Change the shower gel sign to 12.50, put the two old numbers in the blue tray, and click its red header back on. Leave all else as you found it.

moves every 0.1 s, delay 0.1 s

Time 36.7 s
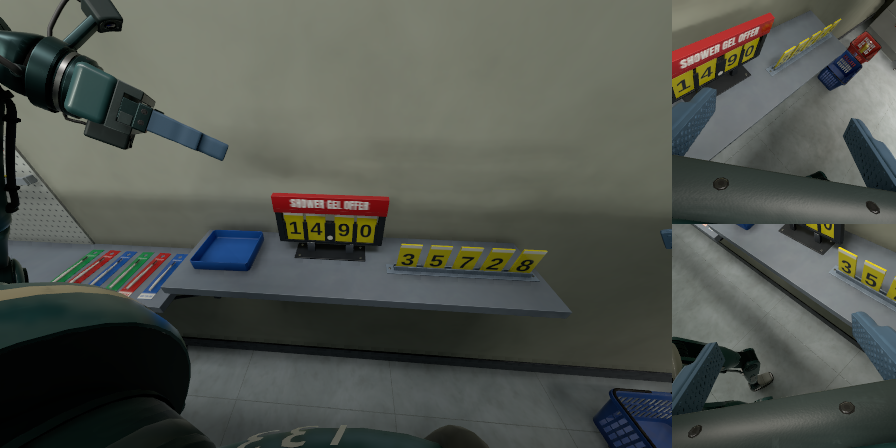C536 R582540286437562548564506576110e630561209 L459527330575557534552481417110e385561294 E525536

hold
E490503
E467509
E440517
E426521
E433519
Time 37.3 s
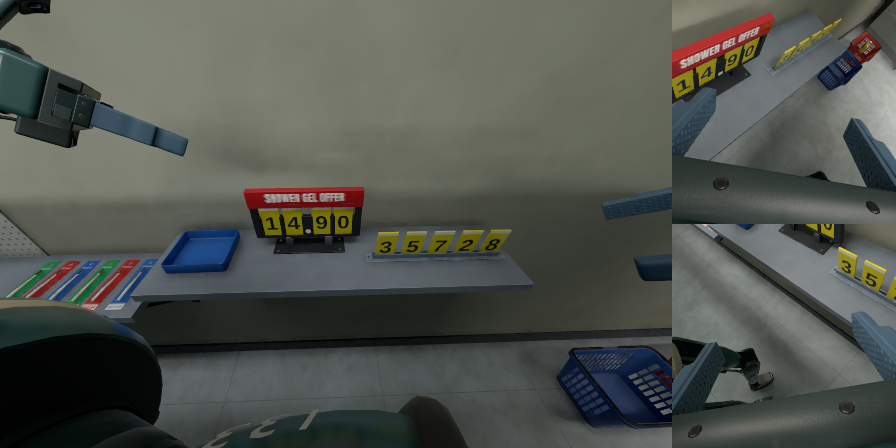C539 R573539297431562538552506585110e631560229 L444526324569557544564481425110e376560276 E517538

hold
hold
hold
hold
hold
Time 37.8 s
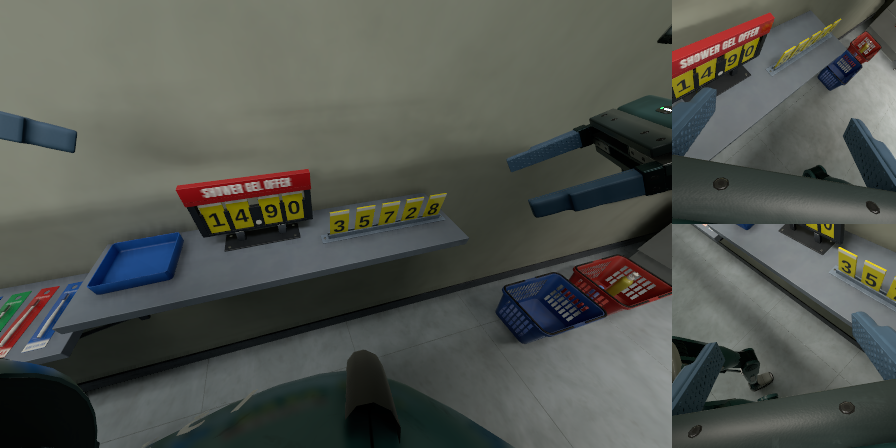C542 R558538310425562524535506593110e628559254 L427525312560557557577481439110e369559252 E506541

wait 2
B502499502
B510497511
B524494525
B538491540
B549488552
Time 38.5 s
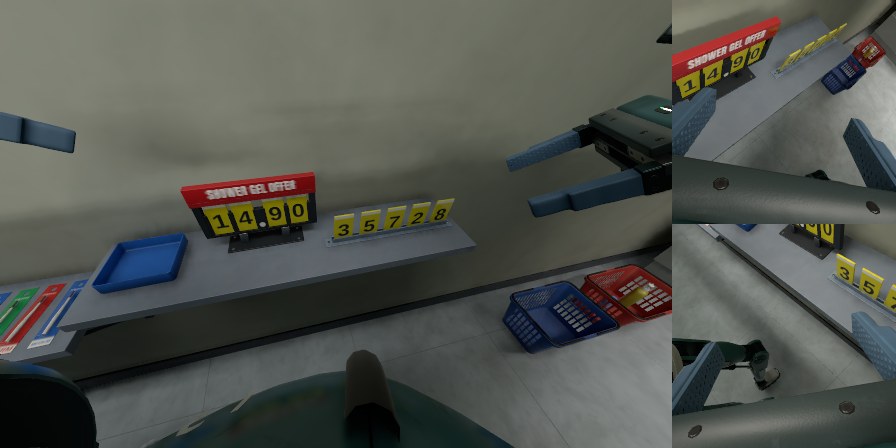C541 R558538310425562525535505594110e628559251 L427525312560557557577481439110e369559253 E506541

B556487559
B560486563
B560487563
B556487559
B547489551
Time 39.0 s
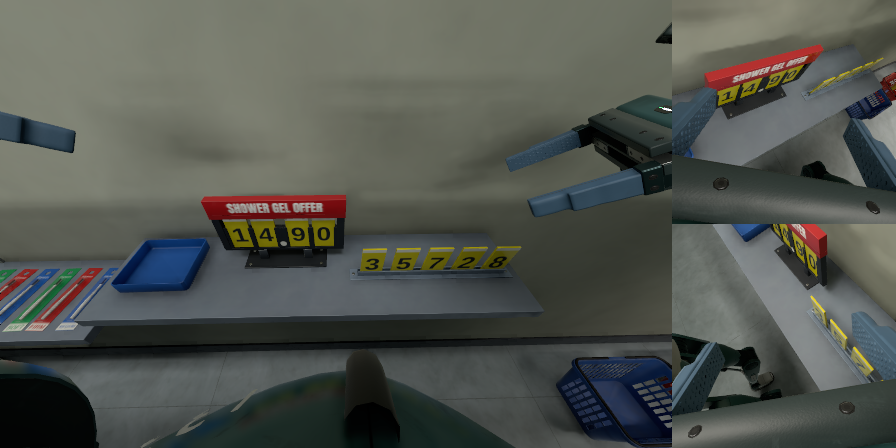C542 R558538310425562524535506594110e627559248 L427525311559557557577481439110e369559252 E506541

B536491540
B523494526
B510498511
hold
hold
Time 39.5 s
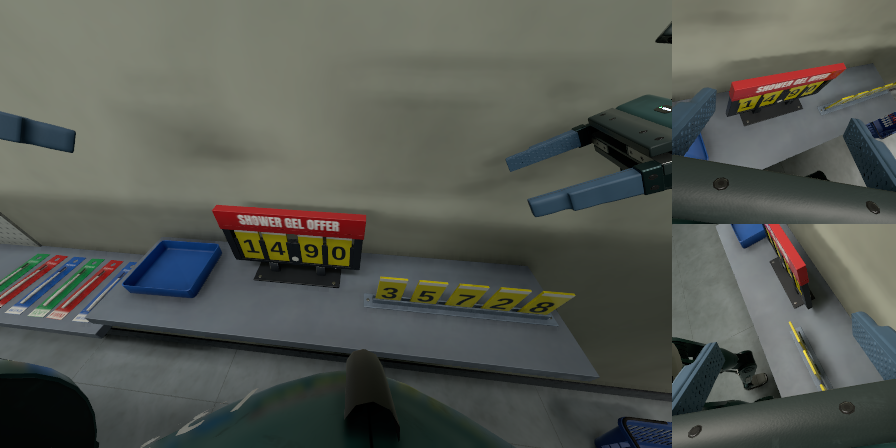C542 R558538310425562524535506594110e628559254 L427525312560557557577481439110e369559252 E506541

hold
hold
hold
hold
hold
R491503503500499500460 L502504503501503501460
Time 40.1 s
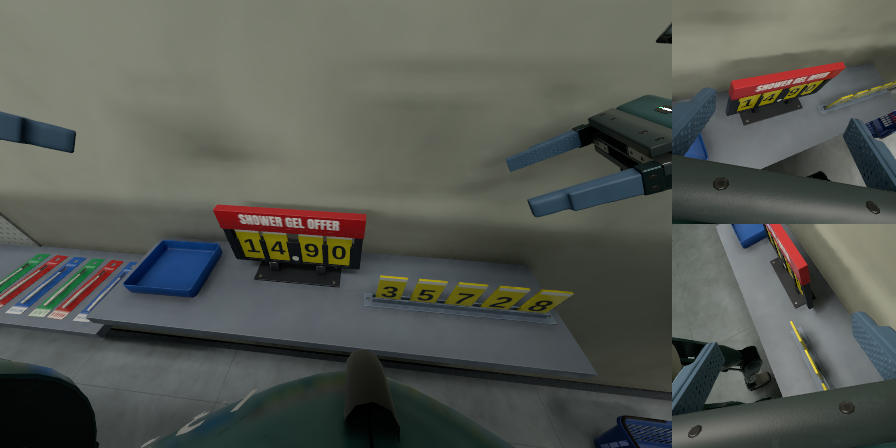C542 R558538310425562524535506594110e628559254 L427525312560557557577481439110e369559252 E506541

R480506506500498499460 L504510505501507501460
R467509510501497499460 L505517509502511502460
R458511512501497499467 L507521511502514503500
R453514514501496498500 L508524513503516504500
R451514515501496498500 L509525513503517504500
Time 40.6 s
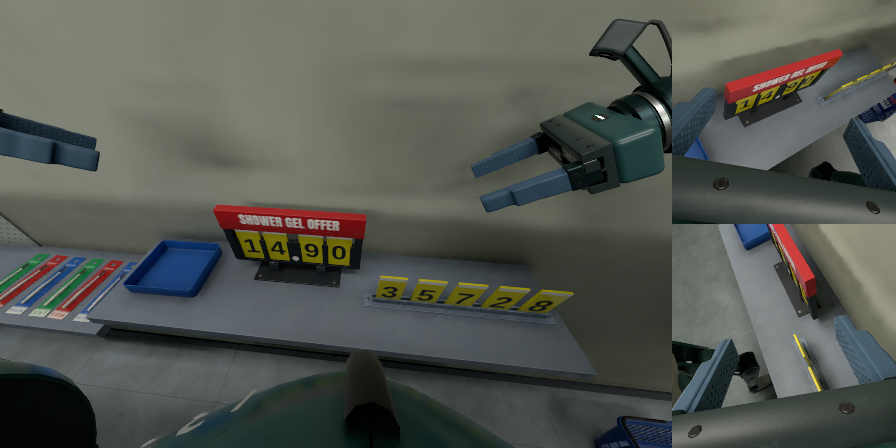C542 R545542314425563522531505595079e623561264 L429531315565558549567485428110e370562252 E506541

R449514515501496498500 L509525513503518504460
R449514514501496498500 L508525513503518504460
R450515514501495498500 L508525512503517503460
R450515515500496499500 L508525512503517503460
R450514515501496499500 L509524512503517504464
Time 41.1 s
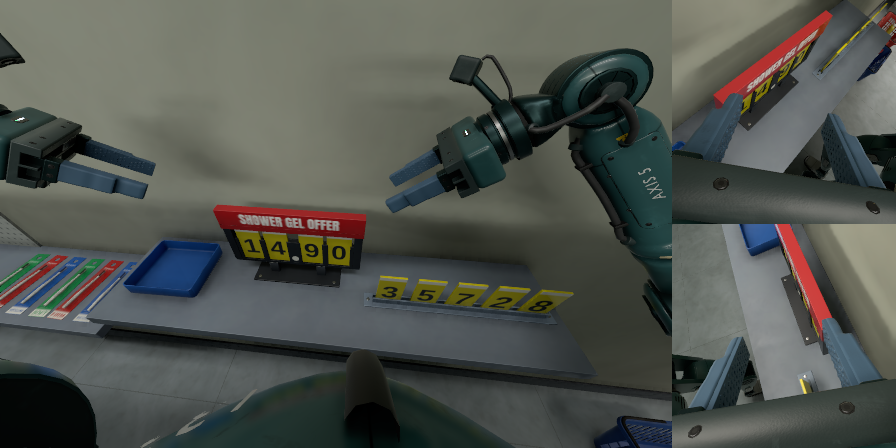C542 R516551323426566515523502597064e603564285 L434546322575561527539494408060e370559254 E506541

R450514515501496498500 L507522512503516504500
R450514515501496498500 L505517509502512502500e497474504
R450515515501496499500 L502512506502508501500e501490508
R452515515501496499500 L502507504502505501500e502501508
R455514514501496498500 L501504503501503501500e502503507
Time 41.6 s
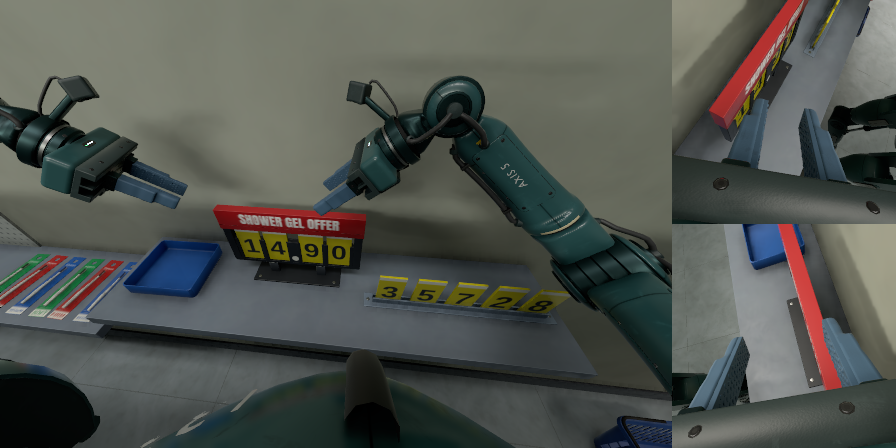C542 R493558330427568511516501599064e587563295 L437555327576564513518499402029e368549255 E506541

R465510511500497499500 L501502501e501503503
R475507508500498500500
R487505505
R493502503501500500500
hold
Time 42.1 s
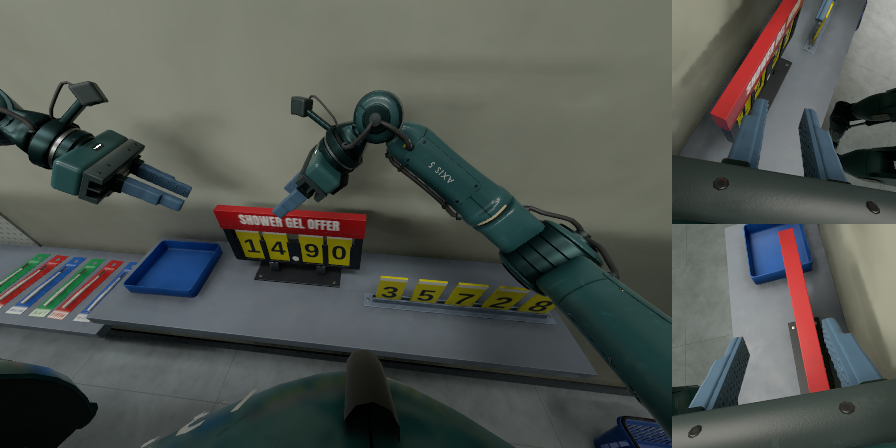C542 R476563335428569508511500599064e572562300 L437556328576564512515500401029e369550257 E506541

R499500501500500500500
hold
hold
R500507504500500500480
R499515509
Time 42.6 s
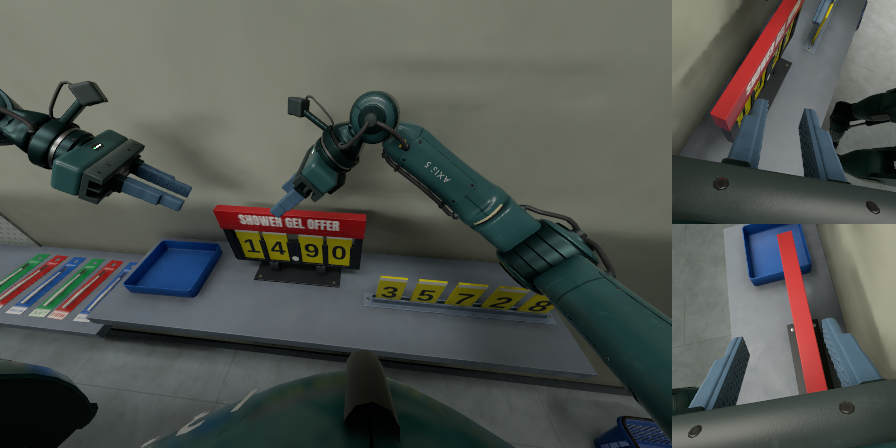C542 R475563336428569508511500599064e572562300 L437556328576564512515500401029e369550257 E506541

R498523511
R498525509
R499523506
R500519503
R501513501
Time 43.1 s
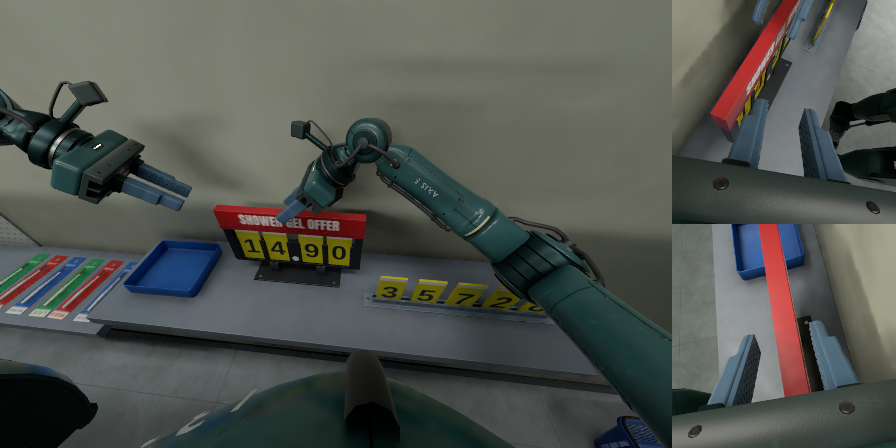C542 R475573340428569508511500599044e571567299 L437556328576564512515500401029e369550257 E506541

R500507500
R500502500
hold
R500500500500500500460
R500500500500500500460
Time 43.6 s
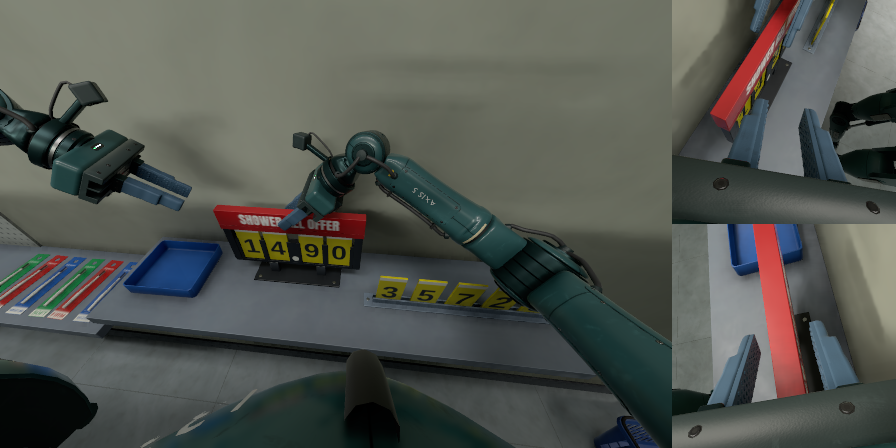C542 R475577340428569508511500599044e572569298 L437556328576564512515500401029e369550257 E506541

R500501500500500500461
hold
hold
hold
hold
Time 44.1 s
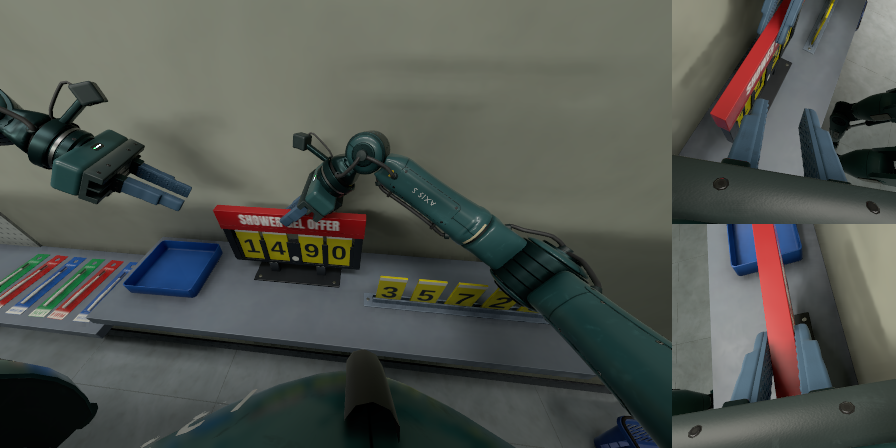C542 R475577340428569508511500599019e572569298 L437556328576564512515500401029e369550257 E506541

hold
R500497499
R500493499
R500487499
R500480499500500499500
R500482500
R500484501e495494503
R500488500e496497502
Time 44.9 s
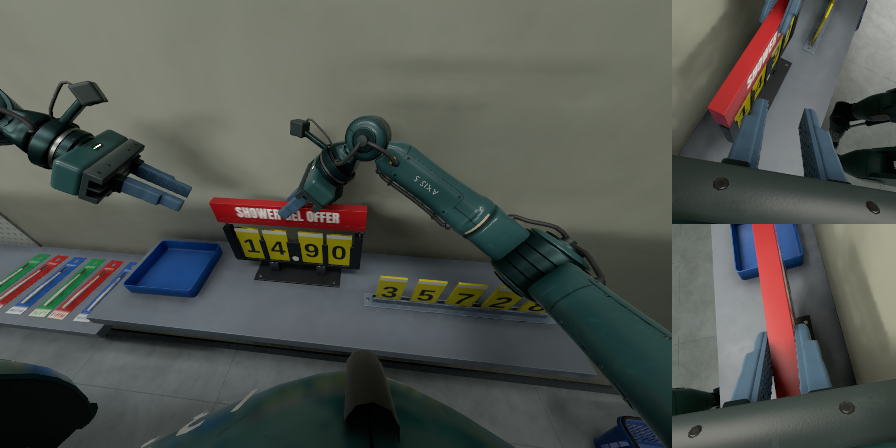C542 R475570340429570508511500599019e570565300 L437556328576564512515500401029e369550257 E506541

R500493500
R500497500
hold
hold
R509497498
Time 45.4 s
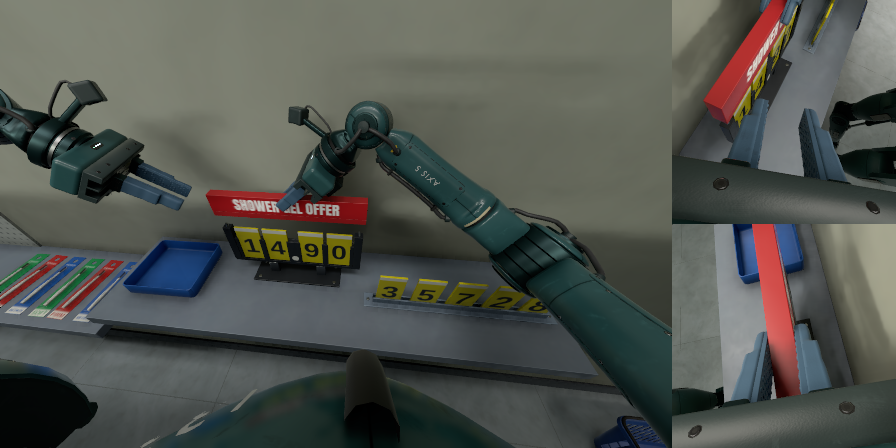C542 R475567340429570508511500599019e570564300 L437556328576564512515500401029e369550257 E506541

R520494495 L501501500
R533491492 L509504502500501500500
R542489489499501500500 L519508504500503501500
R549490488499502500500 L531513506500505502500
R552491488500503500500 L541517508500506502500
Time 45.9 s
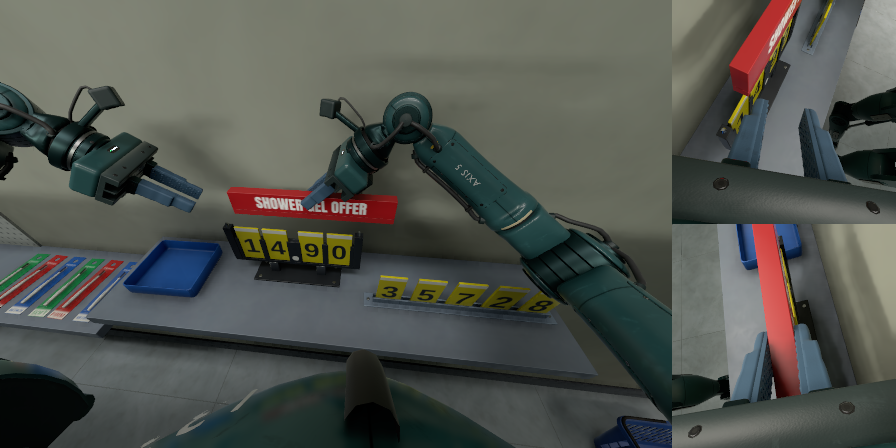C542 R492563335429570509513500599019e585564296 L445559329575565509511500401029e372557265 E506541

R553492489500504500500 L547519509500506502500
R553493490500505500500 L549520510500507502500
R554495490499506500500 L549521510500507502500
R554496491499507501500 L549521510500507502500
R554498491500508501500 L546522511500507501500
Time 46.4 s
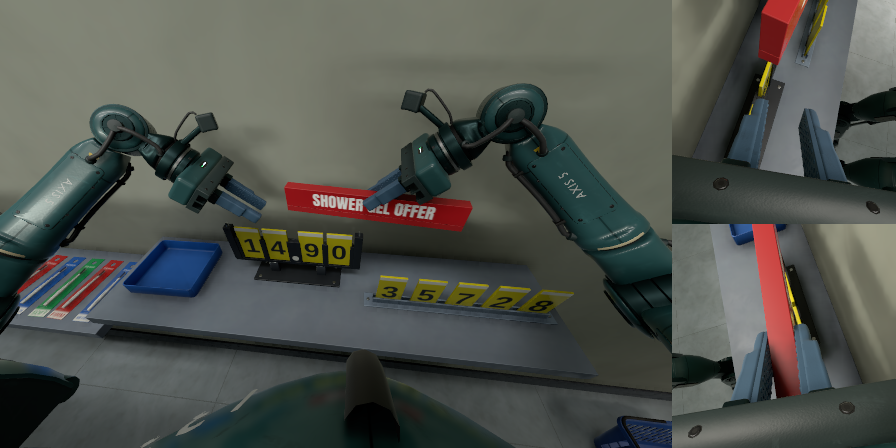C542 R517559330430569515521500598019e602565286 L468569334573568500500500400029e384568281 E506541

R554499492500508500500 L541523511500506501500
R554499492500508500500 L530521510500505501500
R554499493500509500500 L519517508501503501500
R554500492500509500500 L510511505501502501500
R554500492500509500500 L504506503
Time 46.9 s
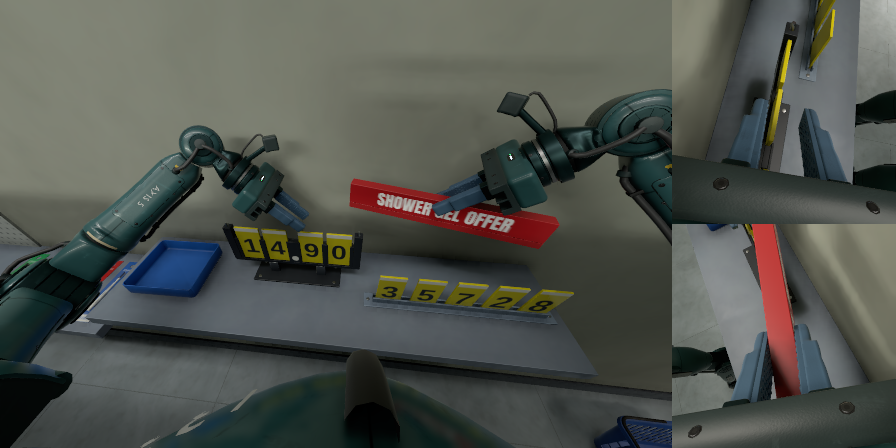C542 R546559326432568527536500593019e621564266 L485580339571570493490500400029e398574293 E506541

R554500492500509500500 L501502501
R554500492500509500500
R555500492499509500500 L500500500
R555500492499509500500
R555500492500509500500
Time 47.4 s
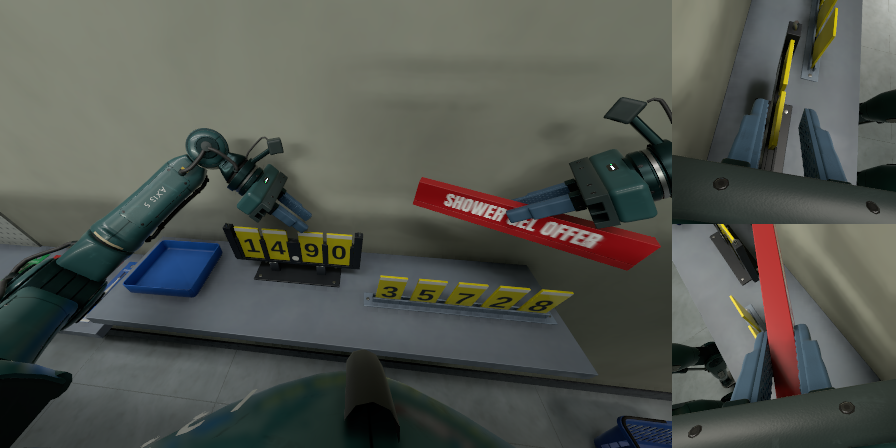C542 R575558322437568538551500586019e633557241 L485581339571570493490500401029e400575293 E506541

R554500491500509500500
R553500491500509500500
R553499492500509500500
R552499492500509500500
R548500493500508500500
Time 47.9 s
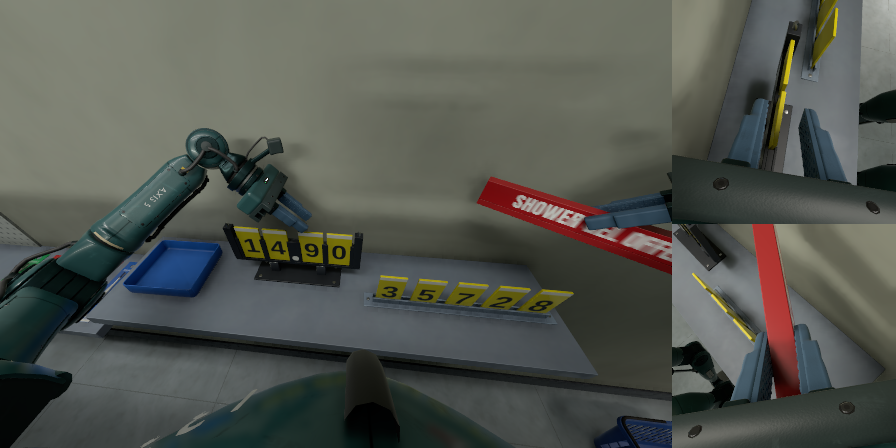C542 R603558317444567548565500576019e634530218 L485580339571570493490500401029e400575294 E506541

R538500494500506500500
R527500495499505500500
R515500497
R508500499
hold
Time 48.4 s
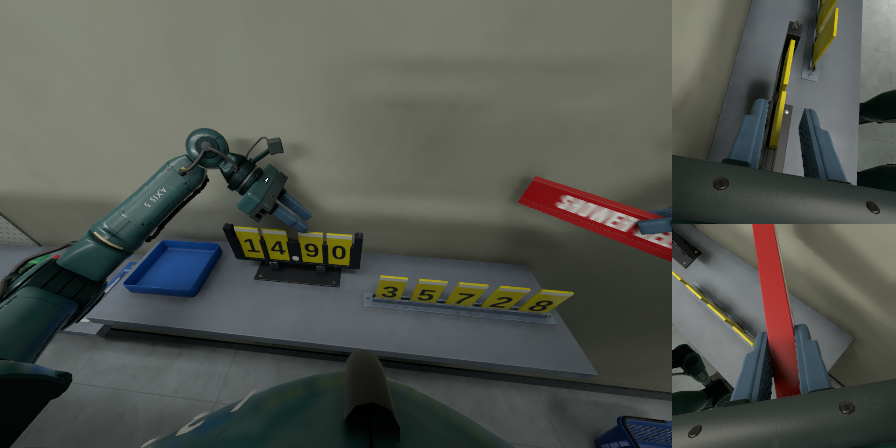C542 R619558315448567553572500570019e632524213 L485581339571570493490500401029e400575293 E506541

R501500500500501500500
hold
R500500500
L501501500500500500497
L504509500
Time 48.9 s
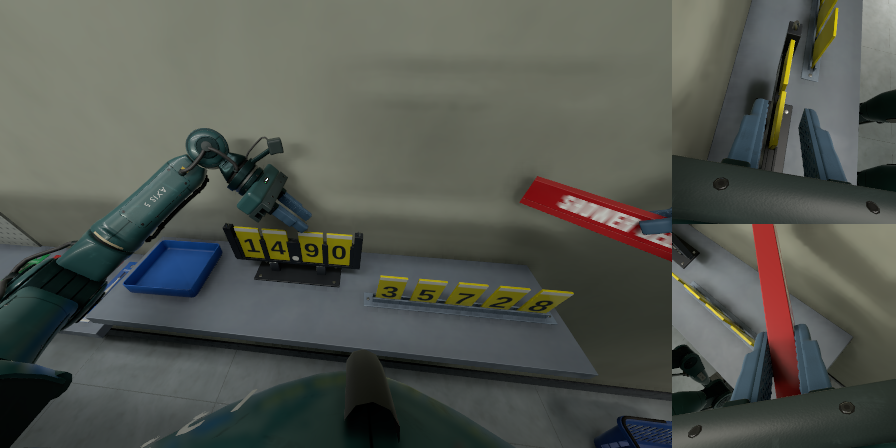C542 R619558315449567553572500569019e632524213 L486581339571570493490500401026e400575293 E506541

L507517499499501499500
L507521499
L506519500
L503514500
L501508500
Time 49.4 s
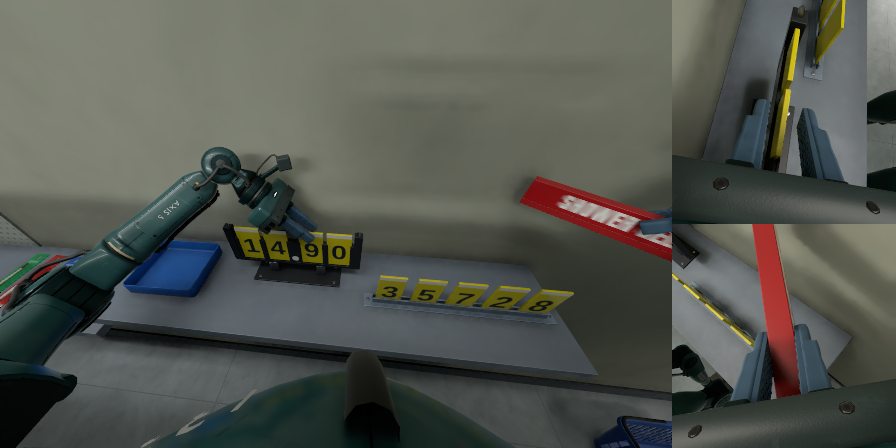C542 R619558315449567553572500569019e632524213 L488589339572569491489499401026e401578292 E506541

L500504500
hold
hold
L499500500500500500475
hold
L500501500
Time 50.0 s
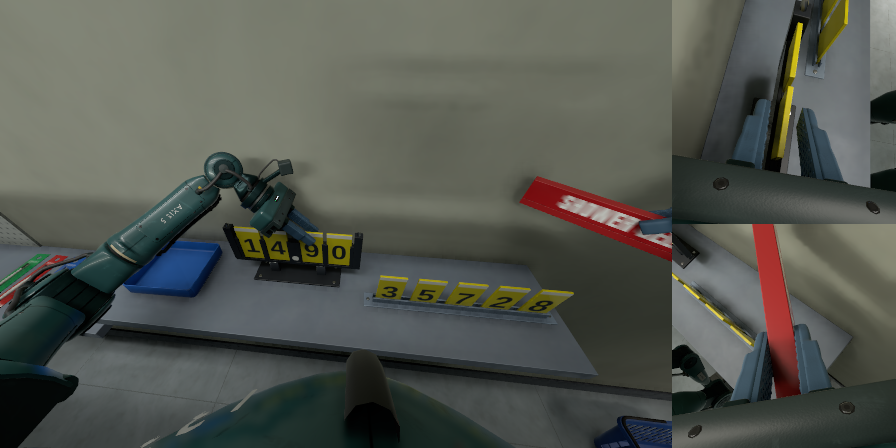C542 R619558315449567553572500569019e632524213 L489591339572569492489499401020e401579292 E506541

hold
hold
hold
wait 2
L500490500
L500479500
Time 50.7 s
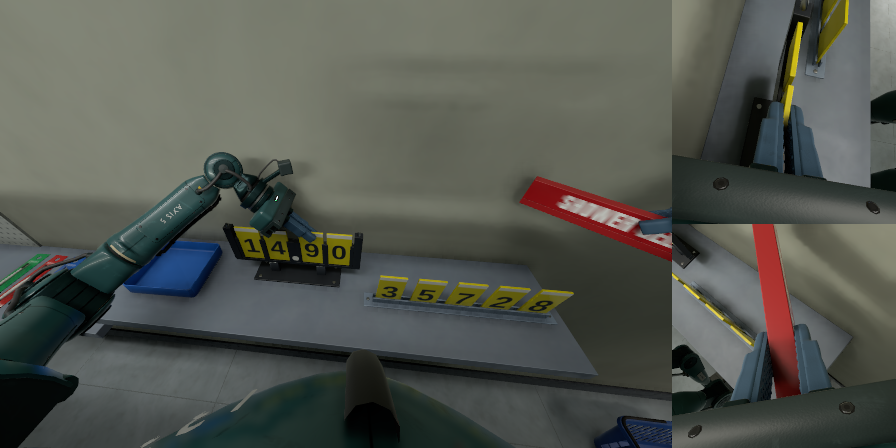C542 R619558315449567553572500569019e632524213 L488591339572569492489499401004e401578292 E506541

L500468500
L500464500
L500466500
L500472500
L500481500
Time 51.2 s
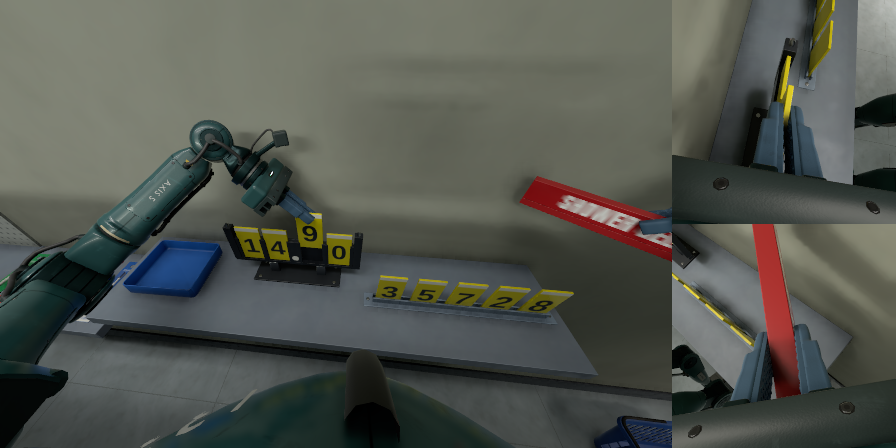C542 R619558315449567553572500569019e632524213 L488574339572569492489499401004e402572297 E506541

L500490500
hold
L500499500
hold
hold
L499496491
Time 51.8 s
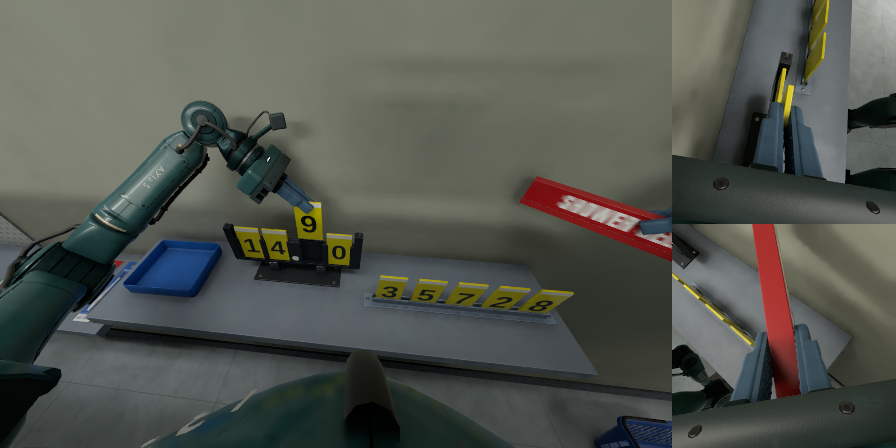C542 R619558315449567553572500569019e632524213 L488570339572569491489499401004e403570298 E506541

L496491480501500500500
L486486471504500502500
L474485468506499504500
L459491477510498506500
L447499490514498508500
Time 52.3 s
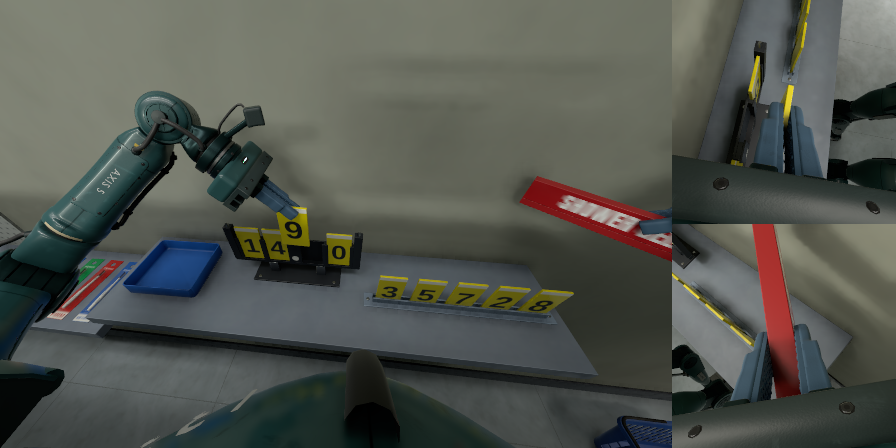C542 R619558315448567553572500569019e632524213 L478564327568573500491509401004e390567289 E506541

L441503499516499509500
L441504501516499510500
L441504502516498510500
L442504502515497509500
L452503501513498507500
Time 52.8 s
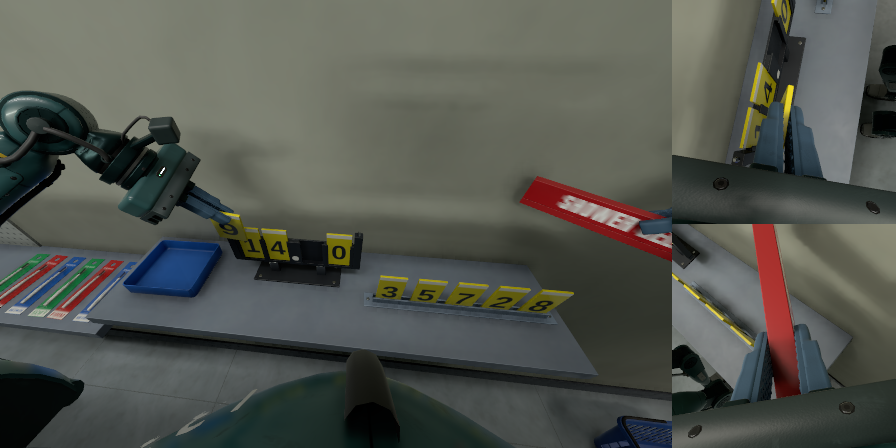C542 R619558315448567553572500569019e632524213 L450566327557579522491533406004e374558269 E506541

L465502501510499507500
L470501502509499506500e498432457
L466501502510499505500
L454502502513498507500
L446506503515497509500
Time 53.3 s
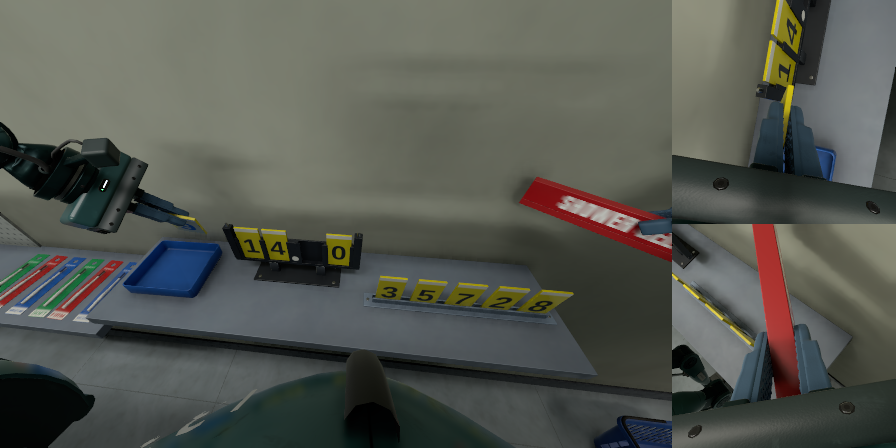C542 R619558315448567553572500569019e632524213 L427568328545579542488552416004e369521237 E506541

L447513505516497509500
L454523507516498509500
L466536510515498509500
L478544511513498508500
L491540510509498505500
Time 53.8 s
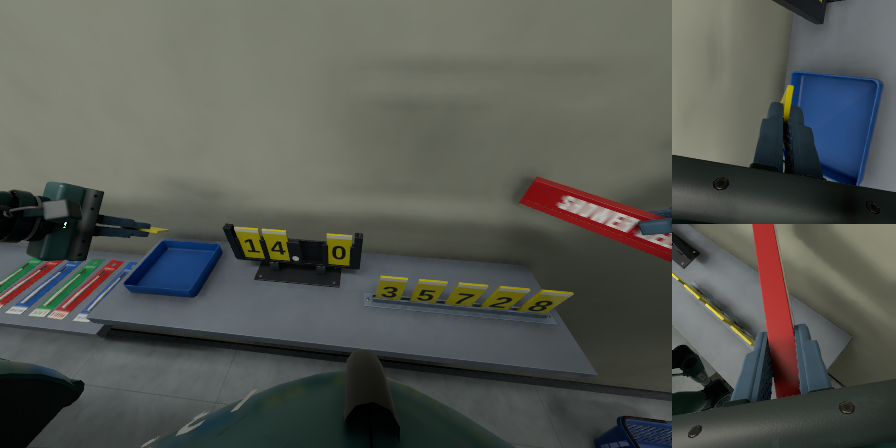C542 R619558315449567553572500569019e632524213 L406582332531570565481571432004e371517228 E506541

L499533508506499504500
L503529507504499503500
L503527506504499502500e496511517
L502525506504499502500
L501519505
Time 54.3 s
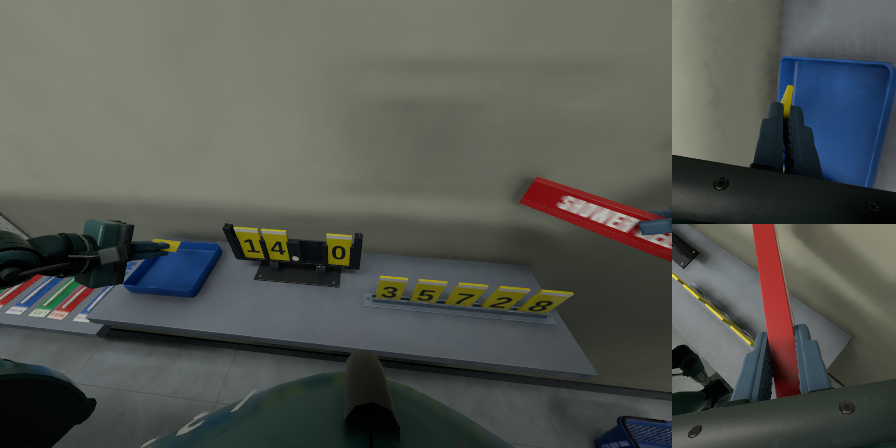C542 R619558315449567553572500569019e632524213 L406597335527565571479576438004e369522236 E506541

L501511503502500501500
L501505502
hold
hold
hold
hold
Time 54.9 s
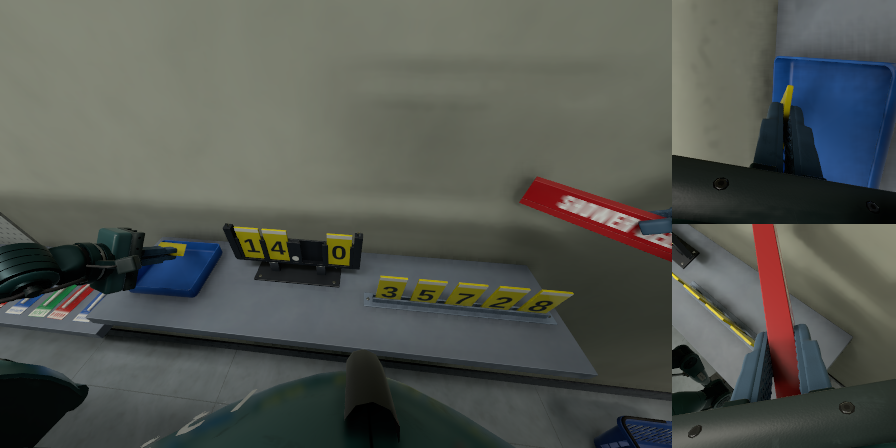C542 R619558315449567553572500569019e632524213 L406601337526564572478577440004e368527237 E506541

L500509499
L499518499
L499522500
L499520500
L500514500
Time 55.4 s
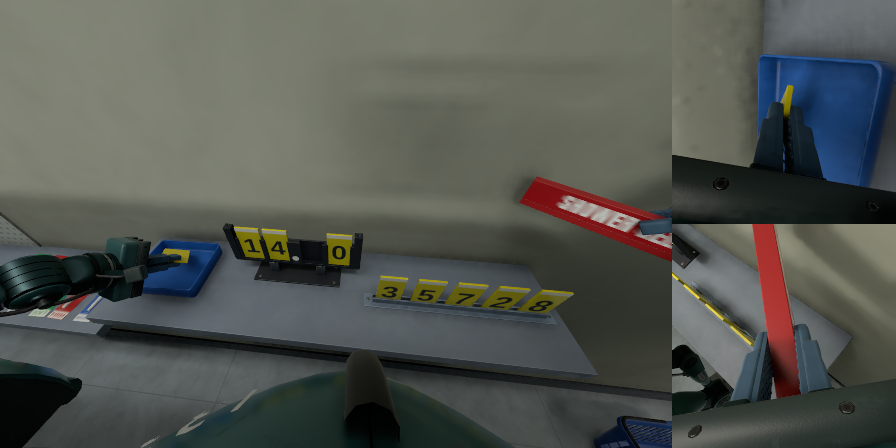C542 R619558315449567553572500569019e632524213 L406608336526564572478577440004e367531238 E506541

L500508500500500500520
L500504500
L500502500
hold
hold
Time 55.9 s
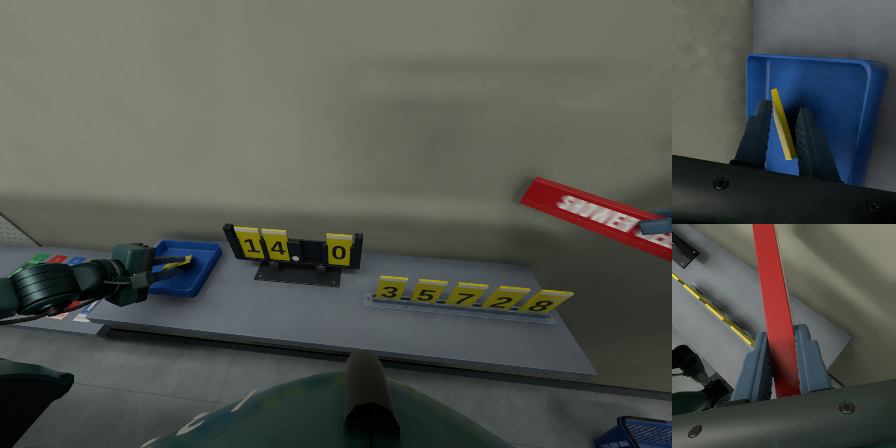C542 R619558315449567553572500569019e632524213 L406611336526564572478577440024e367535239 E506541

hold
hold
hold
hold
hold
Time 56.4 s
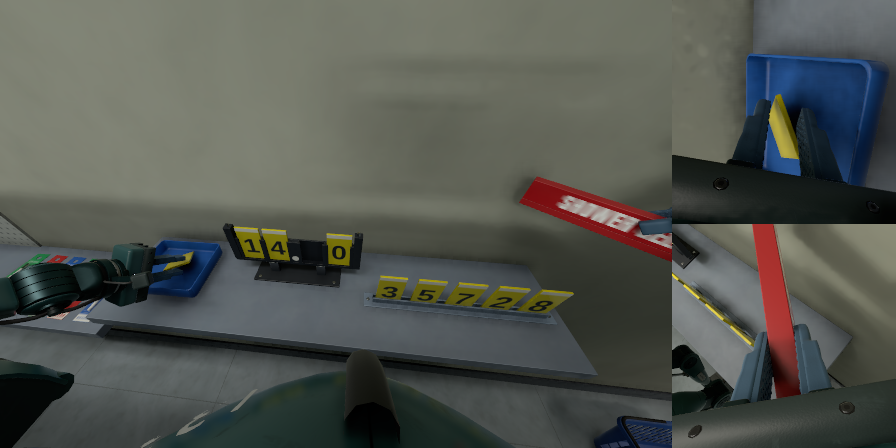C542 R619558315449567553572500569019e632524213 L406611336526564572478577440024e367535239 E506541

hold
hold
hold
hold
hold
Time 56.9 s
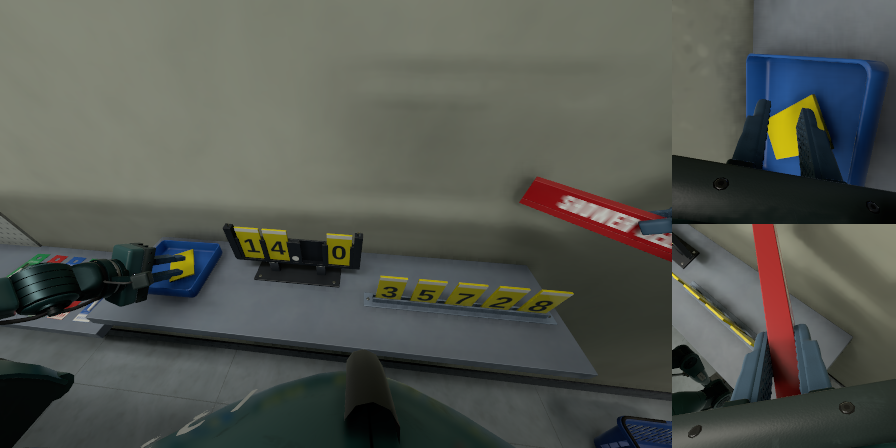C542 R619558315449567553572500569019e632524213 L406611336526564572478577440024e367535239 E506541

hold
hold
hold
Le499506495
hold
L500500500e499509495
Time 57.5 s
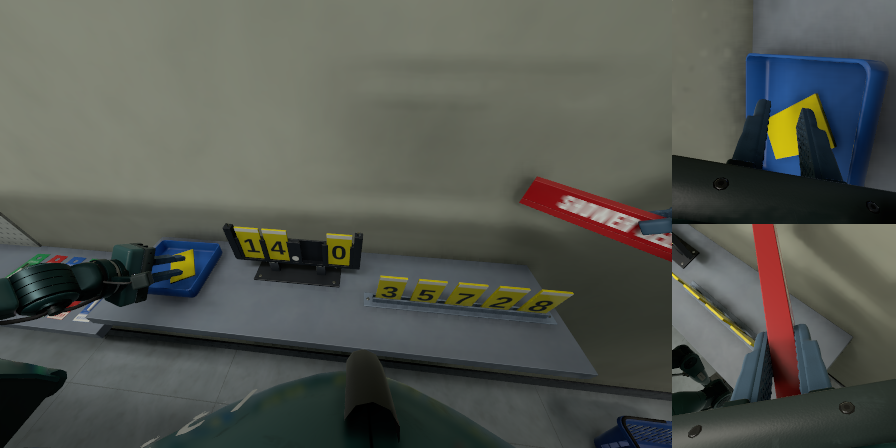C542 R619558315449567553572500569019e632524213 L406611337526564572478577440024e366536238 E506541

Le499510494
hold
Re500500501 Le500509494
Le499511494
Re500501499 Le500511493
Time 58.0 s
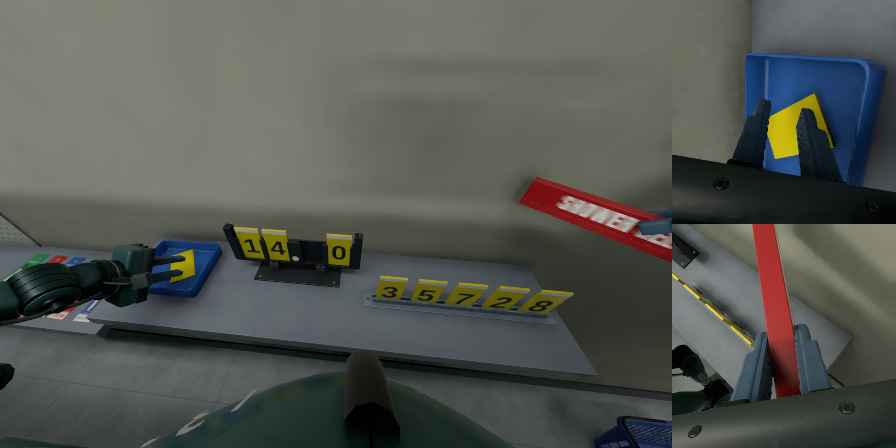C542 R619558315448567553572500569019e632524213 L406611336526564572478577440024e366540236 E506541

Le502512494
Le501512493
Le501512493
Le502514494
Le502515492
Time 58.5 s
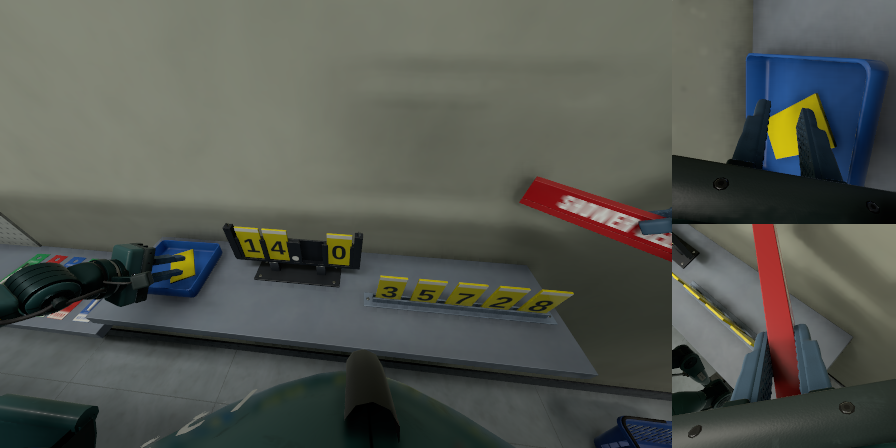C542 R619558315449567553572500569019e632524213 L406611336526564572478577440024e367548231 E506541

Le503518492
Le504521491
Le505523491
Le506524491
Le508527490
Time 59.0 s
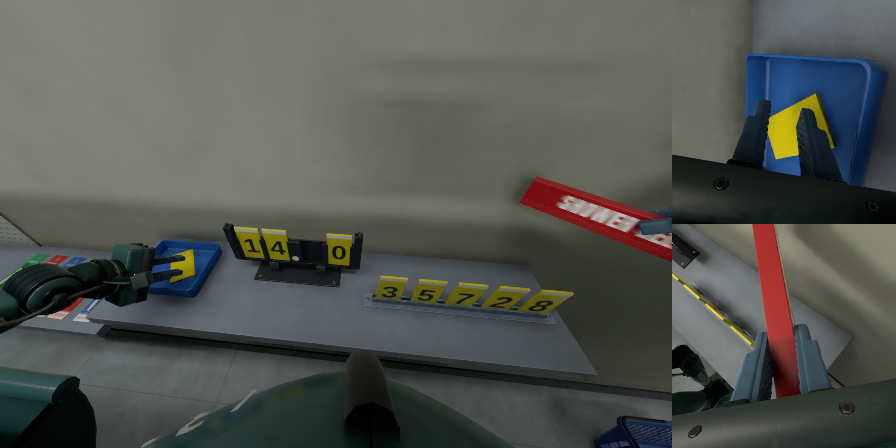C542 R619558315449567553572500569019e632524213 L406611336526564572478577440024e369559227 E506541

Le509527491
Le508521494
hold
hold
hold
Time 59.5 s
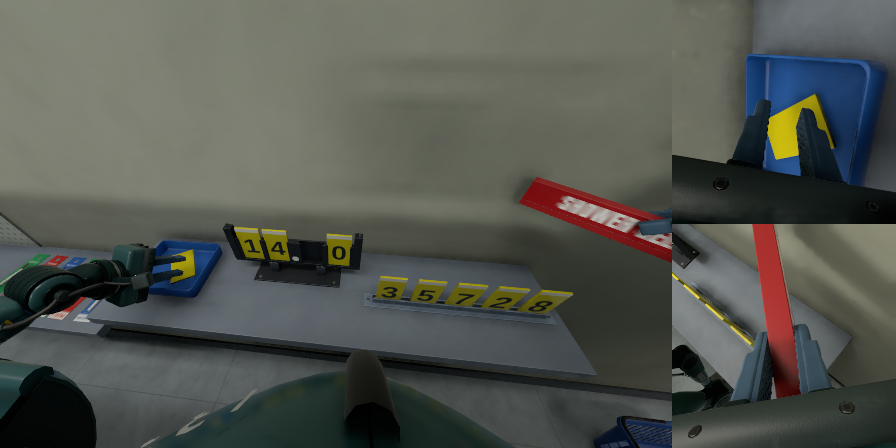C542 R619558315449567553572500569019e632524213 L406612336526564572478577440024e372567225 E506541

L497493492500500500503e500495491
L497485487500500500504e499488486
L506476490497501499500e494480496
L517469500495501497500e490474514
L527464509493501496500e487467529
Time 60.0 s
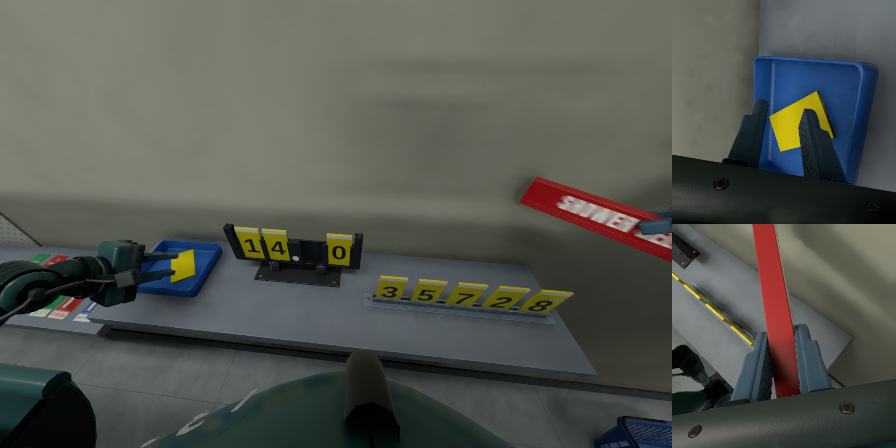C542 R619558315449567553572500569019e632524213 L407604333527566570478575438028e371563222 E506541

L534462514492501495500e488467538
L540464514491502494500
L543466512490502494500
L547472507490502494500
L551479501490502494500
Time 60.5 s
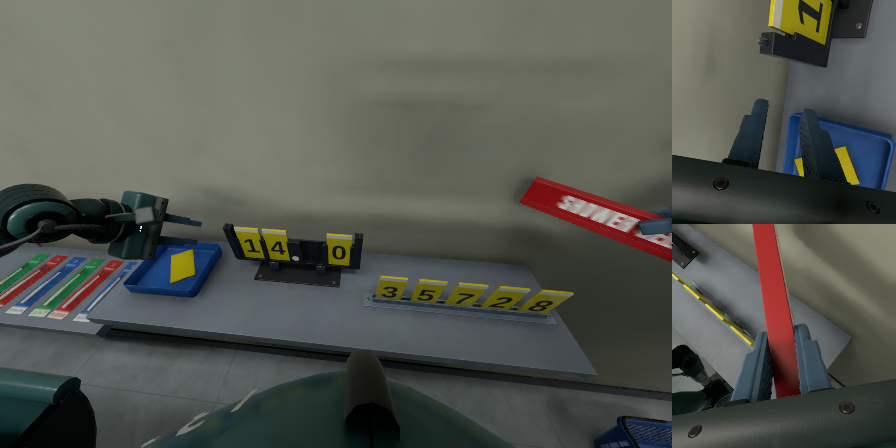C542 R619558315449567553572500569019e632524213 L427585339536573558484566427028e367547241 E506541

L555488495490502494500
L556494491490501494500
L557499488490501494500e513476541
L556500487490502494500e517475541
L556501487490502494500e520476541
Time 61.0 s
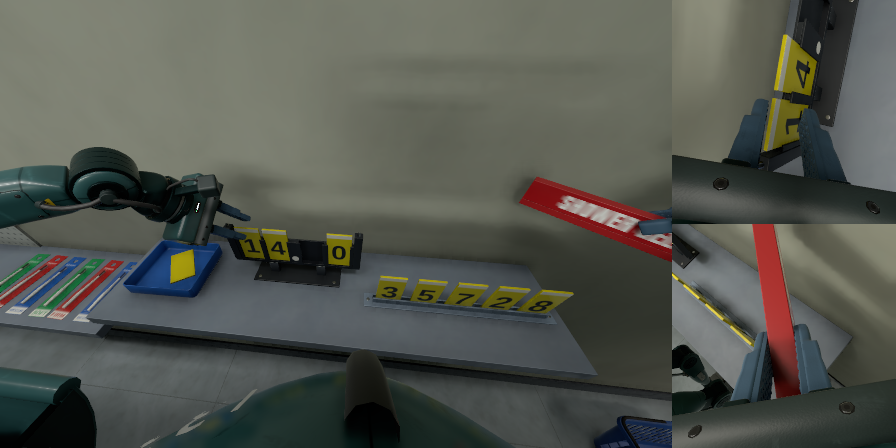C542 R619558315449567553572500569019e632524213 L456581335545578543488553416028e371535264 E506541

L556501487490502494500e525480542
L557501486490502493500e529482541
L557500486490501493500
L556501487490501494500
L556501488491502494500
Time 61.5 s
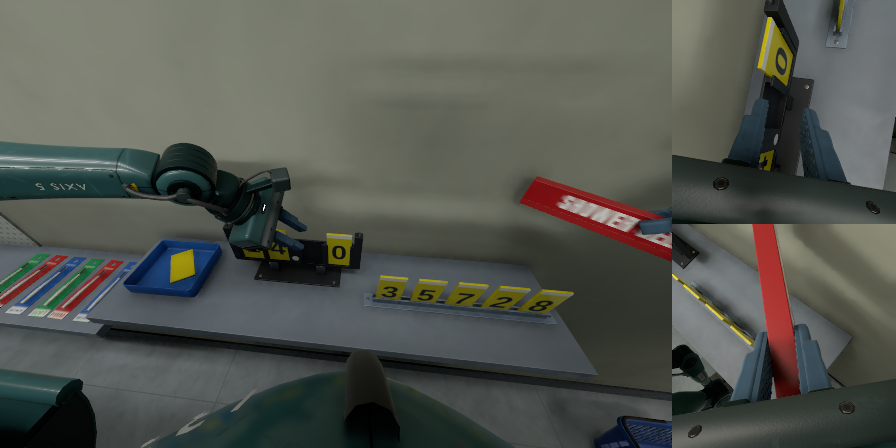C542 R619558315449567553572500569019e632524213 L489581328556579526491536407028e389523290 E506541

L556502487491502494500e540494534
L556503487490501493500e542496531
L555506489491501493500e544502529
L555510490491502494500e545507527
L555513490492502494500
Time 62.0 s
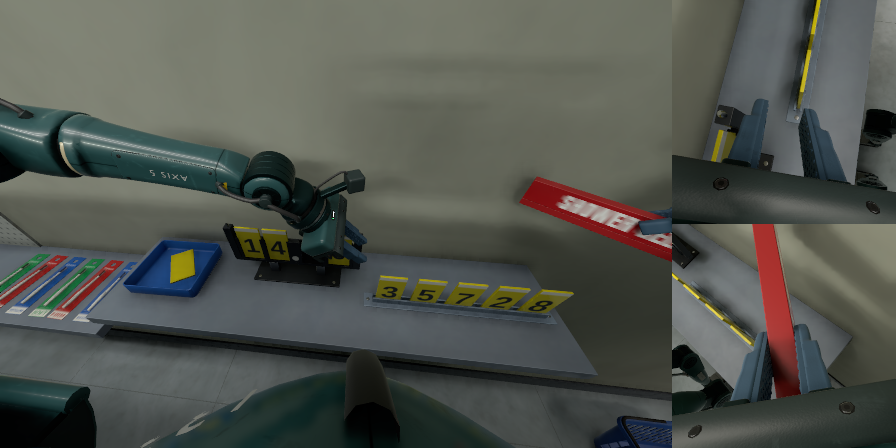C542 R619558315449567553572500569019e632524213 L519584321564576510491521403028e412522307 E506541

L554515491492501494500
L551517492492501495500
L547518494493501496500
L537515496495501496500
L526512498497500497500
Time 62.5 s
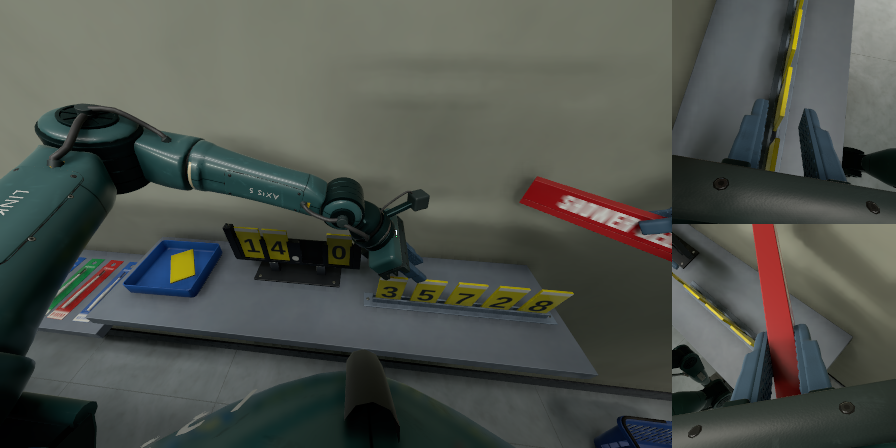C542 R619558315449567553572500569019e632524213 L543592317570572499490508401028e431530315 E506541

L514507500499500498500
L507504500
hold
hold
L500500501
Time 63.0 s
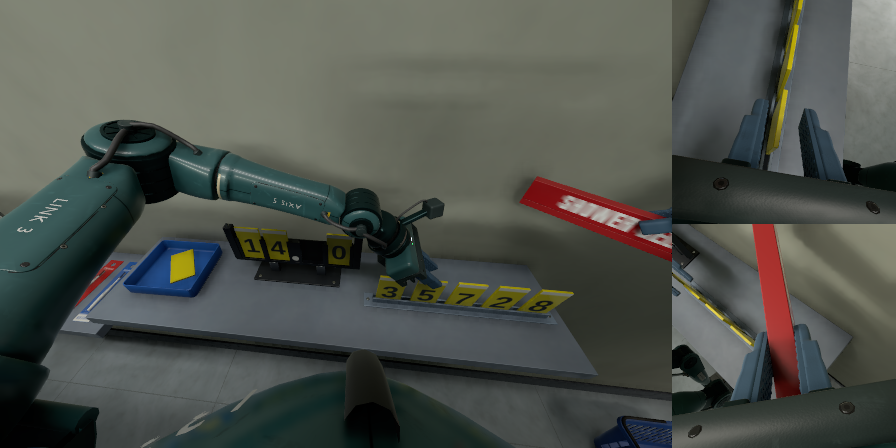C542 R619558315449567553572500569019e632524213 L549595316571570497490507401028e438535316 E506541

hold
L501501500499500500497
L503507500499500500497
L506513500e508506501
L506516501500501500500e509507501
L504515501
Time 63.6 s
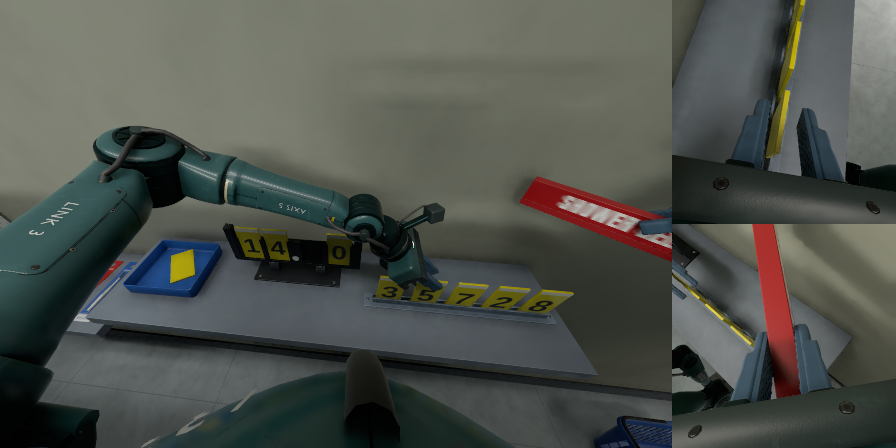C542 R619558315449567553572500569019e632524213 L551599316571570496489506401025e441538316 E506541

L502511500
L500506500
hold
hold
L500500500500500500475
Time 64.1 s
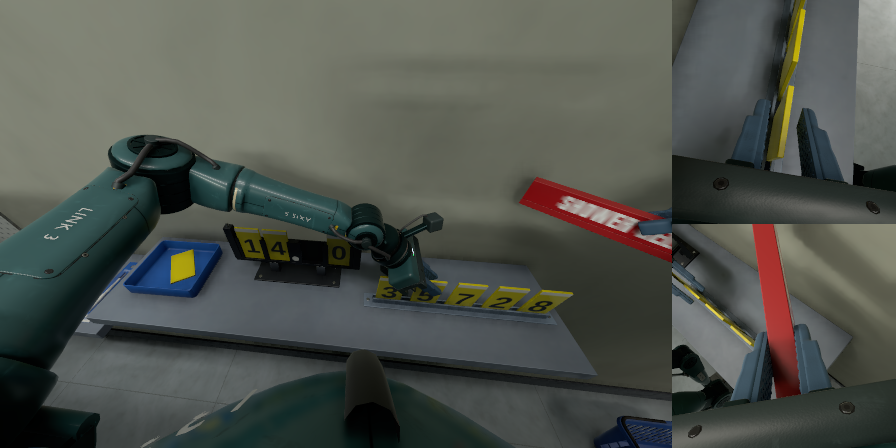C542 R619558315449567553572500569019e632524213 L552603316571570496489506401025e441539316 E506541

L500501500
hold
hold
hold
hold
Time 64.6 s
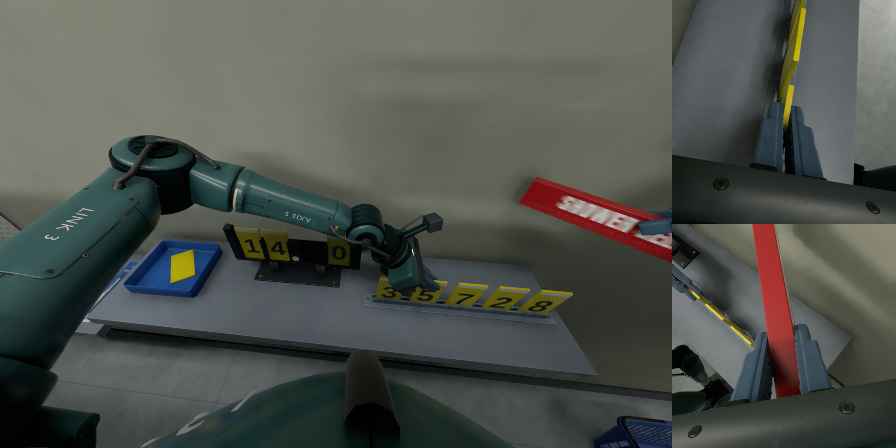C542 R619558315449567553572500569019e632524213 L552603316571570496489506401004e441540316 E506541

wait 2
L500493499
L500485499
L500482499499500500500
L500484499
L500489499
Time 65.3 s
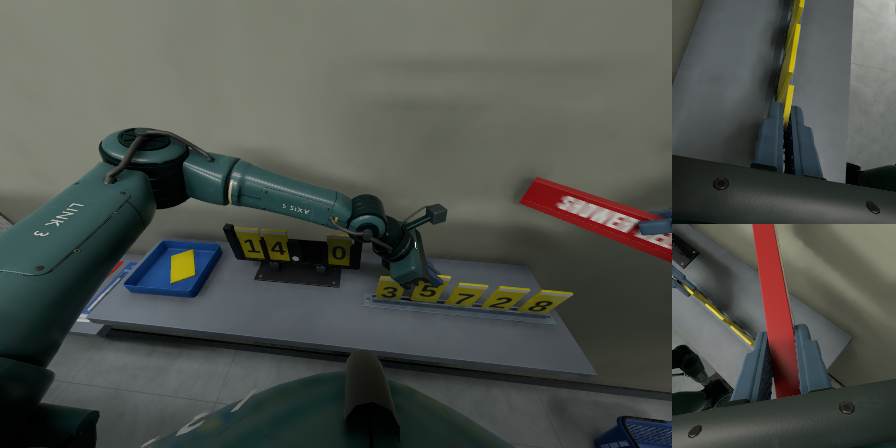C542 R619558315449567553572500569019e632524213 L552597316571570496489505401004e440537316 E506541

L500494500
L500497500
hold
hold
hold
L500491503
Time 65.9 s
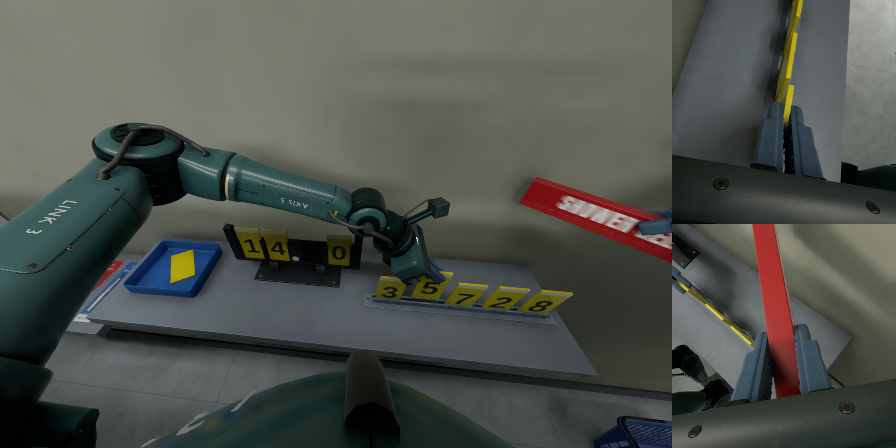C542 R619558315449567553572500569019e632524213 L552595316571570496489505401004e440536316 E506541

L499481506
L492470511
L484463513499500499500
L475460514499500498500
L468463514499500497500
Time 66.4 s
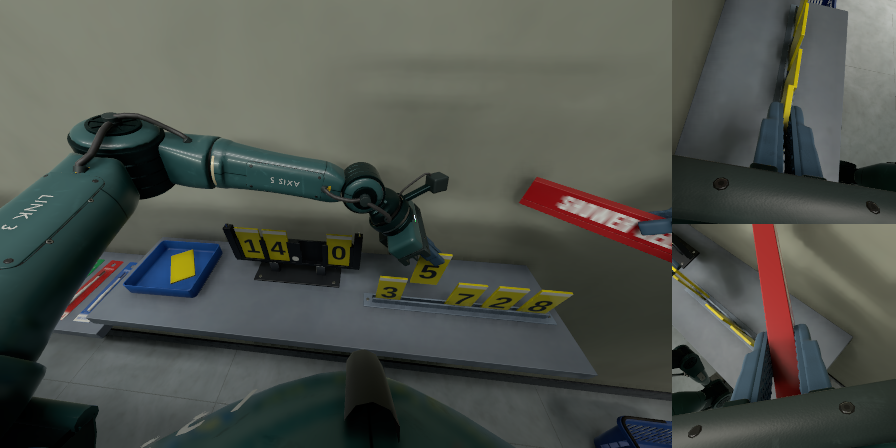C542 R619558315448567553572500569019e632524213 L547581321572569495489505401004e431532315 E506541

L461470513499501497500
L455477511498501498500
L451484509498500498500
L449490507498500498500e456507481
L449493506498500498500e457507478
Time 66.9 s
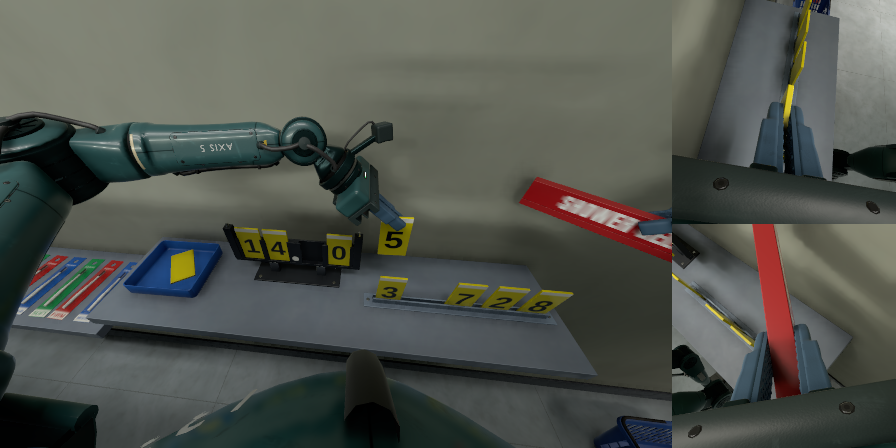C542 R619558315448567553572500569019e632524213 L524568327575566494489503401004e408534307 E506541

L448493506499501498500e460509476
L448493506499501498500e462510474
L449495507498500498500e466507473
L452498513498500498500e474507477
L458501519
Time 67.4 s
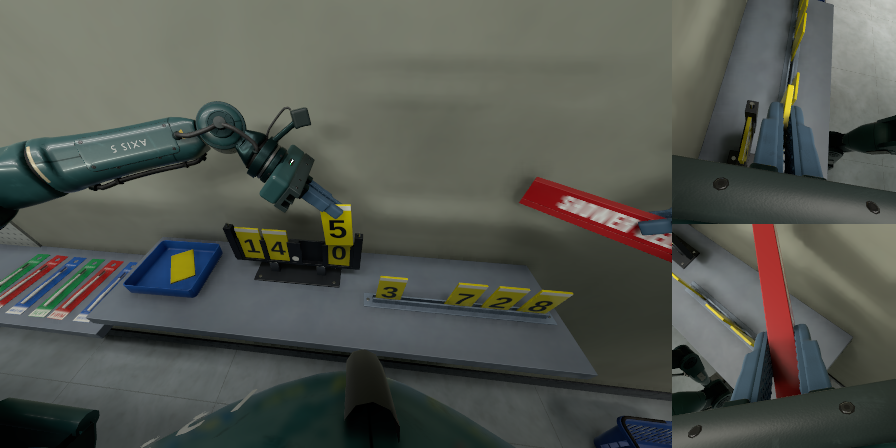C542 R619558315449567553572500569019e632524213 L497564330578562492489501401004e390538294 E506541

L472508522
L486514521
L496515513
L499513505500500500500
L500508501
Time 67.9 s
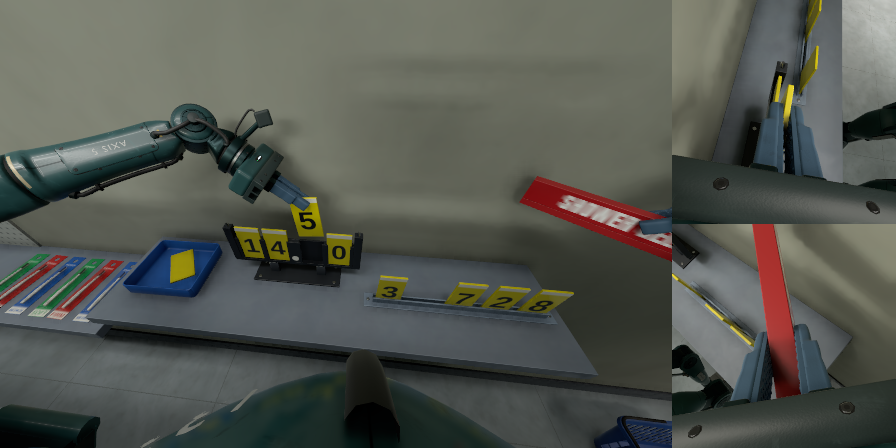C542 R619558315449567553572500569019e632524212 L487569339578562491489500401004e388541293 E506541

L500504500
hold
hold
hold
L499501500
L499503501
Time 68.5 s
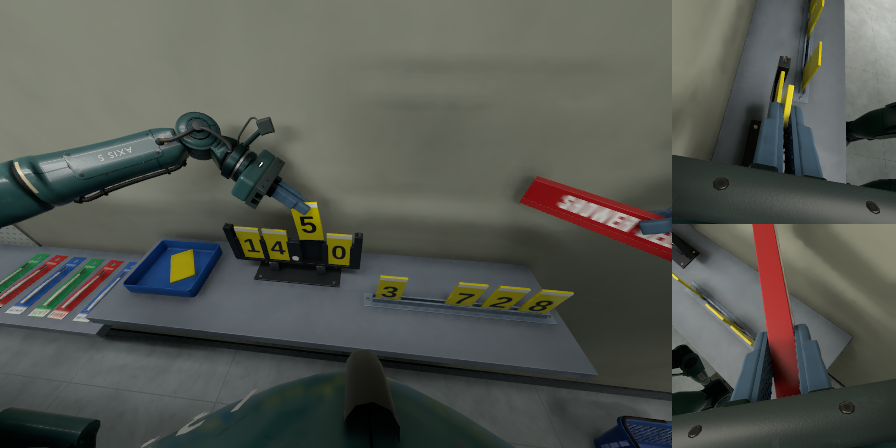C542 R619558315449567553572500569019e632524213 L487571339578562491489500401004e388542293 E506541

L499505501500499500500
L499505500
L500505500
L500504500
L500503500
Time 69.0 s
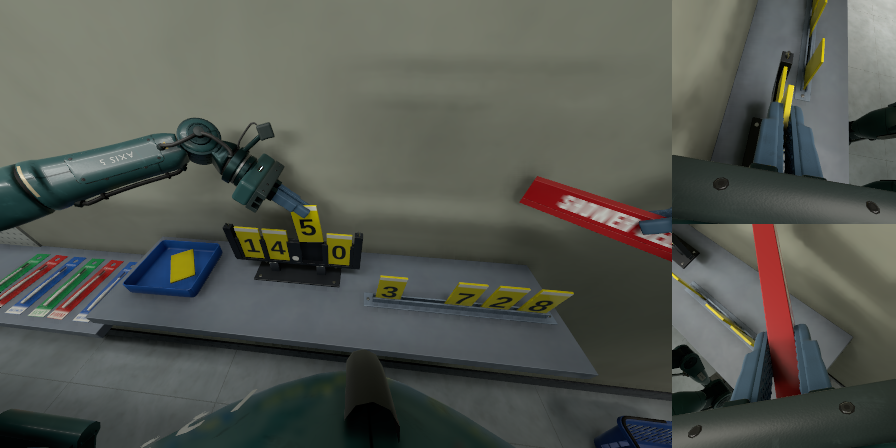C542 R619558315449567553572500569019e632524213 L486573339578562492490500401004e388543293 E506541

L498502500
L499502500500500501500
L501502500500500503500
L503503500501500504500
L503504500501500505500
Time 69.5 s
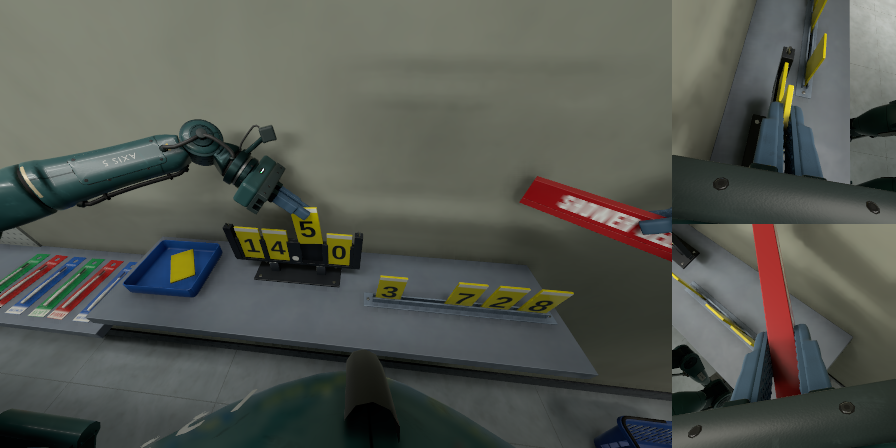C542 R619558315449567553572500569019e632524213 L486574340577564492490500401004e388543293 E506541

L504504499500500505500
L504503499500500505500
L503502500
L501501500500500502500
L500501500500500501500
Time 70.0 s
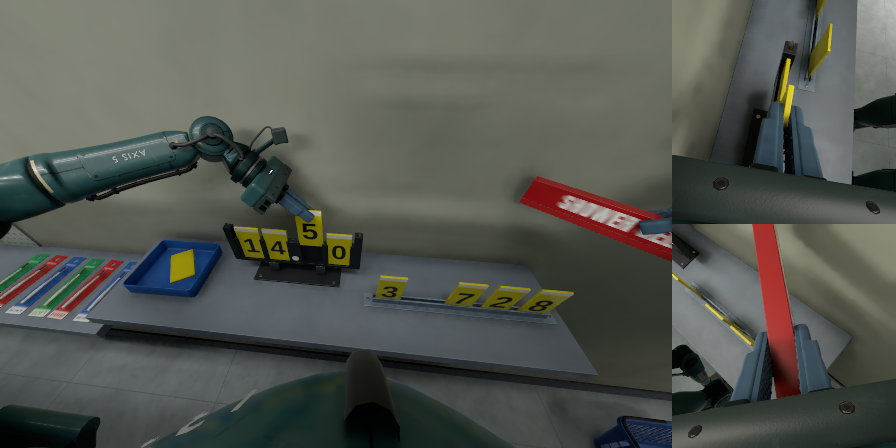C542 R619558315449567553572500569019e632524213 L488576339572569492490500401004e391541295 E506541

hold
hold
hold
L500507499
L500516499
L500524500
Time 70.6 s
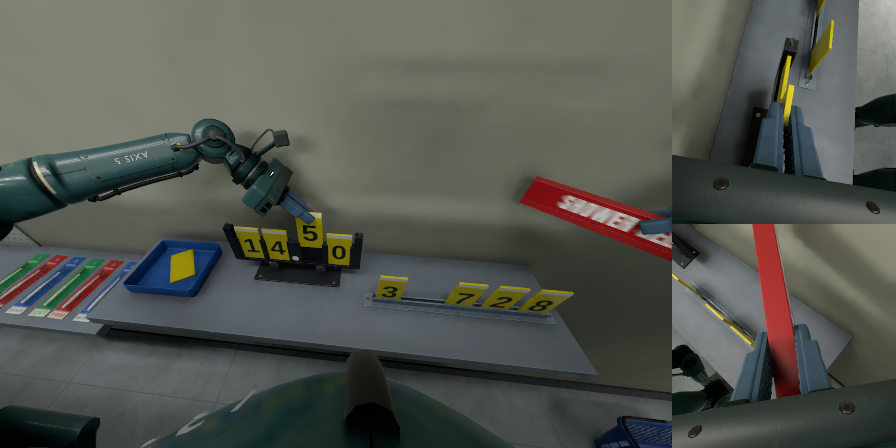C542 R619558315449567553572500569019e632524213 L488578339571570492489500401004e391541296 E506541

L500526500
L500523500
L500518500
L500511499
L500507499500500500522
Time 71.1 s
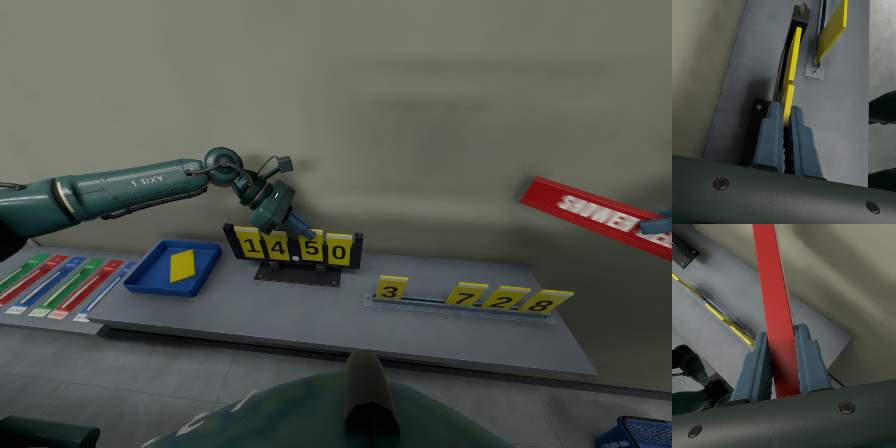C542 R619558315449567553572500569019e632524213 L488590339571570492489500401004e391546296 E506541

hold
L499502500
hold
hold
hold
L497492501
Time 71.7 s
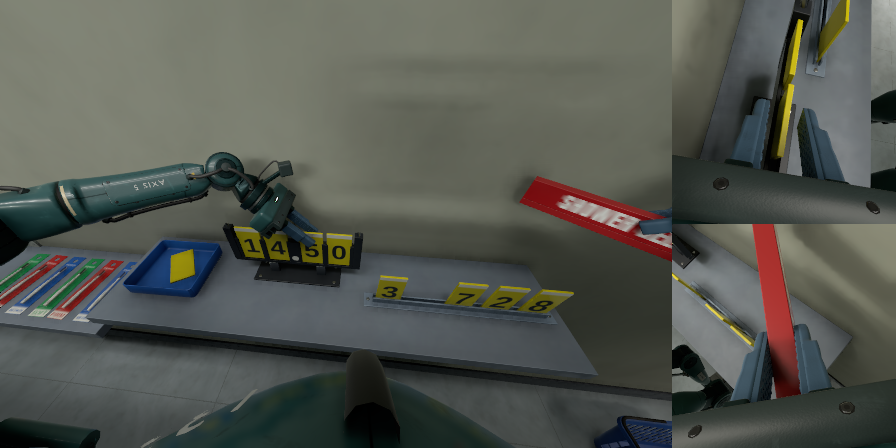C542 R619558315449567553572500569019e632524213 L488591339571570492489500401026e391547295 E506541

L492484501500501499500e495491496
L480480503500501499503
L469483504500500499500
L463489504500500498500
L462496503500500498500
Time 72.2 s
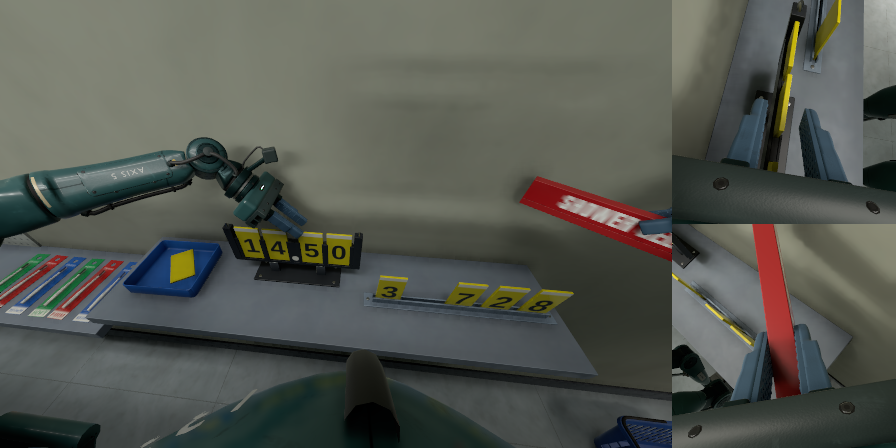C542 R619558315448567553572500569019e632524213 L478583340572569492489500401029e385544290 E506541

L470499503500500498500
L479500503
L488500502
L494500501
L498500500
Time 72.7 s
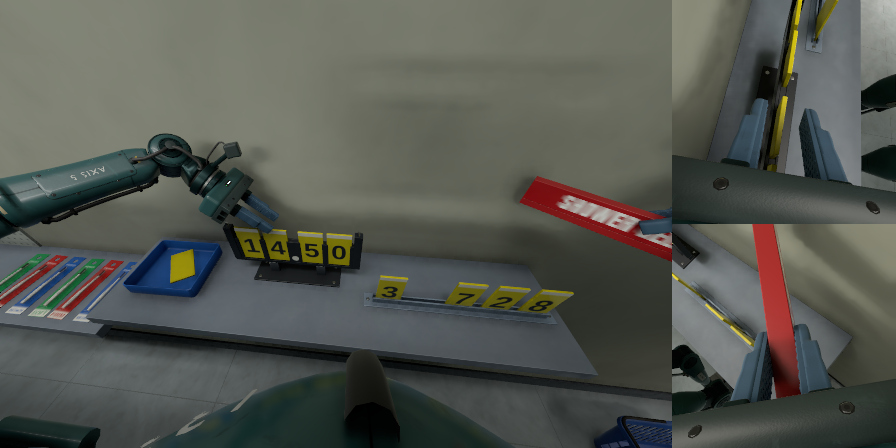C542 R619558315449567553572500569019e632524213 L466583342574567492489501401029e382545285 E506541

L499500500
hold
hold
L503507500500500499497
L506514499
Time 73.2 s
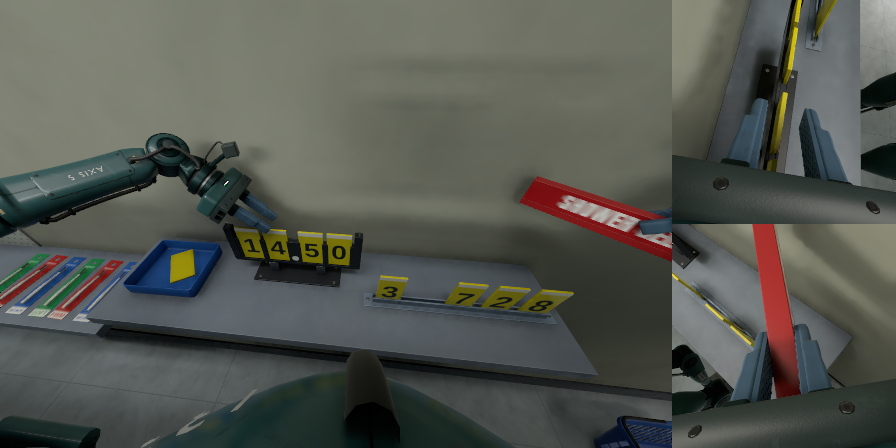C542 R619558315449567553572500569019e632524213 L466584342574567492489501401029e381545285 E506541

L506517499499500500500
L504515500
L502511500
L500507500
hold
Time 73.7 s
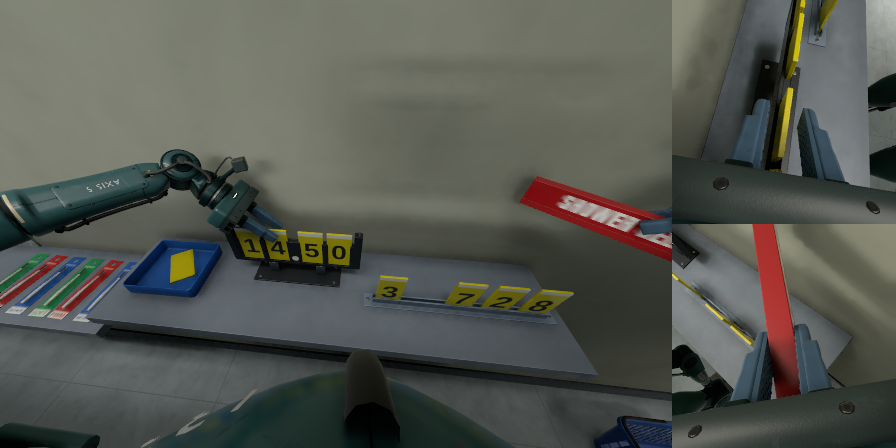C542 R619558315449567553572500569019e632524213 L468590341574567491489500401026e382547286 E506541

hold
L500500500500500500474
hold
hold
L500501500
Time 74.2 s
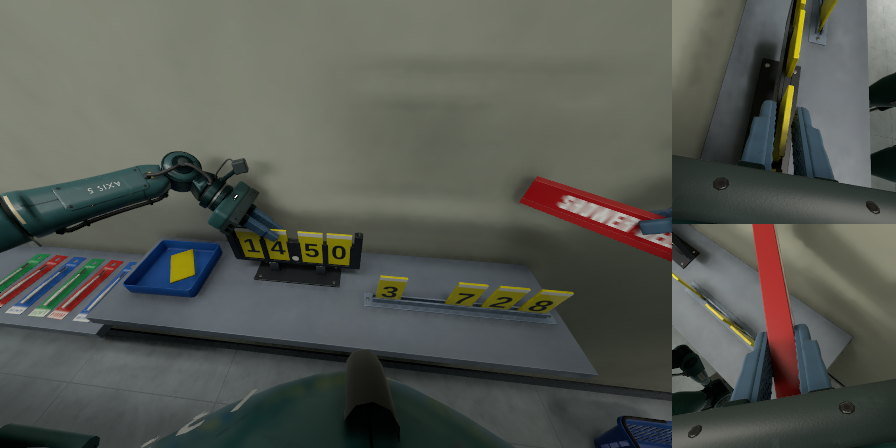C542 R619558315449567553572500569019e632524213 L468591341574567491489500401011e382548286 E506541

hold
hold
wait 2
L500490500
L500479500
L500468500e498485499
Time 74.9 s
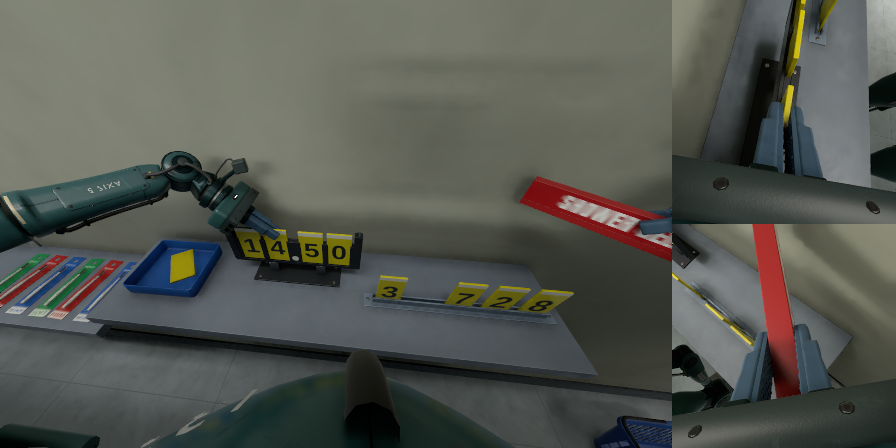C542 R619558315449567553572500569019e632524213 L468590341574567491489500401004e382547286 E506541

L500464500e498485498
L500466500
L500473500500500500500
L500482500
L500490500
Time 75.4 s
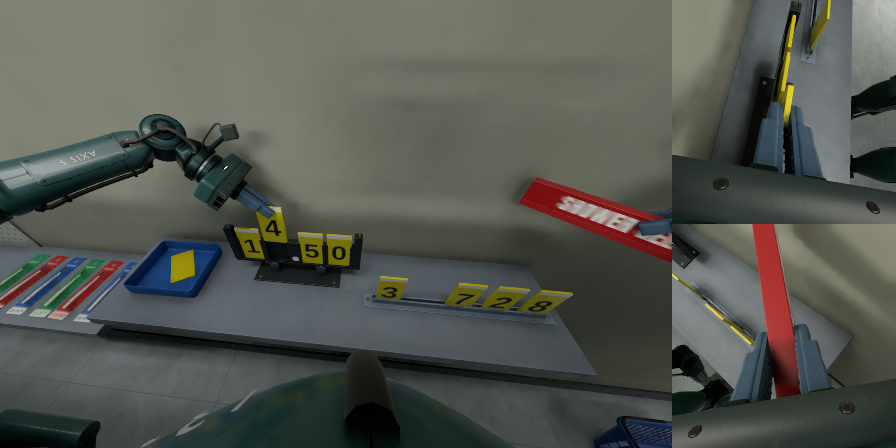C542 R619558315449567553572500569019e632524213 L468574341574567492489500401004e382542286 E506541

L500496500
hold
hold
L499496491
L496491481501500501500
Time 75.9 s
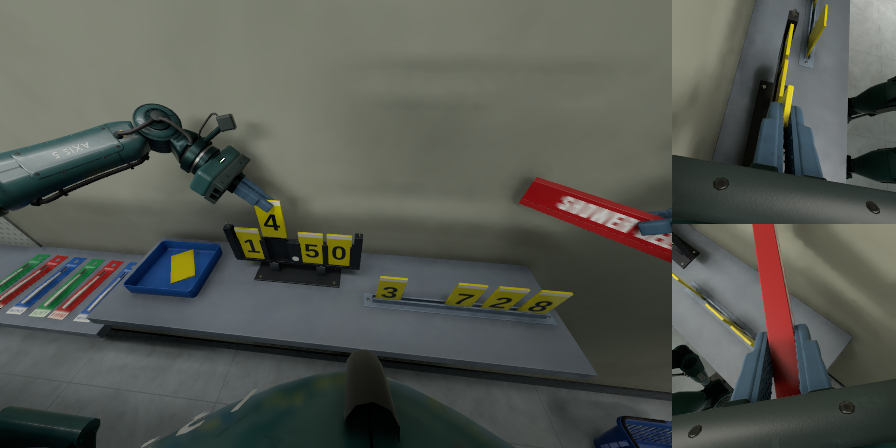C542 R619558315449567553572500569019e632524213 L468571341574567492489500401004e382541285 E506541

L487486471504499503500
L477485468507499505500
L466490477512498507500
L459498489514498508500
L457502497515498509500
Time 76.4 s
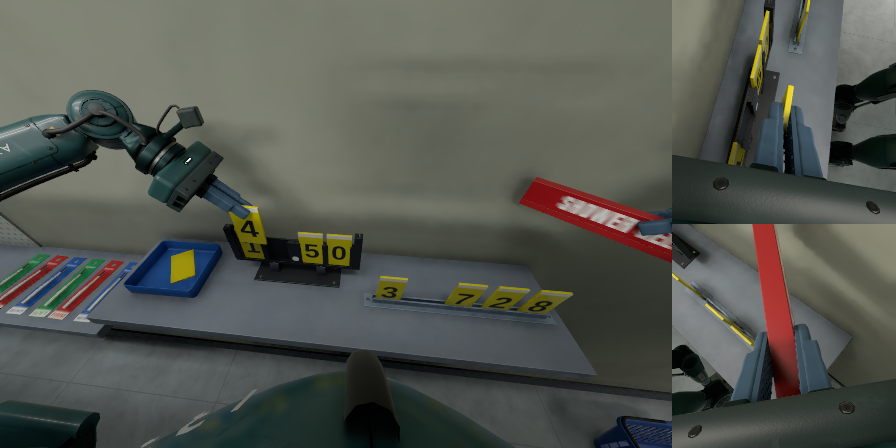C542 R619558315448567553572500569019e632524213 L459565329570572501491510401004e373539271 E506541

L457503501516498510500
L456503502516498510500
L456503502516498510500
L457503501516498510500
L457503501516497510500e495505463
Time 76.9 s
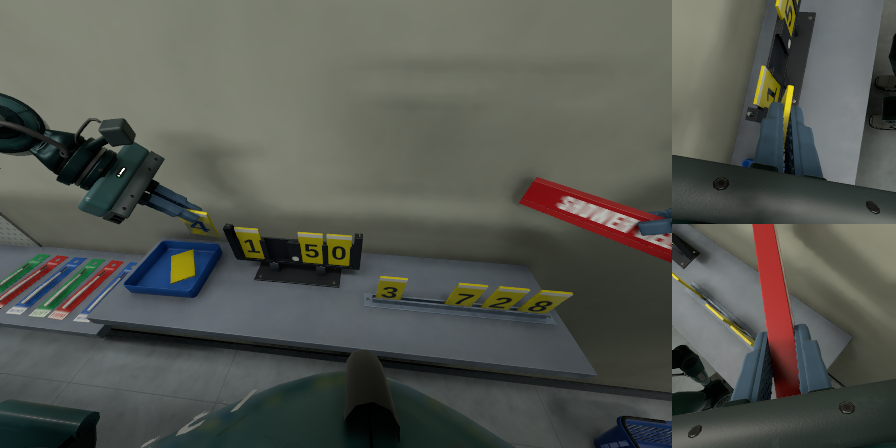C542 R619558315448567553572500569019e632524213 L433567329555579528491539409004e367540248 E506541

L458504502516497510500e497506464
Re500501500 L459507503516498510500e500507465
L462513505516498510500
L466520507516497509500
L474533509515497509500
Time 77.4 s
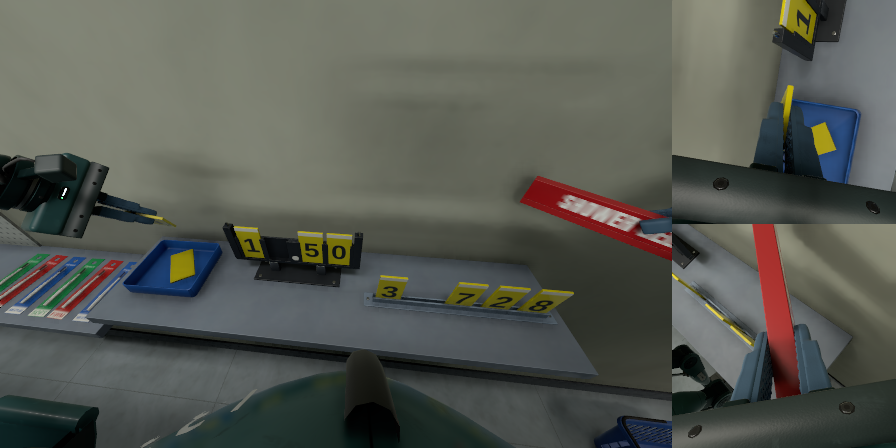C542 R619558315449567553572500569019e632524213 L412571331539575554485562423004e367543230 E506541

L482543511514498508500
Re500499500 L491548512512498507500e501500497
L498547512509498505500e500500507
L503539510506499503500e499499512
L503529507504499502500e499499512
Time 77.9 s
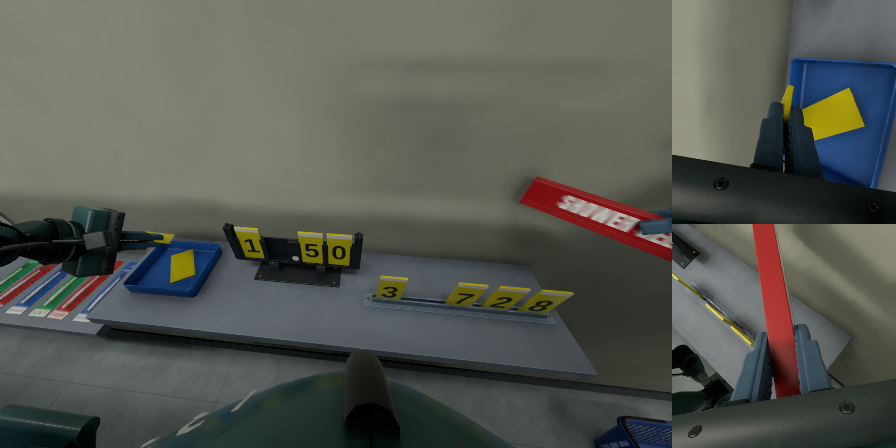C542 R619558315449567553572500569019e632524213 L406593336528566570479575437004e367542229 E506541

L502517504e500500508
L502509501501500501500e500501504
hold
hold
L500500500
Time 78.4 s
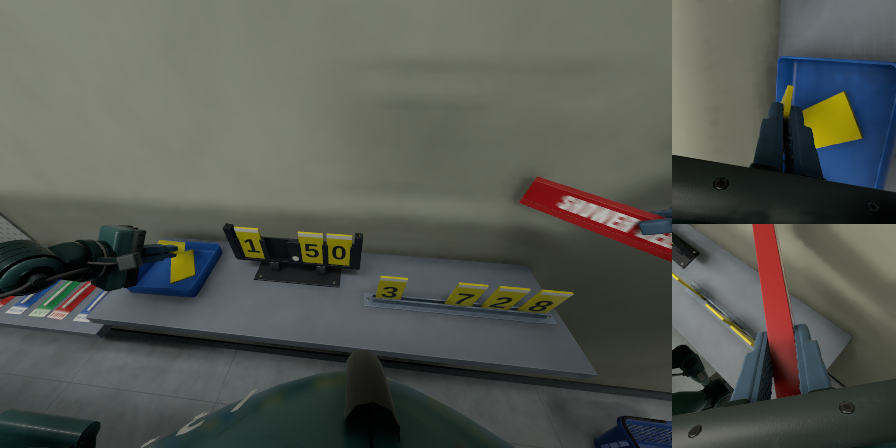C542 R619558315449567553572500569019e632524213 L407600338526564572477577440004e367543231 E506541

hold
L500501500
L500509501
L499517501
L499522500
L500520500500499500500
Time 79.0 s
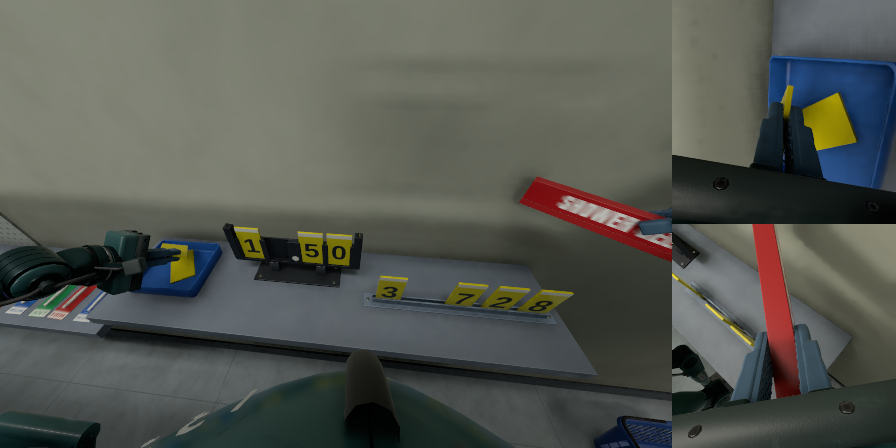C542 R619558315449567553572500569019e632524213 L406606338526564572477577440004e366543233 E506541

L500514500
L500508501500500500520
L500504500
L500502500
hold
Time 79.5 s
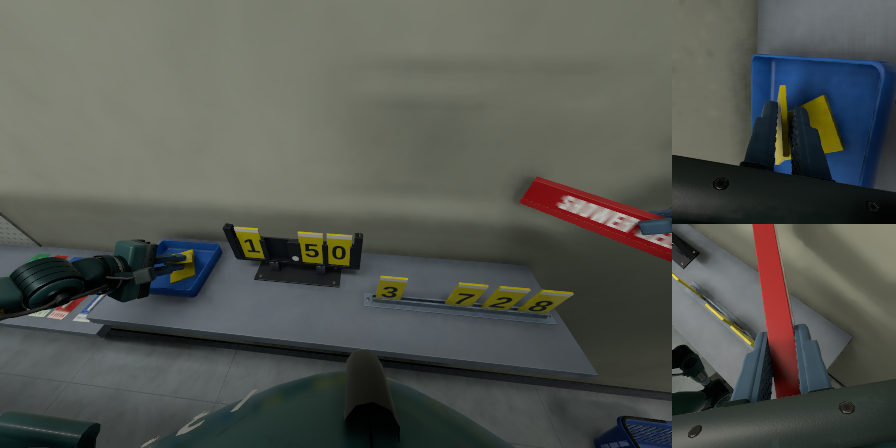C542 R619558315449567553572500569019e632524213 L406610338526564572478577440018e366543235 E506541

hold
hold
hold
hold
hold
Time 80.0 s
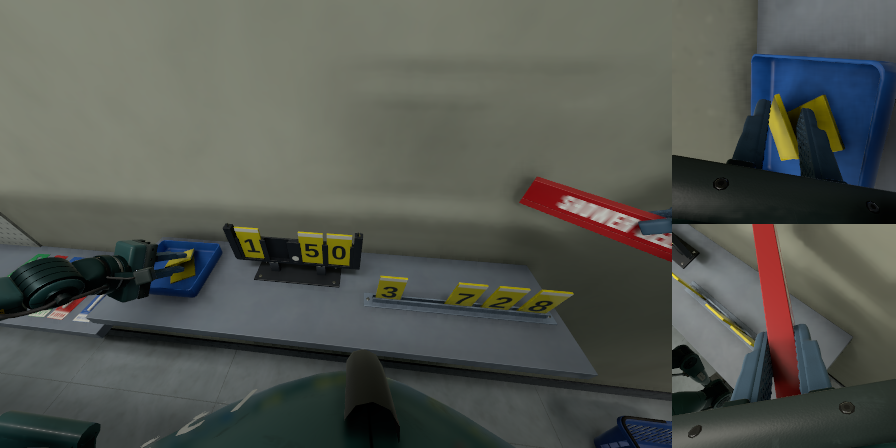C542 R619558315449567553572500569019e632524213 L406610338526564572478577440024e366543236 E506541

hold
L498494492500500499503
L497486486500500499504
L505476490497500498500
L518468499495501497500
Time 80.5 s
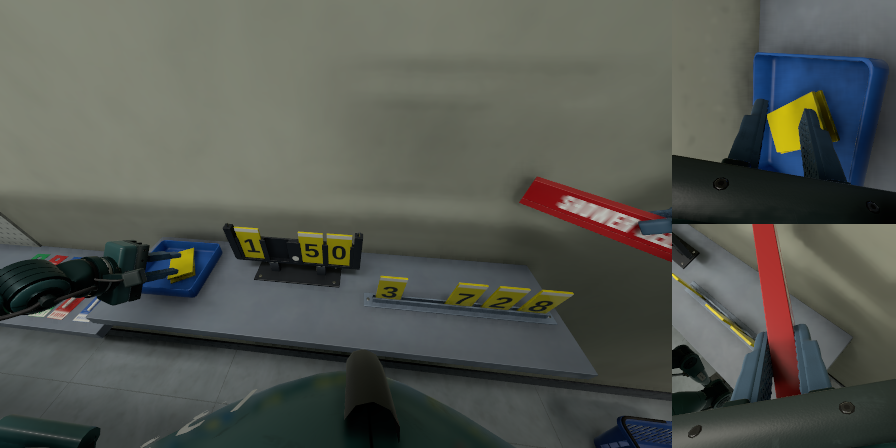C542 R619558315449567553572500569019e632524213 L407605335527565571479576439028e367542230 E506541

L529464507493502496500
L535462512491502495500
L539464512491502494500
L544467510491502494500
L549473505491501494500
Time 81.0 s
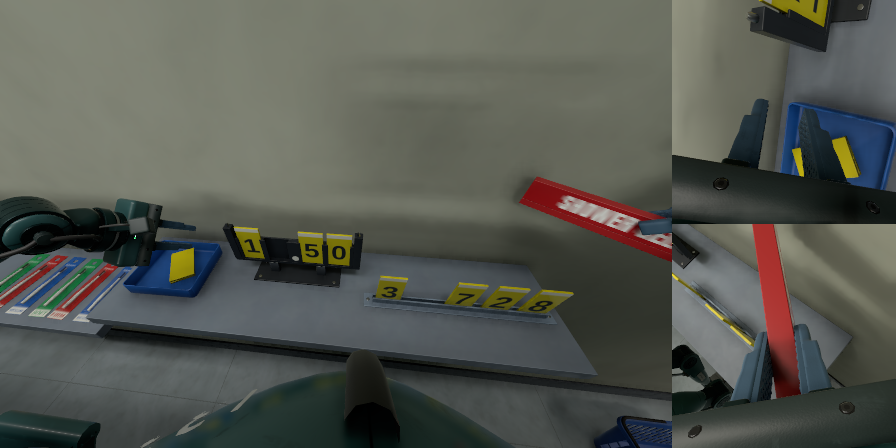C542 R619558315449567553572500569019e632524213 L423588339534571561483569429028e366542238 E506541

L553480501491501494500
L555489496491502495500
L556495492492502495500
Re500500500 L557499490493501495500e513494541
L556501489493501495500
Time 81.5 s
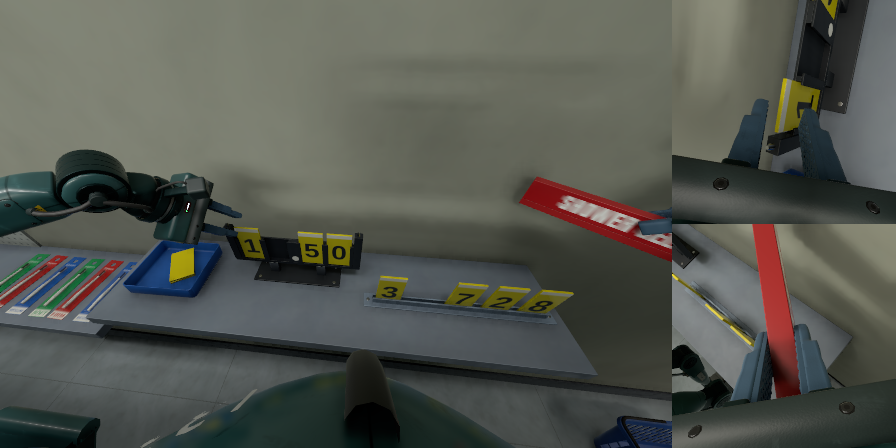C542 R619558315449567553572500569019e632524213 L455580337544577547488557419028e371540265 E506541

L556500489492502495500
L556501488492502494500
L557500488492501494500
L557500488492501495500e532497544
L557500489493501495500e536497542
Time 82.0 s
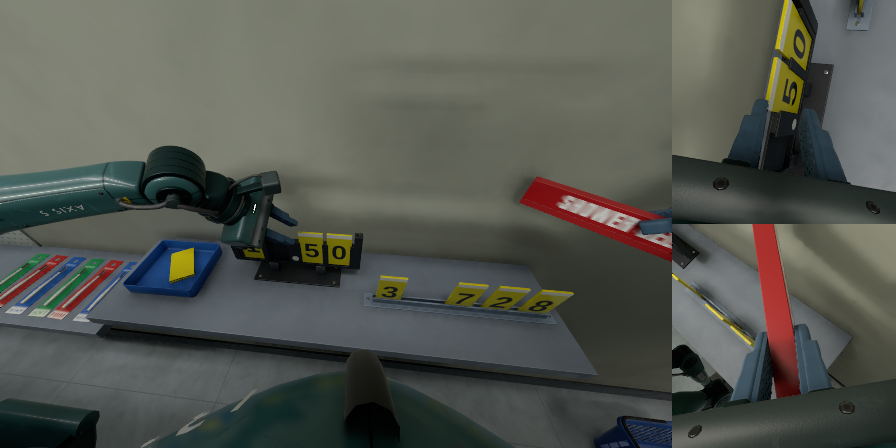C542 R619558315449567553572500569019e632524213 L482580331551578536491547412028e381539284 E506541

L556500489493502495500e538498538
L556501488492502495500e540500535
L556499488492501495500e543500532
L556500489493501495500e544501528
L557501489493502494500
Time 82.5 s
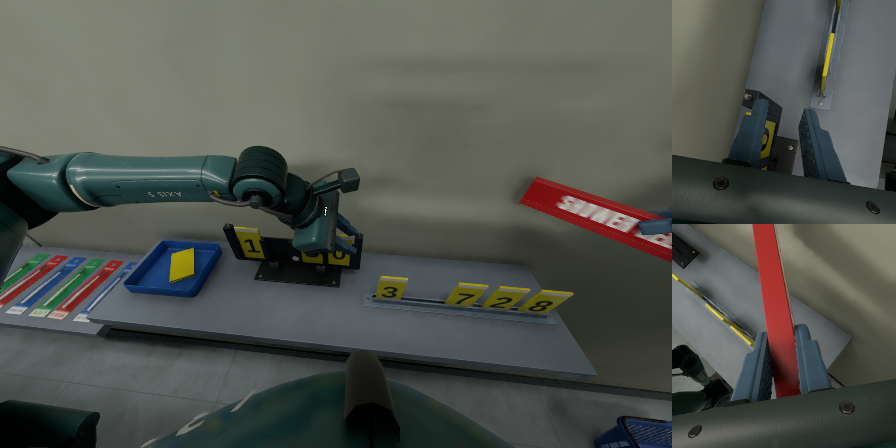C542 R619558315449567553572500569019e632524213 L512581325559578523492534406028e402538304 E506541

L557502489493502494500
L556503489493501495500
L556505490493501495500
L556507491493501495500
L555509491493501495500e549512506
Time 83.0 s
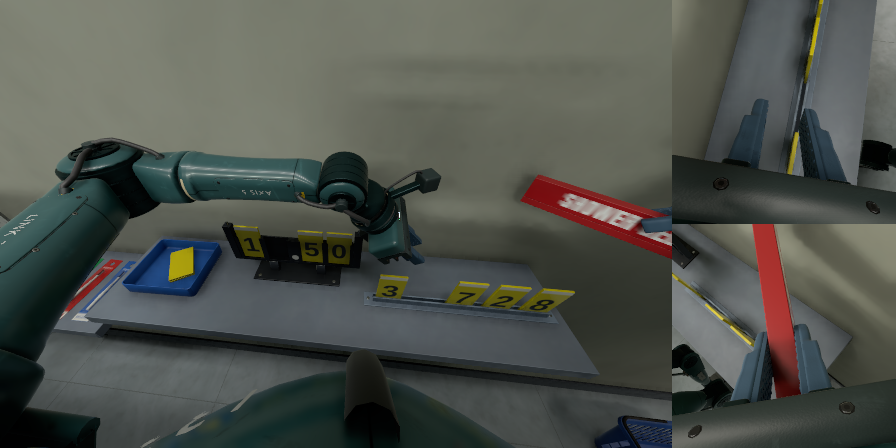C542 R619557315449567553572500569019e632524213 L545582319566574511492521403028e433542316 E506541

L555510492494501495500e548512502
Re500499500 L555512492494501495500e549514498
L554514492494501496500
L552515493495501496500
L549514495496501496500
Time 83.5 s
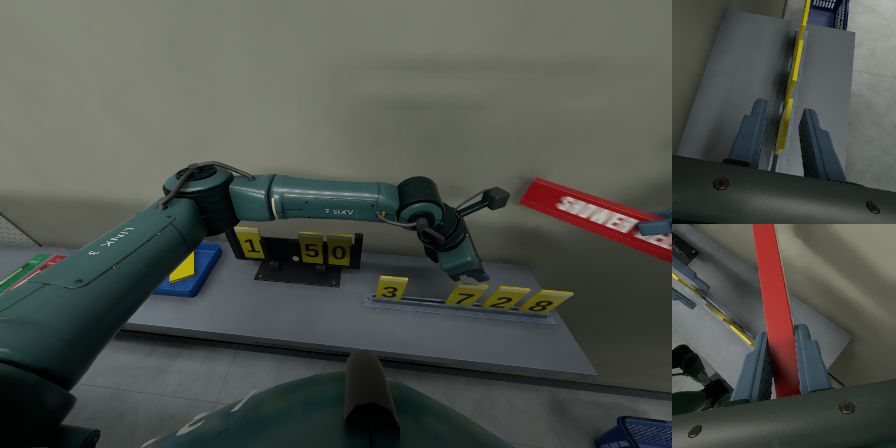C542 R619558315449567553572500569019e632524213 L574590314572570501491510401028e459551314 E506541

L538513496497501497500
L527510498498500498500
L516506500499500498500
L508503500499500499500
hold
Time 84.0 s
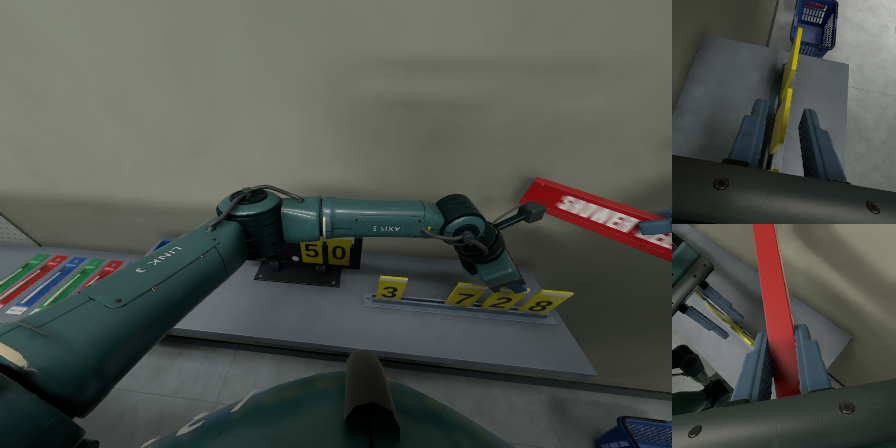C542 R619558315449567553572500569019e632524213 L587594313574567497490506401028e471556310 E506541

hold
L500500501
hold
L501501500500500500497
L504507499500501500497
L507514498
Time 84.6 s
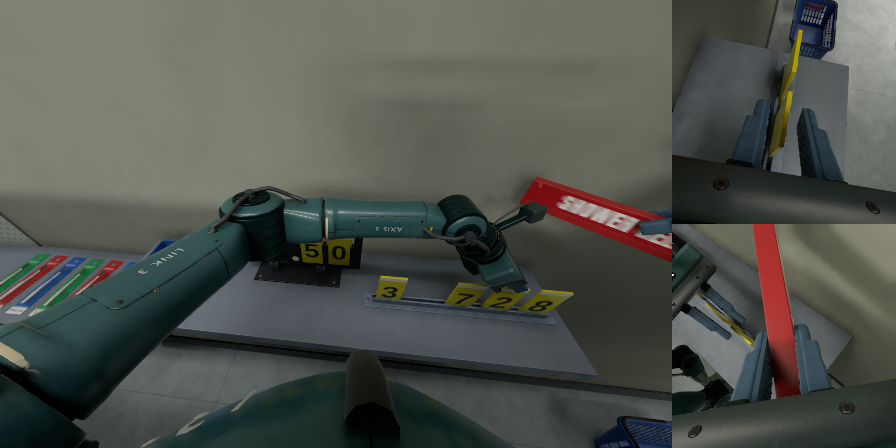C542 R619558315449567553572500569019e632524213 L588595313574567497490506401025e473556310 E506541

L507517498500501500500
L505516499
L503512500
L501507500500500500475
L500503500
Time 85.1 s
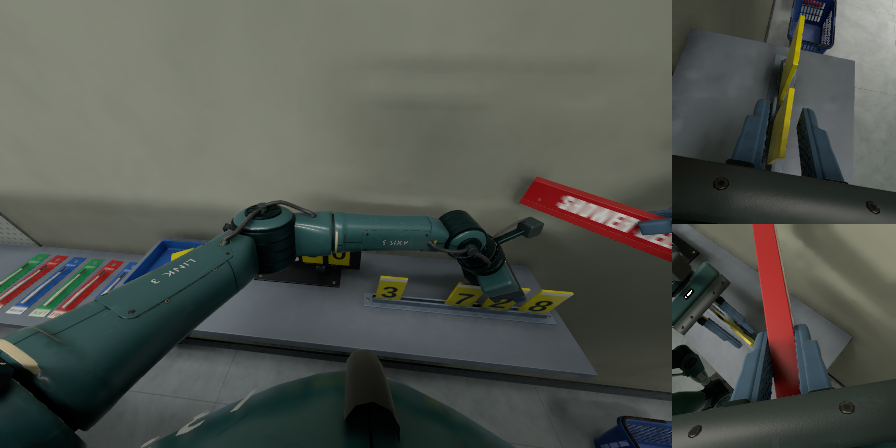C542 R619558315449567553572500569019e632524213 L591602312574567496489506401016e475560307 E506541

L500502500
hold
hold
L500493500
L500486499
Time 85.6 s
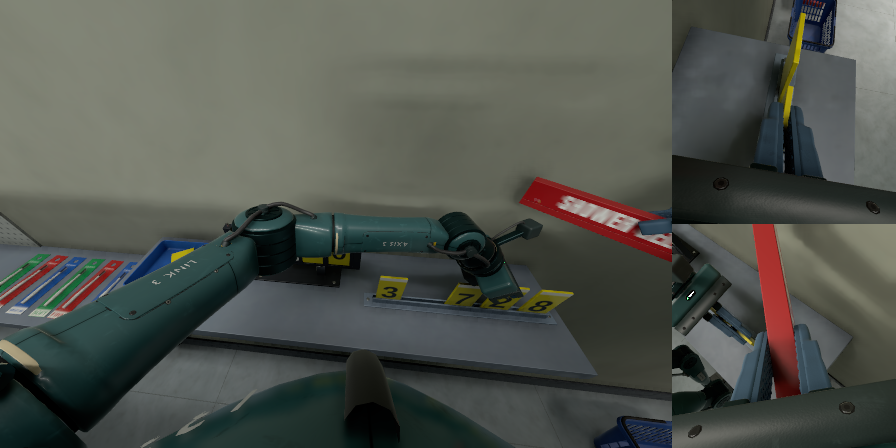C542 R619558315449567553572500569019e632524213 L591602312574567496489506401004e475560307 E506541

L500482499
L500484499
L500489499
L500494499
L500497500
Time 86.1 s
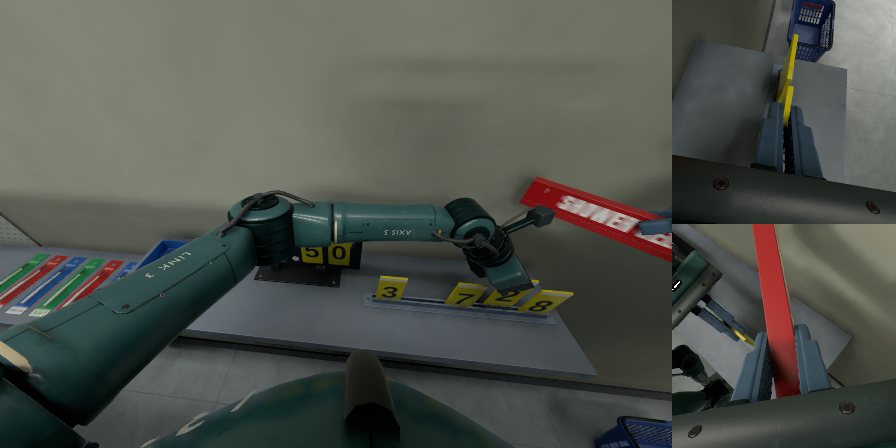C542 R619558315449567553572500569019e632524213 L591595312574567496489506401004e475557308 E506541

hold
hold
hold
L500491502
L499480505
L494467510
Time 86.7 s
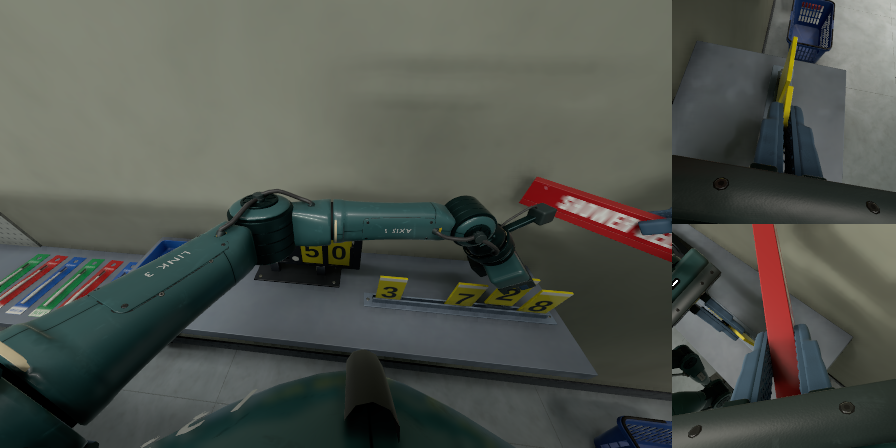C542 R619558315449567553572500569019e632524213 L591592313574567496489506401004e475554309 E506541

L487460513499500499500
L478457515499500498500
L469460514499501498500
L460468513499501498500
L454477512498500498500
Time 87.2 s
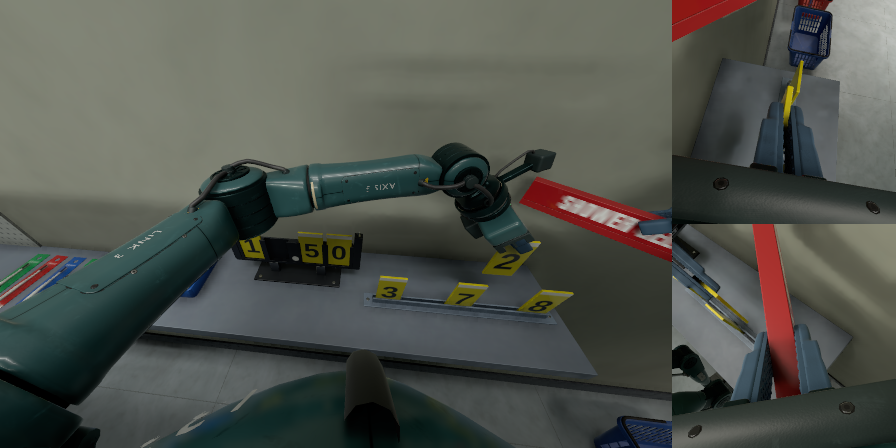C542 R619558315448567553572500569019e632524213 L580572319576565495489505401004e462546314 E506541

L449487509
L447494507499501499500
L446498506
L445500506499500499500
L445499506
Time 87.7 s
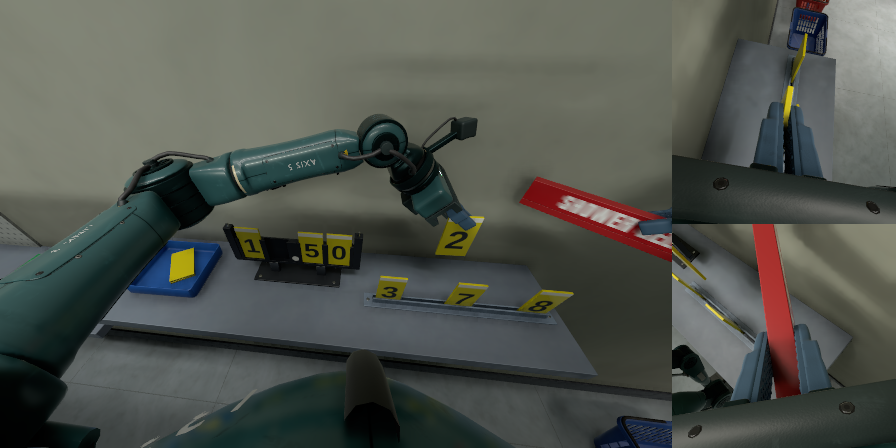C542 R619558315448567553572500569019e632524213 L552566324577563494489504401004e434548316 E506541

L446499506
L446499506499501499500
L446500505
L446499506
L446499506499500499500
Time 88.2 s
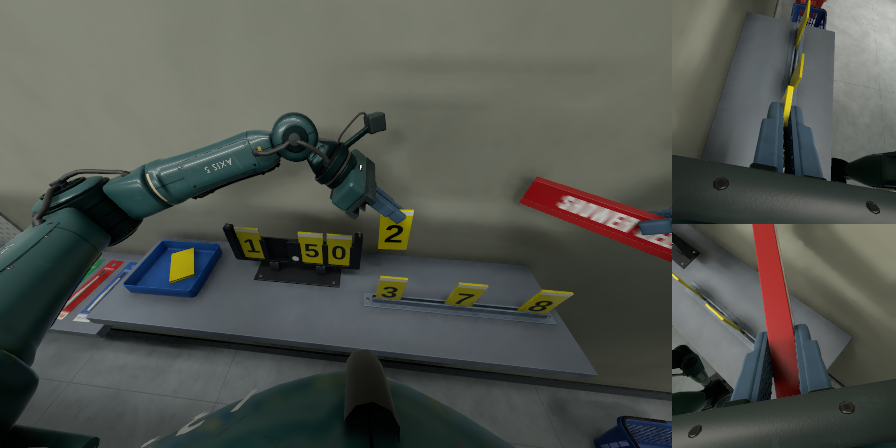C542 R619558315448567553572500569019e632525213 L524565327578562493489503401004e409552308 E506541

L445499506498500499500e458502474
L445499506e460500472
L446499506499501499500e465500472
L446499506
L446499507499500499500
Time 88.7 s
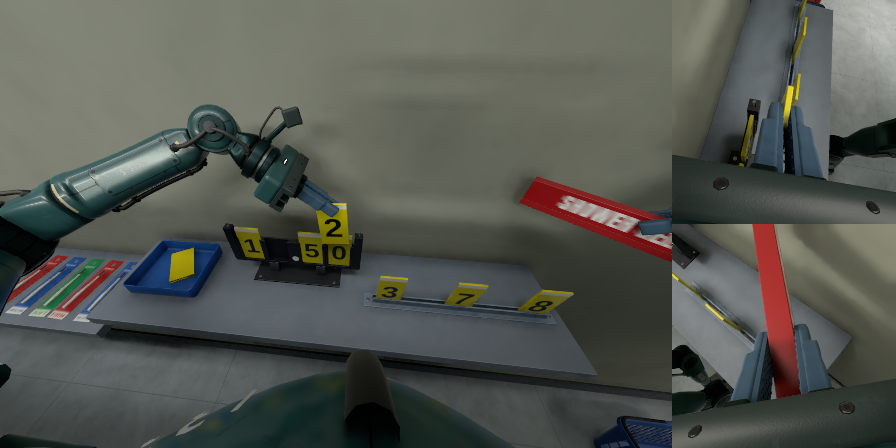C542 R619558315448567553572500569019e632524213 L498564330580560492489502401004e393552296 E506541

L446499508
L449501511499500499500
L454504516
L469510522
L483515523
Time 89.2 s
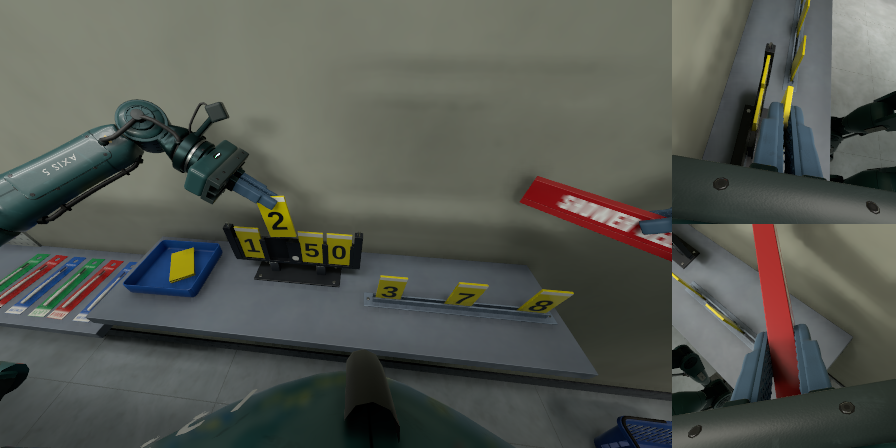C542 R619558315449567553572500569019e632524213 L471564335581559492489501401004e381552283 E506541

L494516515
L499514506
L500509501500500500500
L500504500
hold
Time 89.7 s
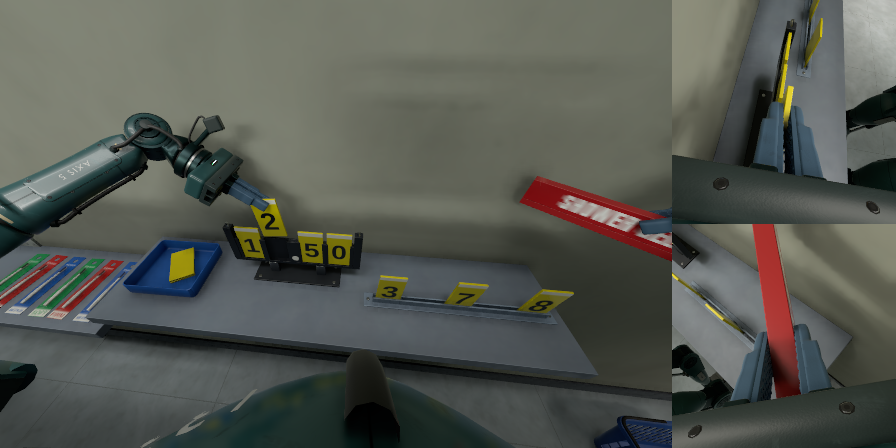C542 R619558315449567553572500569019e632524213 L466571342581559491489501401004e382554284 E506541

L501500500
hold
hold
L500500500
L500501499
L500503499499500500500
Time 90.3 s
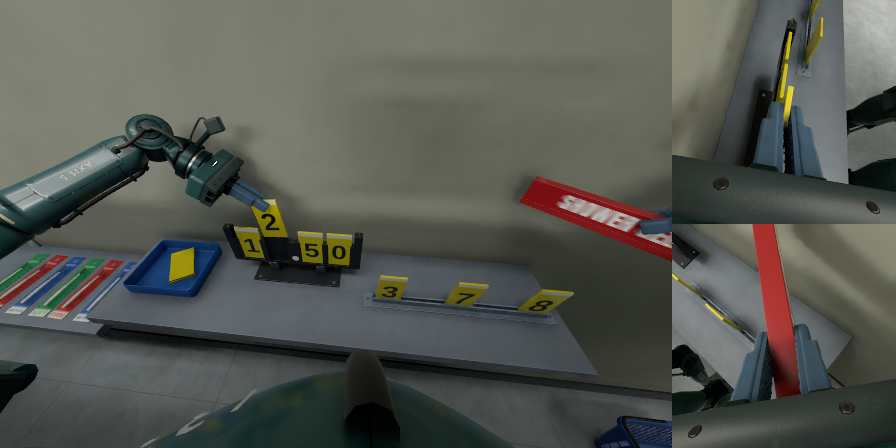C542 R619558315449567553572500569019e632524213 L466571342581559491489500401004e382554284 E506541

L500504500
L500504500
L500504500
L499504500
L498503500
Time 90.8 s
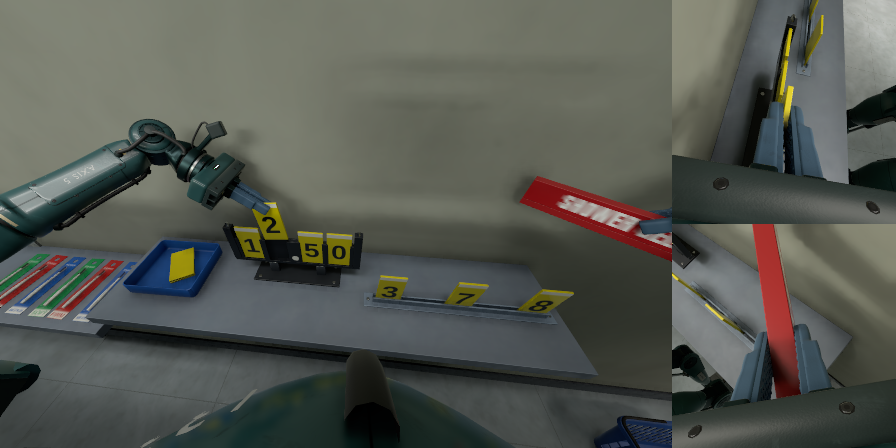C542 R619558315449567553572500569019e632524213 L466573342581559491489500401004e382555284 E506541

L498502500
L500502500501500502500
L502503500501500504500
L504503499501500505500
L504504499500500505500
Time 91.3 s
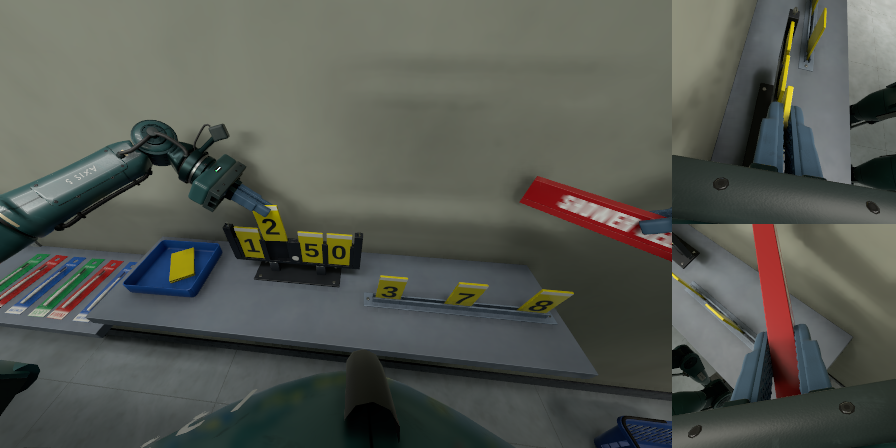C542 R619558315449567553572500569019e632524213 L466574342578562491489500401004e382555284 E506541

L504504500500500505500
L503503500500500504500
L502502500
L501501499500500501500
hold
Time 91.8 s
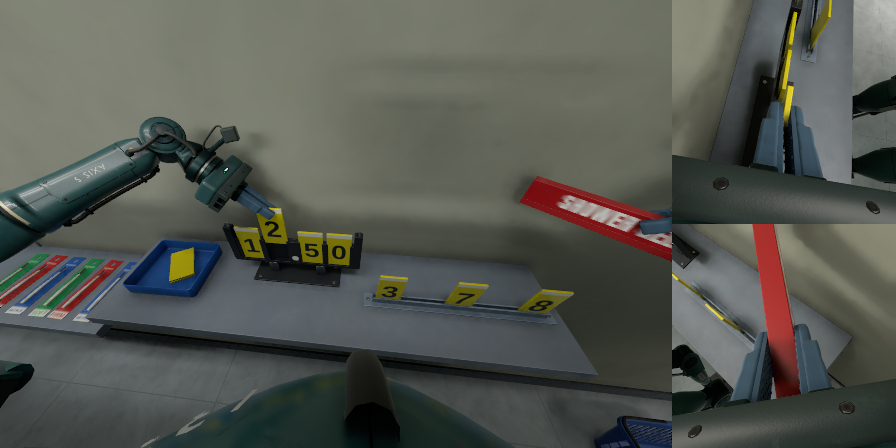C542 R619558315449567553572500569019e632524213 L468576341574567491489499401004e384554286 E506541

hold
hold
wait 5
Re502510499
Re504519501
Re504519503 L500500499
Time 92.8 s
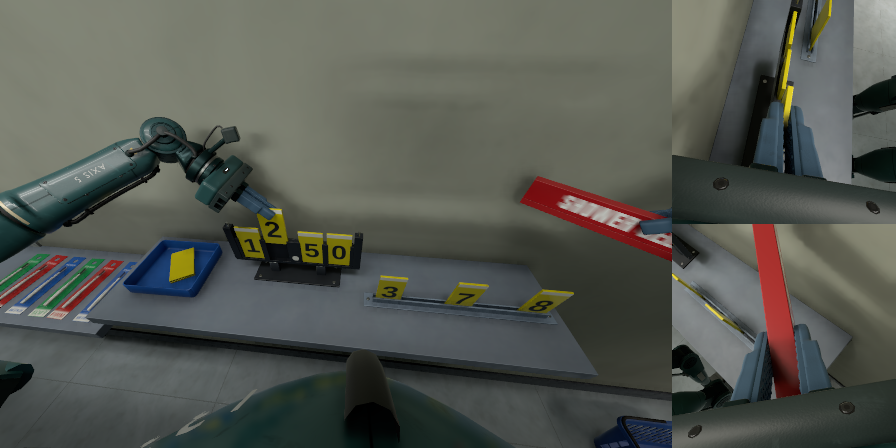C542 R619558315449567553572500569019e633526212 L468576341574567492489500401004e384554286 E506541

Re503516503
R500499500
Re502511502
hold
Re502510502
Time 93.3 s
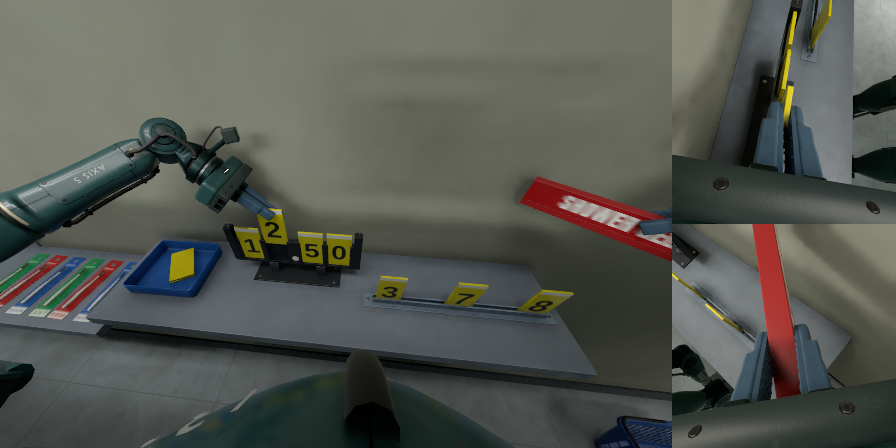C542 R619558315448567553572501569019e634534213 L468576341574567492489500401004e384554286 E506541

hold
R500499501e501509502
Re501509502 Le499497499
hold
R499498500501499499500e500505501 Le500497499
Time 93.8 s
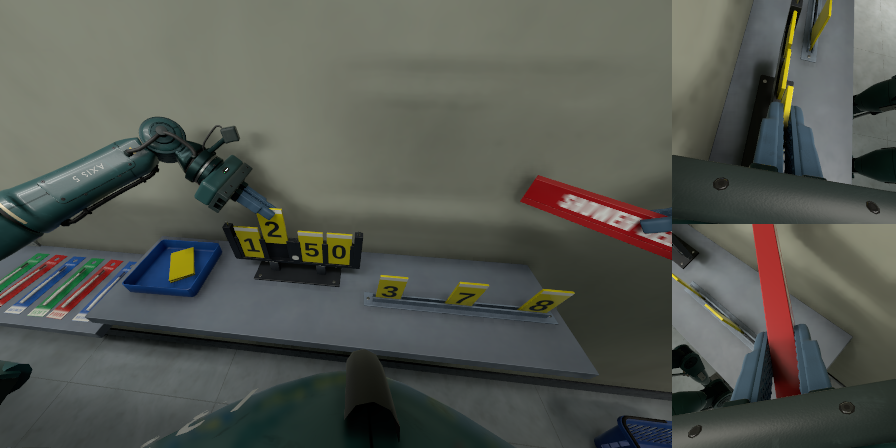C542 R619558315448567553572501569019e634538214 L468576341574567492489500401004e383554286 E506541

Re501506502
hold
Re500506502 Le501500501
R501499500500501500500
R501498500e500507502 Le501500500
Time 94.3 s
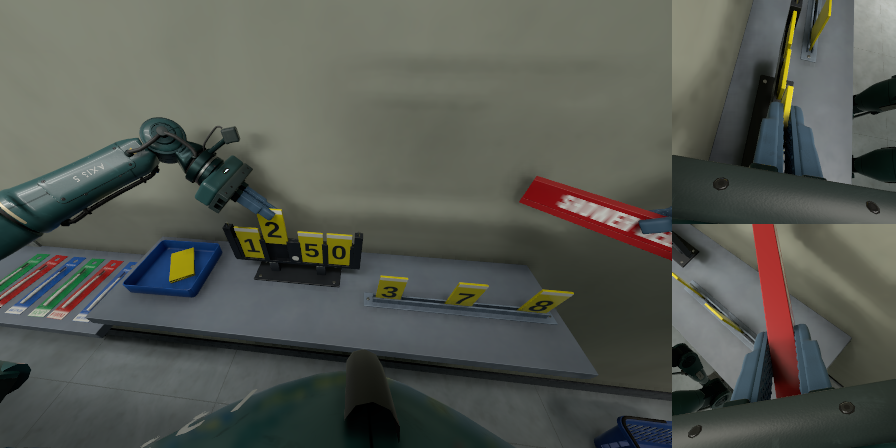C542 R619558315448567553572500570019e635541215 L468576341574567492489500401004e383553286 E506541

Re499506502
hold
Re500506502 Le500500499
hold
Re499506501
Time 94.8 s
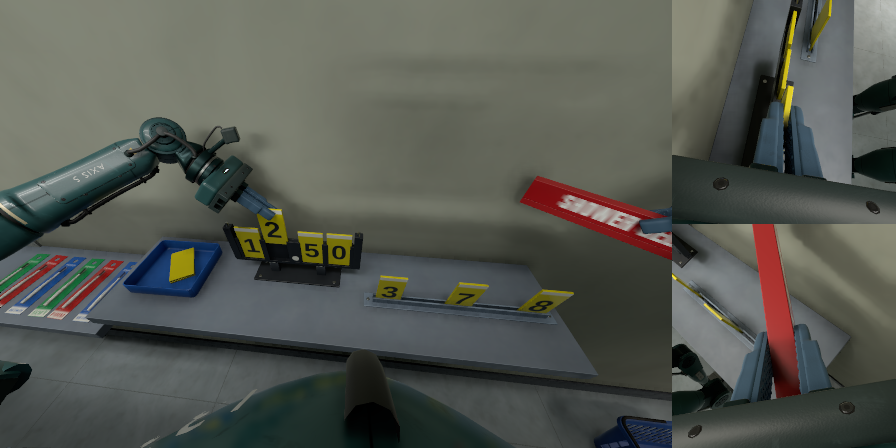C542 R619558315448567554572500569019e635544216 L468576341574567492489500401004e383554286 E506541

R501500499
Re500508502 Le501501501
hold
Re499508504
hold
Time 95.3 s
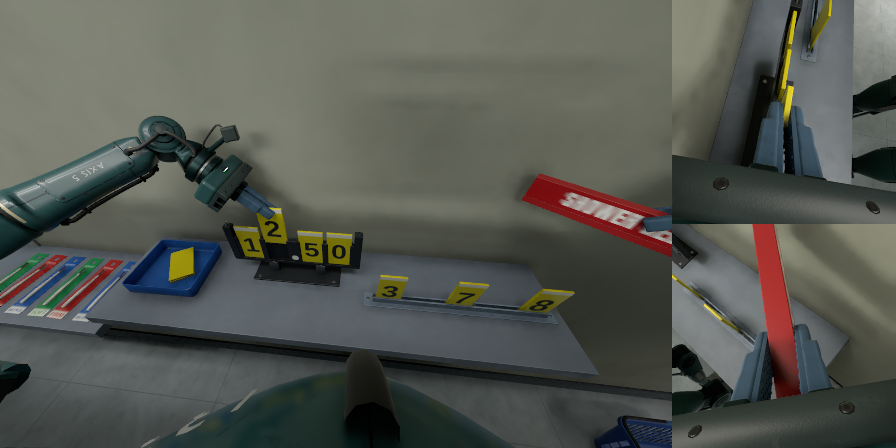C542 R619558315448567553572500570019e635546216 L468576341574567492489500401004e383553286 E506541

R501499500e499511504
R501500499e499512504
Re499510504
hold
hold
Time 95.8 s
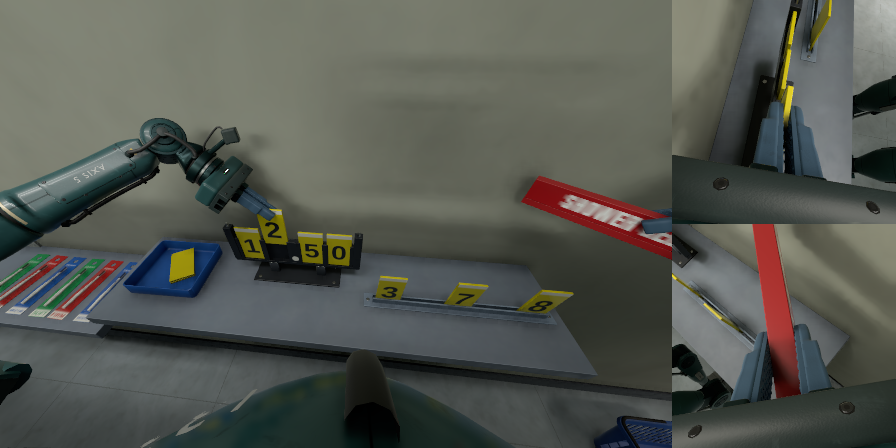C542 R619558315448567553572500570019e634552219 L468576341574567492489500401004e383554286 E506541

hold
R490500501500499500500 L500508500
R478500503500497500500 L500516500
R464500506500494499500e502484500 L500524500
R454501507500492499500e503477505 L500527500
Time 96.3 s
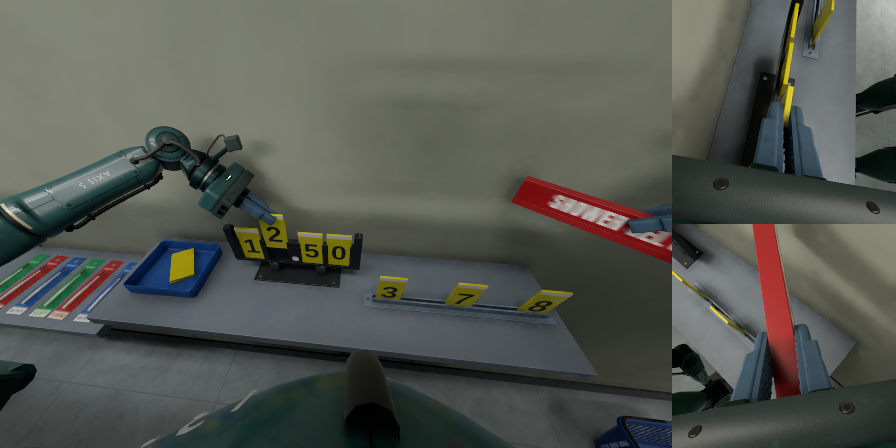C542 R613559316447567552570500572019e634551219 L468581341574567492489500401004e383555286 E506541

R447502508500491500500e503476509 L500524499
R445501508500491500500e502477515 L500518500
R444501508500490500500e502475520 L500511500
R444502508500490500500e500477525 L500506500500500500522
R444501509500491501500e498477527 L500502500
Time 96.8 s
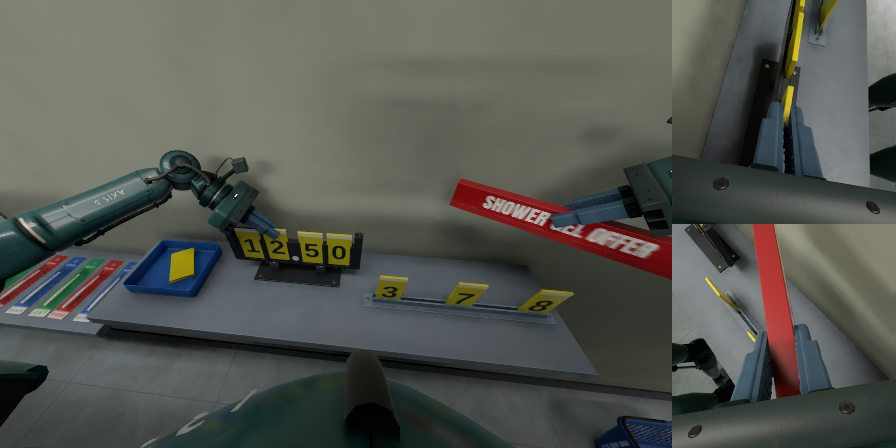C542 R583559321439568541556500583019e635536228 L468591341574567492489500401005e384558285 E506541

R445501508500491501500e495475531
R445500508501491500500e492473534
R444501508501490500500e489473537 L499499500500500500505
R445501508500490500500e485473540 L495491500
R445501508500491500500 L489480500
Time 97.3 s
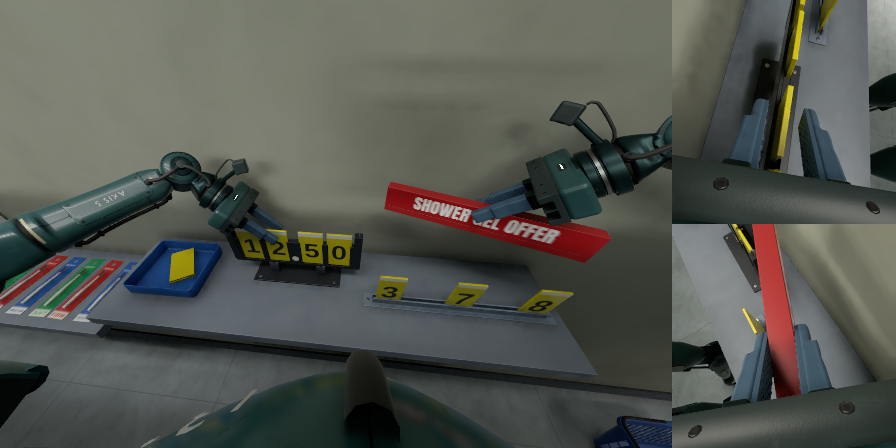C542 R553560325434569529541500591019e630522246 L467590341574567492489500401028e383558284 E506541

R445500508500491500500 L479469499500499500500
R445500508500491500500 L470463496500497500500
R445500509501491500500 L462464490500494499500
R445501508501491500500e468487542 L457468485500492499500
R445501508500491500500e465489540 L454472483500491499500
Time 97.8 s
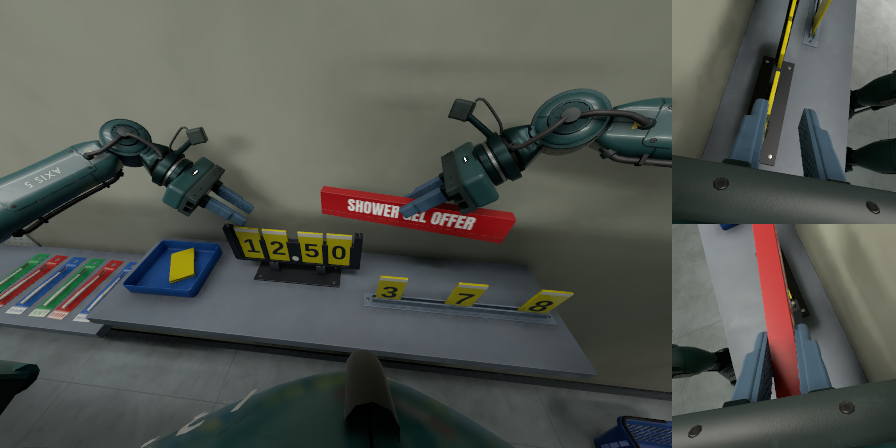C542 R527561329431569519527500596019e620515265 L453574338575566497496500400028e377552277 E506541

R445501509500491500500e462493539 L453474482500491499500
R446501510501492500500e460497537 L454475483500492499500
R446503511501494500500e458498534 L457476484500492499500
R447506512500496500500e456500531 L466481487500493499500
R448508513500497501500e455503528 L475486490500495499500
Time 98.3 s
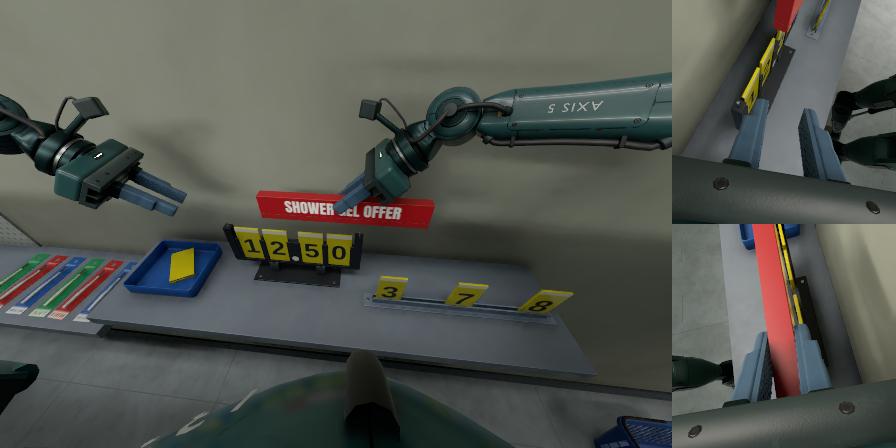C542 R499563334429570509513500599019e600512285 L429561329575565509512501401028e368542256 E506541

R450509514 L485491495
R454510514 L492495498499499500500
R465512511 L497499499
R478514508
R491513504
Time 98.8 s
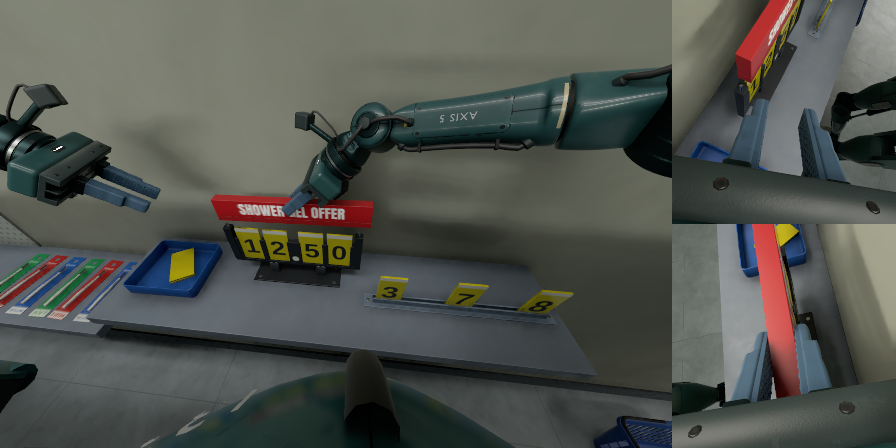C542 R476569340429570507511501599019e578515297 L424557327576564512515500401028e367539249 E506541

R498511501 L501500500
R501508500
R501505500
hold
hold
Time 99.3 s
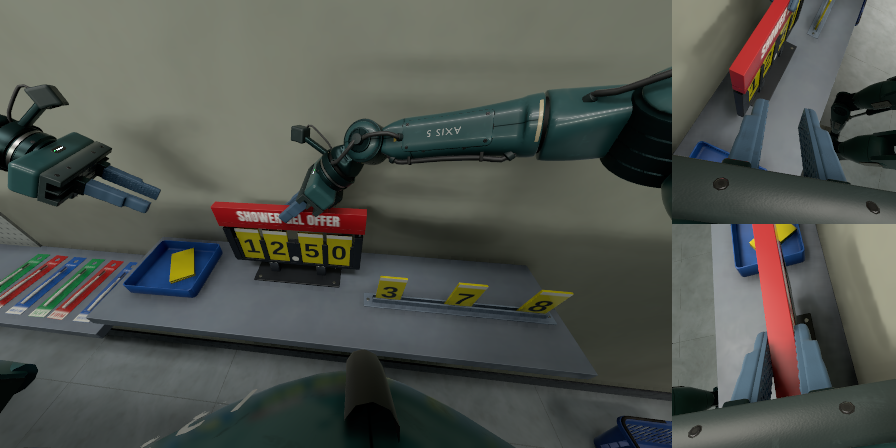C542 R475574341429570508511500599019e576518299 L424557327576565512515500401028e367539249 E506541

hold
R500499501
R500500502500500502500
hold
R500501501
R499502500
R499504500
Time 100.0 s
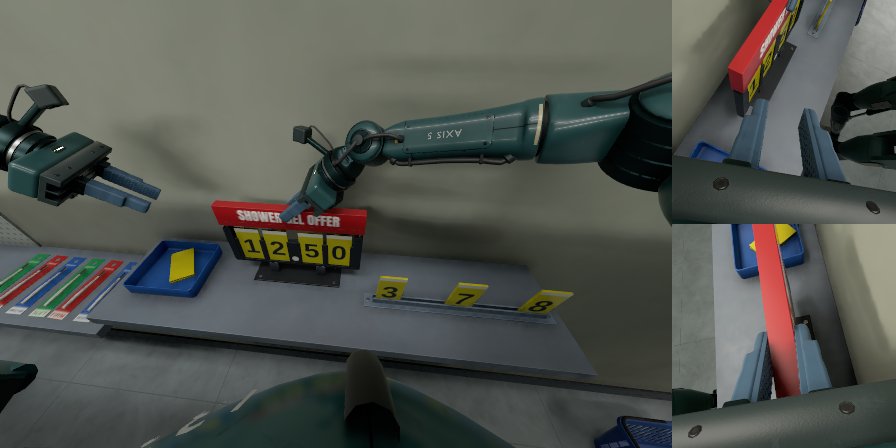C542 R475574341427568508511500599019e576519299 L424557327575565512515500401028e367539249 E506541

R500505500
R500505500501499501500
R500506500
R500505500
R500506500
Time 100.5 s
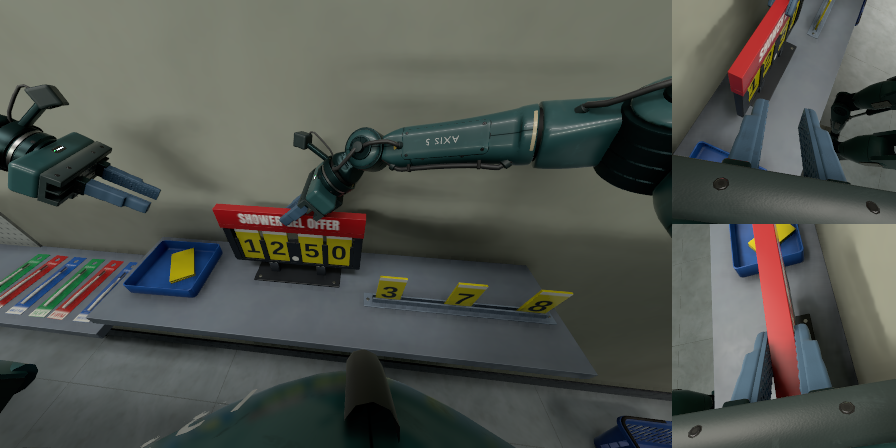C542 R475576341427568508511500599019e576520299 L424557327575565512515500401028e367539249 E506541

R500508501
R500509500
R500511500
hold
hold
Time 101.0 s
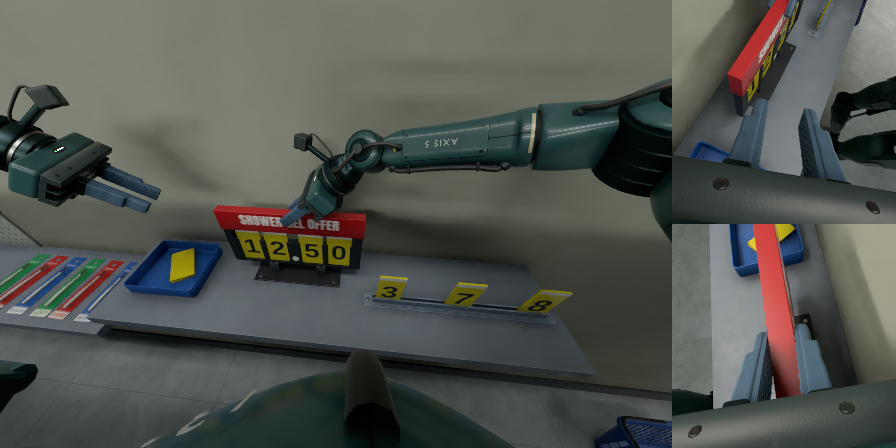C542 R475577342427568509511499599019e576521300 L424557327575565512515500401028e367539250 E506541

R500506501
R500503501
R500500501
R500499501
R500498501
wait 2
R500499501500500500531
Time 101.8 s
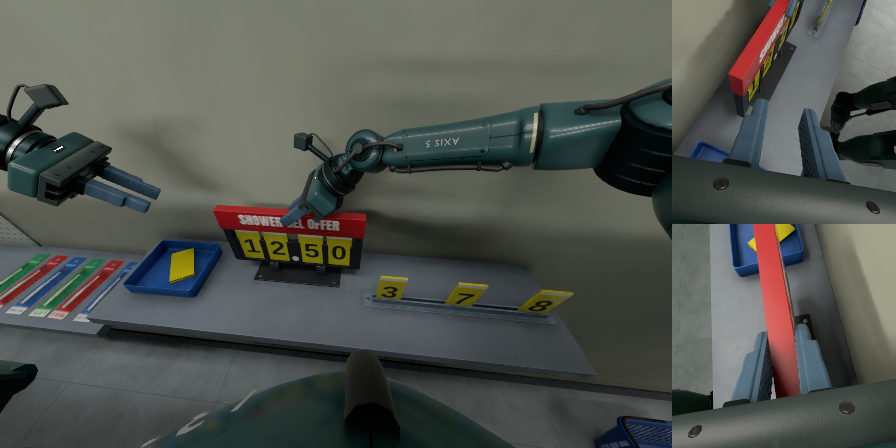C542 R475576341427568509511499599019e576521299 L424557327575565512515500401028e367539249 E506541

R500500501
hold
R501500499500500499522
R505491499
R510481498500500500500
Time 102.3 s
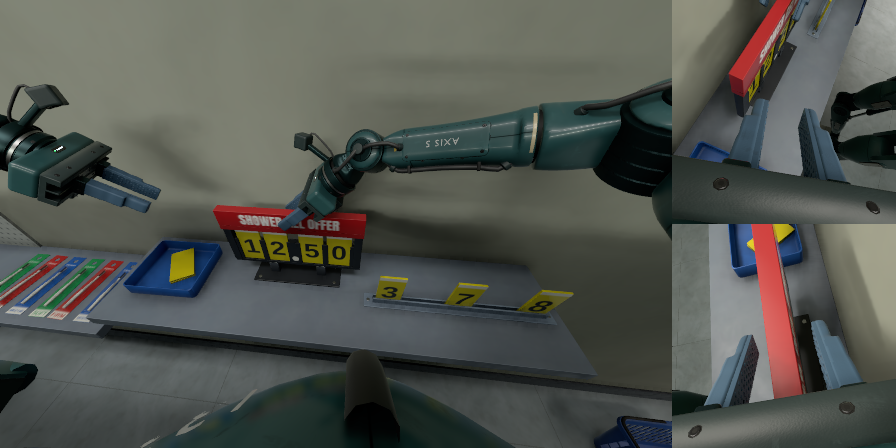C542 R475576342427568509512499599051e576520299 L424557327576565512515500401028e367539249 E506541

R519469494500502500500
R525463487500504500500
R530464476500507500500e529461470
R531470467499510500500
R531474464500512500500
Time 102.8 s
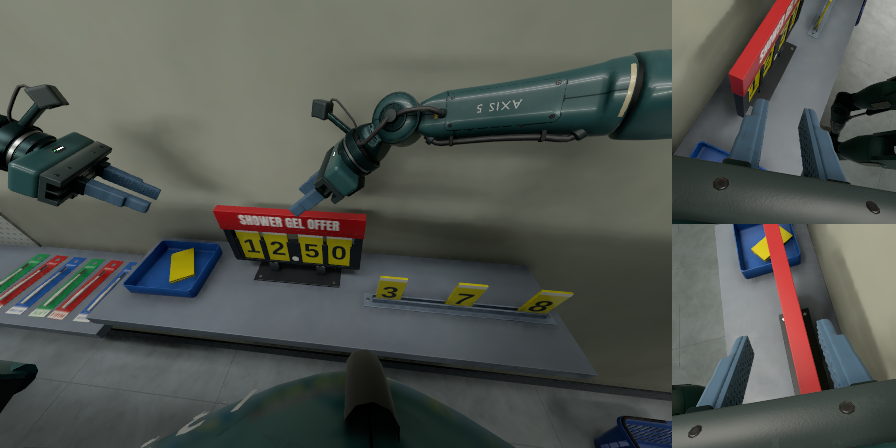C542 R485561336428568514517499598055e587508290 L424557327576565511515500401028e367539249 E506541

R530477465500511500500
R524482471500509499500
R517487479499507499500
R510493488
R506496494500502500500
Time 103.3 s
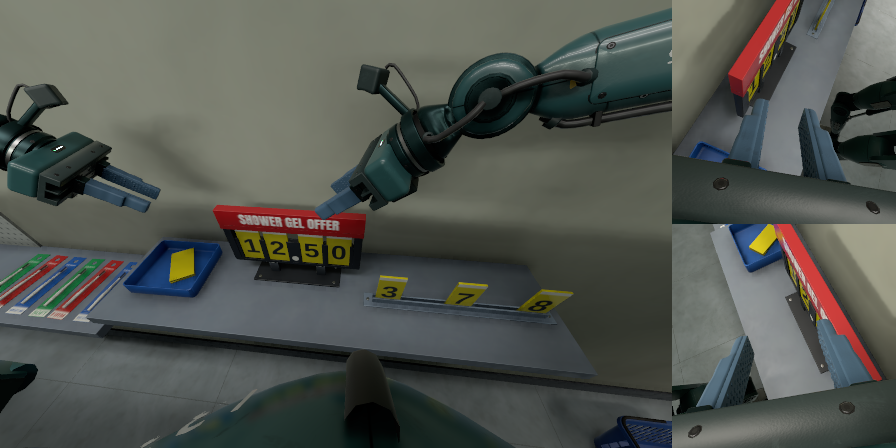C542 R498550319431568526535499594055e597490269 L424557327576564512515500401028e367539250 E506541

hold
hold
hold
hold
hold
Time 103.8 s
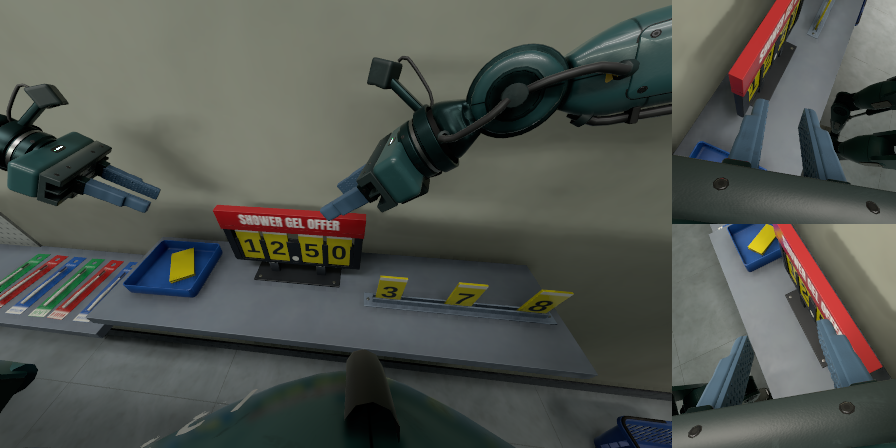C542 R500549318432568528537499593055e599489267 L424557327576565512515500401028e367539249 E506541

hold
hold
hold
hold
hold
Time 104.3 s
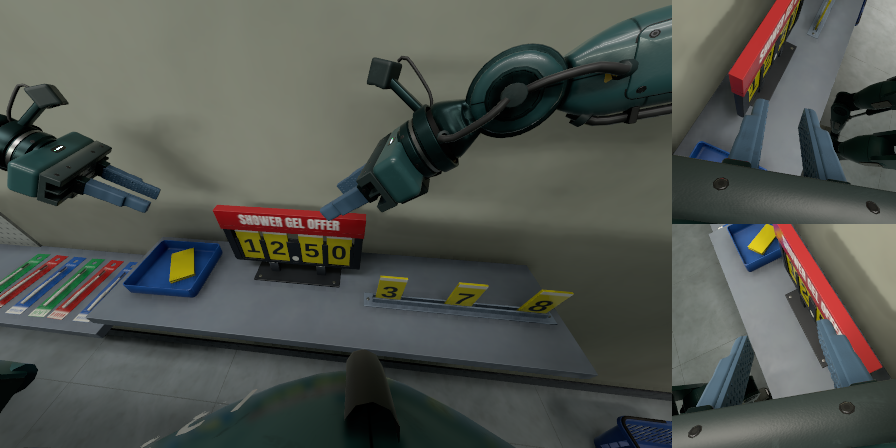C542 R500549318432568528537499593055e599489267 L424557327576565512515500401028e367539249 E506541

done
